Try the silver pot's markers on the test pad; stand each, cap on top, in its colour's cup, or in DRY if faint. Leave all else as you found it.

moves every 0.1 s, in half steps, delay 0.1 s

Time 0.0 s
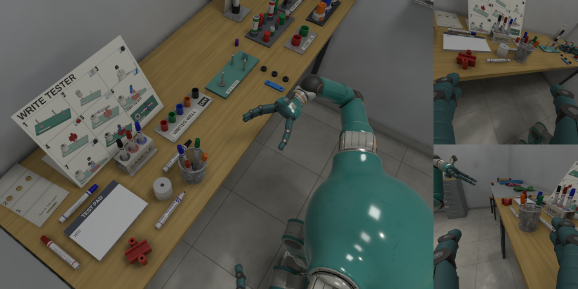C557 R543702397429519432430496572126t500425646i512574647m488574647e639736460 L502694281467542584583470548126t500575645i512426647m488426647e538737207

hold
R500496500e514482503 L500498500
R500490500e525454502 L501490499e497492503
R501480499e520454503 L501478499e496482504
R501470499e506466500 L501470499e496472504
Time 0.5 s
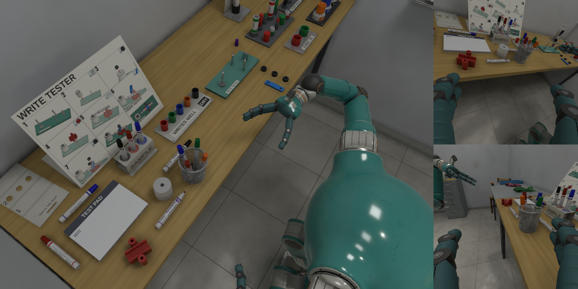C557 R543699397429519432430496572126t500425646i512574647m488574647e643729461 L502692281467542584583470548126t500575645i512426647m488426647e537735208

R501460501e499466499 L500462500e497464503
R501454501e497460500 L500454500e497456503
R500446500501500501500e494454503 L500446500501500501500e494448500
R499448499e493456504 L500446500e494450500
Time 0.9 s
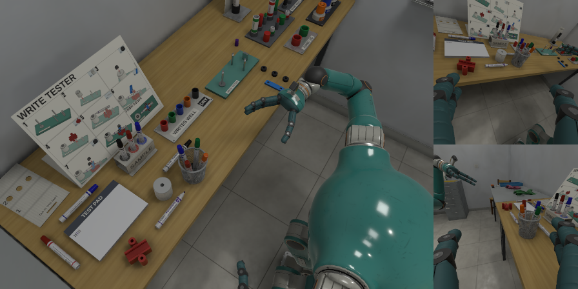C557 R543691397429519432430496572126t500425646i512574647m488574647e642723461 L502683281467542584583470547126t500575645i512426647m488426647e536729208

R500456500e496462501 L500456500e497456500
R500458500e497464500 L500460500e497458500
R500460500e499464499 L500460500e499460501
R500460500e499462499 L500458500e499458501
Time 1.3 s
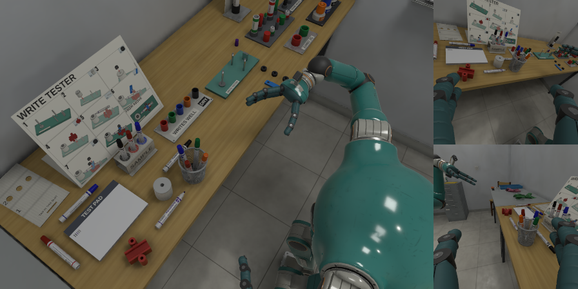C557 R543680397429519432430495572126t500425646i512574647m488574647e641712461 L502672281467542585583470547126t500575645i512426647m488426647e535717208

R500460500e501462499 L500460500e501460501
R500458500e501460499 L501458499e501458501
R500450500e499456499 L501452499e500452500
R500450500e499454499 L500452500e500452500
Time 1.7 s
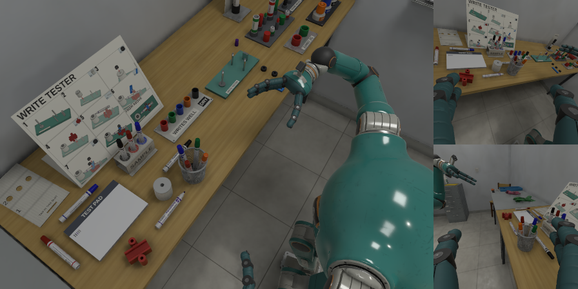C557 R543670397429518432430495572126t500425646i512574647m488574647e640703461 L503662281467541585583470547126t500575645i512426647m488426647e535707208

R500452500e501454499 L500452500e501452501
R501454499e503456497 L501454499e503456500
R501454499e503456497 L501454499500500503500e504456501
R500452500500500503500e503454497 L500454500e504454501
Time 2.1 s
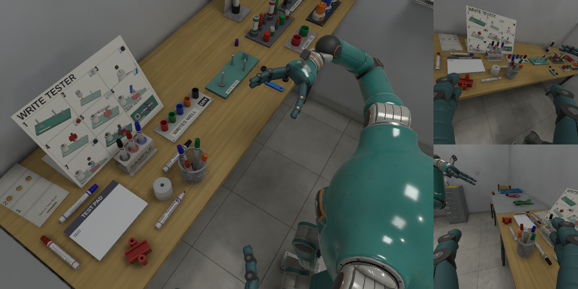C557 R543660397429518432430495572126t500425646i512574647m488574647e640693461 L503652280467541585583471547126t500575645i512426647m488426647e536697209

R500456500e504456496 L500456500e506456500
R503460500e504458496 L501460499e507458501
R501460501e503460494 L501460499e507460501
R500458500e503456494 L501458499500498500500e510458501
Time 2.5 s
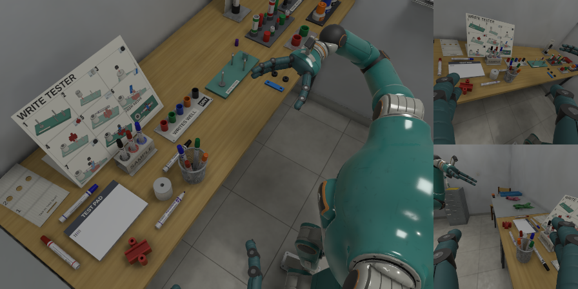C557 R544652397429518432430494571126t500425646i512574647m488574647e641686460 L503644280466541585584471547126t500575645i512426647m488426647e537690209

R500460500e504456493 L500460500e514458500
R500464500e506458491 L500464500e516458498
R497474500500500497500e504464490 L497472500499500499500e517464500
R496484501e505474489 L496484501500500497500e518474501
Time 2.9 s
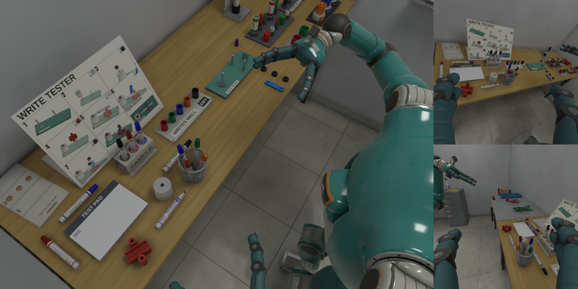C557 R544643397429518432430495571126t500425646i512574647m488574647e642677459 L503636280466541585583471547126t500575645i512426647m488426647e539681209

R496494501500500497500e503486491 L496494501500500497500e514484500
R496504501e500498497 L496504501
Re499502501 L497502500499500499500
R500496500500502500500
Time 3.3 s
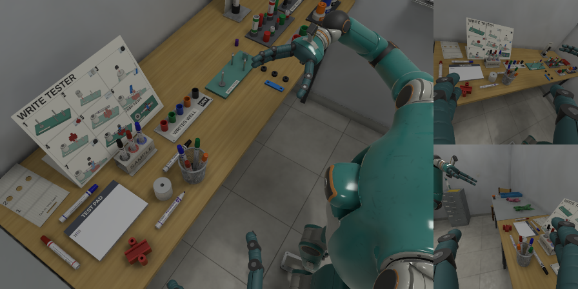C557 R542643397429519432430496571126t500425646i512574647m488574647e642674457 L502635281467542584583470547126t500575645i512426647m488426647e542678209

R503494500
R503496500500500500500
R499502499t500506500i500494500m500494500 L496502507501498504500t500493500i500507500m500507500
R489516500499500501500t500512500i500488500m500488500 L482516521504498510500t500488500i500512500m500512500
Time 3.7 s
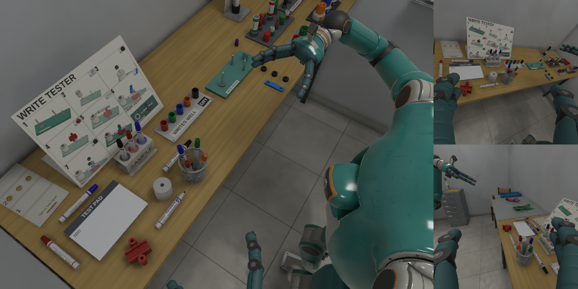C557 R542643397429519432430497572126t500426646i512573647m488573647e642674457 L502635281466542584583470548126t500574646i512427647m488427647e542678209

R480532503496502501500 L468532539507500513500t500488500i500512500m500512500
R475546503496502501500t500510499i500490499m500490499 L457546553510500518500t500490500i500511500m500511500
R469552503496502501500t500507500i500489500m500489500 L451550562512498522500t500493500i500511500m500511500
R466558503494502500500t500506500i500489500m500489500 L449554564512498522500t500495500i500511500m500511500
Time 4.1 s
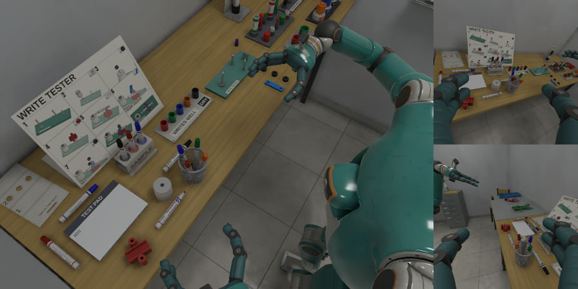C557 R538651398428516432431498572104t500439646i512560647m488560647e642679455 L494643290462533586585476546103t500561646i512441647m488441647e542686214

R465560505493502502500t500505500i500488500m500488500 L447554566512498522500t500495500i500511500m500511500
R465562505493504502500t500506500i500489500m500489500 L447556566512498522500t500494500i500511500m500511500
R465562505494504500500t500507500i500489500m500489500 L447554566512496525500t500493500i500511500m500511500
R465562505496504501500t500508500i500489500m500489500 L447554566512496525500t500492500i500511500m500511500e517562572
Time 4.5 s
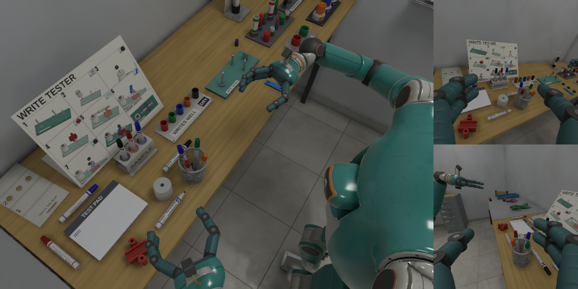C557 R530664399427512433432501574084t500445646i512546647m488546647e639689450 L483654305457519588588487546084t500555646i512454647m488454647e544700225

R465560505494502503500t500509500i500495500m500495500 L450552563510498521500t500491500i500511500m500511500e515552570
R465562505493502502500t500509500i500495500m500495500 L454548556510498518500t500491500i500505500m500505500
R466560503494504500500t500509500 L463540544509498517500t500491500i500505500m500505500
R465562502494504500500t500499500 L471534536507498513500t500492500
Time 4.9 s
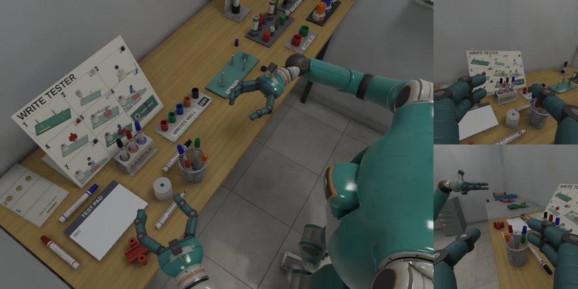C557 R522679400425508434434504575064t500457646i512538647m488538647e635700442 L471665319453503588588498547062t500543646i512464647m488464647e548713242

R463562503493502502500t500513498i500487498m500487498 L481522526504498510500t500499499
R465560505493502502500t500504500i500499500m500499500 L490510513t500486497i500513497m500513497
R466558503494504500500t500516497i500490498m500490498 L496500501500500500500t500495500i500501500m500501500
R469554503496504501500t500498501i500506501m500506501 L501498499t500485498i500509498m500509498
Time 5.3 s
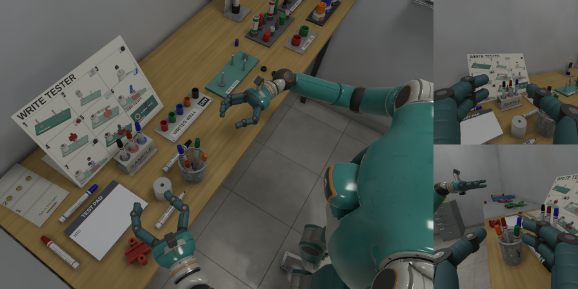C557 R514692401424504435435507576050t500465645i512532646m488532646e630708434 L468668323453500588588501547044t500533645i512472646m488472646e549715245

R472550503496502501500t500497500 Lt500502501i500494501m500494501
R475544503t500494501
R477536503497502500500i500503500m500503500
R482530502497502500500
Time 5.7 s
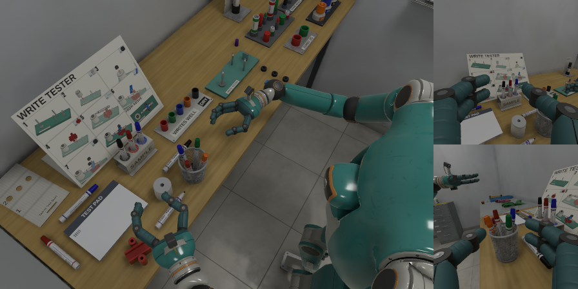C557 R509701401424502436436509576057t500463645i512536647m488536647e627712429 L469668322453500588588500547048t500533645i512468646m488468646e549714245

R489520500497502500500
R494508500
R499502501
hold
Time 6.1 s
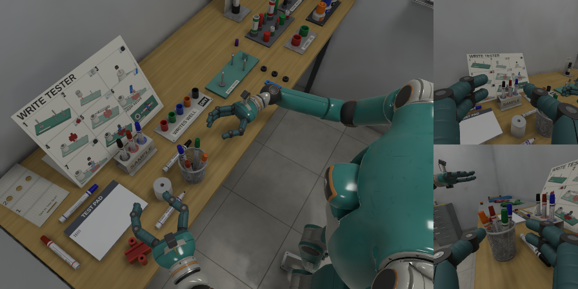C557 R507704401423500436437510577057t500462645i512537647m488537647e625714426 L469668322453500588588500547051t500535645i512466647m488466647e549714245

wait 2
R486500483499500501500t500502500i500497500m500497500
R468500467t500511500i500489500m500489500
R458500457500500503500t500505500i500496500m500496500
R458500457500500503500t500520495i500485497m500485497
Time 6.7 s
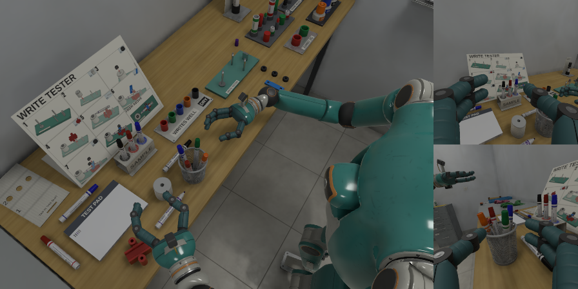C557 R504704398423499436437510577052t500465645i512534647m488534647e622714425 L469668322453500588588500547051t500535645i512466647m488466647e549714245

R461500462t500504500i500495500m500495500
R467500471t500512497i500490498m500490498
R473500476t500523491i500480494m500480494
R480500483t500497502i500501501m500501501
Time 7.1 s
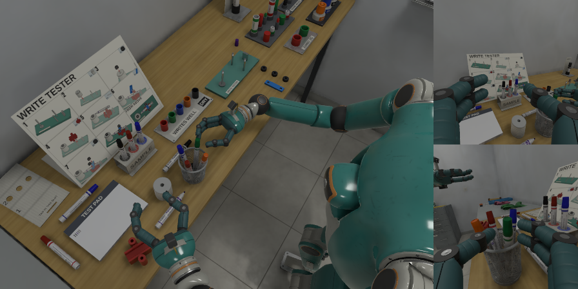C557 R495704390423498436436509577030t500477644i512524646m488524646e614715421 L469668322453500588588500547051t500535645i512466647m488466647e549714245

R490498490
Rt500484506
R500500500
hold
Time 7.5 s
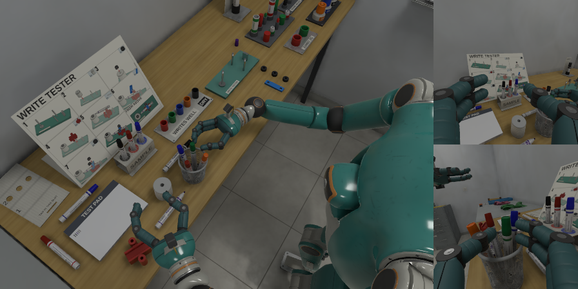C557 R493704388423498436437509577030t500476645i512523646m488523646e611715420 L469668322453500588588500547051t500535645i512466647m488466647e549714245

hold
hold
hold
hold
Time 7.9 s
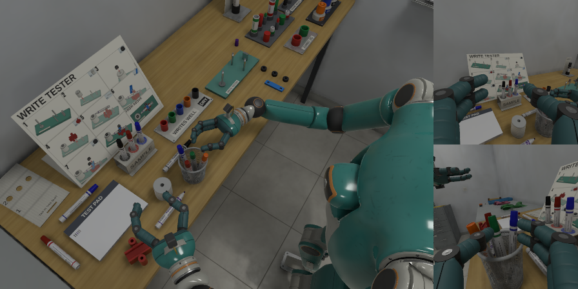C557 R493704388423498436437509577033t500474646i512525647m488525647e611715420 L469668322453500588588500547051t500535645i512466647m488466647e549714245

hold
hold
R492496500503496494500
R483494500505492489500
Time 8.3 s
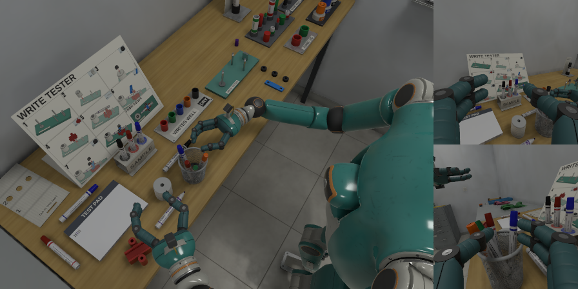C557 R493704388423499436436510577033t500474646i512525647m488525647e610714421 L469668322453500588588500547051t500535645i512466647m488466647e549715245

R479492502507490484500
R479494502508488483500
R477492500508488483500
R475494498507490484500
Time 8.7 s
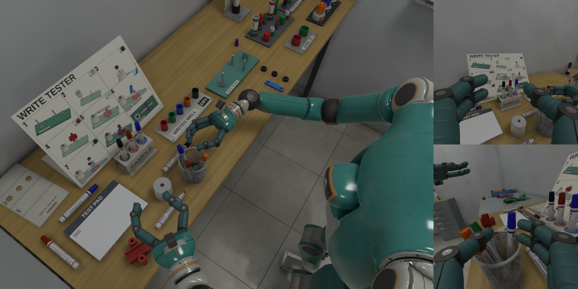C557 R489703388428509431432512573033t500474646i512525647m488525647e605708426 L469668322453500588588500547051t500535645i512466647m488466647e549714245

R469498486505492486500
R466502475504494490500
R471504472
R480506478501498499500
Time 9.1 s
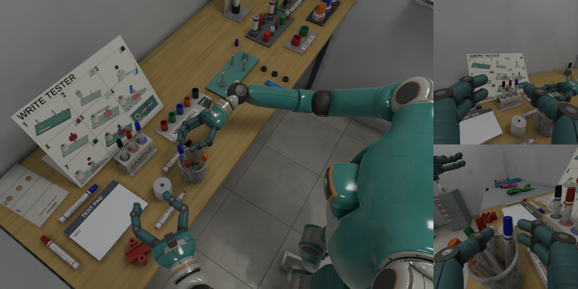C557 R482703384434519427429517568033t500474646i512525647m488525647e593702427 L469668322453500588588500547051t500535645i512466647m488466647e549714245

R490504487
R496500496
hold
hold
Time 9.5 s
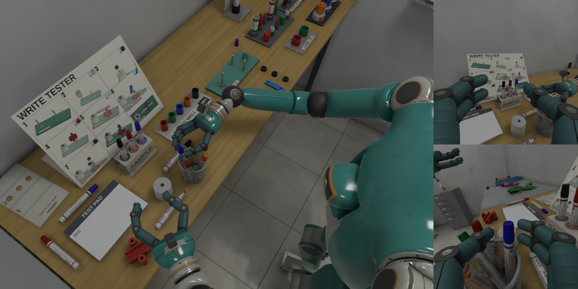C557 R480704382435520427429517568033t500474646i512525647m488525647e592702426 L469668322453500588588500547051t500535645i512466647m488466647e549714245

R497500503504502496500t500505500i500496500m500496500
R496500504506502491500i500495500m500495500e495482517
Rt500506500i500495500m500495500
Rt500506500i500495500m500495500
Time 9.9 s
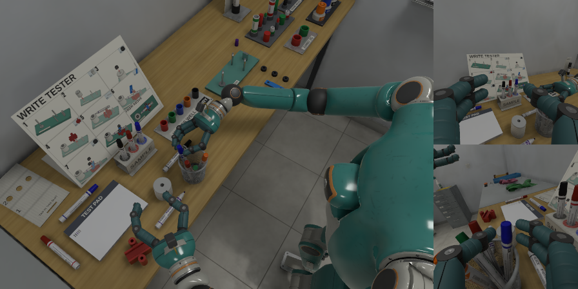C557 R479704382435524428430517569025t500479646i512521647m488521647e591699428 L469668322453500588588500547051t500535645i512466647m488466647e549714245

Rt500506500i500495500m500495500
Rt500506500i500495500m500495500
Rt500506500i500495500m500495500
Rt500503500i500495500m500495500
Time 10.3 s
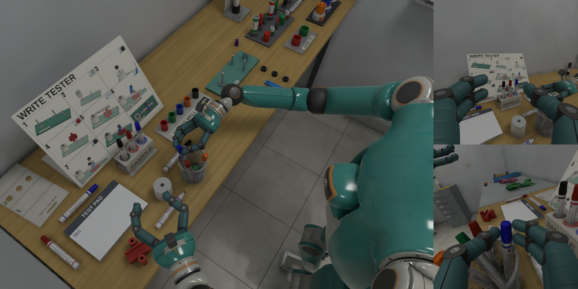C557 R479704382435524428430517569014t500485646i512516647m488516647e591699428 L469668322453500588588500547051t500535645i512466647m488466647e549714245

Rt500502499i500499499m500498499
Rt500507497i500495498m500495498
Rt500513494i500491496m500491496
Rt500516492i500489495m500488495
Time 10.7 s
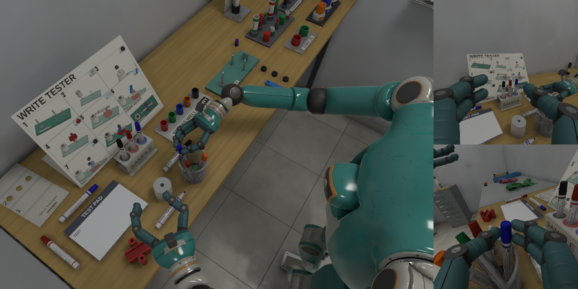C557 R479704382435524428430517569013t500485646i512515647m488515647e591699428 L469668322453500588588500547051t500535645i512466647m488466647e549714245

Ri500489496
Ri500489496
R500496500t500515494
R500470500
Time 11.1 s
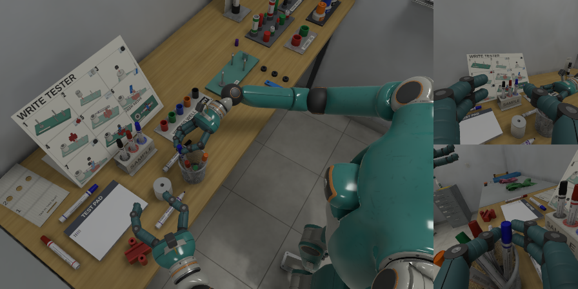C557 R479704382435524428430518569011t500487645i512515646m488515646e591699428 L469668322453500588588500547051t500535645i512466647m488466647e549714245

R500440500
R500412500
R500398500
R499388499499500499500
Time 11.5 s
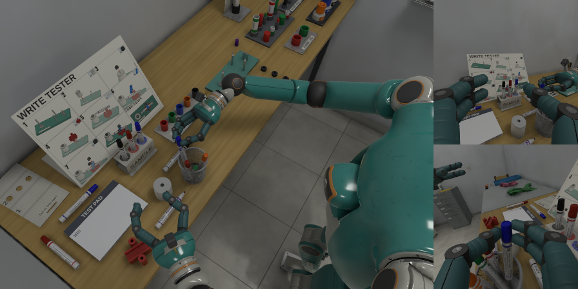C557 R479690382435524428430517569011t500487645i512515646m488515646e590695432 L469668322453500588588501547051t500535645i512466647m488466647e549714245

R496390496494502494500
R487402490487506487500
R480418483478510479500e468450508
R476434479473512476500e467458502
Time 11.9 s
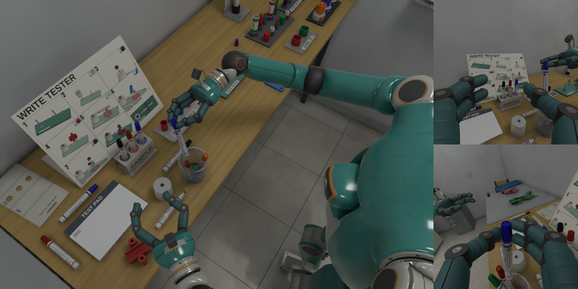C557 R477668381434524428434527570011t500487645i512515646m488515646e584684436 L469668322453500588588500547051t500535645i512466647m488466647e549714245

R474448478473512476500
R474460478474512475500
R476466479474512475500
R476484479474512475500
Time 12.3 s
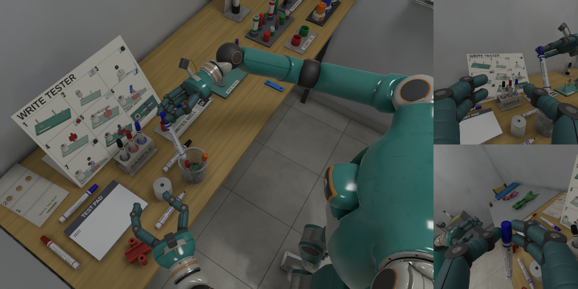C557 R472657376432523430447551568011t500487645i512515646m488515646e577676435 L469668322453500588588500547051t500535645i512466647m488466647e549715245

R476498479474512475500
R474508478474514475500
R474514478474514475500
R477516478473512476500
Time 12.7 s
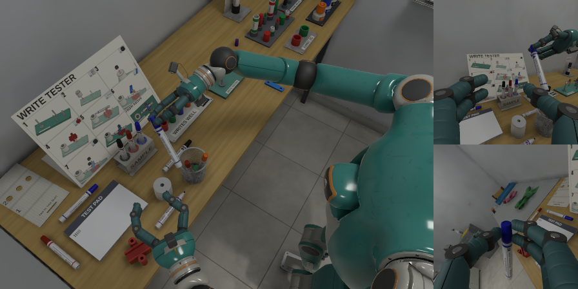C557 R466657372430523432465572560011t500487645i512515646m488515646e573674432 L469668322453500588588500547051t500535645i512466647m488466647e549715245

R476518479473512476500
R476518479474512475500
R476516479474514475500
R476516479474514475500
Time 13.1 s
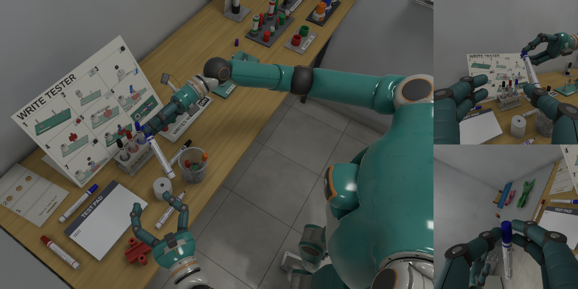C557 R461661367428522434485587547011t500487645i512515646m488515646e569675427 L469668322453500588588500547051t500535645i512466647m488466647e549715245

R476518479474512475500
R474516478474512475500
R476516479474512475500
R477516481476512476500
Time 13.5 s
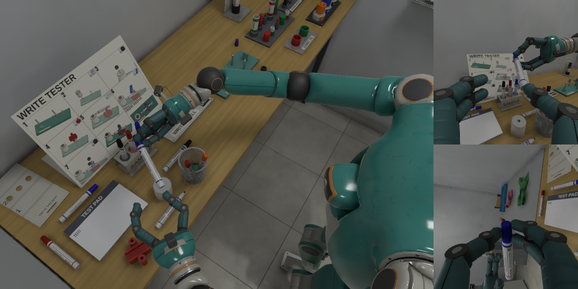C557 R456664362426524437506595529011t500487645i512515646m488515646e566676422 L469668322453500588588500547051t500535645i512466647m488466647e549715245

R480514483478510479500 L501500499
R484510488484508485500 L507500487
R489508489489506489500 L512500476
R494504494494504494500 L510500481
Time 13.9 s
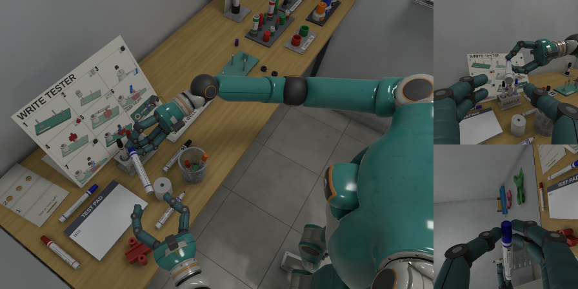C557 R452667359426525438521597514011t500487645i512515646m488515646e563676417 L470668321453500588588500547051t500535645i512466647m488466647e550715244

L504500493
hold
hold
hold
L490498521501502501500t500496500i500504500m500504500
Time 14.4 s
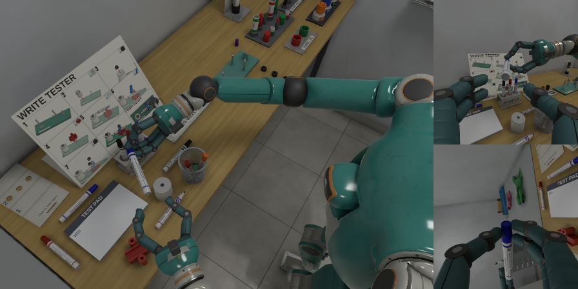C557 R451667359425525439522597513011t500487645i512515646m488515646e562676416 L471668319453500588588500547051t500535645i512466647m488466647e551715243

L479498544503504500500t500488500i500512500m500512500
L471498558503506500500t500489498i500508499m500508499
L468500564t500498500i500502500m500502500e463492550
L469498567501502501500t500498500i500502500m500502500e464492554
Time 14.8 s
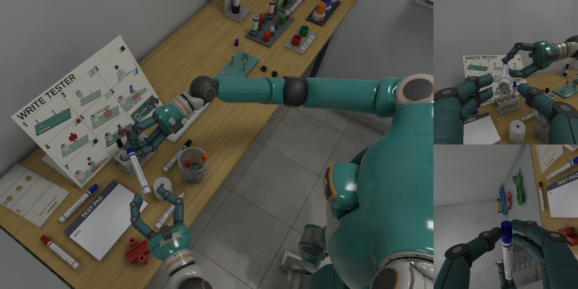C557 R451667359425525439522597513011t500487645i512515646m488515646e562676416 L466667328456498590590500544033t500525645i512475646m488475646e546714248

L471498564500502500500t500483495i500513497m500513497e468490550
L474500556t500498500i500503500m500503500
L477500547500500500500t500490497i500508498m500508498
L482500536t500507503i500497502m500497502
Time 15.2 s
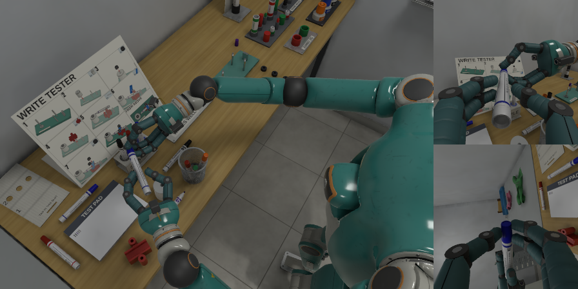C557 R451667359425525439522597513011t500487645i512515646m488515646e562676416 L460667342457498590590500543020t500518643i512481645m488481645e539712258

L486498526
L493500513
hold
Li500499500m500499500
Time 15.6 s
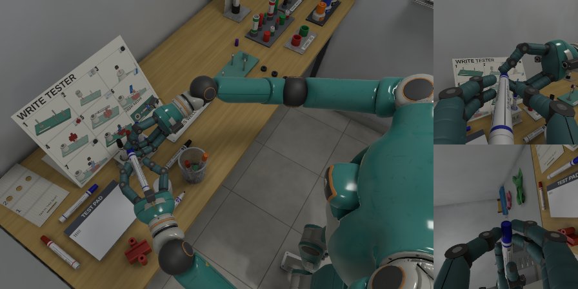C557 R451667359425525439522597513011t500487645i512515646m488515646e562676416 L458667346457498590590500543027t500523646i512479647m488479647e536710262

hold
Lt500495500i500505500m500505500
L500502500
Lt500494500i500506500m500506500
Lt500494500i500506500m500506500
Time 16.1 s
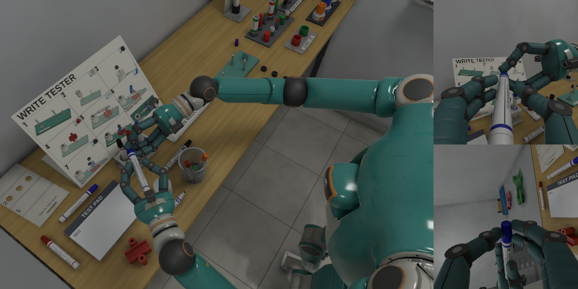C557 R451667359425525439522597513011t500487645i512515646m488515646e562676416 L458667346457498590590500543019t500518646i512483647m488483647e537711262

Lt500495500i500506500m500506500
Lt500494500i500506500m500506500
Lt500494500i500506500m500506500
Lt500499499i500502499m500502499
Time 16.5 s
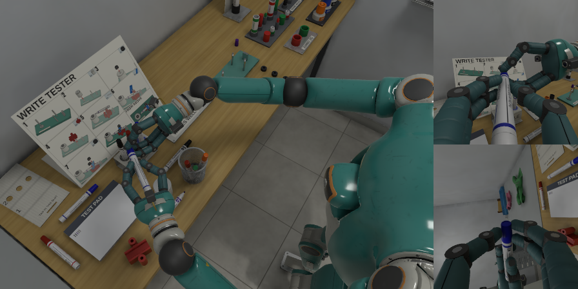C557 R451667359425525439522597513011t500487645i512515646m488515646e562676416 L458667346457498590590500543008t500513646i512488648m488488648e537711262

Lt500484492i500513494m500513494
Rt500517492i500485494m500484494 Lt500470481i500525487m500524487
Rt500529483i500475488m500475488 Lt500461471i500532481m500532481
Rt500537474i500468482m500468482 Lt500463473
Rm500468482
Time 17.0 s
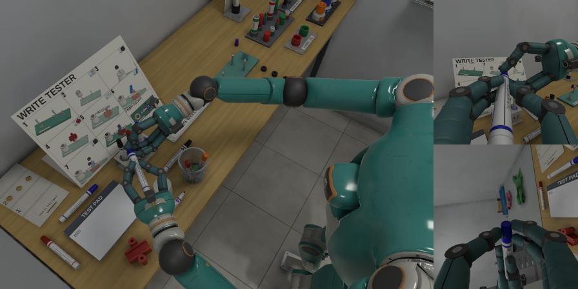C557 R451667359425525439522597513010t500488645i512514646m488514646e562676416 L458667346457498590590500543003t500510644i512490646m488489646e537710262

Lm500532481
Ri500468482
hold
L503500497
L510502484
L516502466
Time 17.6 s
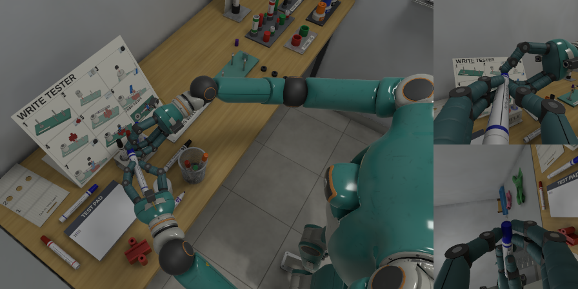C557 R451667359425525439522597513009t500488644i512514646m488514646e562676416 L458667346457498590590500543003t500510644i512490646m488489646e537711262

R497500506 L523500444
L529504433499502499500
L516520438490502496500e518502453
L495538453482504493500t500466476
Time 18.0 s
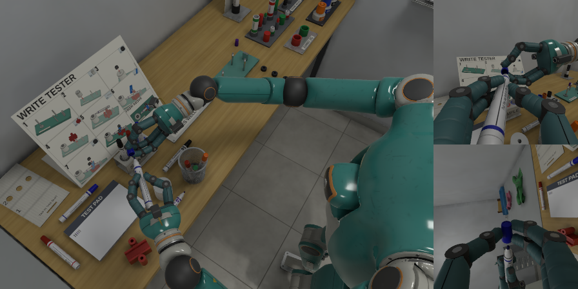C557 R451667359425525439522597513009t500488644i512514646m488514646e562676416 L463668334457499590590500543003t500509644i512490646m488489646e542712252

L469552489474506489500
L449562521469508486500
L438566535466508486500
L437568536464506488500
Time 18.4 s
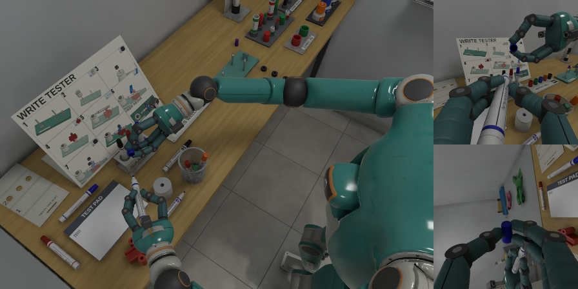C557 R451667359425525439522597513009t500488644i512514646m488514646e562676416 L457679333461517591592501539003t500510644i512490646m488489646e536707250

L440568536464506488500e440450539
L440568536464506488500e441448549
L438568538466506486500e441442557
L441572535467506488500e446438564
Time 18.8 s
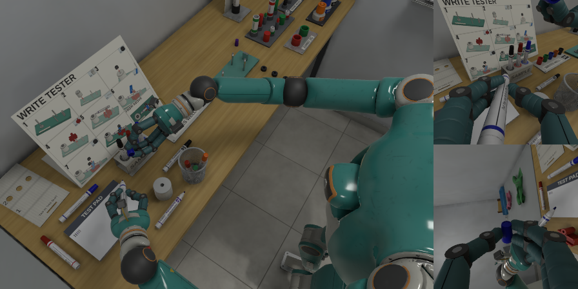C557 R451667359425525439522597513009t500488644i512514646m488514646e562676416 L443696342470546584595502533003t500510644i512490646m488489646e520693260

L451572530472506489500e457444564
L462570522479504493500e473458557
L479564510487500496500
L490546504494500497500
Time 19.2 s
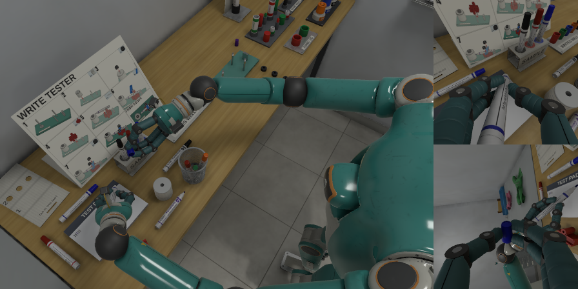C557 R451668359425525439523597513009t500488644i512514646m488514646e562676416 L434710348478562575596501528003t500510644i512490646m488489646e513685271

L497528500
Rt500535476m500467482
hold
hold
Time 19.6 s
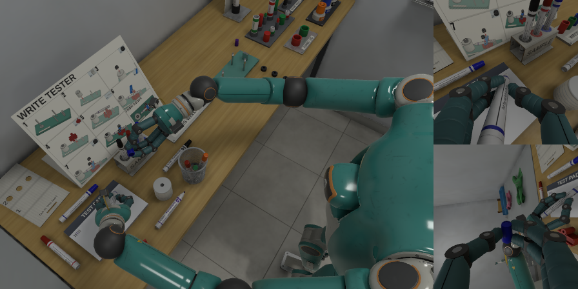C557 R451667359425525439522597513009t500488644i512514646m488514646e562676416 L433716348478564574596500528003t500510644i512490646m488489646e513684273

L499516501i500531481m500533480
L499530501
L499532501
L499524501
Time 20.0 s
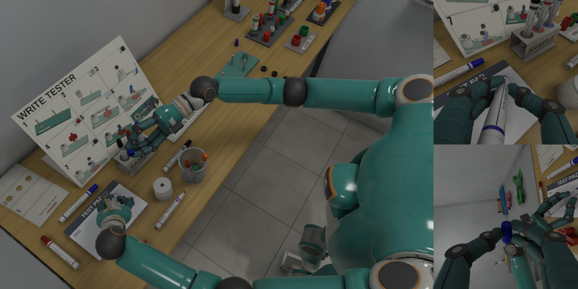C557 R451667359425525439522597513009t500488644i512514646m488514646e562676416 L432720349478564574596500528003t500510644i512490646m488489646e513684274

L499512501
hold
L499500499
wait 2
L500502500
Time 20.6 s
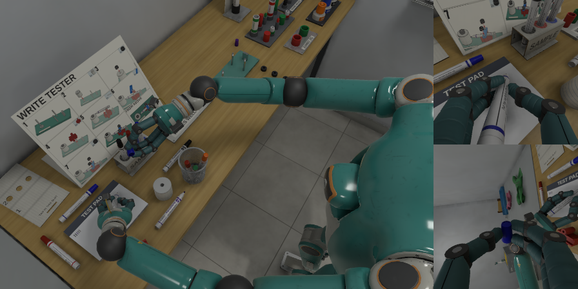C557 R451667359425525439522597513009t500488644i512514646m488514646e562676416 L432723349478564574596500528003t500510644i512490646m488489646e513685275

L500504500
hold
L500502500
hold
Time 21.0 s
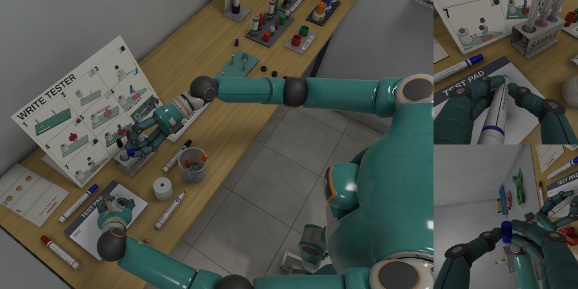C557 R451667359425525439522597513009t500488644i512514646m488514646e562676416 L432723349478564574596500528003t500510644i512490646m488489646e513685275

hold
L500504500
L500506500
hold
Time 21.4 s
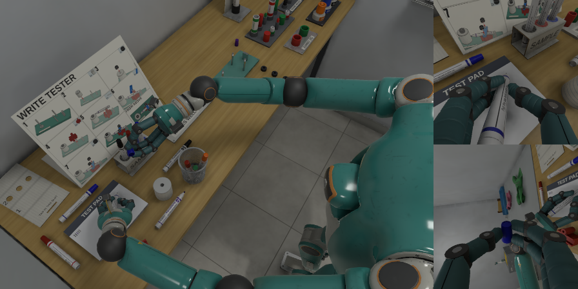C557 R451667359425525439522597513009t500488644i512514646m488514646e562676416 L432723349478564574596500528003t500510644i512490646m488489646e514685275

Lt500466477m500533479
Ri500467481m500467481
hold
L501504499
L504502493
L507502482497500500500
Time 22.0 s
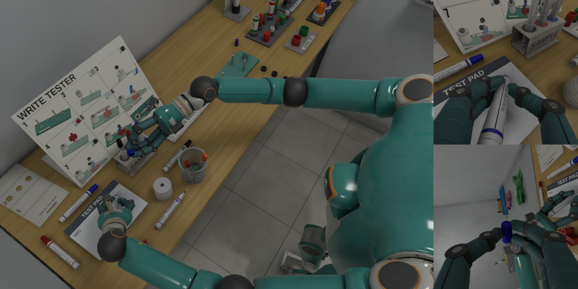C557 R451667359425525439522597513009t500488644i512514646m488514646e562676416 L432724349478563574596500528003t500510644i512490646m488489646e514685275

L508502469
L511502460
L513502457
L511502460
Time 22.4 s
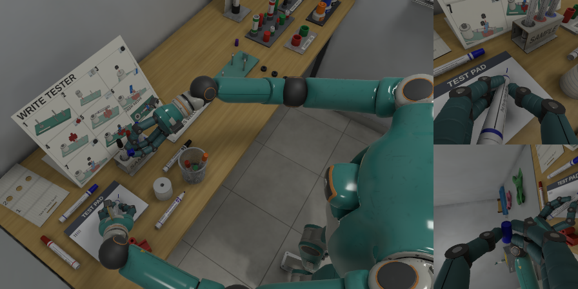C557 R451667359425525439522597513009t500488644i512514646m488514646e562676416 L434724343478564574596501528003t500510644i512490646m488489646e515688270

L507502476
hold
hold
hold
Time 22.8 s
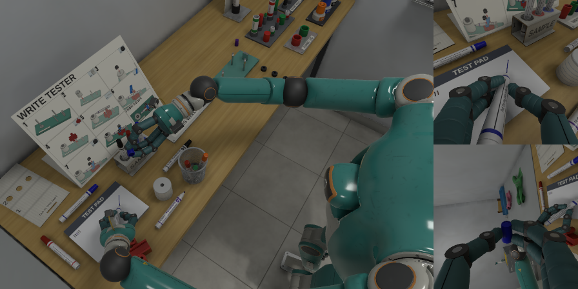C557 R451667359425525439522597513009t500488644i512514646m488514646e562676416 L435724338478564574596501528003t500510644i512490646m488489646e517690265

L504476496500500500500
L510448490504498501500e505506480
L521424487511496505500e516516466
L532416487520494508500e526528456
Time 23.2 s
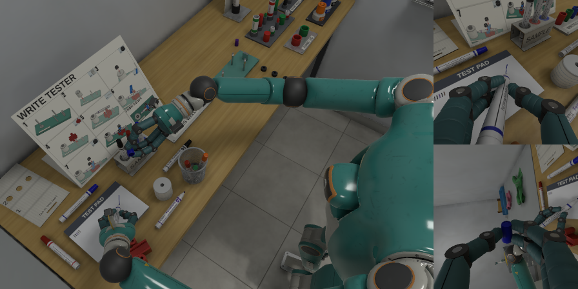C557 R451667359425525439522597513009t500488644i512514646m488514646e562676416 L437717336476562575596501529002t500510644i512490646m488489646e518691262

L542414491526494511500t500467478m500534478e536536454
L547420495530494512500
L545420496533492512500
L547422495533492512500
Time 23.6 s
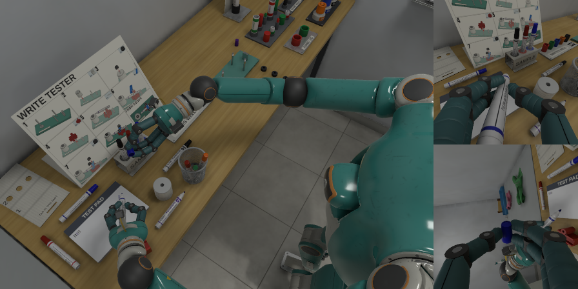C557 R451667359425525439522597513009t500488644i512514646m488514646e562676416 L445698334468544584594503535002t500510644i512490646m488489646e525698253

Rt500535477 L548424496533492512500e545540488
L548424496531492514500e545540496
L545426496531492514500e542536502
L542428499530492512500e537532508
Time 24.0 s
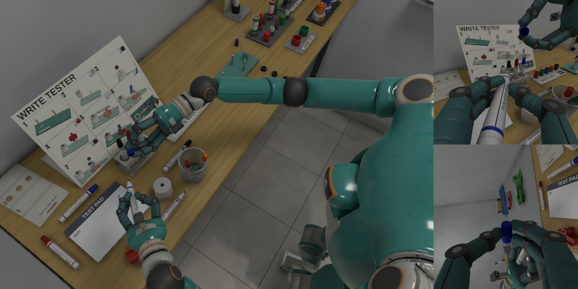C557 R451667359425525439522597513009t500488644i512514646m488514646e562676416 L455681333459521589591502542002t500510644i512490646m488489646e535706249

L535434507528494511500
L526446517523494508500
L509466525514496505500
L498482531507498504500
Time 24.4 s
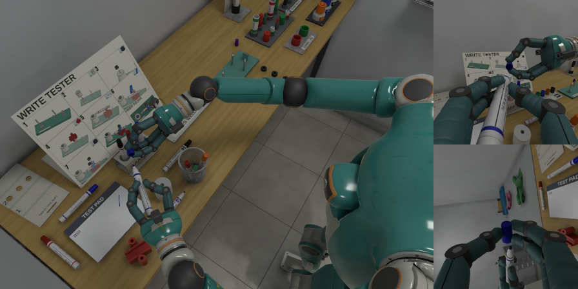C557 R451667359425525439522597513009t500488644i512514646m488514646e562676416 L462667335453501588588500547002t500510644i512490646m488489646e541712252

L495494520
hold
hold
L490506513500510500500
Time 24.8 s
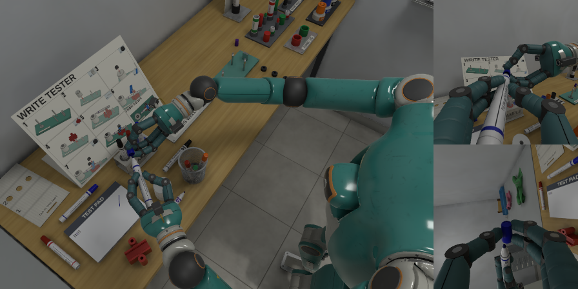C557 R451667359425525439522597513009t500488644i512514646m488514646e562676416 L461666338453499588588501547002t500510644i512490646m488489646e540712256

L481510526500516500500
L481508526500514500500
L486502520500510500500
L493500513500506500500
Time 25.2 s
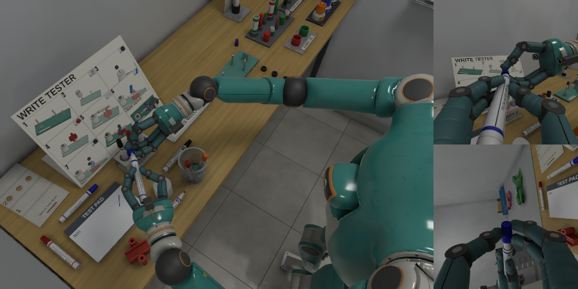C557 R451667359425525439522597513009t500488644i512514646m488514646e562676416 L458667343461499592592501539002t500510644i512490646m488489646e536709257

L494500509
L496502504
L496500501
L494500500
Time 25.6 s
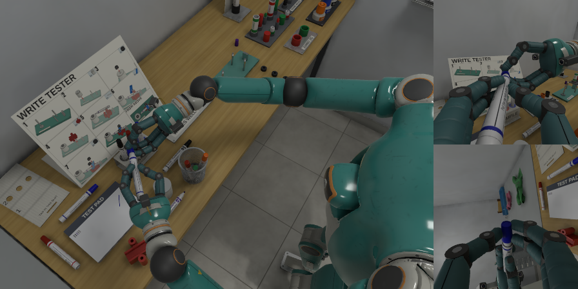C557 R451667359425525439522597513009t500488644i512514646m488514646e562676416 L457667344463499593593501537002t500510644i512490646m488489646e534708258

L493500502
L499500504500494500500
L503500506500488500500
L509502506500486500500
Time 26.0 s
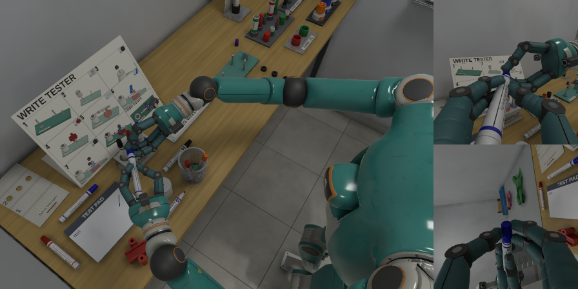C557 R451667359425525439522597513009t500488644i512514646m488514646e562676416 L457667345460499592592501540002t500510644i512491646m488490646e534708259

L509500506500486500500
L506500503
Lt500468479m500534477
Rt500534478i500467480m500466480
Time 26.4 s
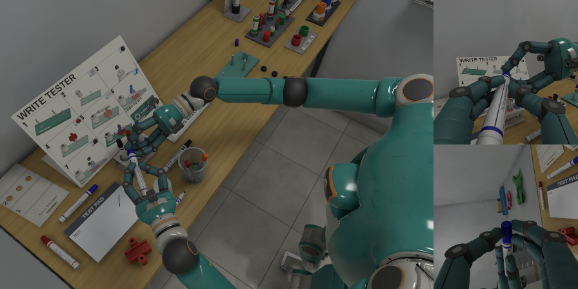C557 R451667359425525439522597513009t500488644i512514646m488514646e562676416 L458667346453499589589501547002t500510644i512490646m488490646e537710260

hold
L500500503
L497500509
L495500514
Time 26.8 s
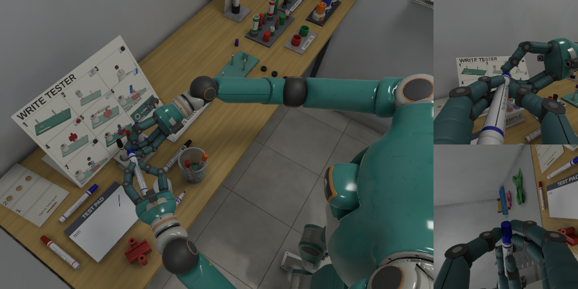C557 R451667359425525439522597513009t500488644i512514646m488514646e562676416 L457667346454499589589501546002t500510644i512491646m488490646e536710260

L492500517
L492500520
L492500523
L489500526
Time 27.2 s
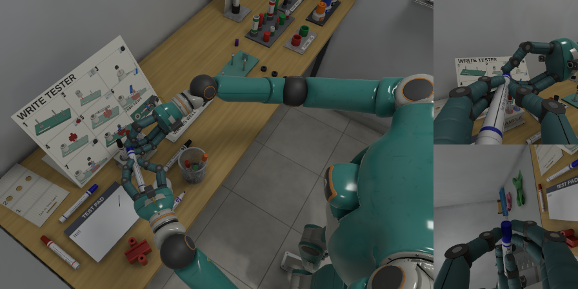C557 R451667361424525440522597512009t500488644i512514646m488514646e562676417 L456667349454499589589501547002t500510644i512491646m488490646e535710262

R505500483499496499500 L489500528
Rt500537473i500469483m500469483 L491500530t500465474i500530482m500531482e493496530
L492500526
R509500470
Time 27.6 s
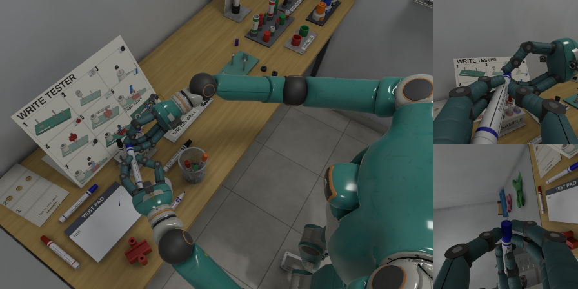C557 R450667363424525440523597512009t500488644i512514646m488514646e563676417 L455667351453499588588501547002t500509643i512490645m488489646e535709264

hold
hold
L503500500500500500500t500473484i500524488m500525488
L510500484t500490496i500509497m500509497
L510500481t500501500i500499500m500499500
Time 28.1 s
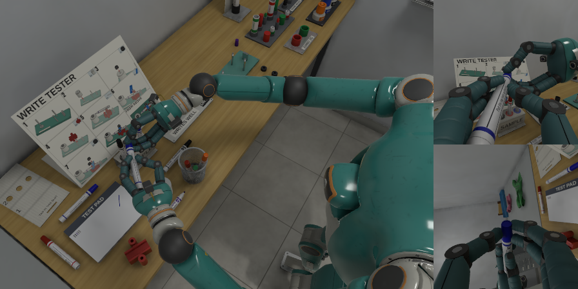C557 R450667361424525440523597512009t500488644i512514646m488514646e562676416 L456667349453499588588501547002t500509643i512490646m488489646e536710263

L508500483t500502500i500498500m500498500
L514502471t500502499i500497499m500497499
L519500454t500503499i500496499m500497499
L526500433t500514501i500486500m500487500
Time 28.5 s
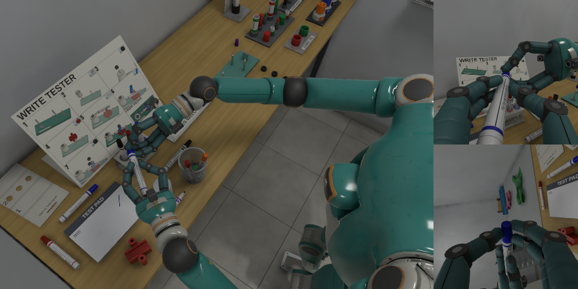C557 R451668358425525438523597512009t500488644i512514646m488514646e562676416 L458667345453499588588501547009t500512643i512487646m488485647e537711260

R501500504501500501500 L531500425t500527502i500476500m500478500
R506502520510500504500 L533500429t500520502i500481501m500482500e535510450
R510506538519498510500 L529500439i500489500m500490500e533508460
R515508556527496512500 L526500453e526506467
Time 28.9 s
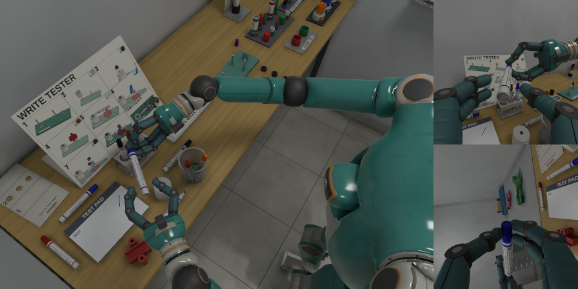C557 R452668360425526439521597515009t500488644i512514646m488514646e563676417 L464667330453499588588501547047t500533645i512468646m488469646e544713249

R519508566533496515500e526492548 L524498467499500499500e521502473
R519510569534498516500e530492549 L514500483
R519508569534496519500
R520512572534496516500
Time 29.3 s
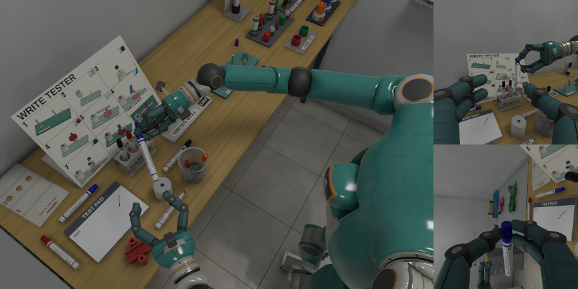C557 R455669373423531444510592537009t500488644i512514646m488514646e568675426 L469667322453500588588500547052t500535645i512466646m488466646e548713243

R520510572534496516500
R519510569536496518500
R519510569534496516500
R521508570533498518500
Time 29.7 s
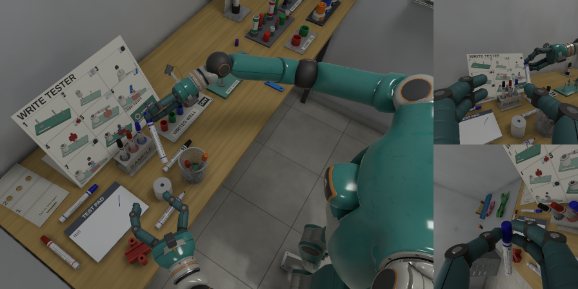C557 R460672390420535451496578562009t500488644i512514646m488514646e577674436 L469667322453500588588500547052t500535645i512466646m488466646e548713243

R521510570533498518500
R519512569536496518500e536494532
R518510570536496518500
R520512572534498516500
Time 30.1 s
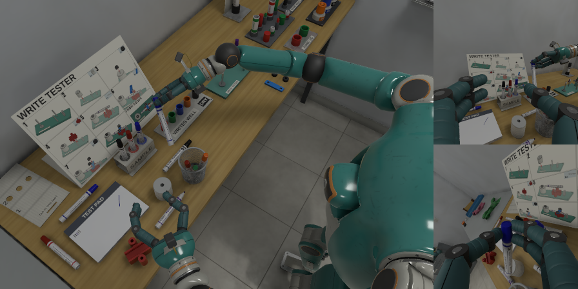C557 R464674406417535458485559580009t500488644i512514646m488514646e585674443 L469667322453500588588500547052t500535645i512466646m488466646e548713243

R521516570534498516500
R519518569534496516500
R519522569534496516500
R519524569534498519500
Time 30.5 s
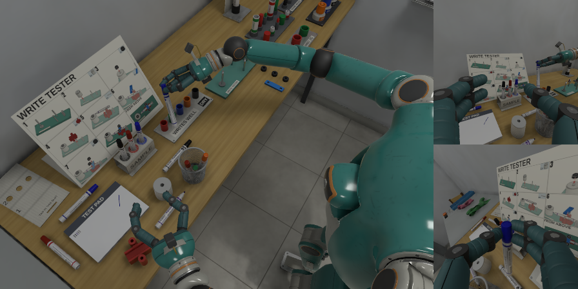C557 R468678421413535465477534591009t500488644i512514646m488514646e592675447 L469667322453500588588500547052t500535645i512466646m488466646e548713243

R519528569533498518500
R518530565531498516500
R516526555529498514500
R512520542521498510500
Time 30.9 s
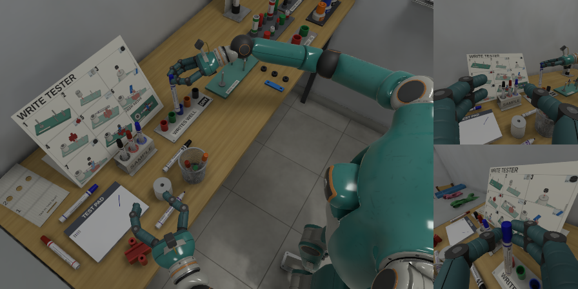C557 R472683434410531470472512595009t500488644i512514646m488514646e598678449 L469667322453500588588500547052t500535645i512466646m488466646e548713243

R509514531516498507500
R504508515
hold
R500502500
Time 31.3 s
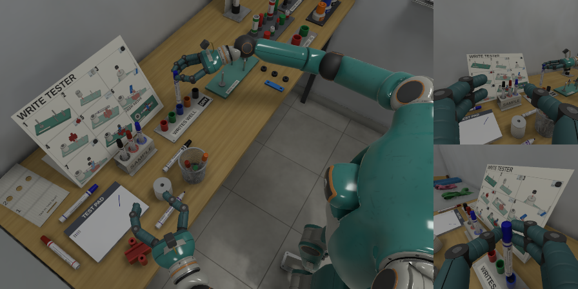C557 R474686441408529472471499596009t500488644i512514646m488514646e600680449 L469667322453500588588500547052t500535645i512466646m488466646e548713243

hold
R500504500
R501514504500500503500
R502528507
R502530507500500503500
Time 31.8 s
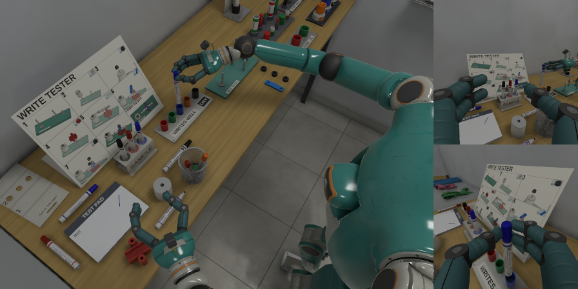C557 R474688441408529472471498596009t500488644i512514646m488514646e601682448 L469667322453500588588500547052t500535645i512466646m488466646e548713243

R501524504500502503500
R503514503
R500504500
hold
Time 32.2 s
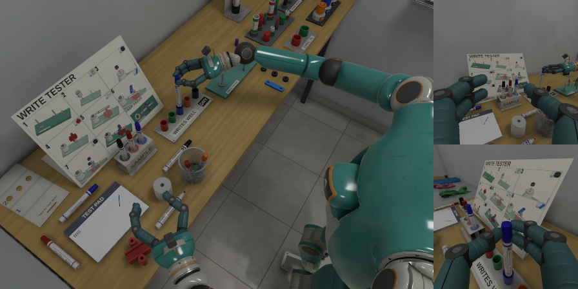C557 R474693442408527473472498596009t500488644i512514646m488514646e602685447 L469667322453500588588500547052t500535645i512466646m488466646e548713243

hold
hold
R500500500499498501500
R503500500497498500500
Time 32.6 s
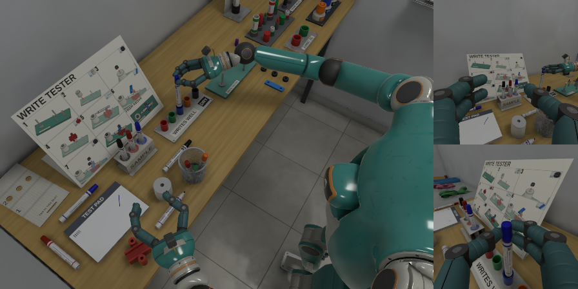C557 R474692442408527473471498596009t500488644i512514646m488514646e601685447 L469667322453500588588500547052t500535645i512466646m488466646e548713243

R503502500
R501502501
R500510500
R500516500
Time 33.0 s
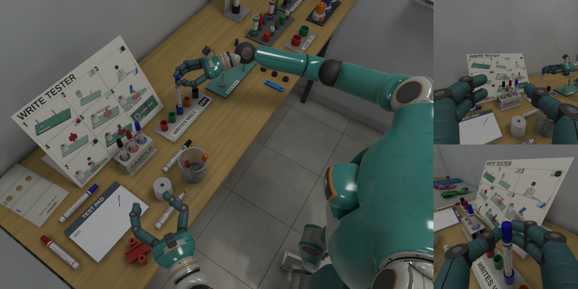C557 R475693442408527472471499596009t500488644i512514646m488514646e601685447 L469667322453500588588500547052t500535645i512466646m488466646e548713243

R500512500
hold
hold
R500518500
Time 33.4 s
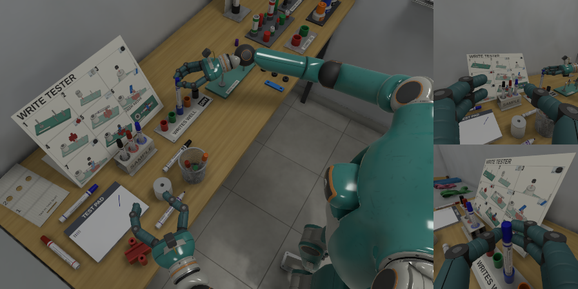C557 R474695442408527472471499596009t500488644i512514646m488514646e601686446 L469667322453500588588500547052t500535645i512466646m488466646e548713243

R500534500e500512492
R500538500e498514490
R500528500e497512492
R500518500
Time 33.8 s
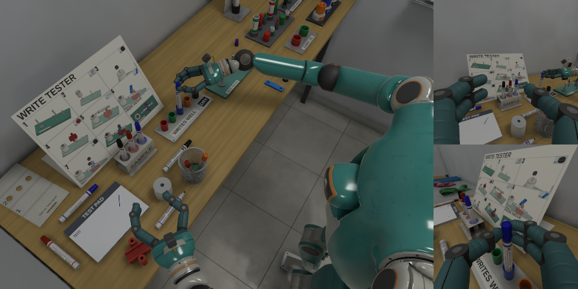C557 R474701442408527472471499596009t500488644i512514646m488514646e601688444 L469667322453500588588500547052t500535645i512466646m488466646e548713243

hold
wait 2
Rt500529482i500475488m500475488
Rt500511495i500491497m500491497
Rt500499500i500501500m500501500
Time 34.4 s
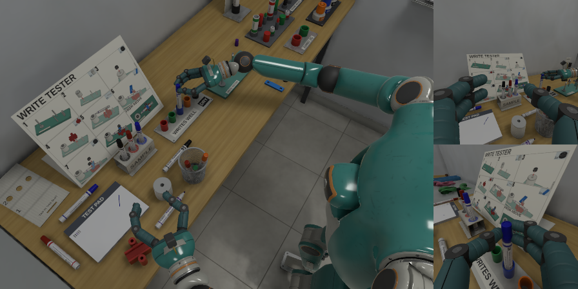C557 R474702442408527472471499596009t500488644i512514646m488515647e601689444 L469667322453500588588500547052t500535645i512466646m488466646e548713243

Rt500498500i500502500m500502500
Rt500497500i500503500m500503500
Rt500497500i500503500m500503500
hold
Rt500497500
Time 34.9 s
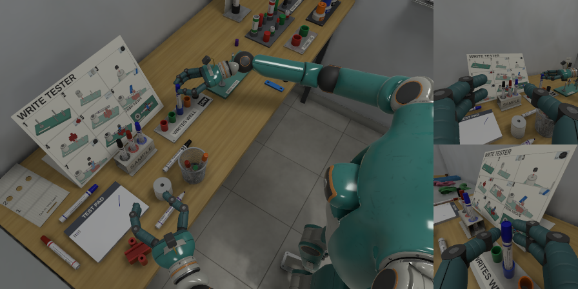C557 R474702442408527472471499596019t500482645i512519647m488519647e601689444 L469667322453500588588500547052t500535645i512466646m488466646e548713243

Rt500497501i500501500
Rt500497501i500501500
Rt500497501
Rt500498500
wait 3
R528492502500498500500t500496500i500504500m500504500
R558486501501494501500t500488500i500512500m500513500
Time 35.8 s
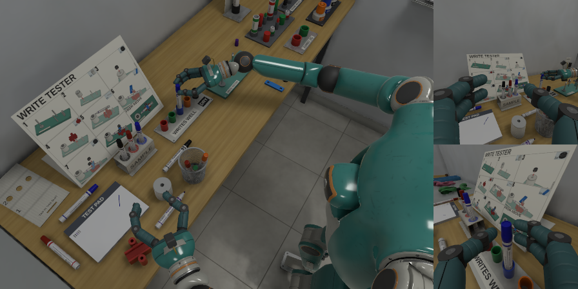C557 R475702442408527472471499596023t500479645i512520647m488519647e603689445 L469667322453500588588500547052t500535645i512466646m488466646e548713243

R575488475503486506500t500483500i500517500m500517500
R573492442503478508500
R560498418503472511500t500492500
R548502407504468513500
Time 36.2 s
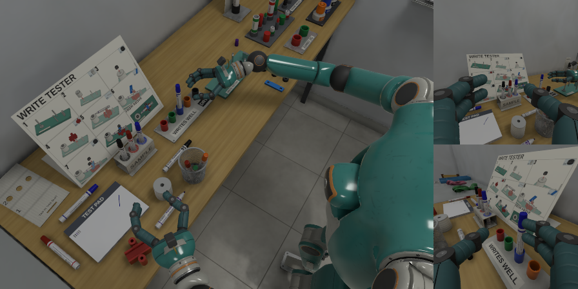C557 R489700436410524464462497592051t500465645i512533647m488534647e614692447 L469667322453500588588500547052t500535645i512466646m488466646e549713243

R541508400502466513500
R541506400503466511500
R539506399504466513500e510526479
R538506400504468513500e505524480
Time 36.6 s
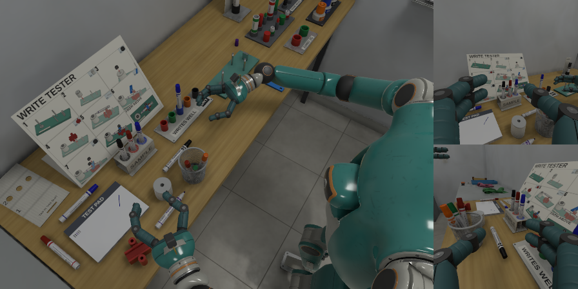C557 R499701415419518444442490581057t500462646i512537647m488537647e620699442 L469668322453500588588500547052t500535645i512466646m488466646e548713243

R535508409503470511500e503522480
R531506419502474510500
R527502435502478507500
R519504452501484504500
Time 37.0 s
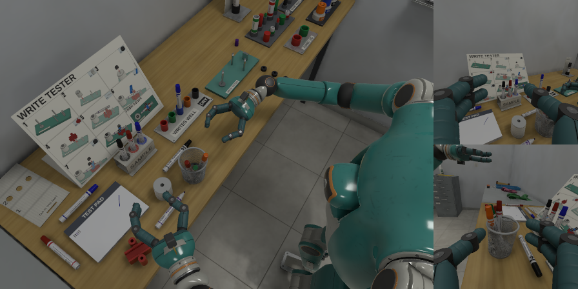C557 R508702393433513427426482565057t500462646i512537647m488537647e620705437 L469667322453500588588500547052t500535645i512466646m488466646e548713243

R511502474501490504500
hold
R500500500
hold
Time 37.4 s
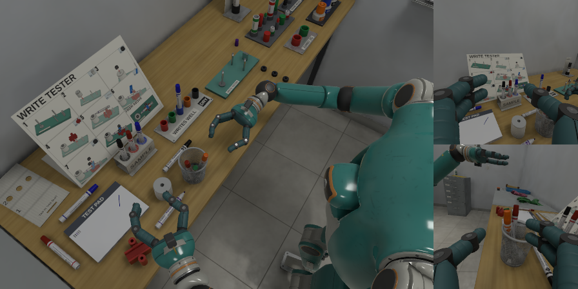C557 R510702389437512423423480560057t500462646i512537647m488537647e620705436 L469667322453500588588500547052t500535645i512466646m488466646e548713243

R497500497t500504500i500496500m500496500
R487504485499500499500t500512500i500488500m500488500
R475506471t500511498i500492499m500491499
R468506461499500499500t500502500i500498500m500497500
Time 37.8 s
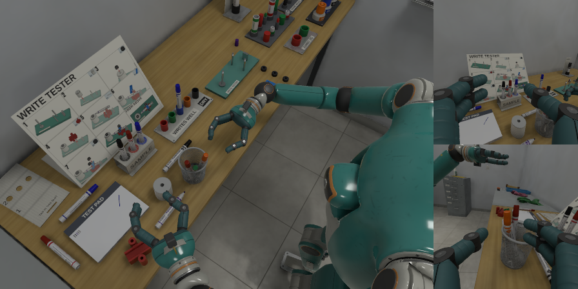C557 R508703386438512423422481560046t500468646i512531647m488531647e619706435 L469667322453500588588500547052t500535645i512466646m488466646e548713243

R465506461t500502500i500498500m500498500
R468506464499500499500t500517495i500487497m500486496
R474504469t500503500i500497500m500496500
R481504476t500510497i500492498m500491498
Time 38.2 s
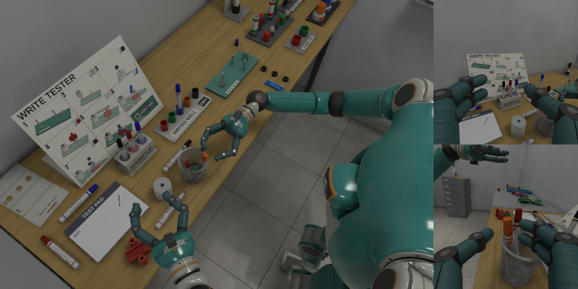C557 R501704378438511422422482560027t500478643i512524645m488522645e612707432 L469667322453500588588500547052t500535645i512466646m488466646e548713243

R487502482t500493503i500503502m500504502
R491500489i500502501
R497500497t500494502m500505501
hold
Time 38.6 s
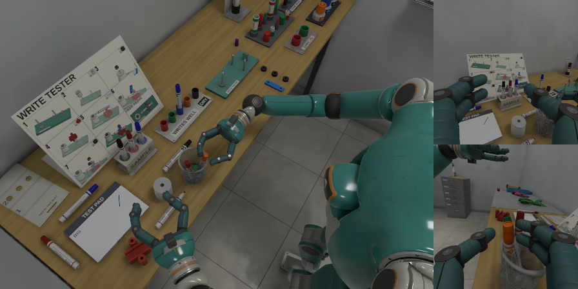C557 R499704375438511423422482560032t500475645i512524646m488524647e608707430 L469667322453500588588500547052t500535645i512466646m488466646e548713243

hold
R499500504496500504500t500504500i500496500m500496500
R497502506493500507500t500505500
R499502504i500495500m500495500
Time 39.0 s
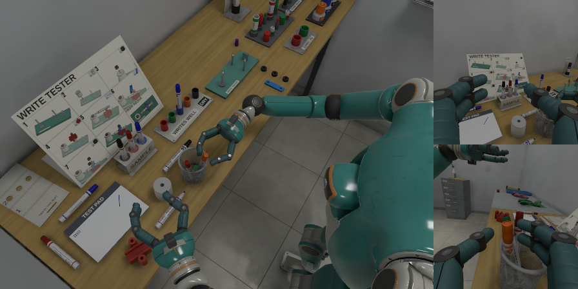C557 R498704376437508422423481561029t500477645i512522646m488523646e609709428 L469667322453500588588500547052t500535645i512466646m488466646e548713243

Rt500505500i500495500m500495500
Rt500505500i500496500m500495500
Rt500505500i500495500m500495500
Rt500505500i500495500m500495500
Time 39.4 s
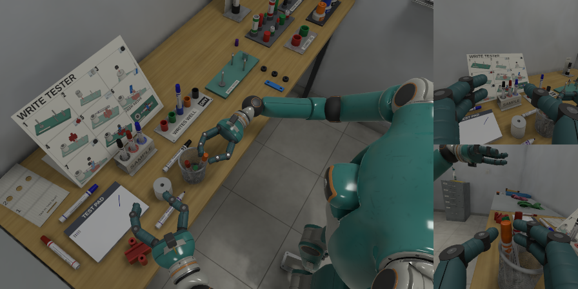C557 R498704376437507422423481561019t500481645i512518646m488518647e609709428 L469667322453500588588500547052t500535645i512466646m488466646e548713243

Rt500505500m500495500
Rt500505500i500495500m500495500
Rt500501500i500499500m500499500
Rt500506497i500495498m500495498
Rt500512494i500491496m500491496
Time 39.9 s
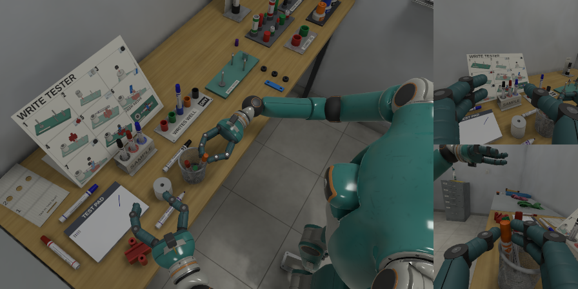C557 R498704376437507422423481561013t500485646i512515647m488515647e609709428 L469667322453500588588500547052t500535645i512466646m488466646e548713243

Rt500515493i500489495m500488495
hold
Rt500514494i500489496m500488495
R500496500
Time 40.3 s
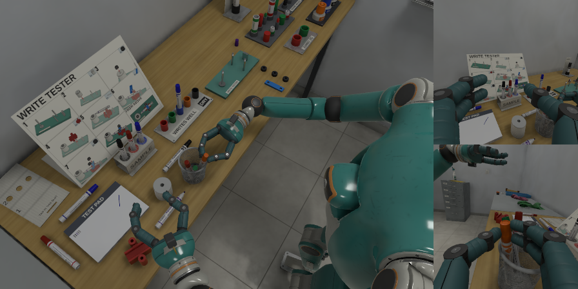C557 R498704376437507422423481561011t500486645i512514646m488514647e609709428 L469667322453500588588500547052t500535645i512466646m488466646e548713243

R500470500
R500440500
R500414500
R499402499e481454543
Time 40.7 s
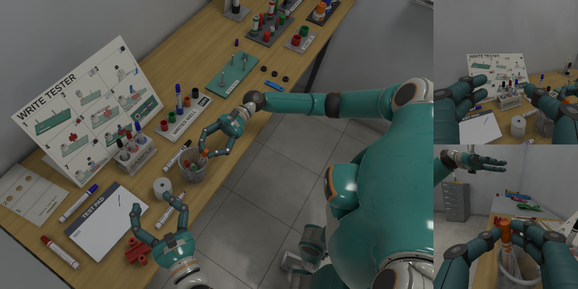C557 R498693376437507422423481561011t500486645i512514646m488514646e607705432 L469667322453500588588500547052t500535645i512466646m488466646e548713243

R499394499497500497500
R494394497494502494500
R484406493487504487500
R474422489481506479500
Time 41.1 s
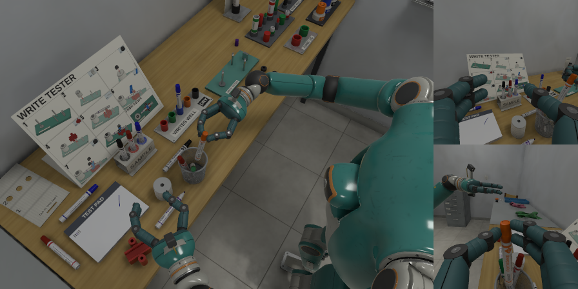C557 R497674376437507423423485562011t500486645i512514646m488514646e603696439 L469667322453500588588500547052t500535645i512466646m488466646e548713243

R470442488477508475500
R469456489476510474500
R467462488476510474500
R467462488476508474500
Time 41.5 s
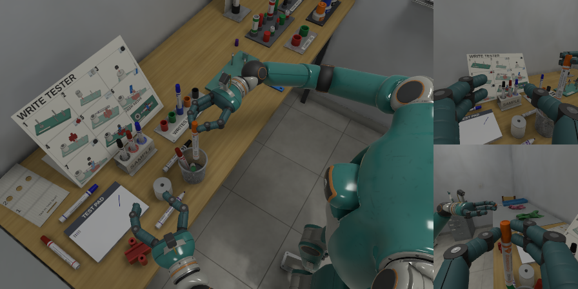C557 R491662373433507426427510567011t500486645i512514646m488514646e595687442 L469668322453500588588500547052t500535645i512466646m488466646e548713243

R467468488477508472500
R467478488477508472500
R467488488476510474500
R467498488474510472500
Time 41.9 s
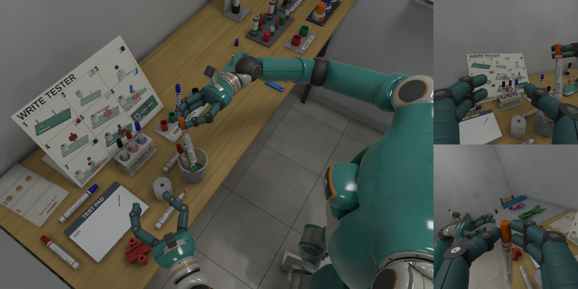C557 R484656370430508429435536567011t500486645i512514646m488514646e587680442 L469667322453500588588500547052t500535645i512466646m488466646e548713243

R469506486475508471500
R469510489477508472500e477486489
R467514488477510472500
R467514488477510472500
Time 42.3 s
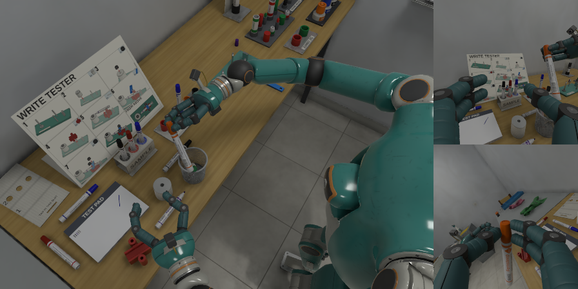C557 R476658368427511432452563562011t500486645i512514646m488514646e581676439 L469667322453500588588500547052t500535645i512466646m488466646e548713243

R467514488477508472500
R467512488476508474500
R467512488476510474500
R467514488477510472500
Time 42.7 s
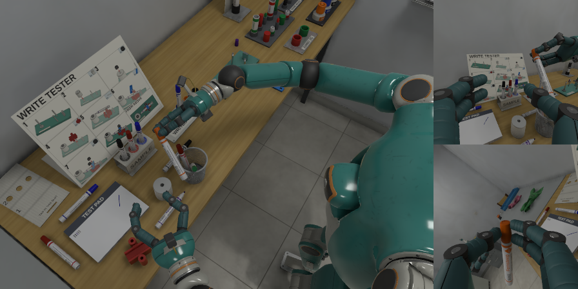C557 R469660365426514434468579553011t500486645i512514646m488514646e577676435 L469667322453500588588500547052t500535645i512466646m488466646e549713243

R467512488477510472500
R467512488477508472500
R467512488476508474500
R467510488476510474500
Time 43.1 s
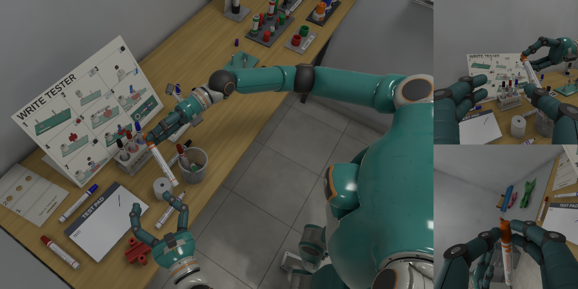C557 R462663363425518436489591539011t500486645i512514646m488514646e571676430 L469667322453500588588500547052t500535645i512466646m488466646e549713243

R469514489477510472500
R469512489478508473500
R470510491478508476500
R473510491481508479500 L501500501
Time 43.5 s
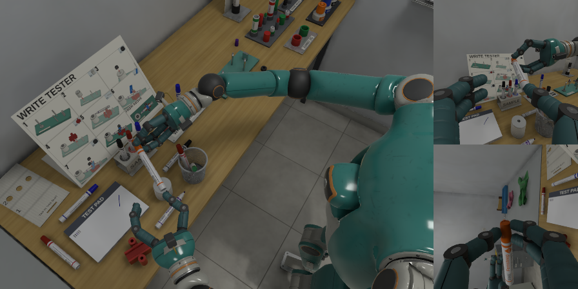C557 R455666360425523438510597523011t500486645i512514646m488514646e566674424 L469667322453500588588500547052t500535645i512466646m488466646e549713243

R480508492486506483500 L504496507
R486506495488504486500e487488490 L507492513
R491502497 L507494510
L503498506
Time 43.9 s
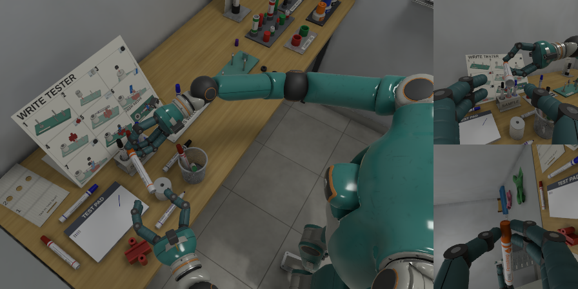C557 R451667358425525438522597512011t500486645i512514646m488514646e563673419 L470666324453500588588500547052t500535645i512466646m488466646e548713244

hold
hold
L493500518501496501500t500496500i500504500m500504500
L488500538501494501500t500488500i500512500m500512500
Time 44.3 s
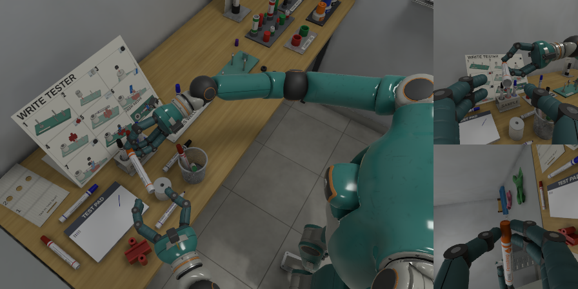C557 R451667358425525438522597512011t500486645i512514646m488514646e562672419 L469666326452499588588500548052t500535645i512466646m488466646e548714245

L481502554500494500500
L474502558500494500500t500489500i500511500m500512500
L473502554t500496499i500503499m500504499
L472500549t500483494i500513496m500514496
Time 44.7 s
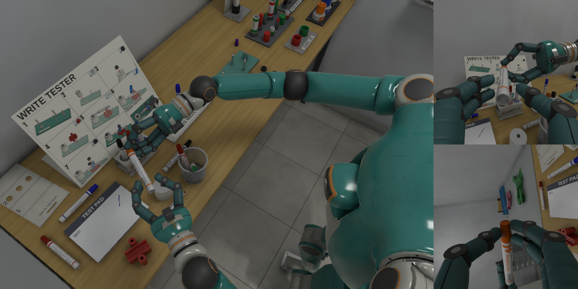C557 R451667359425525438522597512011t500486645i512514646m488514646e562672419 L465666336449499586586500551028t500523645i512477646m488478647e544714252

L474500541t500498500i500502500m500502500
L479500536t500484494i500512496m500513496
L483500529t500506503i500498502m500496502e489496528
L488500521t500494499i500505500m500505499
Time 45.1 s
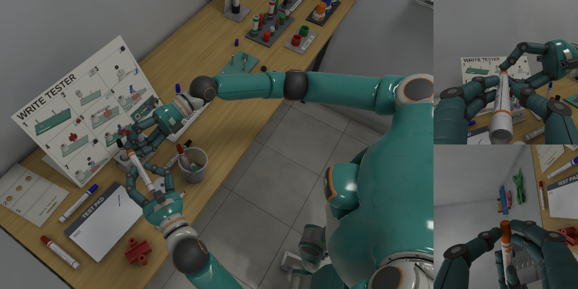C557 R451667359425525438522597512011t500486645i512514646m488514646e562672419 L460666345449499586586500551009t500512642i512485644m488486644e539712260

L492500511t500509504i500495503m500493503
L497500503m500496502
hold
Lm500498500
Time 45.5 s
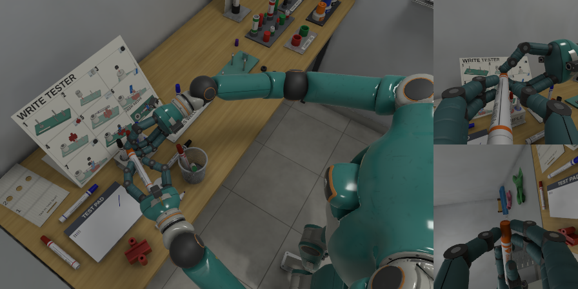C557 R451667359425525438522597512011t500486645i512514646m488514646e562672419 L459666347449499586586500551020t500519645i512482646m488482647e538712263

R500500500t500518492i500485494m500485494 Lt500496500i500504500m500505500
Rt500530483i500476488m500476488 L500502500501500499500t500495500i500505500m500506500
Rt500537474i500469482m500468482 L500504500t500495500i500505500
Rt500537474i500469482 Lt500495500i500505500m500506500
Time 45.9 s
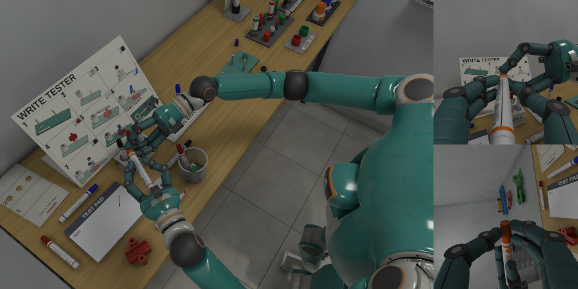C557 R451667359425525438522597512009t500487645i512513646m488514646e562672419 L459667347449499586586500551014t500516646i512485647m488486647e538712263

Ri500468482 Lt500495500i500505500m500506500
Ri500468481 Lt500495500i500505500m500506500
Rm500467481 Lt500499499i500501499m500502499
Lt500484491i500512494m500514493
Lt500469481i500524487m500525486
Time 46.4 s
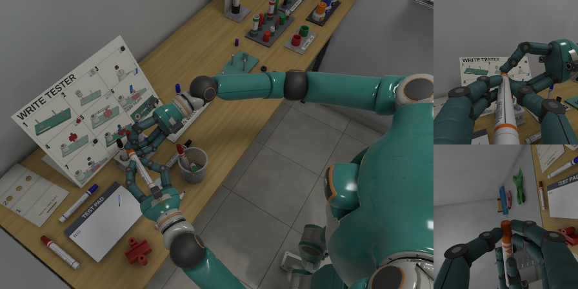C557 R451667359425525438522597512008t500488644i512513646m488514646e562672419 L459667347449499586586500551009t500514646i512488647m488488648e539712263

Lt500461471i500531481m500532480
Lt500463473i500531482
L503500497t500465474
L511500483
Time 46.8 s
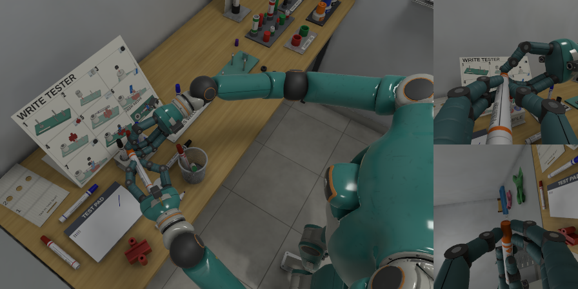C557 R451667358425525438522597512008t500488644i512513646m488514646e562672419 L458667347449499586586500551003t500510644i512489646m488490646e539712263

L522500466
L534498444
L539502434499500499500
Rt500535476 L517522436490500493500e523504450
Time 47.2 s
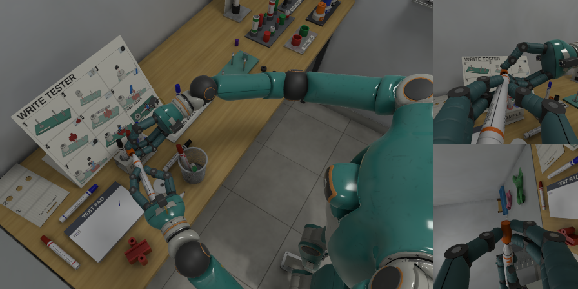C557 R451667359425525438522597512008t500488644i512513646m488514646e562672419 L462667340449499586586499551002t500509643i512489646m488490646e542714257

L488546446483498489500
L453564471476496485500
L431570494471496481500
L419572506470496479500
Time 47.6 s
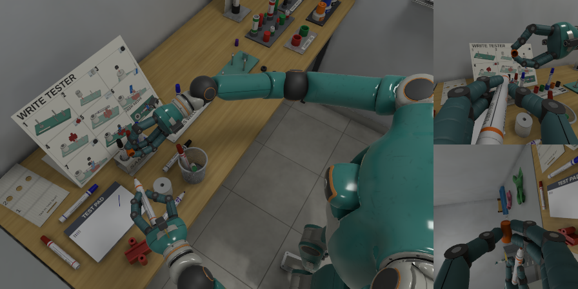C557 R451667358425525438522597512008t500488644i512513646m488514646e562672419 L461676330447512584585499553002t500509643i512489646m488490646e543712249

L418576507469494481500
L419576506470494482500e445462528
L419574506470494482500e445460536
L421576507470494479500e444454543
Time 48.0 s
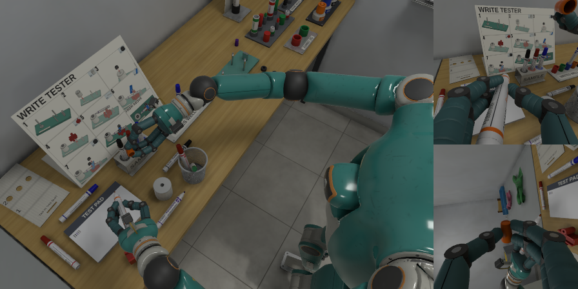C557 R451667359425525438522597512008t500488644i512513646m488514646e562672419 L444692331449538577583499556002t500509643i512489646m488490646e531704252

L425576505471494481500
L436576505476494485500
L451574502480496489500
L472566500489498495500
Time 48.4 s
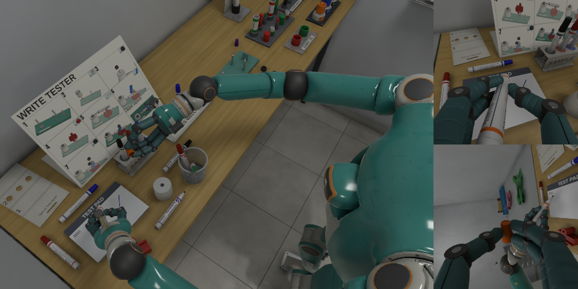C557 R451667359425525438522597512008t500488644i512513646m488514646e562672419 L428709332453559566581500559002t500509643i512489646m488490646e520694261

L489550500494498497500
L497530500
hold
hold
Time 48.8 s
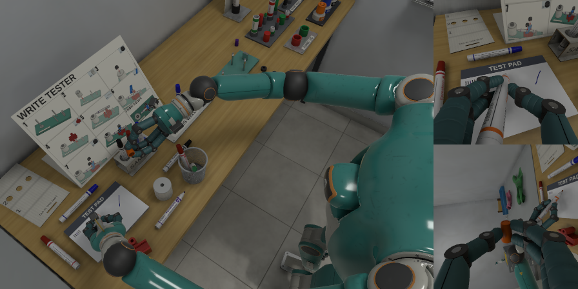C557 R451667358425525438522597512008t500488644i512513646m488514646e562672419 L424720333454564562581500559002t500509643i512489646m488490646e518692265

hold
L498506490
L495514482
L496518485
L497518494
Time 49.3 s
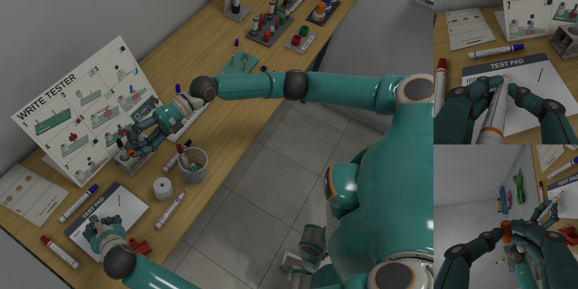C557 R451667359425525438522597512008t500488644i512513646m488514646e562672419 L423722330454564562580500559002t500509643i512489646m488490646e519692264

Rt500534477i500467480 L500512500
hold
hold
hold
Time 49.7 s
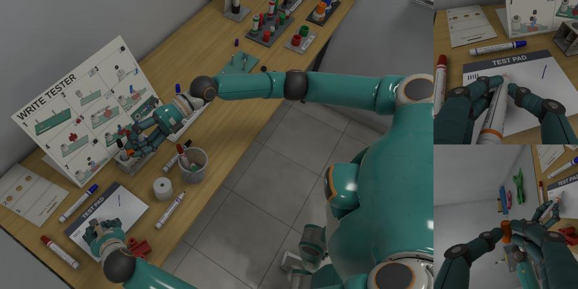C557 R451667359425525438522597512008t500488644i512513646m488514646e562672419 L423724330454564562580501559002t500509643i512489646m488490646e519693264

L503502491
L505502483e508510491
L509502470
L512500462t500468478i500529484m500529483
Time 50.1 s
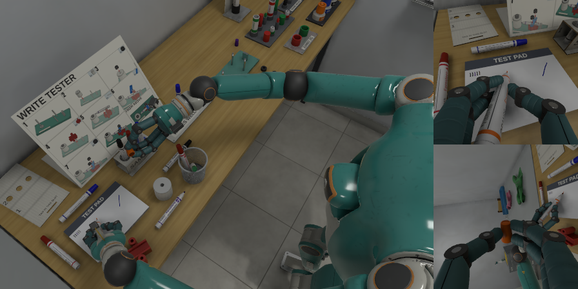C557 R451668359425525438522597512008t500488644i512513646m488514646e562672419 L424724327454564562580500559002t500509643i512489646m488490646e520695262

L512500456t500468477
L511500460t500466475i500531482m500531481
L507500476t500470480i500528485m500527484
Lt500475485i500523489m500523488
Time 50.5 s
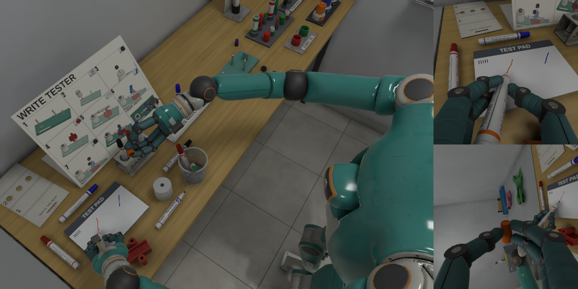C557 R451667358425525438522597512008t500488644i512513646m488514646e562672419 L426724319454564562580500560002t500509643i512489646m488490646e523696257

Lt500476486
hold
L501498501
L507474498501500501500
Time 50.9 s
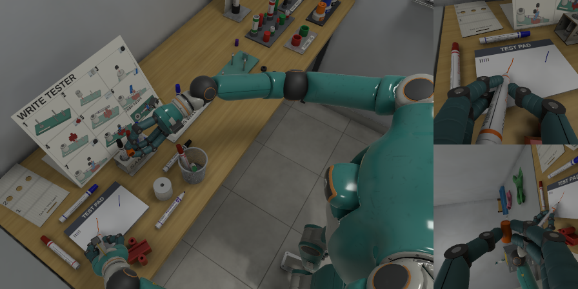C557 R451667359425525438522597512008t500488644i512513646m488514646e562672419 L427724319454564562580500559003t500510643i512489646m488490646e523696256

L514446497503500503500
L530424504510500507500e517510474
Rt500534478m500466480 L547416512517500511500e529524475
L558418520521502515500t500473483i500524488m500524487e539534477
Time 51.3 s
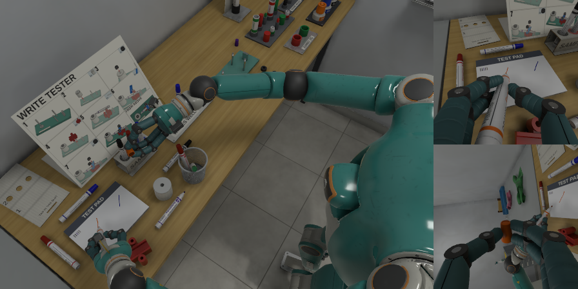C557 R451667359425525438522597512008t500488644i512513646m488514646e562672419 L431712319452559565580500560003t500510643i512488646m488490646e524697252

L560418525524502518500t500470480i500527486m500527485e541536481
L563422527526502519500t500467476i500530483m500530482e542538488
L564422529526502519500t500466475i500531482m500531481e542536497
L566422530527502521500
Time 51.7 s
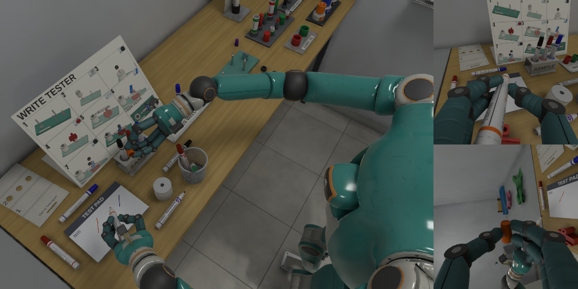C557 R451667359425525438522597512008t500488644i512513646m488514646e562672419 L444694324445540574580501560002t500509643i512489646m488490646e533704248

L564422529527500521500
L563426530526500519500
L558426532524502518500
L550434535523502517500
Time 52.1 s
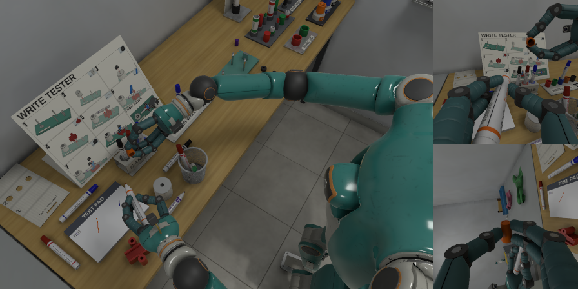C557 R451667359425525438522597512008t500488644i512513646m488514646e562672419 L458677330441517579580501560002t500509643i512489646m488490646e541711249

L536446538520500514500e515520542
L513466538513500510500e502512544
L496482535e492500534
L493494521e493496518
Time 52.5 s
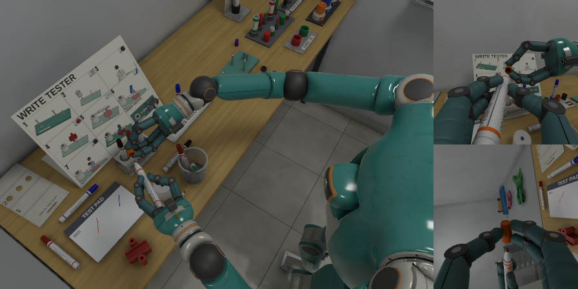C557 R451667359425525438522597512008t500488644i512513646m488514646e562672419 L464666339440502580580501560002t500509643i512489646m488490646e543715259

hold
L500504500501500499500
L500500500
L497500503500502500500
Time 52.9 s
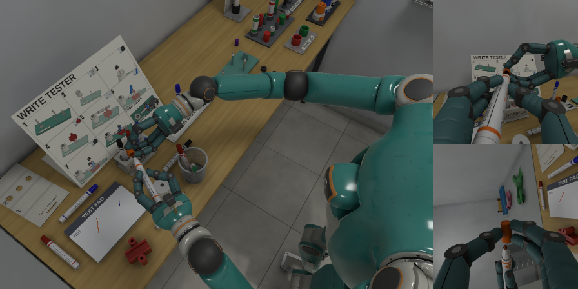C557 R451667358425525438522597512008t500488644i512513646m488514646e562672419 L463666340440502580580500560002t500509643i512489646m488490646e543715260

L489502511500506500500
L482506519501510501500
L482506521500512500500
L485502519500510500500
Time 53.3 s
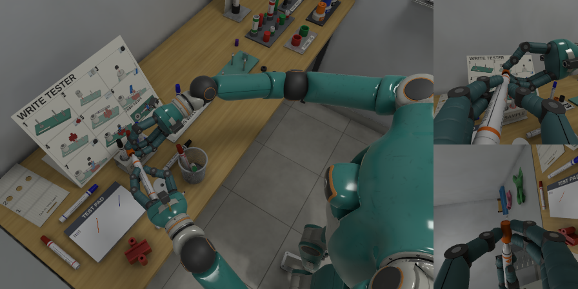C557 R451667359425525438522597512008t500488644i512513646m488514646e562672419 L460667343446501584584500554002t500509643i512489646m488490646e540712259

L490498513
L493500507500502500500
L494500503
L494500500
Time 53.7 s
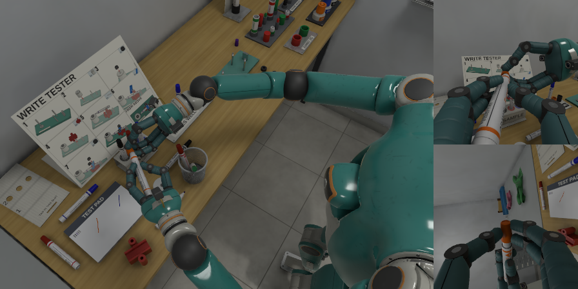C557 R451667359425525438522597512008t500488644i512513646m488514646e562672419 L459667345448501585585500552002t500509643i512489646m488490646e538711259

L494500500
L494500500500498500500
L499502504500494500500
L504500507500488500500
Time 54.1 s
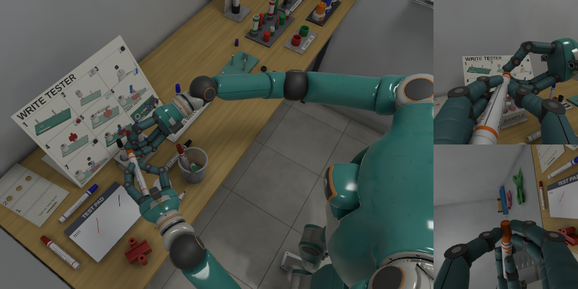C557 R451667358425525438522597512008t500488644i512513646m488514646e562672419 L458667346446501584584500554002t500509643i512489646m488490646e538711260

L509500508500486500500
L507500507500486500500
L504500504
hold
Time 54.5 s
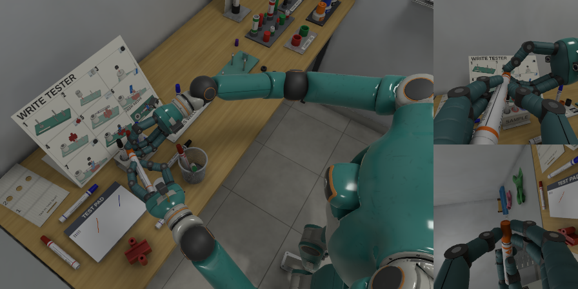C557 R451667359425525438522597512008t500488644i512513646m488514646e562672419 L459667347439501579579500561002t500509643i512489646m488490646e540713265

hold
L496500507
L492500514
L490500519
L490500519
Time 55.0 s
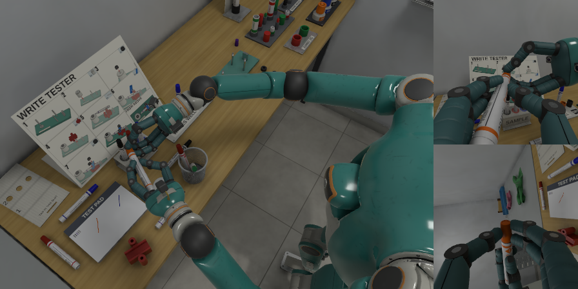C557 R451667359425525439522597512008t500488644i512513646m488514646e563672419 L458667348439501579579500561002t500509643i512489646m488490646e540713266

L489500520
Rt500534479i500466479 L486500523
L486500526
Rt500531477i500474485m500475485 L489498528
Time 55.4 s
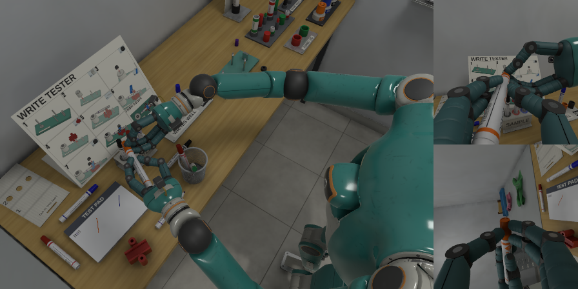C557 R451667361424525439522597512000t500492642i512509644m488508644e563672420 L456667350438501579579501562002t500508642i512488646m488490646e539712268

Rt500520485i500485493m500485492
Rt500486510i500514511m500513510 L500498508
Rt500487510i500512510m500512510
Rt500490508i500509508m500509508
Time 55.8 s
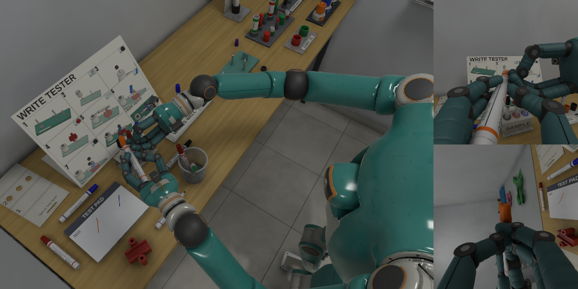C557 R451667360425525439522597512000t500505637i512495639m488495638e563672420 L454667353439502579579500561002t500508642i512488646m488490646e538712270

Rt500499503i500503503m500504503 L504496507
Rt500505500i500497500m500498501
R500500500500500500500t500494505i500505504m500506504 L500500500500500500500
Rt500494503i500504503m500505503
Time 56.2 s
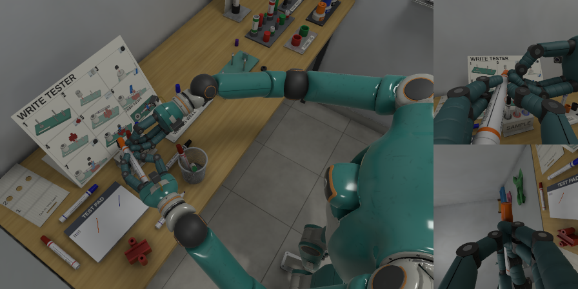C557 R451667360425525439522597512000t500504640i512497643m488497642e563672420 L454667353438502579579500562002t500508642i512488646m488490646e538712270

Rt500490504i500508504m500508504
Rt500490504i500509504m500508504
Rt500490504
hold
Rt500491503
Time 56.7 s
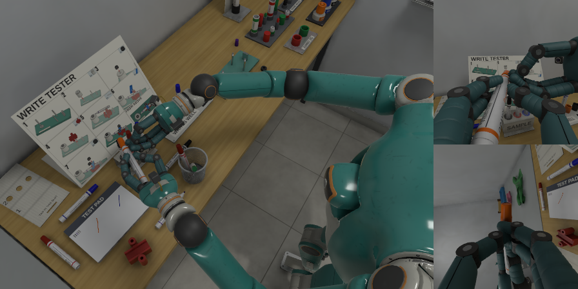C557 R452667360425525439522597512000t500503641i512496643m488497643e563672420 L454667353438502578578500562002t500508642i512488646m488490646e538712270

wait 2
Rt500492503
hold
Rt500492502
R497498500t500491502i500511505m500510504
R496498510t500485503i500517506m500516505
R492498523500498500500t500476504i500526507m500525506
R489498531500490500500t500471504i500531506m500530506
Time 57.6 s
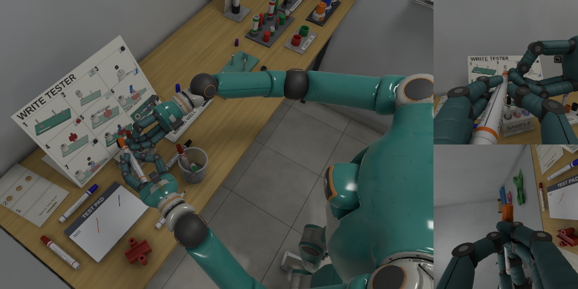C557 R451667362425525439522597512000t500500639i512496642m488497642e563672420 L454667353438502579579500562002t500508642i512488646m488490646e538712270

R489496528500484500500m500529506
R493500518500488500500t500487502i500519502
R496498510499494501500t500497501i500507500m500504500
R499498504t500501501i500501499m500500499
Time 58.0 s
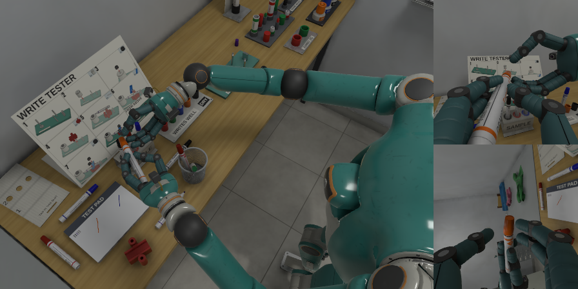C557 R449666366431525432521597514035t500473643i512525648m488525648e561670418 L454667353438502579579500562002t500508642i512488646m488490646e538712270

Ri500498500
Rt500502501i500498500m500498499
Ri500498500
hold
Rt500501501m500499500
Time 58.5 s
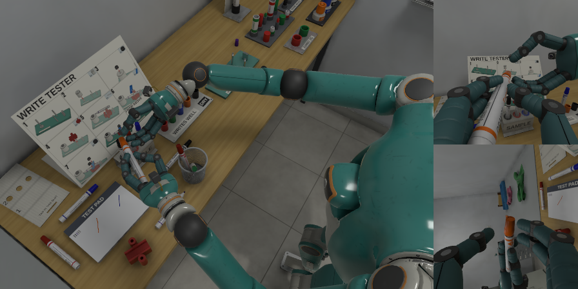C557 R449666367431524432521597514031t500475645i512523647m488523647e561670418 L454667353438502579579500562002t500508642i512488646m488490646e538712270

Ri500499499
Rt500501500
Rt500501500m500499500
Rt500501500i500499500
R499502499m500498499
R494506494500500497500t500508498i500493499m500492498
R489508489500502497500t500502499i500499499m500497499
R487508487500502497500t500510497i500492498m500492498
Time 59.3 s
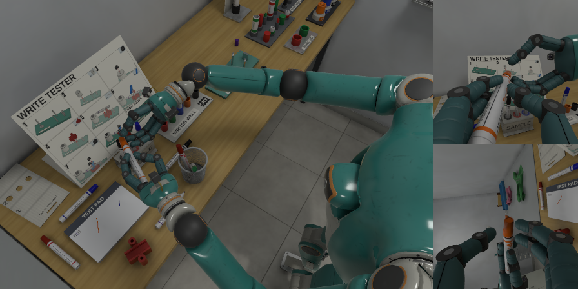C557 R448667366431525432522597513021t500481644i512519646m488518646e560669416 L454667353438502579579500562002t500508642i512488646m488490646e538712270

R490508490t500498501i500501501m500502501
R493504493499502499500
R496502496
Ri500502500
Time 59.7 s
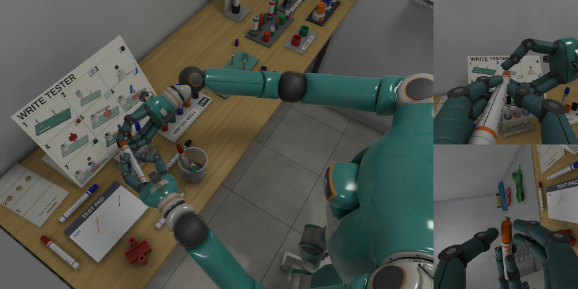C557 R446668364430525433523596512023t500479645i512519647m488519647e559669414 L454667353438502579579500562002t500508642i512488646m488490646e538712270

R499500499
hold
R500500500
Rt500504500i500495500m500495500
hold
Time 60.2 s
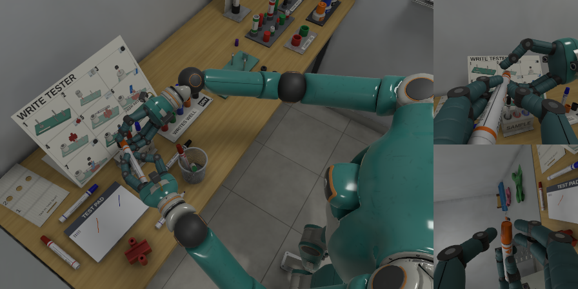C557 R446668364430525433523596513024t500479645i512520647m488520647e559669414 L454667353438502579579500562002t500508642i512488646m488490646e538712270

R500500500503502500500t500505500m500494500
Rt500504500i500495500m500494500
Rt500504500i500495500m500494500
Rt500499500i500495500m500499499
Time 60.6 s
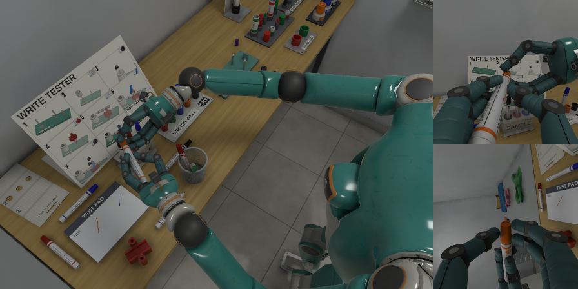C557 R446668364430526434523596514015t500483645i512516647m488515647e559669415 L454667353438502579579500562002t500508642i512488646m488490646e538712270

Rt500510496i500492497m500490496
Rt500526486i500481490m500479489
Rt500538474i500472483m500469482
Rt500538473i500471482m500468481
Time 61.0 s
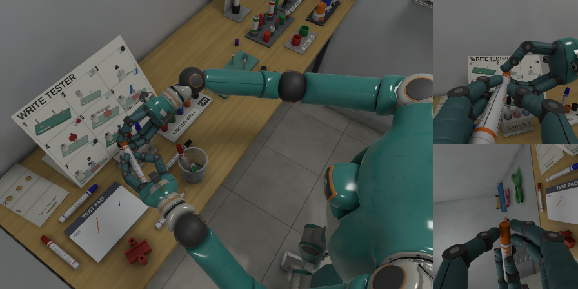C557 R446668364430526434523596514011t500485645i512512646m488513647e559669415 L454667353438502579579500562002t500508642i512488646m488490646e538712270

Rt500537474i500471483m500468482
Rt500536475 L499500501
Rt500536476i500470483 L496500507
L493500513
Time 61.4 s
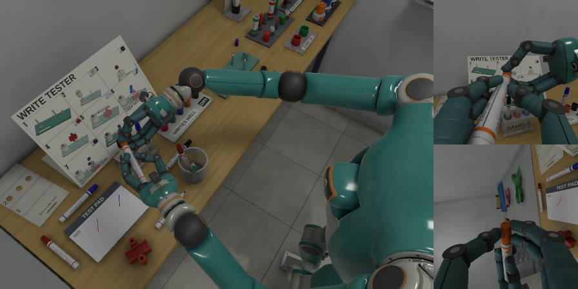C557 R446668364430526434523596514009t500487644i512512646m488513646e559669415 L454667353438502579579500562002t500508642i512488646m488490646e538712270

L490500519
L489500520
L488500521
L488500524
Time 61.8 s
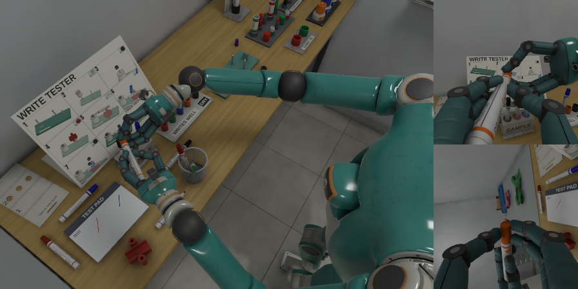C557 R445668366429526435523596513009t500487644i512512646m488513646e559669415 L453667355438502579579500562002t500508642i512488646m488490646e536711272

L486500526
L486500526
L488500521
hold
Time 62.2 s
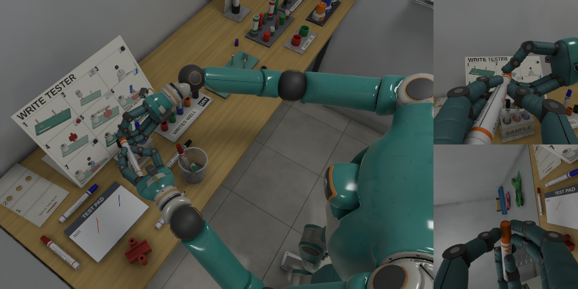C557 R445668368428526436523596513009t500487644i512513646m488513646e559668415 L452667357438502579579501562001t500508642i512489646m488490646e536710273

hold
L500500500t500477487i500521490m500521490
L508500486t500494497i500506498m500505498
L510500481t500501500i500499500m500499500
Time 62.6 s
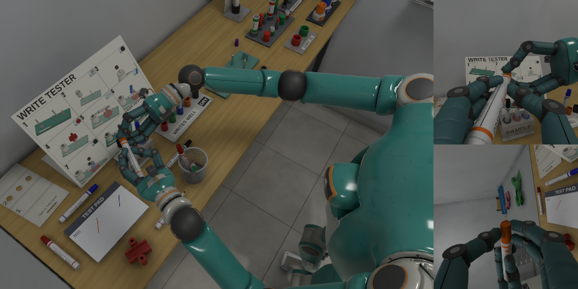C557 R445668366429526435523596513009t500487644i512513646m488513646e559668415 L453667356438502579579501562002t500508642i512488646m488490646e536710273

L508500483t500502500i500499500m500498500
L515500473t500503500i500498500m500498500
L525500457t500506501i500496500m500494500
L536498437t500518502i500486499m500483499e529518456
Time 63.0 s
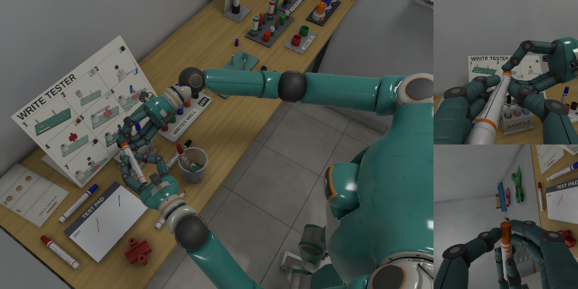C557 R446668364430526434523596514009t500487644i512513646m488513646e559669415 L455667351438502579579500562010t500512643i512484647m488486647e538712269

R501500504501500501500 L541498423t500522503i500478499m500475499e534518441
R512502522509500506500 L541500420500506500500t500518502i500480499m500475498e531508425
R526506545519500510500 L537502422501512501500i500491500m500489500e528498410
R541510564527500512500 L529502433501518501500t500504500i500499500m500500501e518486412
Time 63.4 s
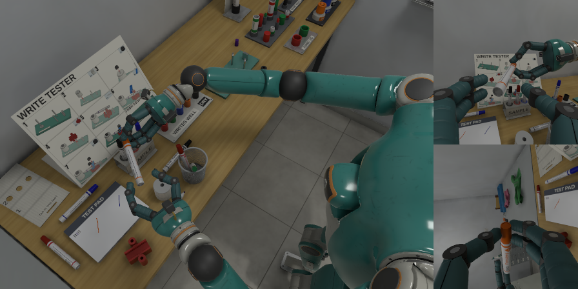C557 R448668367429527435521596518009t500487644i512512646m488513646e560670416 L464667334440502580580500560052t500532645i512464646m488462646e544715256

R548514574531500516500 L520504447503520500500m500505501
R549510578534500519500 L514502460503518500500
R551512580534500519500 L509504470501516501500
R551510580536500518500e562500563 L505502483
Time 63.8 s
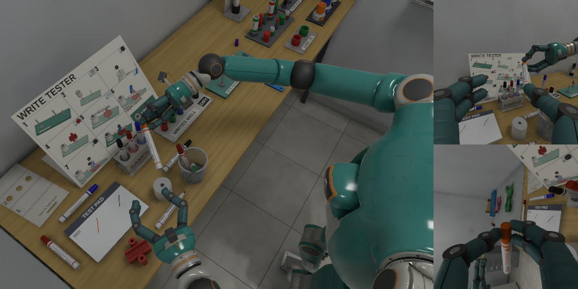C557 R458671383425533443509591540009t500487644i512512646m488513646e570672430 L468668324451500587587500549052t500535645i512465646m488465647e548712240

R551512580534502516500e565498560
R551510580533500518500e566500553
R551514580534500519500e566504547
R549510578534500519500e567500543
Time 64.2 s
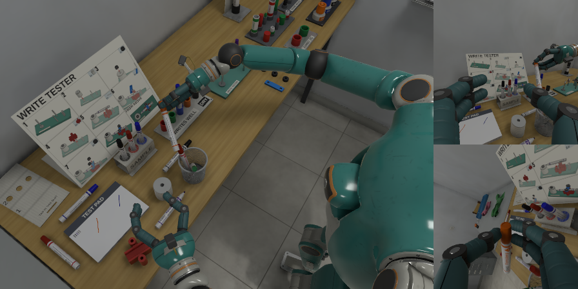C557 R469674401420536452497578562009t500487644i512512646m488513646e584673443 L469668322454500589589501546052t500535645i512465646m488466647e548711238

R549514578534500516500
R549512578534500516500
R549514578534502519500
R545514577534502519500
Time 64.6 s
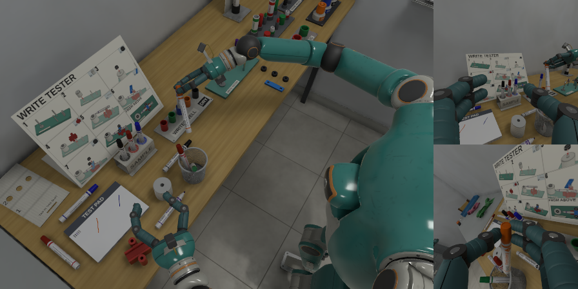C557 R479677418415536461488559580009t500487644i512512646m488513646e598673451 L469668322454500589589500546052t500535645i512465646m488466647e548711238

R538516576536500518500
R525520575534500516500
R511524572533500518500
R497526569534502519500
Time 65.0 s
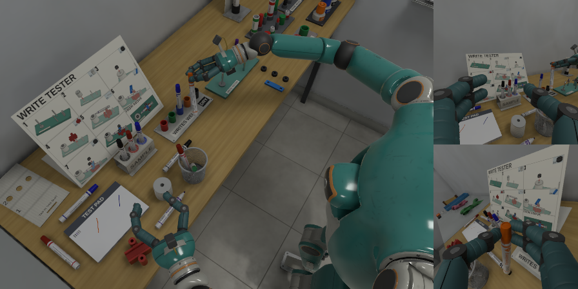C557 R486680434410532471482534592009t500487644i512512646m488513646e611673455 L469668322454500589589500546052t500535645i512465646m488466647e548711238

R487532565534502519500
R483532558531500516500
R480528550527500512500
R482522538523502511500
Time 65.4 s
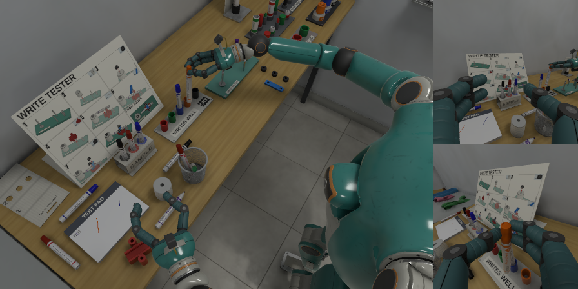C557 R483687449406526478479507598009t500487644i512512646m488513646e611680452 L469668323454500589589500546052t500535645i512465646m488466647e548711238

R488516527517502508500
R493510516
hold
hold
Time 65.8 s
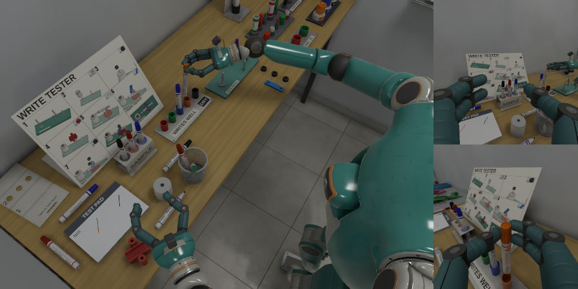C557 R481689453405524481480499598009t500487644i512512646m488513646e609683451 L469668323454500589589501546052t500535645i512465646m488466647e548711238

hold
R499504496504498496500
R497510494507498490500
R497512494505500489500
R497512494503500491500
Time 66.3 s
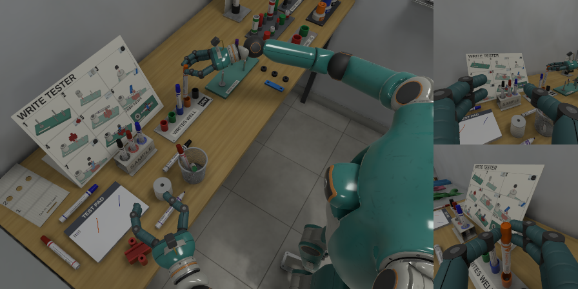C557 R480690452406528481479497598009t500487644i512512646m488513646e609681451 L469668323454500589589500546052t500535645i512465646m488466647e548711238

R499508499
R500504500
hold
R500500500501500499500
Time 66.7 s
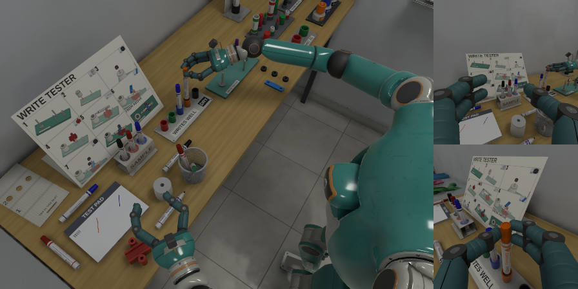C557 R480692452407531481479497598009t500487644i512512646m488513646e608680452 L469668323454500589589500546052t500535645i512465646m488466647e548711238

hold
hold
hold
R500502500
R500506500
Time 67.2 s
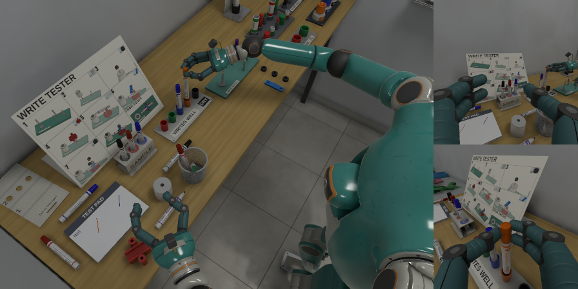C557 R480692452407532481479496598009t500487644i512512646m488513646e608679452 L469668323454500589589500546052t500535645i512465646m488466647e548711238

R500512500497500500500e500502500
R500516500
R501510501500500500500
L500498500
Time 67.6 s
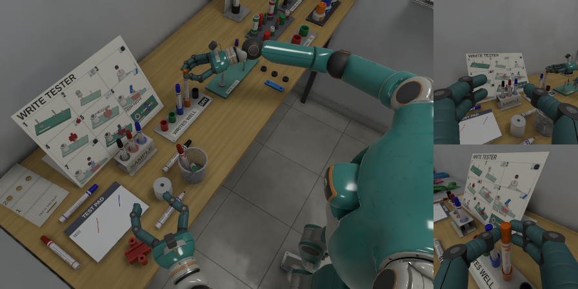C557 R480695452407532481479497598009t500487644i512512646m488513646e608680452 L469668323454500589589500546052t500535645i512465646m488466647e548711238

R500500500
hold
hold
hold
R500518500
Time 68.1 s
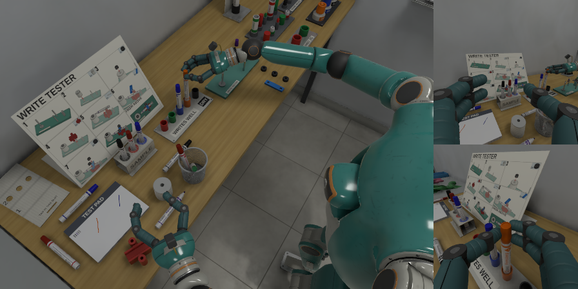C557 R480695452407532481479497598009t500487644i512512646m488513646e608680451 L469668323454500589589500546052t500535645i512465646m488466647e548711238

R500534500
R500538500
R500528500
R500516500
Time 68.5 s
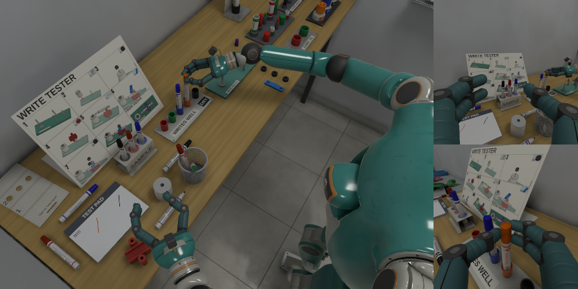C557 R480701452407532481479497598009t500487644i512512646m488513646e608684449 L469668323454500589589500546052t500535645i512465646m488466647e548711238

hold
R500500500
hold
Rt500528483i500477488m500474487
Rt500510496i500492497m500491497
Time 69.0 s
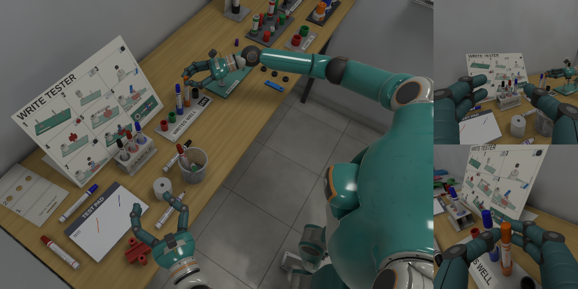C557 R480702452407532481479497598009t500487644i512512646m488513646e608685449 L469668323454500589589500546052t500535645i512465646m488466647e548711238

Rt500499500i500501500m500501500
Rt500498500i500502500m500502500
Rt500497500i500503500m500503500
hold
Rt500498500i500502500m500502500
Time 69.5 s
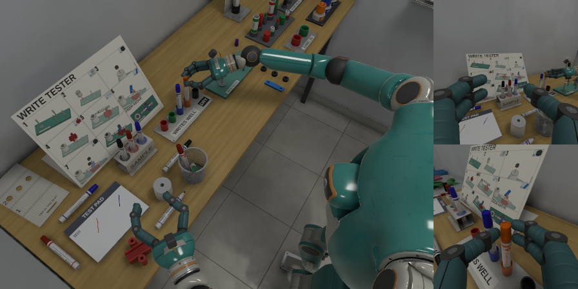C557 R480703452407532481479497598016t500483644i512516646m488517647e608685449 L469668323454500589589500546052t500535645i512465646m488466647e548711238

Ri500503500m500503500
Rt500498501i500503500
Rt500498501
Rt500498501i500502500
Rt500498501
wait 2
R524492501500498500500t500491500i500508500m500508500
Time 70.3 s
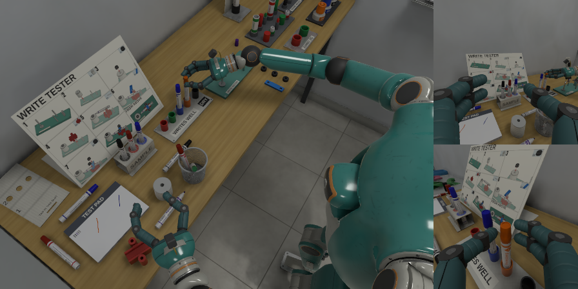C557 R480702452407532481479497598023t500479646i512520646m488520647e608685449 L469668323454500589589500546052t500535645i512465646m488466647e548711238

R549484498503496500500t500483500i500516500m500517500
R560480472508488500500t500484500i500516500
R553482440514478500500
R537490419516470498500
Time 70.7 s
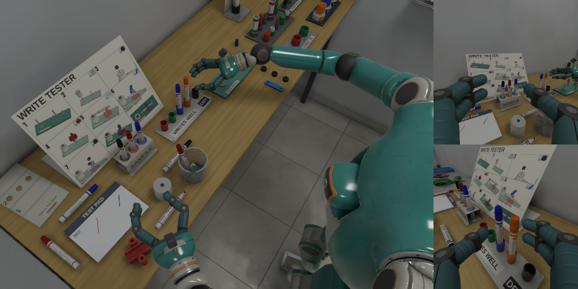C557 R490699448409533477473493596052t500465646i512534647m488534647e616683452 L469668323454500589589501546052t500535645i512465646m488466647e548711238

R523496408516468498500
R513496404517468500500e494492503
R510498404518468498500
R508496405518468498500
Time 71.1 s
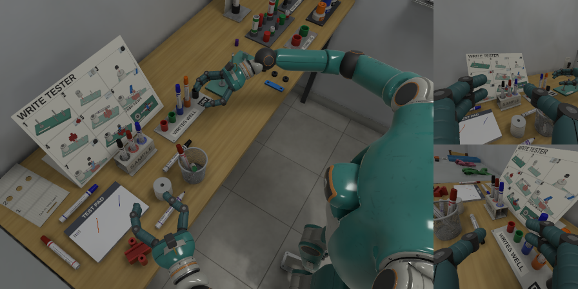C557 R495698425417538459450480584057t500462646i512537646m488536647e618681454 L469668323454500589589500546052t500535645i512465646m488466647e548711238

R510500404518468498500
R510498404517470500500
R510498404517470500500
R508496405517468500500
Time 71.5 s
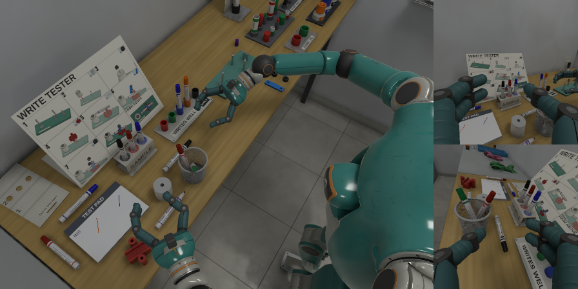C557 R498698404428545447432470567057t500462646i512537646m488536647e612680453 L469668323454500589589500546052t500535645i512465646m488466647e548711238

R508496408518468498500
R510498415516472498500
R509500425513476498500
R506500442510482498500
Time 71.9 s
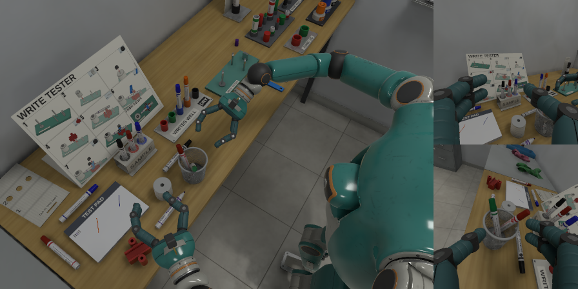C557 R500698386440552439420464548057t500462646i512537646m488536647e603680450 L469668323454500589589500546052t500535645i512465646m488466647e548711238

R505498457508486500500
R502498477
hold
hold
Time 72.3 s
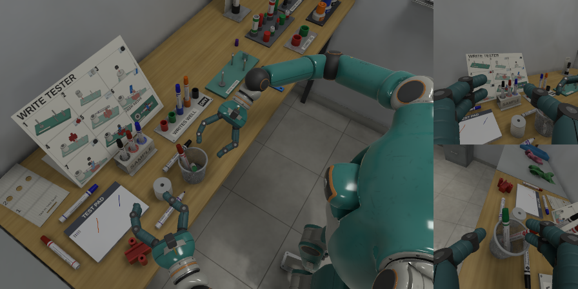C557 R501698380444555438417462541057t500462646i512537646m488536647e599679449 L469668323454500589589500546052t500535645i512465646m488466647e548711238

R500502500
R497504497t500504500i500496500m500495500
R488512486501500499500t500512500i500488500m500489500
R477520472503500497500t500511498i500492499m500491498
R470526465504502496500t500502500i500498500m500497500
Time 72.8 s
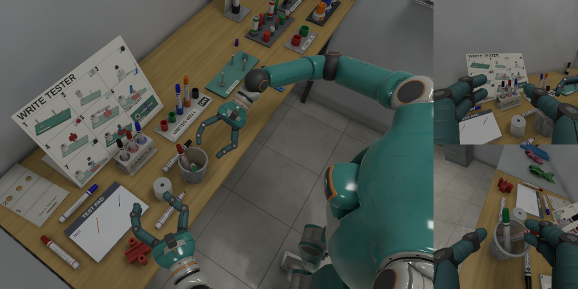C557 R500699379444555438417463541050t500466646i512533647m488533647e598680448 L469668323454500589589501546052t500535645i512465646m488466647e548711238

R470528465t500502500i500498500m500498500e463504478
R471528469t500517495i500487497m500487497e469506478
R477522475t500503500i500497500m500497500e476510479
R483518480t500510497i500492498m500491498e481510482
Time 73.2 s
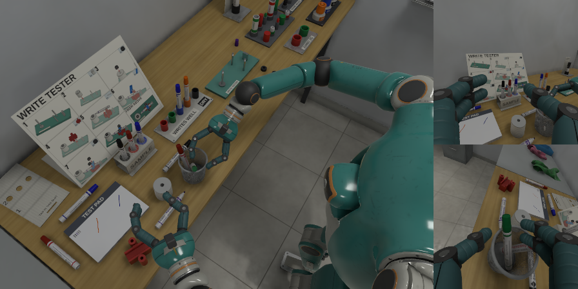C557 R493705371445557439416464541027t500479644i512523645m488523645e589682442 L469668323454500589589500546052t500535645i512465646m488466647e548711238

R487514485t500493503i500503502m500504502e486508486
R491508492t500495502m500503501e491504492
Re497500497
R501500501503500500500
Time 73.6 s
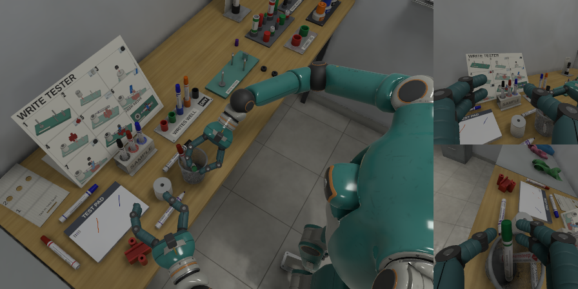C557 R491708368445557439416464541029t500477645i512523646m488523646e588683440 L469668323454500589589500546052t500535645i512465646m488466647e548711238

hold
R500500500500500500500
Rt500505500i500495500m500496500
R497502497499502499500m500495500
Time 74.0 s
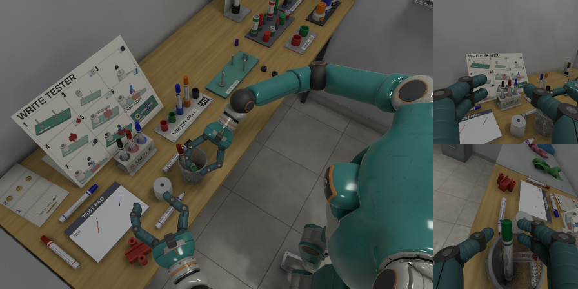C557 R491708368445558440417463541033t500474646i512524647m488525647e587682440 L469668323454500589589501546052t500535645i512465646m488466647e548711238

R496504496500502497500t500506500i500495500
R496502496t500505500i500494500m500495500
Rt500505500i500495500m500495500
Rt500505500i500495500m500495500
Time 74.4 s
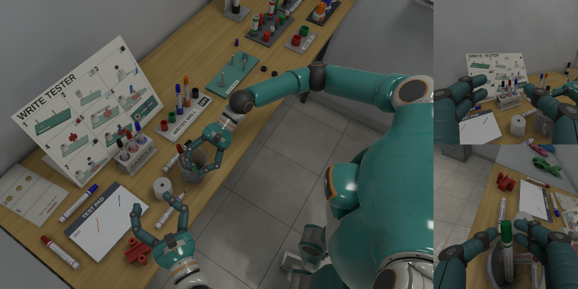C557 R490708368445558440416464542021t500481646i512518647m488519647e586683439 L469668322454500589589500546052t500535645i512465646m488466647e548711238

Rt500505500i500494500m500495500
Rt500505500i500494500m500495500
Rt500501500i500499500m500499500
Rt500507497i500496498m500496498
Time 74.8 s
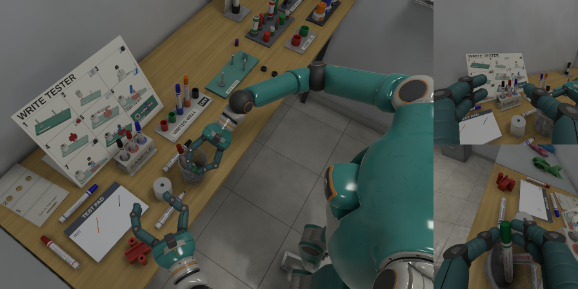C557 R490708368445558440416464542013t500484646i512514648m488515647e586683439 L469668323454500589589500546052t500535645i512465646m488466647e548711238

Rt500512494i500492496m500491496
Rt500516492i500488494m500488495
Rt500515493i500488495
Rm500488496
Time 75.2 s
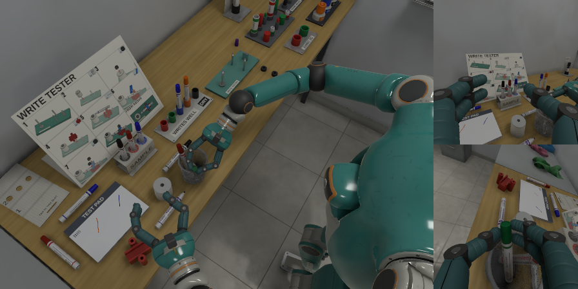C557 R490708368445558440416464542011t500486645i512513646m488515646e586683439 L469668323454500589589500546052t500535645i512465646m488466647e548711238

hold
R500496500
R500470500
R500438500
R500410500
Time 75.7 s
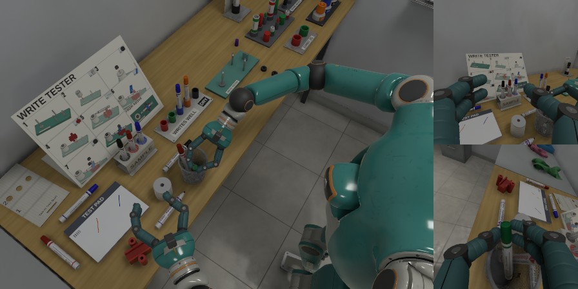C557 R490702368445558440417464542011t500486645i512513646m488515646e585680440 L469668323454500589589500546052t500535645i512465646m488466647e548711238

R500400500499500499500
R493400499491504494500
R487414496484510488500
R482444496479514482500
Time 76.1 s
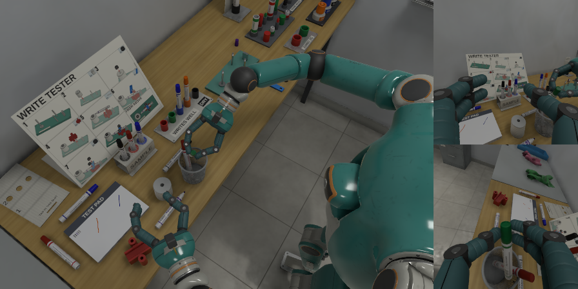C557 R489682367446557439417470547011t500486645i512513646m488515646e581671441 L469668323454500589589501546052t500535645i512465646m488466647e548711238

R476472496474516481500
R474490495473516479500
R474492495471518481500
R476492496471518481500
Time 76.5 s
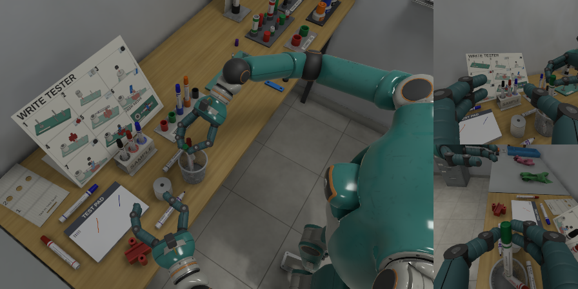C557 R484677367446554435419490558011t500486645i512513646m488515646e578670439 L469668323454500589589500546052t500535645i512465646m488466647e548711238

R476494496473518479500
R476494496473516479500
R476494496473516479500
R476494496473518479500
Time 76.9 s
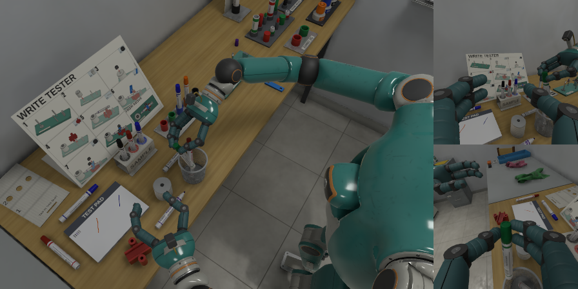C557 R479676365446548431428516568011t500486645i512513646m488515647e575672435 L469668323454500589589500546052t500535645i512465646m488466647e548711238

R476492496473518479500
R476492496473518479500
R477494495473518479500
R477494495473518479500
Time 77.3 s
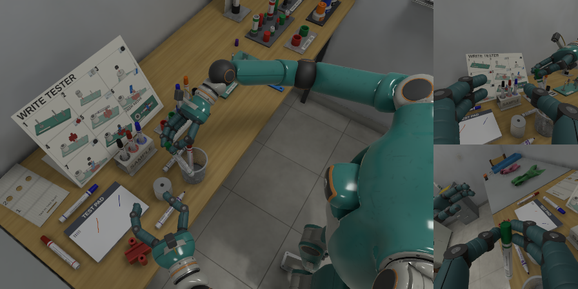C557 R473674364443542429444543571011t500486645i512513646m488515647e572673431 L469668323454500589589500546052t500535645i512465646m488466647e548711238

R476492496471516481500
R476492496473516482500
R476494496473518479500
R476492493473518479500e490496490
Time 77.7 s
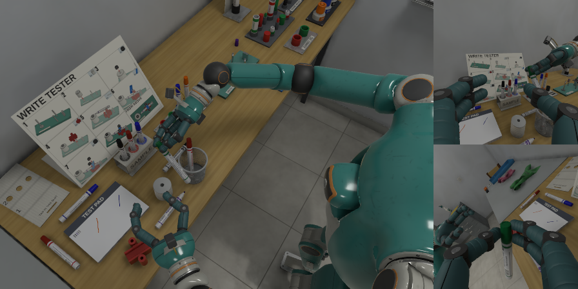C557 R469673363441537428458562566011t500486645i512513646m488515647e570674429 L469668323454500589589500546052t500535645i512465646m488466647e548711238

R477492495473518479500
R477492495473516479500
R476494496473516479500
R474492495473518479500
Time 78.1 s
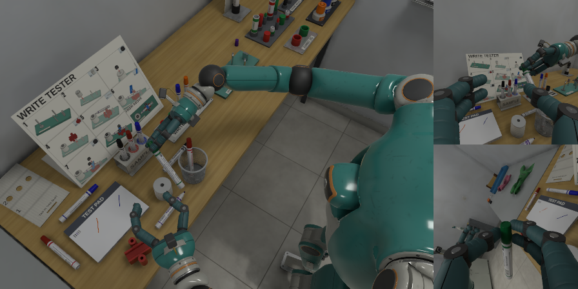C557 R463671362438532429478580556011t500486645i512513646m488515647e568674426 L469668323454500589589500546052t500535645i512465646m488466647e548711238

R477494495473518479500
R477492495473518479500
R476492496473518479500t500514494m500487495
R476492493471518481500
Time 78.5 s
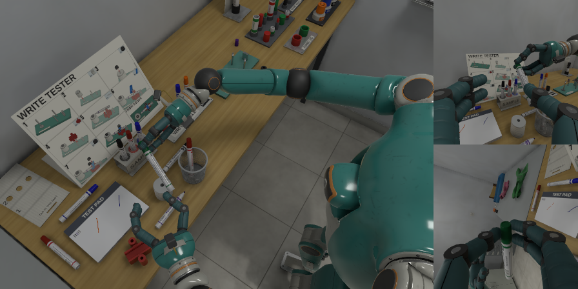C557 R458669361432528432500593538011t500486645i512513646m488515647e565674422 L469668323454500589589500546052t500535645i512465646m488466647e548711238

R476494493473516479500
R479492496476514482500
R482492496479514485500
R486496497483512486500 L504496507
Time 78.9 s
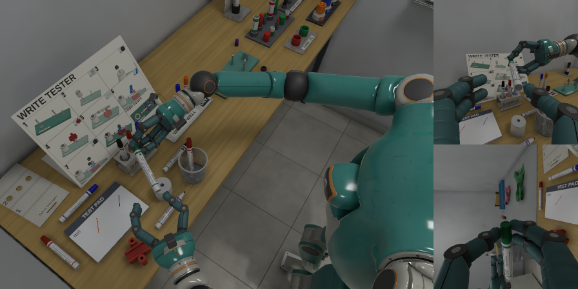C557 R453667360429525435517597519011t500486645i512513646m488515646e563673419 L469668323454500589589500546052t500535645i512465646m488466647e548711238

R489496497487508490500 L507492513
R493498499493504496500 L506494511
hold
L500500500
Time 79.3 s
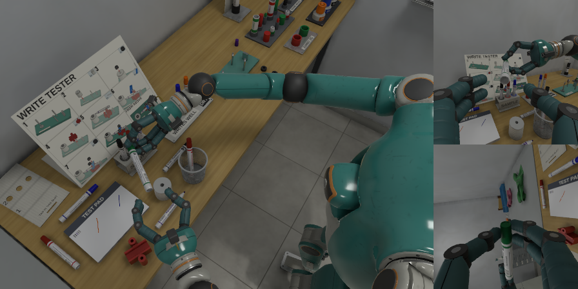C557 R451667360427524436522597512011t500486645i512513646m488515646e562673418 L470667324454500589589500546052t500535645i512465646m488466647e548711239

hold
L499500501t500496500i500504500m500504500
L490498519501502499500t500488500i500511500m500512500
L484498537i500511500m500512500
L475498551503504500500t500489500i500511500m500512500
L471498558t500495500i500504500m500505500
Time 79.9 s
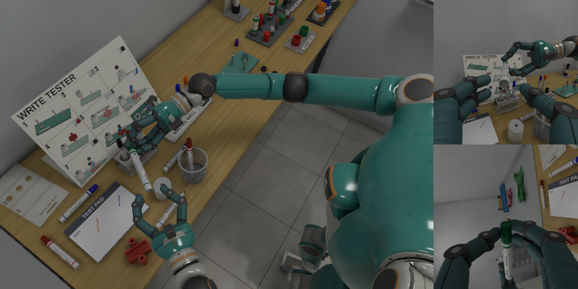C557 R451667360427524436522597512011t500486645i512513646m488515646e562673418 L468667328454499589589500546036t500526645i512473646m488474647e545710241

L471498558t500497500i500504500m500504500
L473498554t500497499i500501500m500502499
L477500547t500488496i500509498m500510497
L482500538t500497499i500501500m500502499
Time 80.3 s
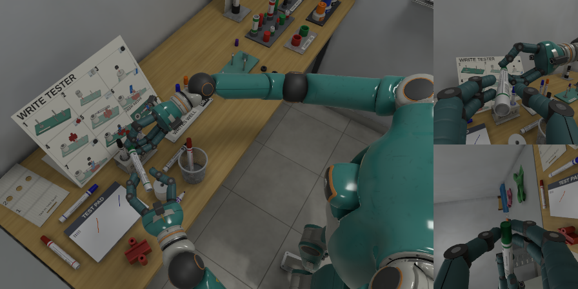C557 R451667360427524436522597512011t500486645i512513646m488515646e562673418 L462666341456498590590499544024t500521645i512478646m488480647e538709250

L485500530t500490497i500508498m500508498e489498531
L489498523t500506502i500499501m500496501
L495500511i500499501
Lt500508503m500495502
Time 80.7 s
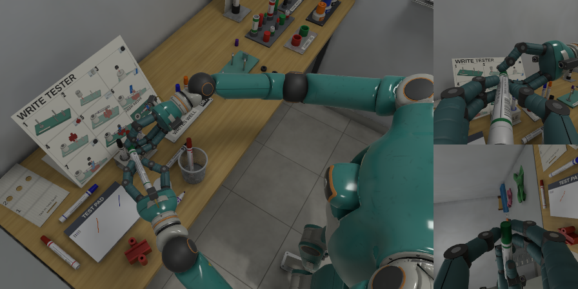C557 R451667360427524436522597512011t500486645i512513646m488515646e562673418 L459666348456498590590499544013t500515644i512483645m488485645e534708257

L500500500
Lt500501501m500499501
Rt500518492i500486494m500484493 Lt500496500i500503500m500504500
Rt500529483i500476488m500474487 L499502501501500501500t500494500i500504500m500505500
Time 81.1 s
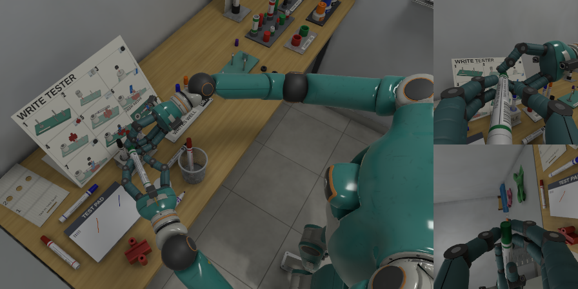C557 R451667360427524436522597512011t500486645i512513646m488515646e562673418 L458666348456498590590499544021t500520646i512482646m488481647e534708257

Rt500537474i500469483m500467481 Lt500494500i500504500m500505500
Rt500538474 Lt500494500i500504500m500505500
L500502500t500494500i500504500m500505500
Lt500494500i500505500m500506500
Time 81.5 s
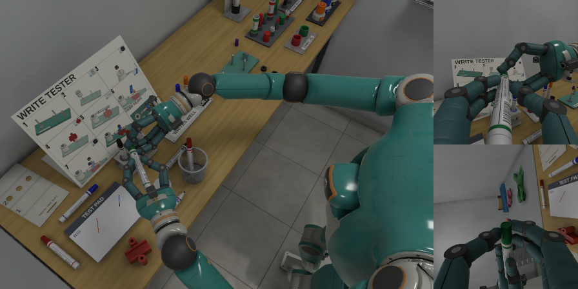C557 R451667360427524436522597512009t500487644i512512646m488514646e562673418 L458666348456497590590500544010t500513646i512486647m488486647e535708257

Lt500492497i500505498m500506498
Lt500478487i500518492m500518491
Lt500465475i500528484m500528484
Lt500463471i500532481m500531481
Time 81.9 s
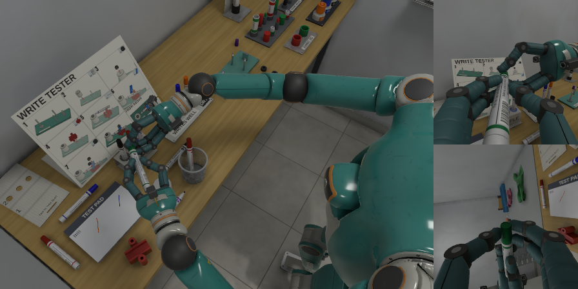C557 R451667360427524436522597512009t500487644i512512646m488514646e562673418 L458666348456498590590500544005t500510645i512487646m488489646e535708257

Li500533481
Rt500529483i500476489m500474487 Lt500465473
Rt500511496i500491497m500491497 Lt500465474
Rt500499500i500501500m500501500
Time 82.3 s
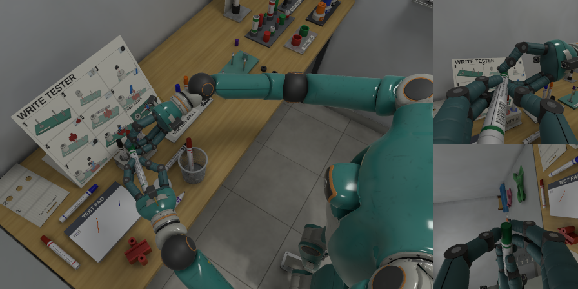C557 R451667360427524436522597512009t500487644i512512646m488514646e562673418 L458666348456497590590500544003t500508644i512487646m488489646e535708258

Rt500498500i500502500m500502500
R500500500t500497500i500503500m500503500
Rt500496500i500503500m500503500
Rt500494500i500506500m500505500
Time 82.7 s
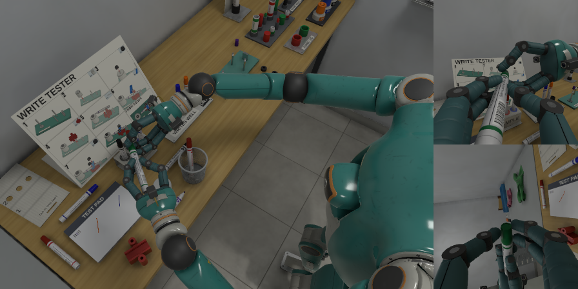C557 R451667360427524436522597512015t500484645i512515646m488517646e562673418 L458666348456497590590500544002t500508644i512487646m488490646e535708258

hold
Rt500496500m500502500
Rm500501500
hold
Ri500501500
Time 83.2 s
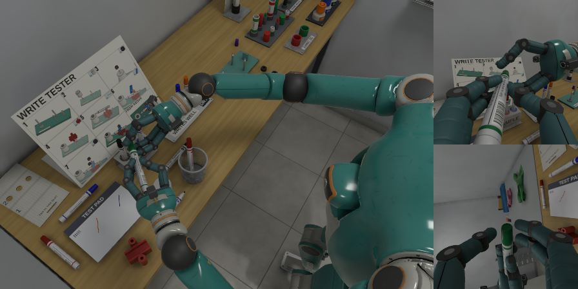C557 R451667360427524436522597512026t500478645i512521646m488521646e562673418 L458666348456498590590500544002t500508644i512487646m488490646e535708257

hold
R503498503503506500500
R507496504504512501500
R507496504504514501500
R507496504503514503500
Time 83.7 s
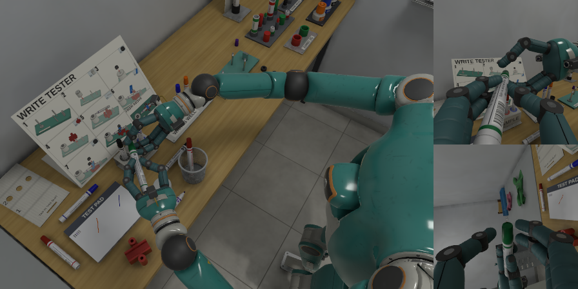C557 R452666360424525441522597513027t500478645i512522646m488521646e563673420 L458666348456497590590500544002t500508644i512487646m488490646e535708257

hold
R501498501
hold
hold
R500502492499504499500t500504500i500496500m500495500e497530472
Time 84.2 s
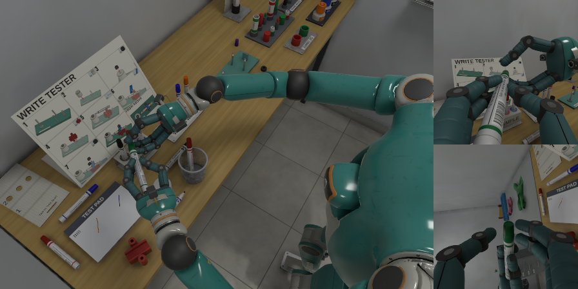C557 R453666361420525445521597513027t500478645i512522646m488521646e564673421 L458666348456498590590500544002t500508644i512487646m488490646e535708257

R497508492499508496500e498554448
Ri500496500e498542459 Lt500466475i500534480
Rt500504500i500496500m500495500
R501500501500502500500t500504500i500496500m500495500
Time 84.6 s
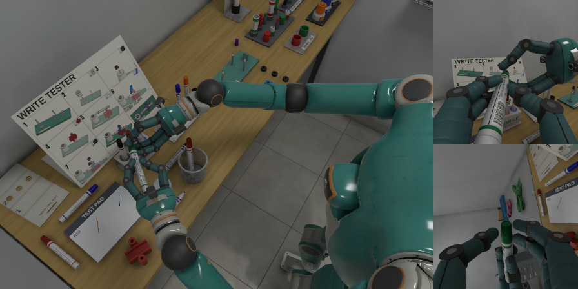C557 R452667360419526447524596512018t500482645i512517646m488517647e564681414 L458666348456498590590500544002t500508644i512487646m488490646e535708257

Ri500496500m500495500
Rt500504500i500496500m500501499
Rt500499500i500495500m500501499
Rt500506498i500495499m500493498
Rt500522489i500483492m500480492
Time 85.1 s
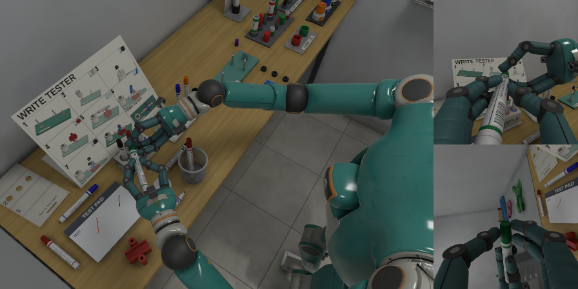C557 R452667360419526448524596511015t500484646i512514647m488516646e564681414 L458666348456497590590500544002t500508644i512487646m488490646e535708257

Rt500536478i500473485m500470486
Rt500538473i500469482m500468482 L500500500
L500500497
Rt500537474m500467482 L505500483
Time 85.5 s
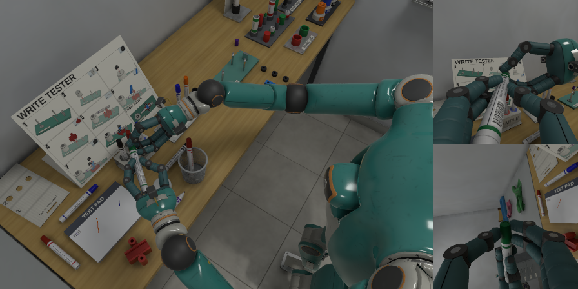C557 R452667360419526448524596511009t500486644i512513646m488514646e564681414 L458666348456497590590500544002t500508644i512487646m488490646e535708257

Rt500536475 L514500466
R497500506 L522500443
L524506426499500501500
L510522429491500497500
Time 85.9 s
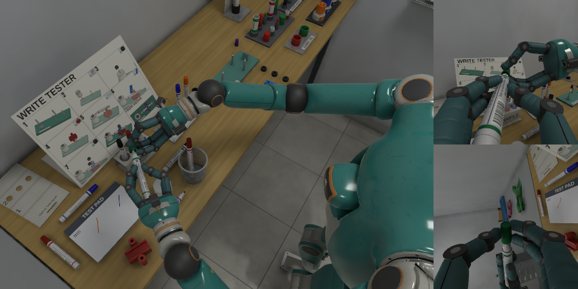C557 R452667360419526448524596511009t500487644i512513646m488514646e564681414 L461666342456498590590500544002t500508644i512487646m488490646e537709252

L489542437483500492500
L461560462474500486500
L440576490469500484500e462468496
L429580504466500484500e451464516
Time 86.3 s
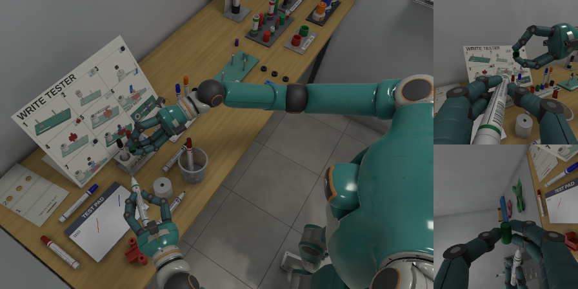C557 R452667360419526448524597511009t500487644i512513646m488514646e564681414 L457677329456514589590500544002t500508644i512487646m488490646e537705241

L428580505466500484500
L429578504466500484500
L431582503464498482500t500466476i500534479m500530483
L431580503466498484500
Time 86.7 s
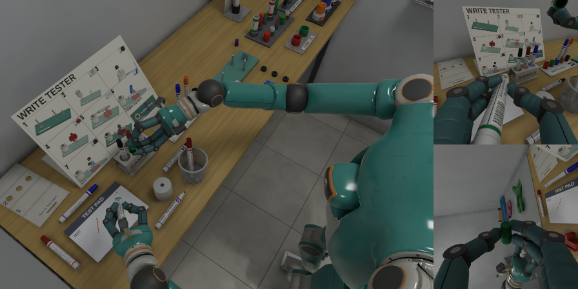C557 R452667360419526448524596511009t500487644i512513646m488514646e564681414 L444693330460537584590500543002t500508644i512487646m488490646e528698245

L435580504469498484500
L446580504473500488500
L460574503479500490500
L477564500487498493500
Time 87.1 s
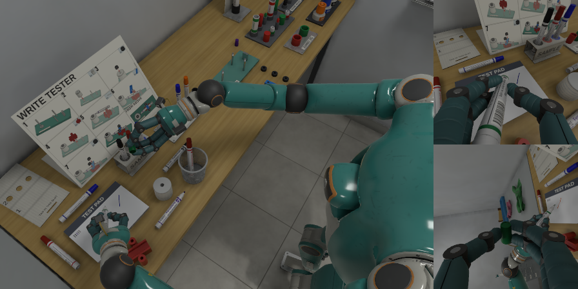C557 R452667360419526448524596511009t500487644i512513646m488514646e564681414 L430713331466561572590500543002t500508644i512487646m488490646e516687258

Rt500535476i500469482m500467481 L490548499494498497500
L496528499
hold
L501500501
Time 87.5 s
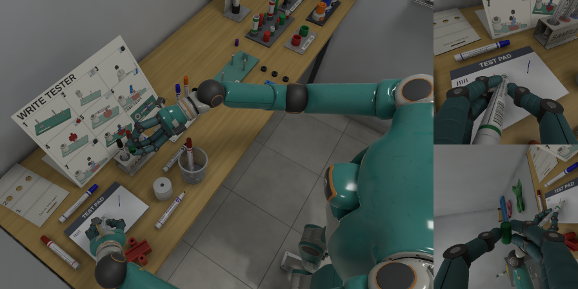C557 R452667360419526448524596511009t500487644i512513646m488514646e564681414 L427722331467564569590500544002t500508644i512487646m488490646e516687261

hold
hold
L500514500e504510507
L503526500t500467477i500535478e507514510
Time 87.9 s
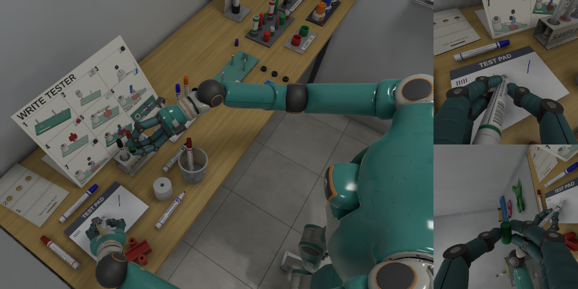C557 R452667360419526448524597511009t500487644i512513646m488514646e564681414 L427722331466564569590500544002t500508644i512487646m488490646e516688261

L504522501
hold
hold
hold
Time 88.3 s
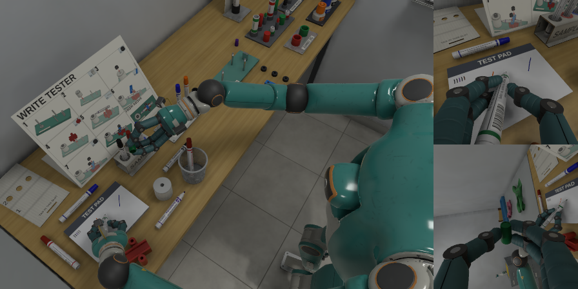C557 R452667360419526448524597511009t500487644i512513646m488514646e564681414 L428724331466564569590500544002t500508644i512487646m488490646e517689262

L504504493
L507500484
L509500470
L511500457
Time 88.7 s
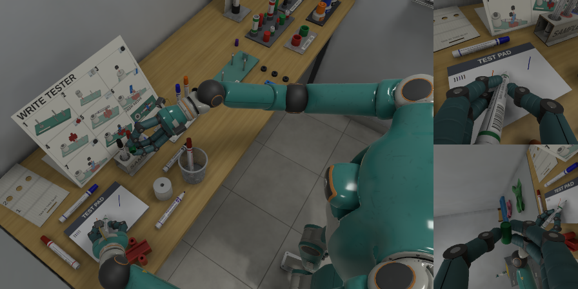C557 R452667360419526448524596511009t500487644i512513646m488514646e564681414 L428724330466564569590500544002t500508644i512487646m488490646e517690260

L513502455
L511500460
L507502476
hold
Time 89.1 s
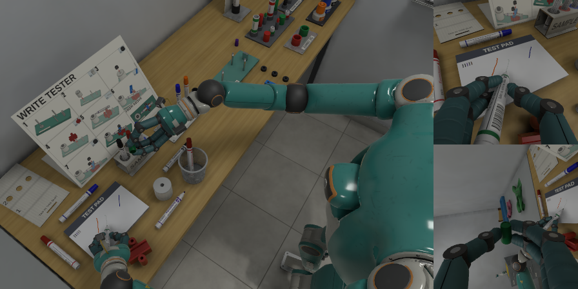C557 R452667360419526448524597511009t500487644i512513646m488514646e564681414 L431724322466564569590500544002t500508644i512487646m488490646e520691253

hold
hold
Rt500535477m500466480 L506474497500500500500
L513446496503500503500
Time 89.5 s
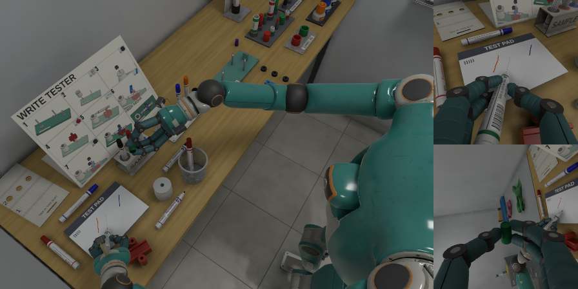C557 R452667360419526448524596511009t500487644i512513646m488514646e564681414 L432723320466564569590500544002t500508644i512487646m488490646e520691251

L524422501511500505500
L536418509520500508500e525516468
L547418518527502512500e535530473
L553418523530502515500
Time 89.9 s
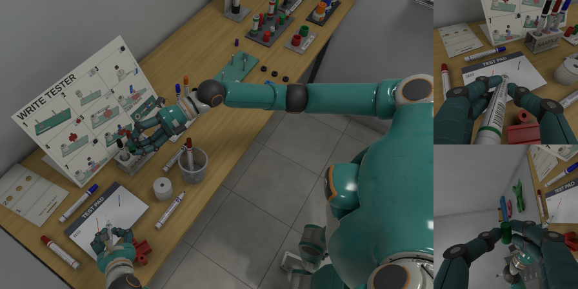C557 R452667360419526448524597511009t500487644i512513646m488514646e564681414 L437708321463555575590500544002t500508644i512487646m488490646e523692245

L553420526531500516500
L553422526533500515500
L554424527533502515500
L554422527533502515500e536538509
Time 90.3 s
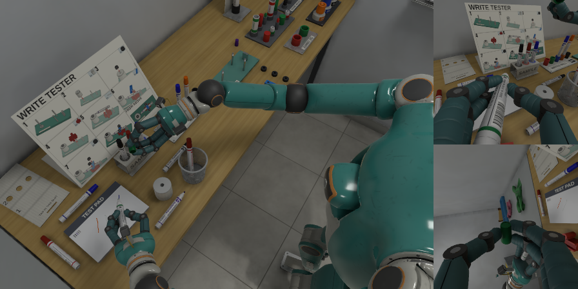C557 R452667360419526448524597511009t500487644i512513646m488514646e564681414 L449690326458532585590500544002t500508644i512487646m488490646e532699241

L553424529533500515500
L549426530533500515500
L539436535529500514500
L527448538521500512500
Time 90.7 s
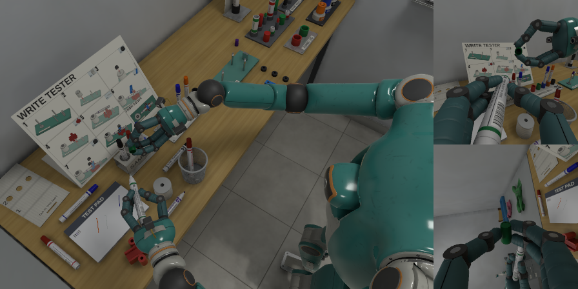C557 R452667360419526448524597511009t500487644i512513646m488514646e564681414 L460671333456504590590500544002t500508644i512487646m488490646e539708245

L512468539513500507500
L501484534506502503500
L496496521
L499498507501500501500t500467478i500535477
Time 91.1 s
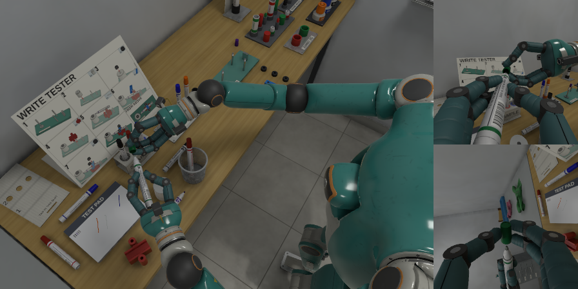C557 R452667360419526448524596511009t500487644i512513646m488514646e564681414 L462667340456497590590500544002t500508644i512487646m488490646e538709249

hold
Rt500534478i500469481
L499502501499502499500
L492502506499510499500
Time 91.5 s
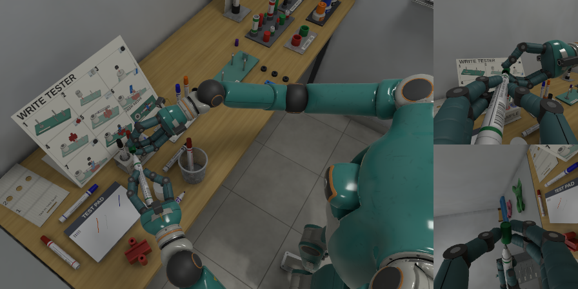C557 R452667360419526448524597511009t500487644i512512646m488514646e564681414 L462666340456496590590500544002t500509644i512488646m488490646e538709250

L485502510497516500500
L482500510497518500500
L485500510496516499500
L487500513497514500500
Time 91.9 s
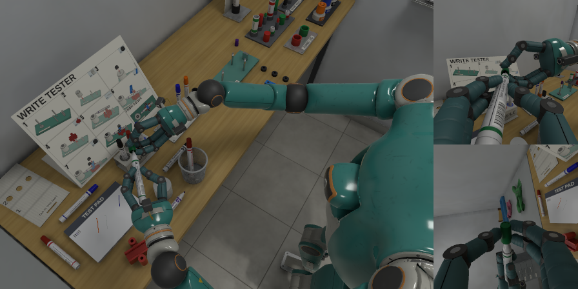C557 R452667360419526448524596511009t500487644i512512646m488514646e564681414 L459667343468499595595501532002t500509644i512488646m488490646e532704251

L492500517500510500500
L493500516
L496500510
L496500504
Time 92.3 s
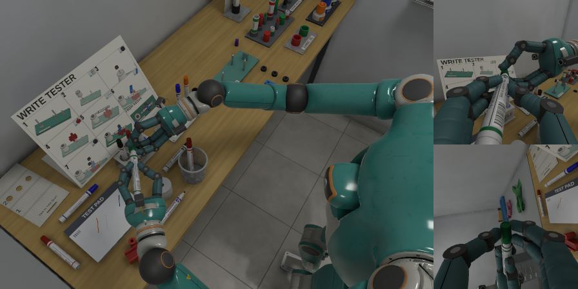C557 R452667360419526448524596511009t500487644i512512646m488514646e564681414 L457667345472499596596501528002t500509644i512488646m488490646e530703254

L496500501
L493500502
L493500502
L499500504500494500500
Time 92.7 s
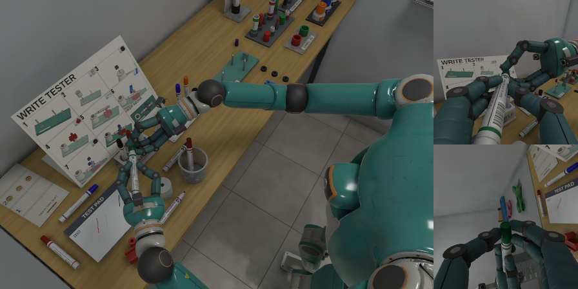C557 R452667360419526448524596511009t500487644i512512646m488513646e564681414 L456667346472499596596501528002t500509644i512488646m488490646e529702254

L506500506500488500500
Ri500469482m500466479 L509500506500486500500
L510500504500488500500
L506500503500492500500
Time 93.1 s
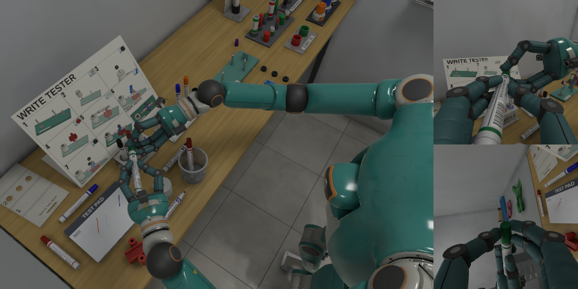C557 R452667360419526448524596511009t500487644i512512646m488513646e564681414 L457667347464499593593501536002t500509644i512488646m488490646e531704253

hold
hold
hold
L499500507
L496500516
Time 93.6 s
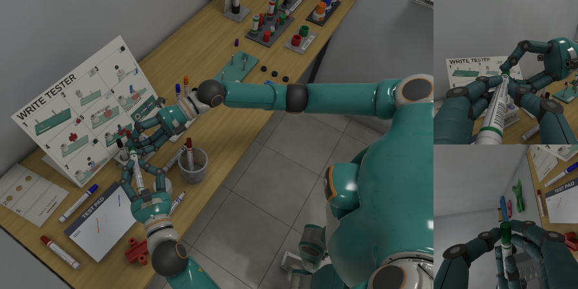C557 R452667360419526448524596511009t500487644i512512646m488513646e564681414 L458667347463499593593501537002t500509644i512488646m488490646e532704253

L495500520
L493500521
L493500524
L495500526
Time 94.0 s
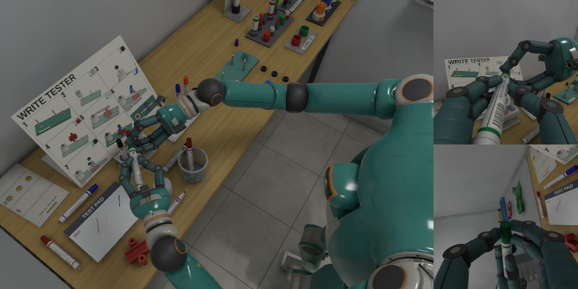C557 R452667362418526449524596511009t500487644i512512646m488513646e564681414 L457667350462499593593501538002t500509644i512488645m488490646e531704255

L495500528
Rt500537475i500470483m500468483 L493498530t500464473i500531483
L493498527
hold
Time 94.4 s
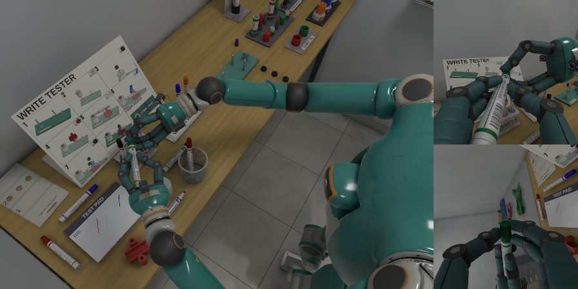C557 R451667364417526450524596511009t500487644i512512646m488513646e564680415 L456666352462499593593501538002t500508644i512487645m488490646e530703257

hold
hold
L503500500t500481490i500518493m500515493
L508500483t500501500i500501500m500501500
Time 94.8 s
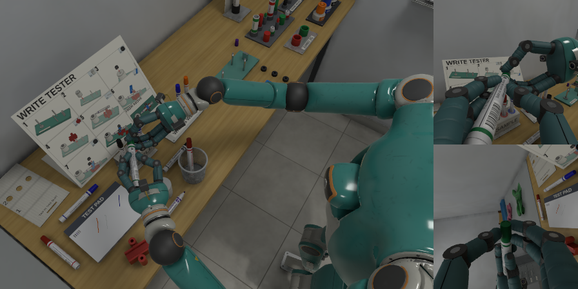C557 R451667364417526450524597511009t500487644i512513646m488513646e564680415 L456666352462499593593501538001t500507643i512486646m488491645e529703257

L508500480t500502500i500499500m500499500
L507500482t500502500i500498500m500498500
L511500469t500502500i500497500m500497500e514508480
L515500447t500509501i500493500m500490500e522510466
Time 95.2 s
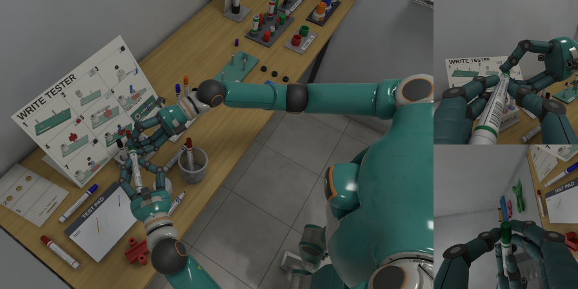C557 R452667360419526448524597511009t500487644i512513646m488514646e564681414 L458667347463499593593500537007t500510644i512483646m488489646e531704254

L520500425t500521501i500483500m500480500e530510449
R501500504501500501500 L527500415500500500500t500524501i500481500m500474499
R510504524510498504500e510514504 L533504420500496500500t500517501i500488500
R522506549518498507500e521528507 L534504436499492499500i500496500m500492500
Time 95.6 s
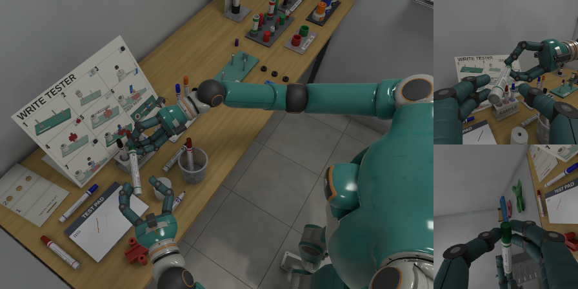C557 R453667361419526448523597512009t500487644i512512646m488514646e564681414 L462667331462499592592500538045t500530645i512467647m488468646e537706244

R534510572528498511500e533528524 L533506457499488499500m500500501
R540512586534498514500 L529504475500488500500m500503501
R540514591534496514500 L517504488500492500500
R541514593534496514500 L506502497m500502500
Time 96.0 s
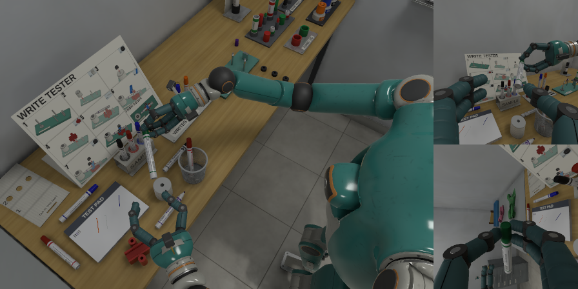C557 R460669377417530453515593533009t500487644i512512646m488514646e571686420 L469668323454500589589500546052t500535645i512466647m488465647e547708235

R541512590537496514500
R541514590537496514500
R541514590534496514500
R541514590534498514500e560492556
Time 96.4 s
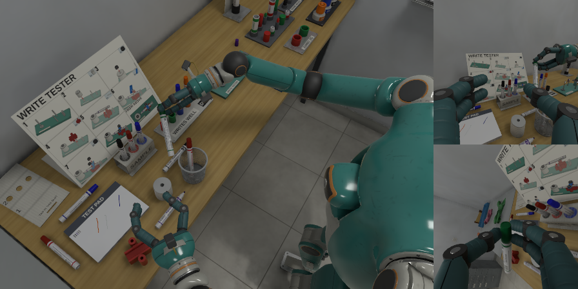C557 R470673399415533459503580560009t500487644i512512646m488514646e585686435 L469668322454500589589500546052t500535645i512466647m488466647e548709235

R541512593536498515500
R542514591537496514500
R541512590537496514500
R541514590536496515500
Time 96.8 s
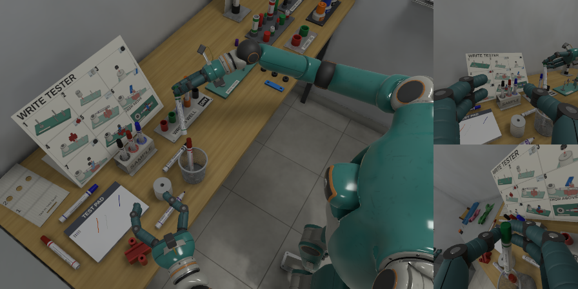C557 R477675416413534466495564577009t500487644i512512646m488514646e595685444 L469668323454500589589500546052t500535645i512466647m488466647e548709235

R538516590534496514500
R535518590536498512500
R528520589537498514500
R521526587536496515500
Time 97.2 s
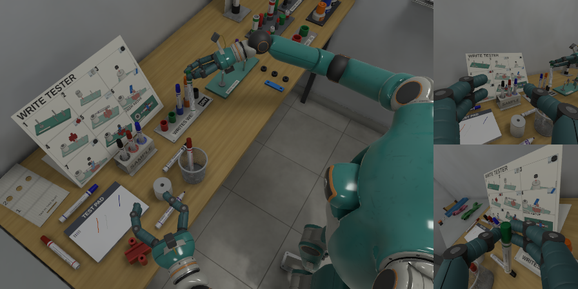C557 R486679438409533473486537592009t500487644i512512646m488514646e609683450 L469668323454500589589500546052t500535645i512466647m488466647e548709235

R514530586536496515500
R508532583537498514500
R505532575533498512500
R502528564528498511500
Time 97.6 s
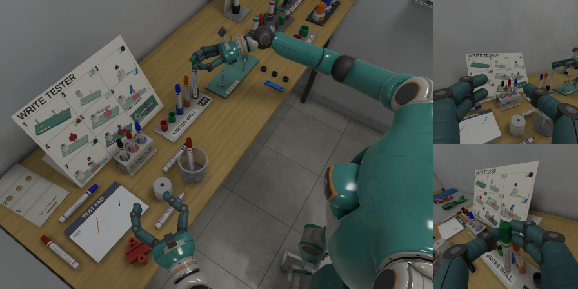C557 R488685454407530478482514597009t500487644i512512646m488514646e613684451 L469668323454500589589500546052t500535645i512466647m488466647e548709235

R501524548523498508500
R502518535517498505500
R500510520509500503500
hold
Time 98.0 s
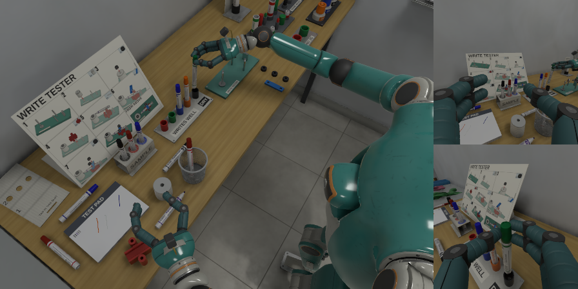C557 R488689464406527481479499598009t500487644i512512646m488514646e612687449 L469668323454500589589500546052t500535645i512466647m488466647e548709235

hold
hold
R499504496501500496500
R497510494501500493500
R497514494501500493500
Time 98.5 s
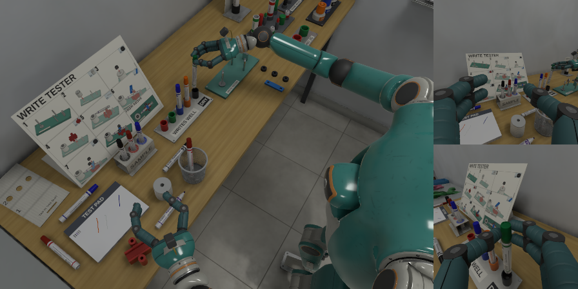C557 R488690464406529481480498598009t500487644i512512646m488514646e611687449 L469668323454500589589500546052t500535645i512466647m488466647e548709235

R499516496
R499508499501500499500
hold
Rt500536475m500467481
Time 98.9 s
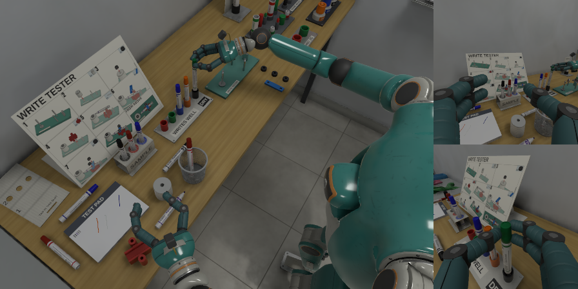C557 R488693463407532481480498598009t500487644i512512646m488514646e611686449 L469668323454500589589500546052t500535645i512466647m488466647e548709235

hold
R500500500
R501504501499500499500
R501508501
R500512500499500499500
R500514500
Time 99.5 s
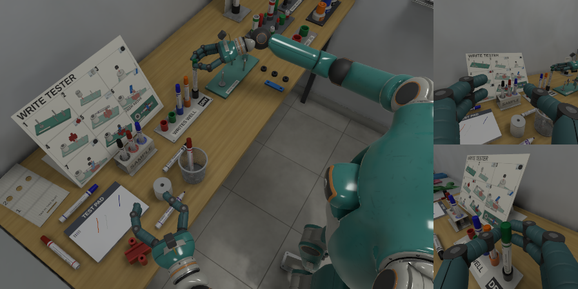C557 R488693463407532481480499598009t500487644i512512646m488513646e611686449 L469668323454500589589500546052t500535645i512466647m488466647e548709235

R500510500
R500504500
hold
hold
R500518500
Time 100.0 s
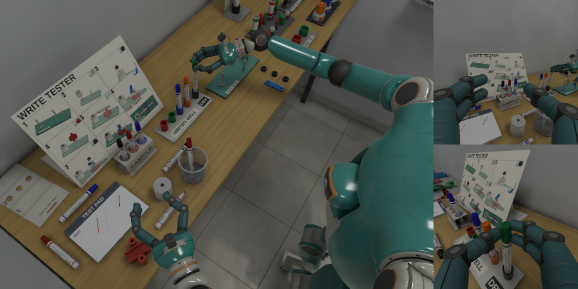C557 R488695463407532481480499598009t500487644i512512646m488513646e611687448 L469668323454500589589500546052t500535645i512466647m488466647e548709235

R500536500
R500538500
R500528500
R500516500
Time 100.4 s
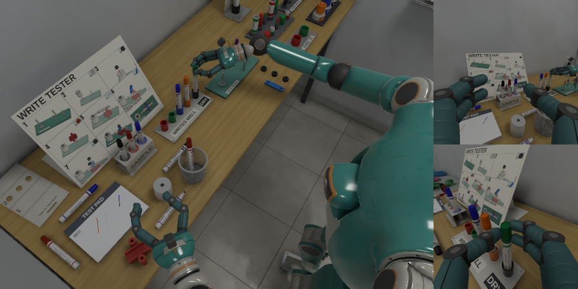C557 R488701463407532481480499598009t500487644i512512646m488513646e611690447 L469668323454500589589500546052t500535645i512466647m488466647e548709235

hold
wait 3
Rt500520490i500484493m500482492
Rt500500501i500499500m500499500
Rt500499500i500501500m500501500
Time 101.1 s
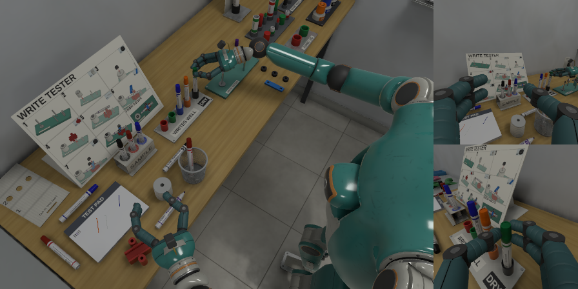C557 R488703463407532481480499598010t500486644i512513646m488514646e610691446 L469668322454500589589500546052t500535645i512466647m488466647e548709235

Rt500498500i500502500m500503500
Rt500497499i500503500m500503500
hold
Ri500502500m500502500
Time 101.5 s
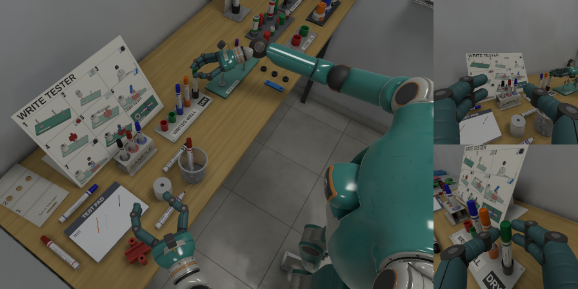C557 R488703463407533481480499598017t500482644i512516646m488517647e610691446 L469668323454500589589500546052t500535645i512466647m488466647e548709235

Ri500503500m500502500
Rt500498501i500503500m500502500
hold
Rt500498501
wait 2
R528490500t500491500i500508500m500508500
R555482492497498500500t500483500i500517500m500517500e560498516
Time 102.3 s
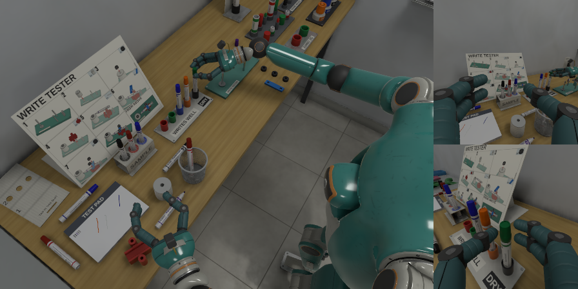C557 R488703463407532481480499598022t500480645i512520647m488520647e610691446 L469668323454500589589500546052t500535645i512466647m488466647e548709235

R560488458489492503500t500483500e567506509
R547496420482488505500t500489500e555522492
R527504398480486506500i500505500e535534481
R511510391480484506500e517538474
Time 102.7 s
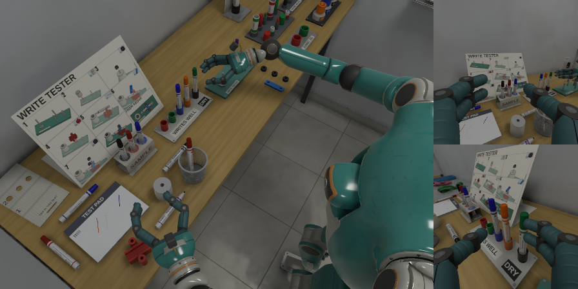C557 R499700451408529473474507596055t500463645i512535647m488535647e625694446 L469668323454500589589500546052t500535645i512466647m488466647e548709235

R504514390479484507500m500501500e507538470
R502512388479484507500e502538466
R502514388479484505500
R503514391479484505500
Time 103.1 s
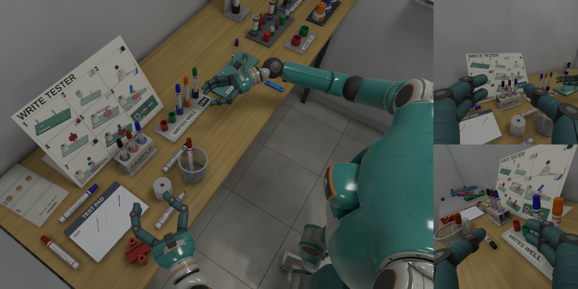C557 R501702430410520461464518592057t500462645i512536647m488536647e626701441 L469668323454500589589500546052t500535645i512466647m488466647e548709235

R504512398480486506500
R504512409483486506500
R503510428487490504500
R501506448490492502500
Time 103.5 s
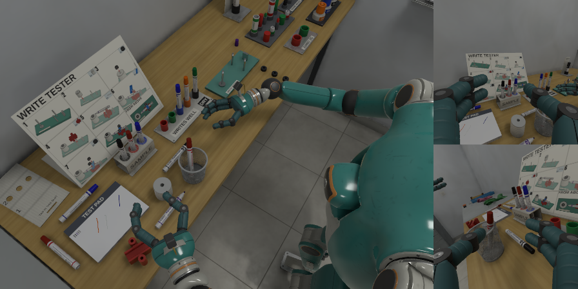C557 R502705408414511449454530584057t500462645i512536647m488536647e625709433 L469668323454500589589500546052t500535645i512466647m488466647e548709235

R501504473494496500500
R500500492
hold
R500500500
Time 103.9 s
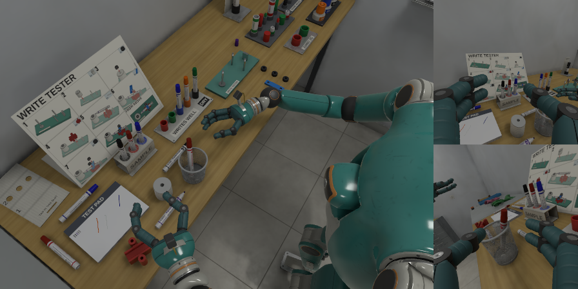C557 R502705401416507446451533581057t500462645i512536647m488536647e625711429 L469668323454500589589500546052t500535645i512466647m488466647e548709235

R499502499499500501500t500504500i500496500m500496500
R483504486493502502500t500512500i500489500m500489500
R467506474487504504500t500511499i500492499m500491499
R454504467486504503500t500502500i500498500m500497500
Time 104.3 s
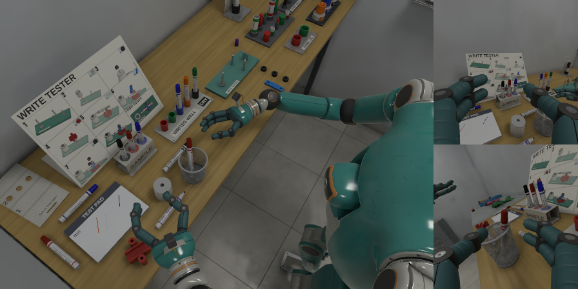C557 R498706398415503447452536580041t500471645i512529647m488529647e622713426 L469668323454500589589500546052t500535645i512466647m488466647e548709235

R453504465487504502500t500502500i500498500m500498500
R457502470492502503500t500517495i500486497m500486497
R464502477t500503500i500497500m500497500
R470500482t500510498i500491498m500491498
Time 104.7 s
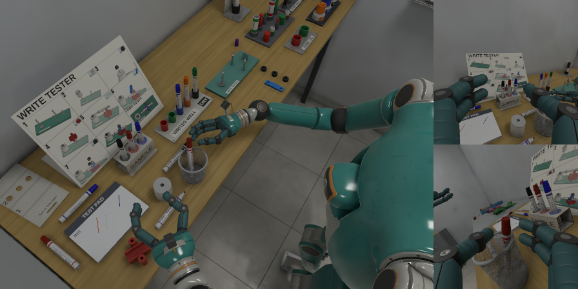C557 R489706392414498448452541578023t500481643i512522645m488521645e613716419 L469668323454500589589500546052t500535645i512466647m488466647e548709235

R477498486t500493502i500503501m500504501
R489500492t500495502
Ri500504501
R500500500
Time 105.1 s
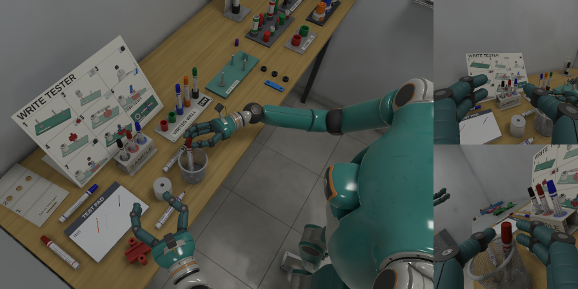C557 R486706390414498448452540578033t500474646i512524646m488524646e610715418 L469668323454500589589500546052t500535645i512466647m488466647e548709235

Rt500499500
Rt500505500i500497501m500497501
R499502499499500499500i500496501m500496501
R497504497t500505500i500495500m500495500
R497504497499502499500t500505500i500494500m500494500
Rt500505500i500494500m500494500
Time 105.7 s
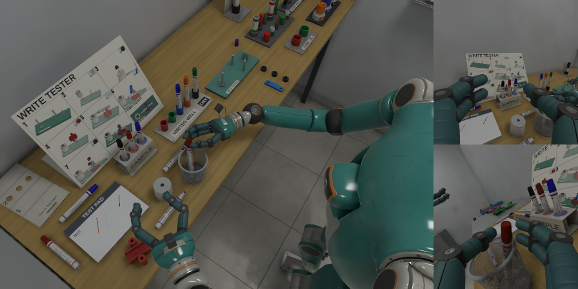C557 R486707389414499448452541578026t500479646i512522647m488522647e610715418 L469668323454500589589500546052t500535645i512466647m488466647e548709235

R500500500500500500500t500505500i500494500m500494500
Rt500505500i500494500m500494500
Rt500505500i500494500m500494500
Rt500500499i500494500m500499500
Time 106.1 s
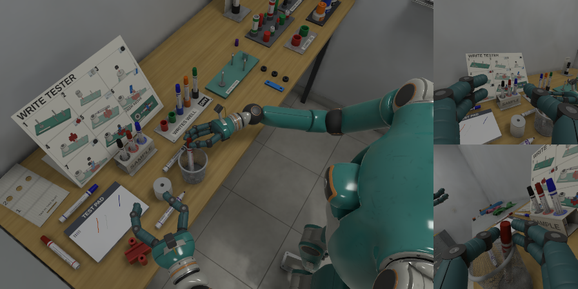C557 R486707389414499449453542578014t500484646i512515647m488515647e610715418 L469668323454500589589500546052t500535645i512466647m488466647e548709235

Rt500504498i500497498m500496498
Rt500510495i500494496m500492496
Rt500517493i500491495m500488495
Rt500517493i500490496
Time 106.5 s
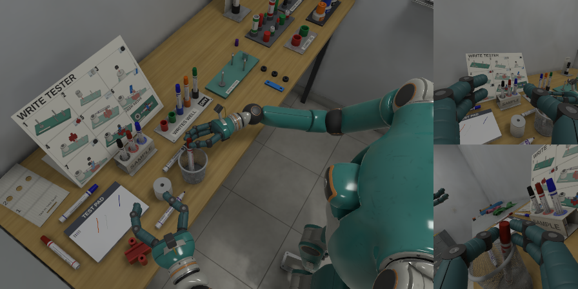C557 R486707389414499449453542578013t500484645i512513647m488514647e610715418 L469668323454500589589500546052t500535645i512466647m488466647e548709235

hold
Rm500488495
Rt500515494i500489496
R500496500
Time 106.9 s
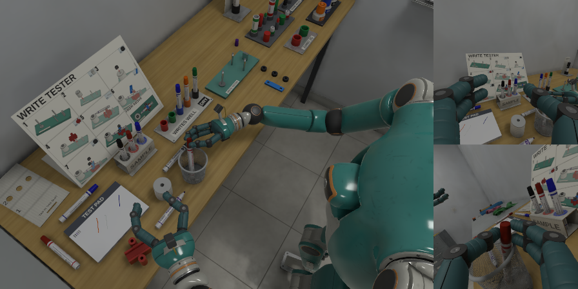C557 R486707389414499449453542578011t500485645i512513646m488514647e610715418 L469668323454500589589500546052t500535645i512466647m488466647e548709235

R500470500
R500440500
R501414501
R500396500
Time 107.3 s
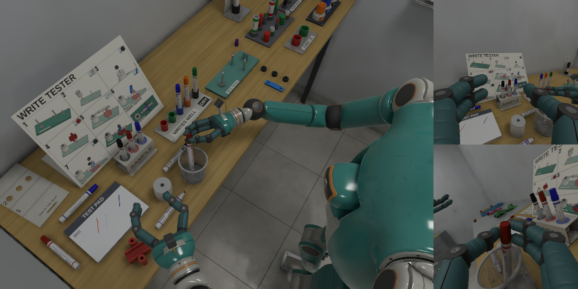C557 R486695389414499449453542578011t500485645i512513646m488514647e609711425 L469668323454500589589500546052t500535645i512466647m488466647e548709235

R497390497497500497500
R493396490493498493500
R480422481484498485500
R468450472476500476500
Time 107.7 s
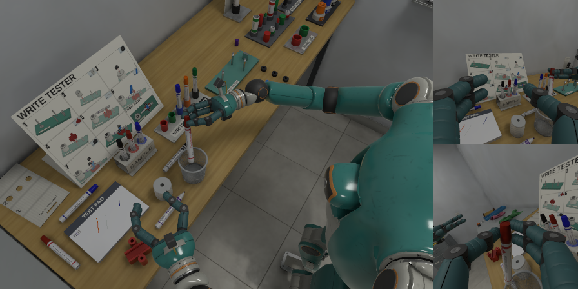C557 R485676388414500448454546576011t500485645i512513646m488514647e604703432 L469668323454500589589500546052t500535645i512466647m488466647e548709235

R461476468473500474500
R461488468473500474500
R463492467473500471500
R463492467473500471500
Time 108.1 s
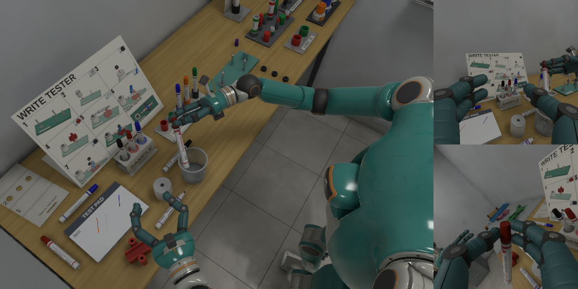C557 R476671380415508448467570564011t500485645i512513646m488514647e590700427 L469668323454500589589500546052t500535645i512466647m488466647e548709235

R460492467474500472500
R461494468474500472500
R461494468474500472500
R461492468474500472500
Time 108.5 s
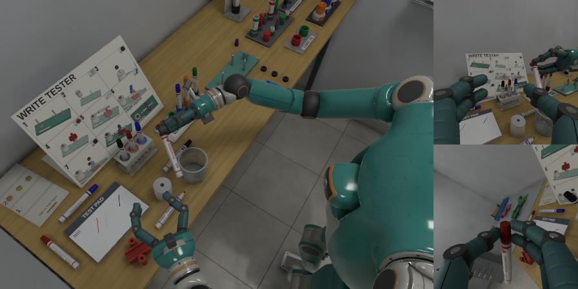C557 R468670374417515446482585550011t500485645i512513646m488514647e582697421 L469668323454500589589500546052t500535645i512466647m488466647e548709235

R461492468474500472500
R463492469474500472500
R463492469474500472500
R463492469474500472500
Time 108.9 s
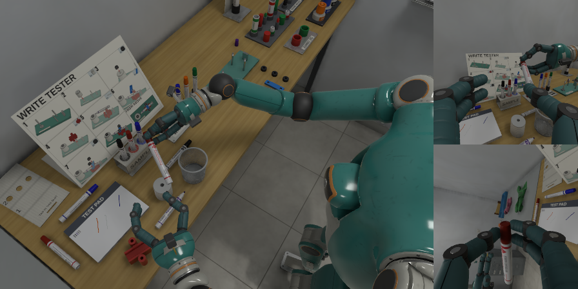C557 R459668367422521441503595530011t500485645i512513646m488514647e570690413 L469668323454500589589500546052t500535645i512466647m488466647e548709235

R466494469477500475500
R470494474480500478500
R476496482483502483500 L504496507
R481496488487502487500 L510492513
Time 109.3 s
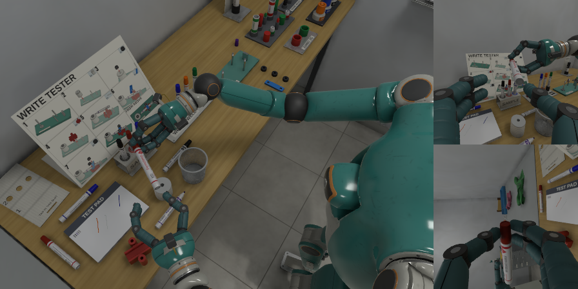C557 R453667361425524438518597517011t500485645i512513646m488514647e564685408 L469668323454500589589500546052t500535645i512466647m488466647e548709235

R491498492493500493500 L509492511
hold
L500500500
hold
L499500501t500496500i500504500m500504500
L495498520500498500500t500488500i500512500m500512500
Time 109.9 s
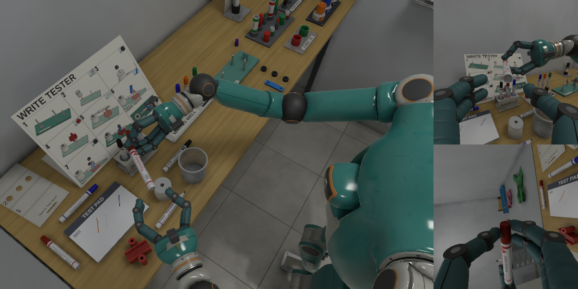C557 R451667360426525437522597512011t500485645i512513646m488514647e562683406 L470667324454500589589500546052t500535645i512466647m488466647e547709236

L489494540500496500500t500488500i500512500m500512500
L482494555500496500500t500489500i500512500m500512500
L475496560500496500500t500489497i500508498m500508498
L473498560t500497500i500503500m500503500
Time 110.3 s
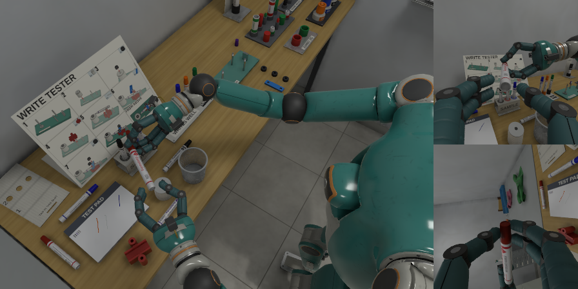C557 R451667360426525437522597512011t500485645i512513646m488514647e562683406 L467666333452500588588500548027t500522645i512478647m488478647e542709244

L473498554500498500500t500490497i500508498m500508498
L475500546t500480491i500516494m500516494
L478500537t500497499i500503499m500503499
L483500529t500509503i500495502m500495502
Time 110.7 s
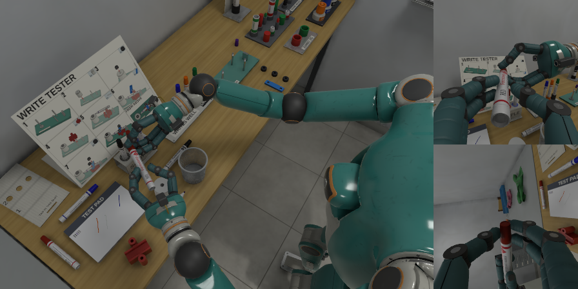C557 R451667360426525437522597512011t500485645i512513646m488514647e562683406 L462666343451500587587500549009t500512642i512486645m488486645e537708251

R501500493 L488500524t500512505i500492503m500493503
L492500514t500510504i500493503m500494503
Lt500503501i500498501m500498501
Lt500499500
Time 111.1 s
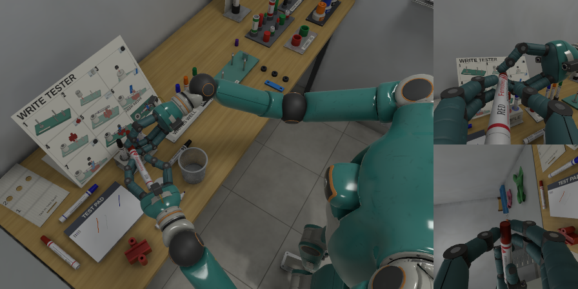C557 R451667360426525437522597512011t500485645i512513646m488514647e562683406 L459666348451500587587500549025t500522646i512480647m488480647e534707256

Lt500498499
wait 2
Rt500525487i500482492m500480491 L500502500t500495500i500506500m500506500
Rt500536476i500472485m500470484 L497502500
Rt500538473i500469483m500468482 Lt500495500i500506499m500506499
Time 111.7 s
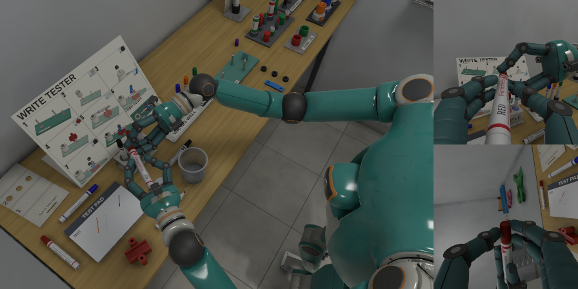C557 R451667360426525437522597512010t500486645i512513646m488514647e562683406 L459666348451500587587500549016t500517646i512484647m488484647e535707255

Rm500467481 Lt500495500i500506499m500507499
Lt500495500i500506500m500506500
Rt500536475 Lt500495500i500505500m500503500
Lt500493497i500506498m500506498
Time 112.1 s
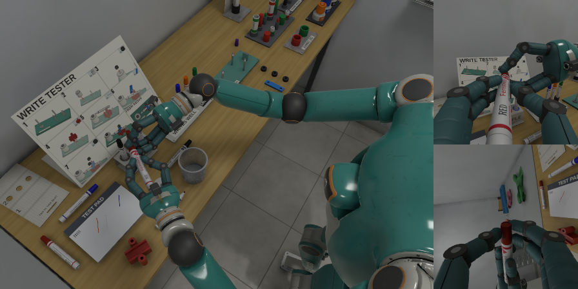C557 R451667360426525437522597512009t500487644i512513646m488514646e562683406 L459666348451500587587500549009t500514646i512487647m488488647e534707255

Lt500477487i500518491m500518491
Lt500465475i500528483m500529483
Lt500463472i500531481m500532480
L503500497m500532481
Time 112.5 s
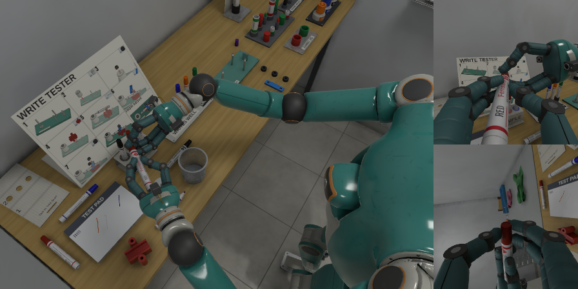C557 R451667360426525437522597512009t500487644i512513646m488514646e562683406 L459666348451500587587500549003t500510644i512490646m488489646e534707255

L510500484t500465474e508506491
L518500467e517508474
L529500444500502500500m500532481e528508454
L534502430499502499500
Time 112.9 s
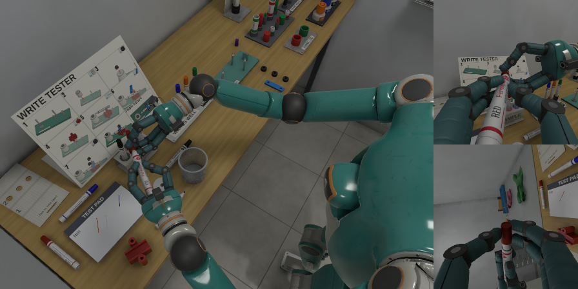C557 R451667360426525437522597512009t500487644i512513646m488514646e562683406 L462666342451500587587500549003t500509644i512490646m488489646e538709251

L517520430491504497500
L496544441482506493500
L467562465474508489500
L445574491469510486500
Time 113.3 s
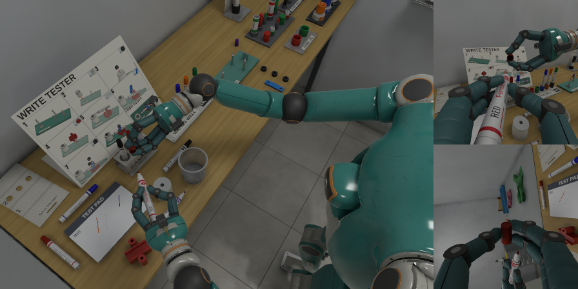C557 R451667360426525437522597512009t500487644i512513646m488514646e562683406 L462675330455513588589501546003t500509644i512490646m488489646e540705238

L432578504467512485500e444458512
L429580504467512485500e442458525
L432580504466510486500e443458533
L434578502466510486500t500466476m500533480
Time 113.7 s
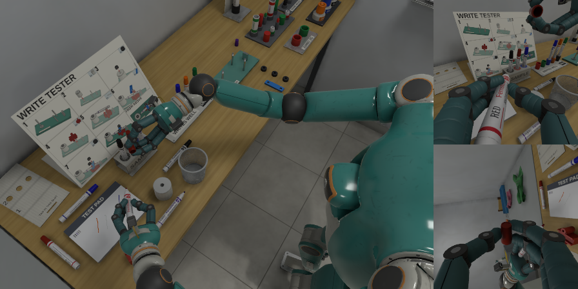C557 R451667360426525437522597512009t500487644i512513646m488514646e562683406 L449690331464535587593502538003t500509644i512490646m488489646e531698241

L435584504466510486500
L435584504469510486500
L446582504473508488500
L462576502479504490500
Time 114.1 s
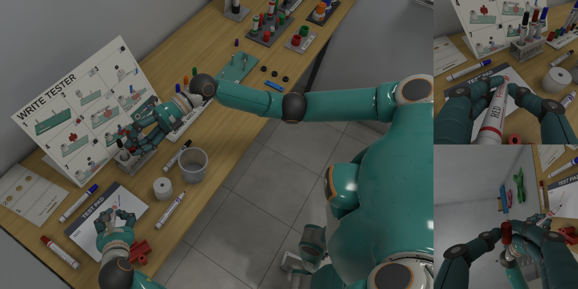C557 R451667360426525437522597512009t500487644i512513646m488514646e562683406 L435710332477559577596500528003t500509644i512490646m488489646e516686255

L479564499487502496500
L490550499493500499500
L496528499
hold
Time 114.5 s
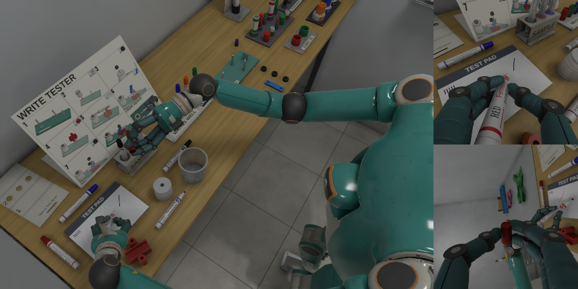C557 R451667360426525437522597512009t500487644i512513646m488514646e562683406 L432721332479564574596500527003t500509644i512490646m488489646e514684260

hold
hold
Rt500535476i500469482m500466480 L497516497
L494528497
L496522499
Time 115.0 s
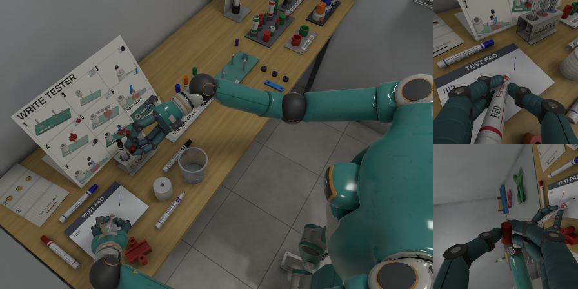C557 R451667360426525437522597512009t500487644i512513646m488514646e562683406 L432723332479564574596500528003t500509644i512490646m488489646e514684262

hold
hold
L503504491
L505502480
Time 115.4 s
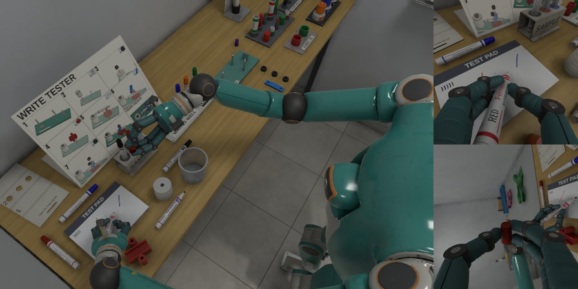C557 R451667360426525437522597512009t500487644i512513646m488514646e562683406 L431724332479564574596500527003t500509644i512490646m488489646e514685262

L509500467
L512500459
L513502457t500466477i500531482m500534479
L511502460
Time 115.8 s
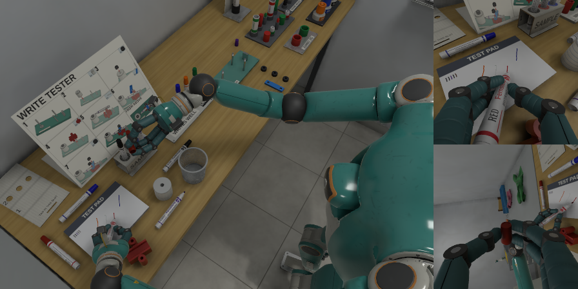C557 R451667360426525437522597512009t500487644i512513646m488514646e562683406 L433724326479564574596500528003t500509644i512490646m488489646e516686257

L507502476
hold
hold
hold
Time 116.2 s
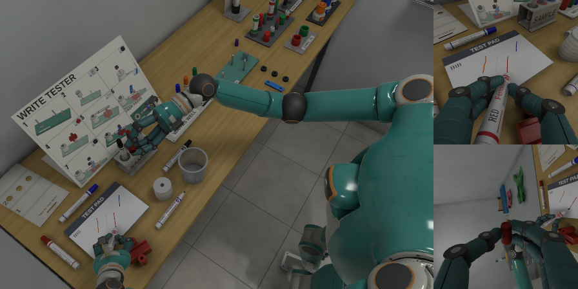C557 R451667360426525437522597512009t500487644i512513646m488514646e562683406 L434724321479564574596500528003t500509644i512490646m488489646e518687252

L504474496500500500500e503502494
L511446494503498503500
L521422501511496505500
L536416509518492507500
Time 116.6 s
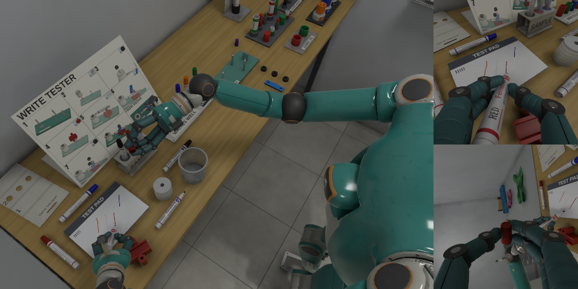C557 R451667360426525437522597512009t500487644i512513646m488514646e562683406 L436717320477562575596501529002t500509644i512490646m488489646e519688250

L546414519526490511500
L551418525529490514500
L551420527531488514500
L553420529531488514500e544540484
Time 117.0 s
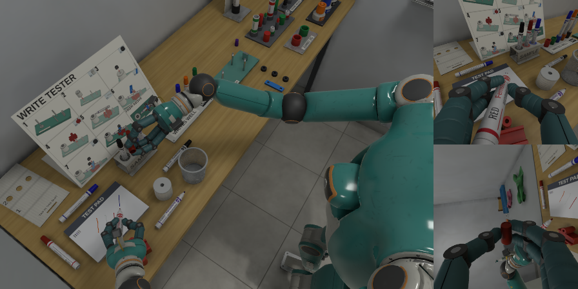C557 R451667360426525437522597512009t500487644i512513646m488514646e562683406 L446698324466545582593503537002t500509644i512490646m488489646e526693240

L554420530531488514500t500467478m500534478e541542495
L554420530531488514500e540540502
L554422530531488514500e536538512
L550424532529488514500e530538524
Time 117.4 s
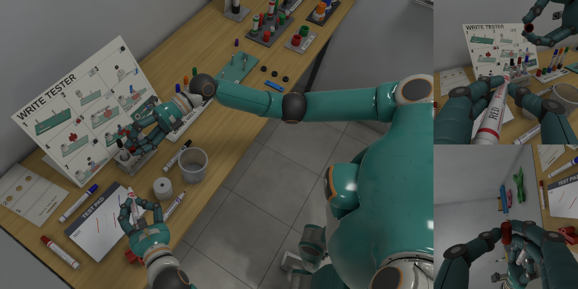C557 R451667360426525437522597512009t500487644i512513646m488514646e562683406 L457681330454522586589502546002t500509644i512490646m488489646e535701238

L540436536526490511500e522536538
L526448539521492510500e513530546
L509466539514496508500e501518545
L498484534507498504500
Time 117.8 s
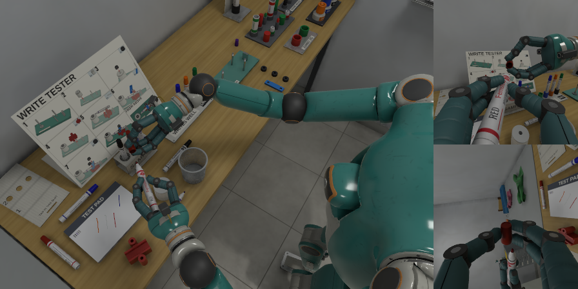C557 R451667360426525437522597512009t500487644i512513646m488514646e562683406 L464667337447503585585500553002t500509644i512490646m488489646e540708245

L495496520
hold
hold
hold
Rt500535477i500468482m500465479
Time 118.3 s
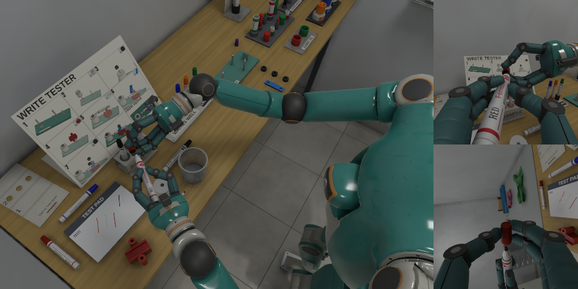C557 R451667360426525437522597512009t500487644i512513646m488514646e562683406 L463666341447501585585500553002t500509644i512490646m488489646e539709250

hold
L492502506499504499500m500535477
L480502514496512499500
L476500519496516499500
L479500519499514499500
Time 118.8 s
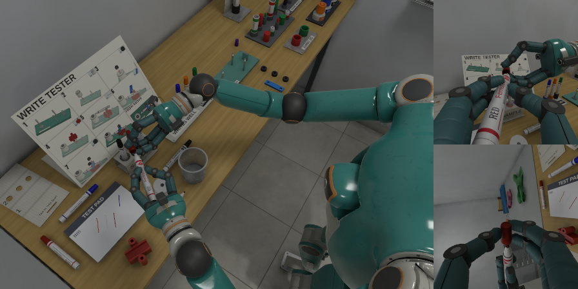C557 R451667360426525437522597512009t500487644i512513646m488514646e562683406 L461666343450503587587500550002t500509644i512490646m488489646e536707249

L488500516500508500500
L493498510
L496500507
L496502501
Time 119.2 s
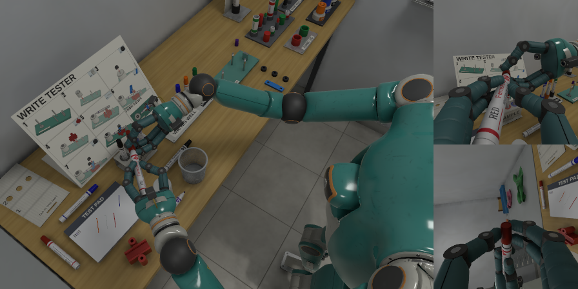C557 R451667360426525437522597512009t500487644i512513646m488514646e562683406 L458666346456503590590501544002t500509644i512490646m488489646e531703250

L494500500
L494500500
L497500503500496500500
L501502504500492500500
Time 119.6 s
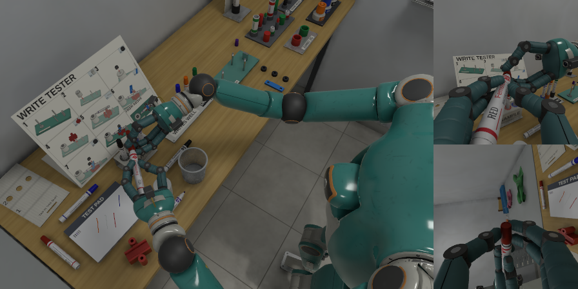C557 R451667360426525437522597512009t500487644i512512646m488514646e562683406 L458666346456503590590501544002t500509644i512490646m488489646e531703251

L506500506500488500500
L509500506500486500500t500468479m500535476
L507500504500488500500
hold
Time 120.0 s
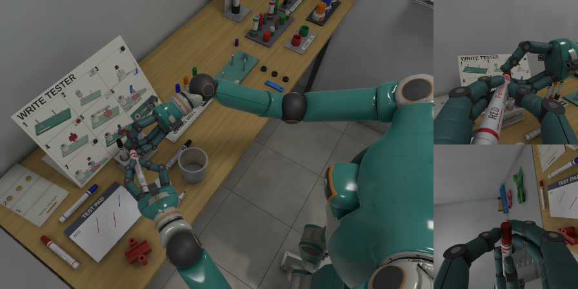C557 R451667360426525437522597512009t500487644i512512646m488514646e562683406 L458666347449503586586501551002t500509644i512490646m488489646e533705253

hold
hold
L497500509
L493500516
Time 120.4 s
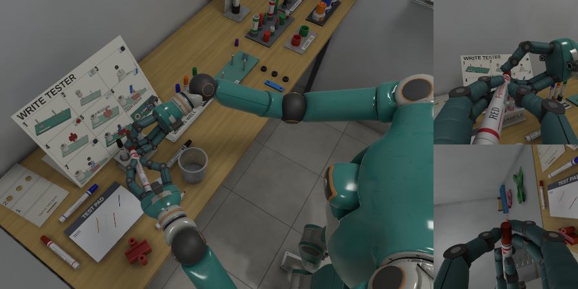C557 R451667360426525437522597512009t500487644i512512646m488514646e562683406 L459666348447503585585500553002t500509644i512490646m488489646e533706255

L492500520
L492502520
L490502521
L488500524
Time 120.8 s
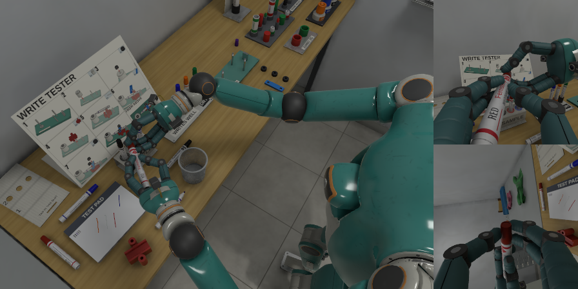C557 R451667362425525438522597512009t500487644i512513646m488514646e562683406 L457666351447503585585500553002t500509644i512490646m488489646e532706257

L488500527
Rt500537474i500469482m500468482 L488500530t500465474i500529483m500531482
hold
hold
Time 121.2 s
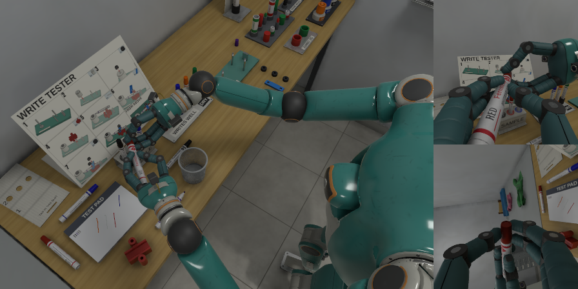C557 R450667364424525439522597512009t500487644i512513646m488514646e562682407 L456666353447503585585500553002t500509643i512490645m488489646e531705259

hold
L500502500t500481490i500516493m500517493
L507502484t500500501i500501500m500501500
L508500480t500502500i500499500m500499500
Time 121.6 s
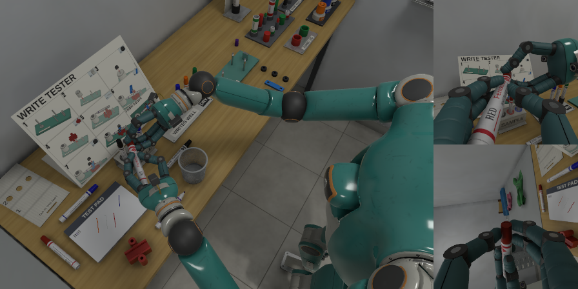C557 R450667362425525438522597512009t500487644i512513646m488514646e562683407 L457666351447503585585501553003t500509643i512490646m488488646e532706258

L507500482t500502500i500498500m500498500
L512500470t500503499i500497499m500497499
L522500452t500508500i500491500m500492499
L531498430t500520501i500480500m500482499
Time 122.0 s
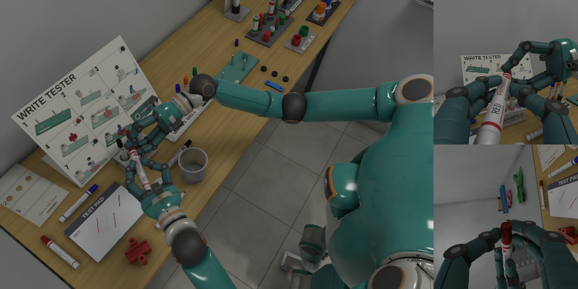C557 R451667360426525437522597512009t500487644i512513646m488514646e562683406 L459666345447504585585500553011t500513643i512486646m488485646e534706253

R501500501503500500500 L536498420t500522502i500478501m500480500
R502502513509502503500 L534502425501504501500t500516502i500485501m500486501
R505506527517502505500 L527506435503508500500t500507501e540496436
R506510540526504508500 L518512447504510501500i500499500
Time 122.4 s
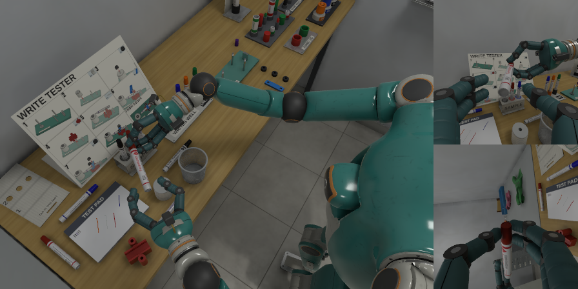C557 R452667362425526439521596516009t500487644i512513646m488514646e562683407 L467666329448503586586500552050t500534645i512466647m488467646e541706238

R508510547531504511500 L511512463506510503500
R508512549534504511500e513496541 L504510479503508503500
R508512549536504509500
R509512551534504511500 L499500501500500500500
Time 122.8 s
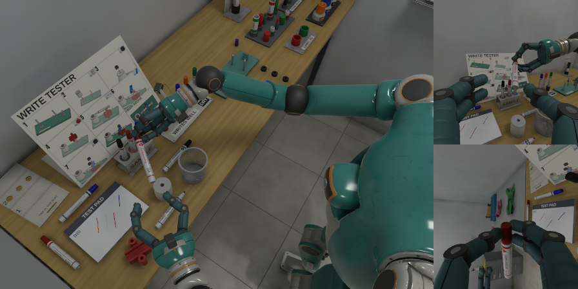C557 R453670372421534448514591538009t500487644i512513646m488514646e565682413 L469668322454500589589500546051t500535646i512466647m488466647e547706230

R511510549534504511500
R509512548534504511500 L500500500
R508510547534504511500
R508512549534504511500
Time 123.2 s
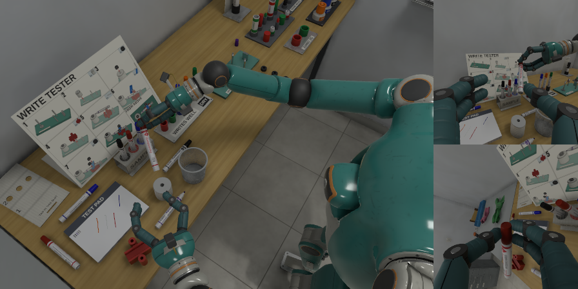C557 R455672382417539460509580560009t500487644i512513646m488514646e568682420 L469668323454500589589500546051t500535646i512466647m488466647e547706230

R509514551536504512500
R509514548534504511500
R509512548534504511500
R508512549534504511500e523498528
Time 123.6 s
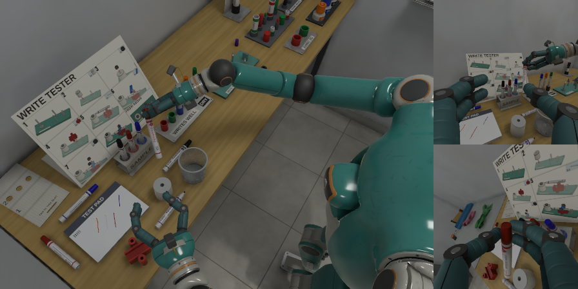C557 R457675393413540473505562578009t500487644i512513646m488514646e573682426 L469668323454500589589500546051t500535646i512466647m488466647e547706230

R508514549534504511500e524498526
R509514548534504511500e524502524
R509518548534504511500e526508519
R509524548534504511500e527512518
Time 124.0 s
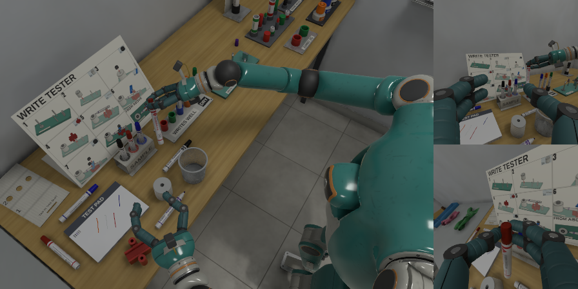C557 R459679406408538487503538593009t500487644i512513646m488514646e579683433 L469668323454500589589500546051t500535646i512466647m488466647e547706230

R508524549536504512500e529512517
R508530549534504511500e529514514
R506530548533504512500e527516509
R506530542528504511500e524518507
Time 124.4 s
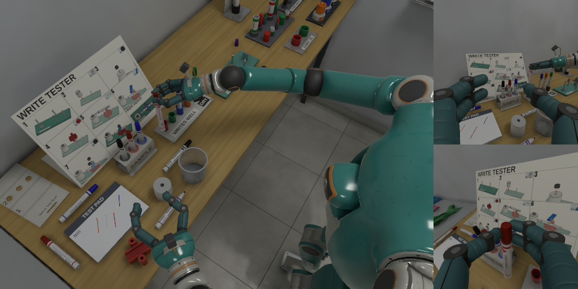C557 R460684416405531499503514599009t500487644i512513646m488514646e585686436 L469668323454500589589500546051t500535646i512466647m488466647e547706230

R506526537526504508500e520516505
R506522528521504507500
R505516521516502504500
R502508510
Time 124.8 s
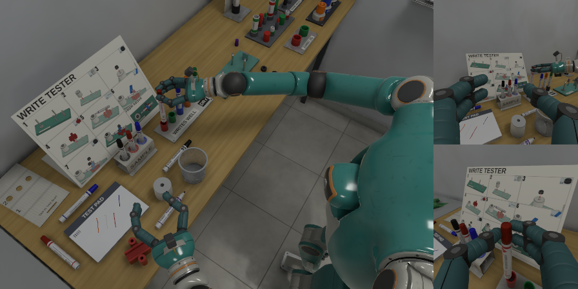C557 R461689422404527505505499600009t500487644i512513646m488514646e588689436 L469668323454500589589500546051t500535646i512466647m488466647e547706230

R500502503501500501500
hold
R500500500
hold
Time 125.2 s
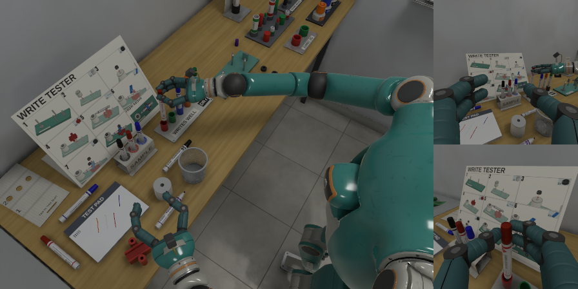C557 R461689423403526505505497600009t500487644i512513646m488514646e589689436 L469668323454500589589500546051t500535646i512466647m488466647e547706230

hold
R496508499
R493516499499502499500
R496520499
R500516500
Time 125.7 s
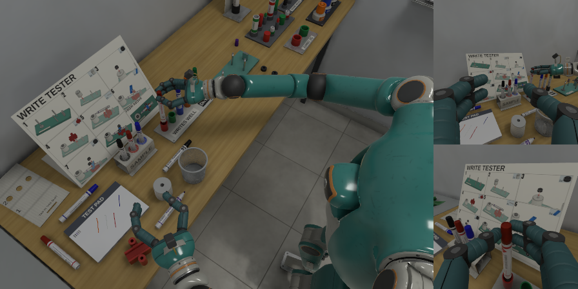C557 R460691423404526506506498600009t500487644i512513646m488514646e588690435 L469668323454500589589500546051t500535646i512466647m488466647e547706230

R500516500
R500518500
hold
hold
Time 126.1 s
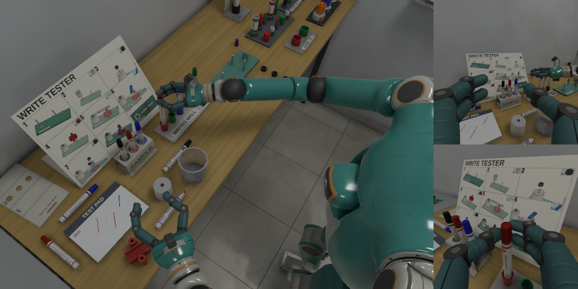C557 R461695423404526506506498600009t500487644i512513646m488514646e589692434 L469668323454500589589500546051t500535646i512466647m488466647e547706230

hold
hold
R500518500
R499534501
R500540500
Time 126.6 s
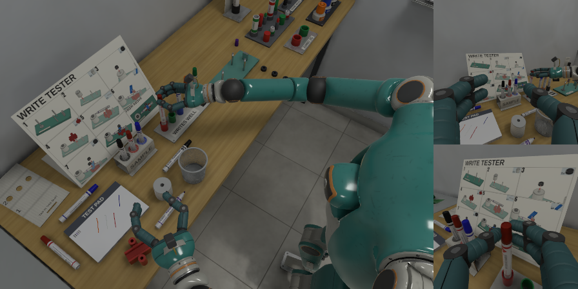C557 R460696423404526506506498600009t500487644i512513646m488514646e589693433 L469668323454500589589500546051t500535646i512466647m488466647e547706230

R500528500
R500516500
hold
hold
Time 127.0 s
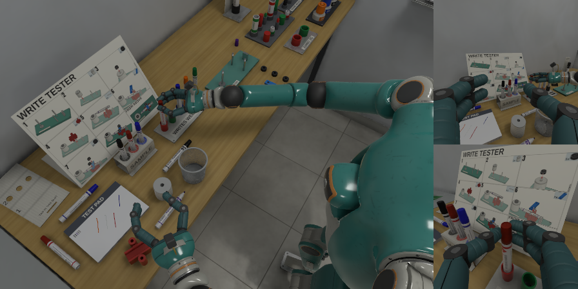C557 R460702423404526506506498600009t500487644i512513646m488514646e590695431 L469668323454500589589500546051t500535646i512466647m488466647e547706230

Rt500529482i500476488m500474487
Rt500511496i500491497m500491497
Rt500499500i500501500m500501500
Rt500498500i500502500m500502500
R500500500t500497500i500503500m500503500
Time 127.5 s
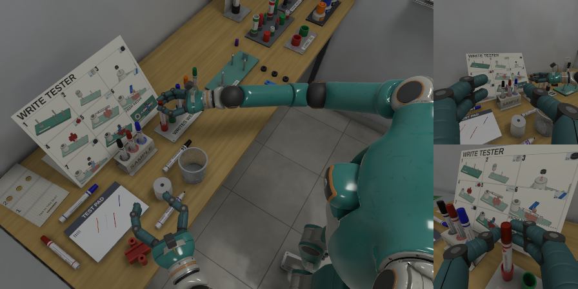C557 R460703423404526506506498600011t500486645i512514646m488515647e590695431 L469668323454500589589500546051t500535646i512466647m488466647e547706230

Rt500497500i500503500m500503500
hold
Ri500503500m500502500
Rt500498500
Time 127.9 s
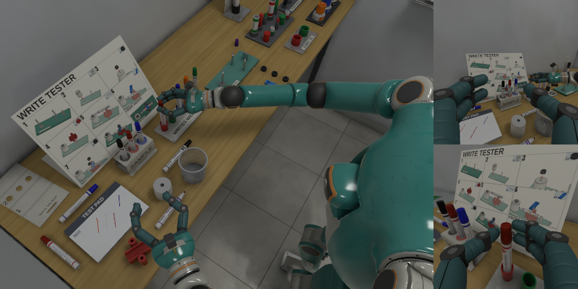C557 R460703423404526506506498600018t500482645i512517647m488518647e590695431 L469668323454500589589500546051t500535646i512466647m488466647e547706230

Ri500502500m500501500
Rt500498501
Ri500501500
hold
Rt500499500
hold
R503498500t500496500i500504500m500504500
R521482498t500488500i500512500m500512500e516494515
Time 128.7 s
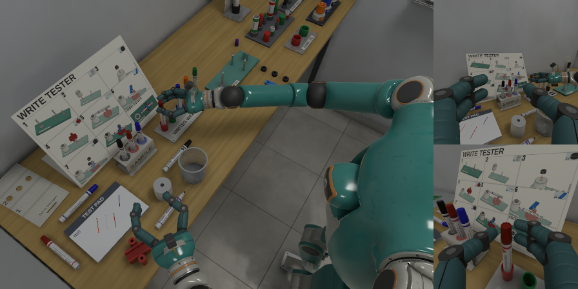C557 R460703423404526506506498600024t500479646i512520647m488520647e590696431 L469668323454500589589500546051t500535646i512466647m488466647e547706230

R541464498t500484500i500516500m500516500e532492528
R559448496e544494535
R571444496t500493500e550494537
R571444496e549492536
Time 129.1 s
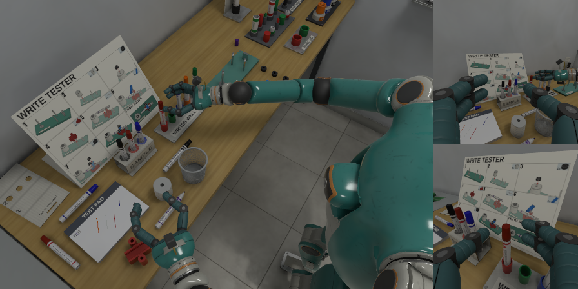C557 R470694423404526506506498600053t500464646i512534647m488534647e598694438 L469668323454500589589500546051t500535646i512466647m488466647e547706230

R564452495e543490530
R549464495
R537472497
R521484498
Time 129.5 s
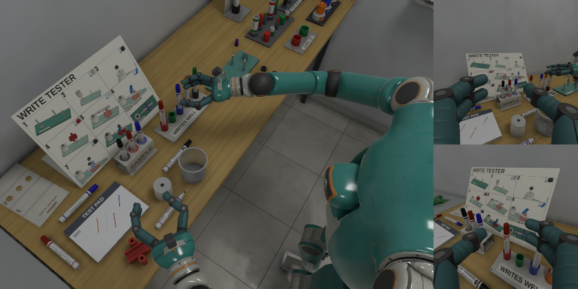C557 R483685422404526506506498600056t500463646i512536647m488536647e606692443 L469668323454500589589500546051t500535646i512466647m488466647e547706230

hold
hold
hold
hold
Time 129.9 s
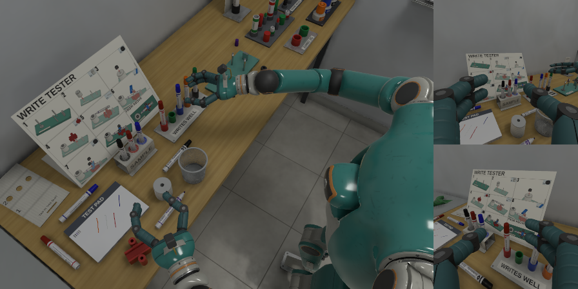C557 R485684422404526506506498600056t500463646i512536647m488536647e606692444 L469668323454500589589500546051t500535646i512466647m488466647e547706230

hold
hold
hold
hold
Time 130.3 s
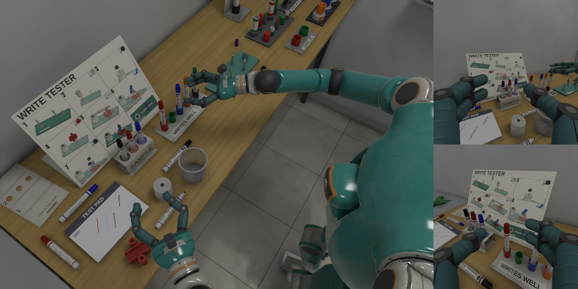C557 R485683422404526506506498600056t500463646i512536647m488536647e606692444 L469668323454500589589500546051t500535646i512466647m488466647e547706230

hold
hold
hold
hold
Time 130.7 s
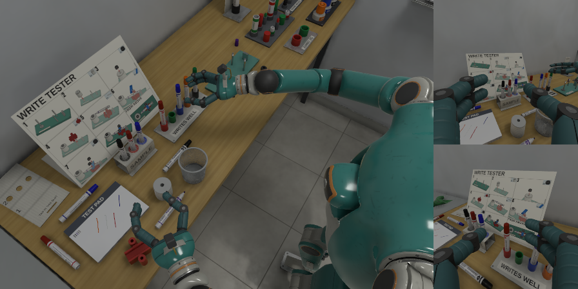C557 R485683422404526506506498600056t500463646i512536647m488536647e606692444 L469668323454500589589500546051t500535646i512466647m488466647e547706230

done
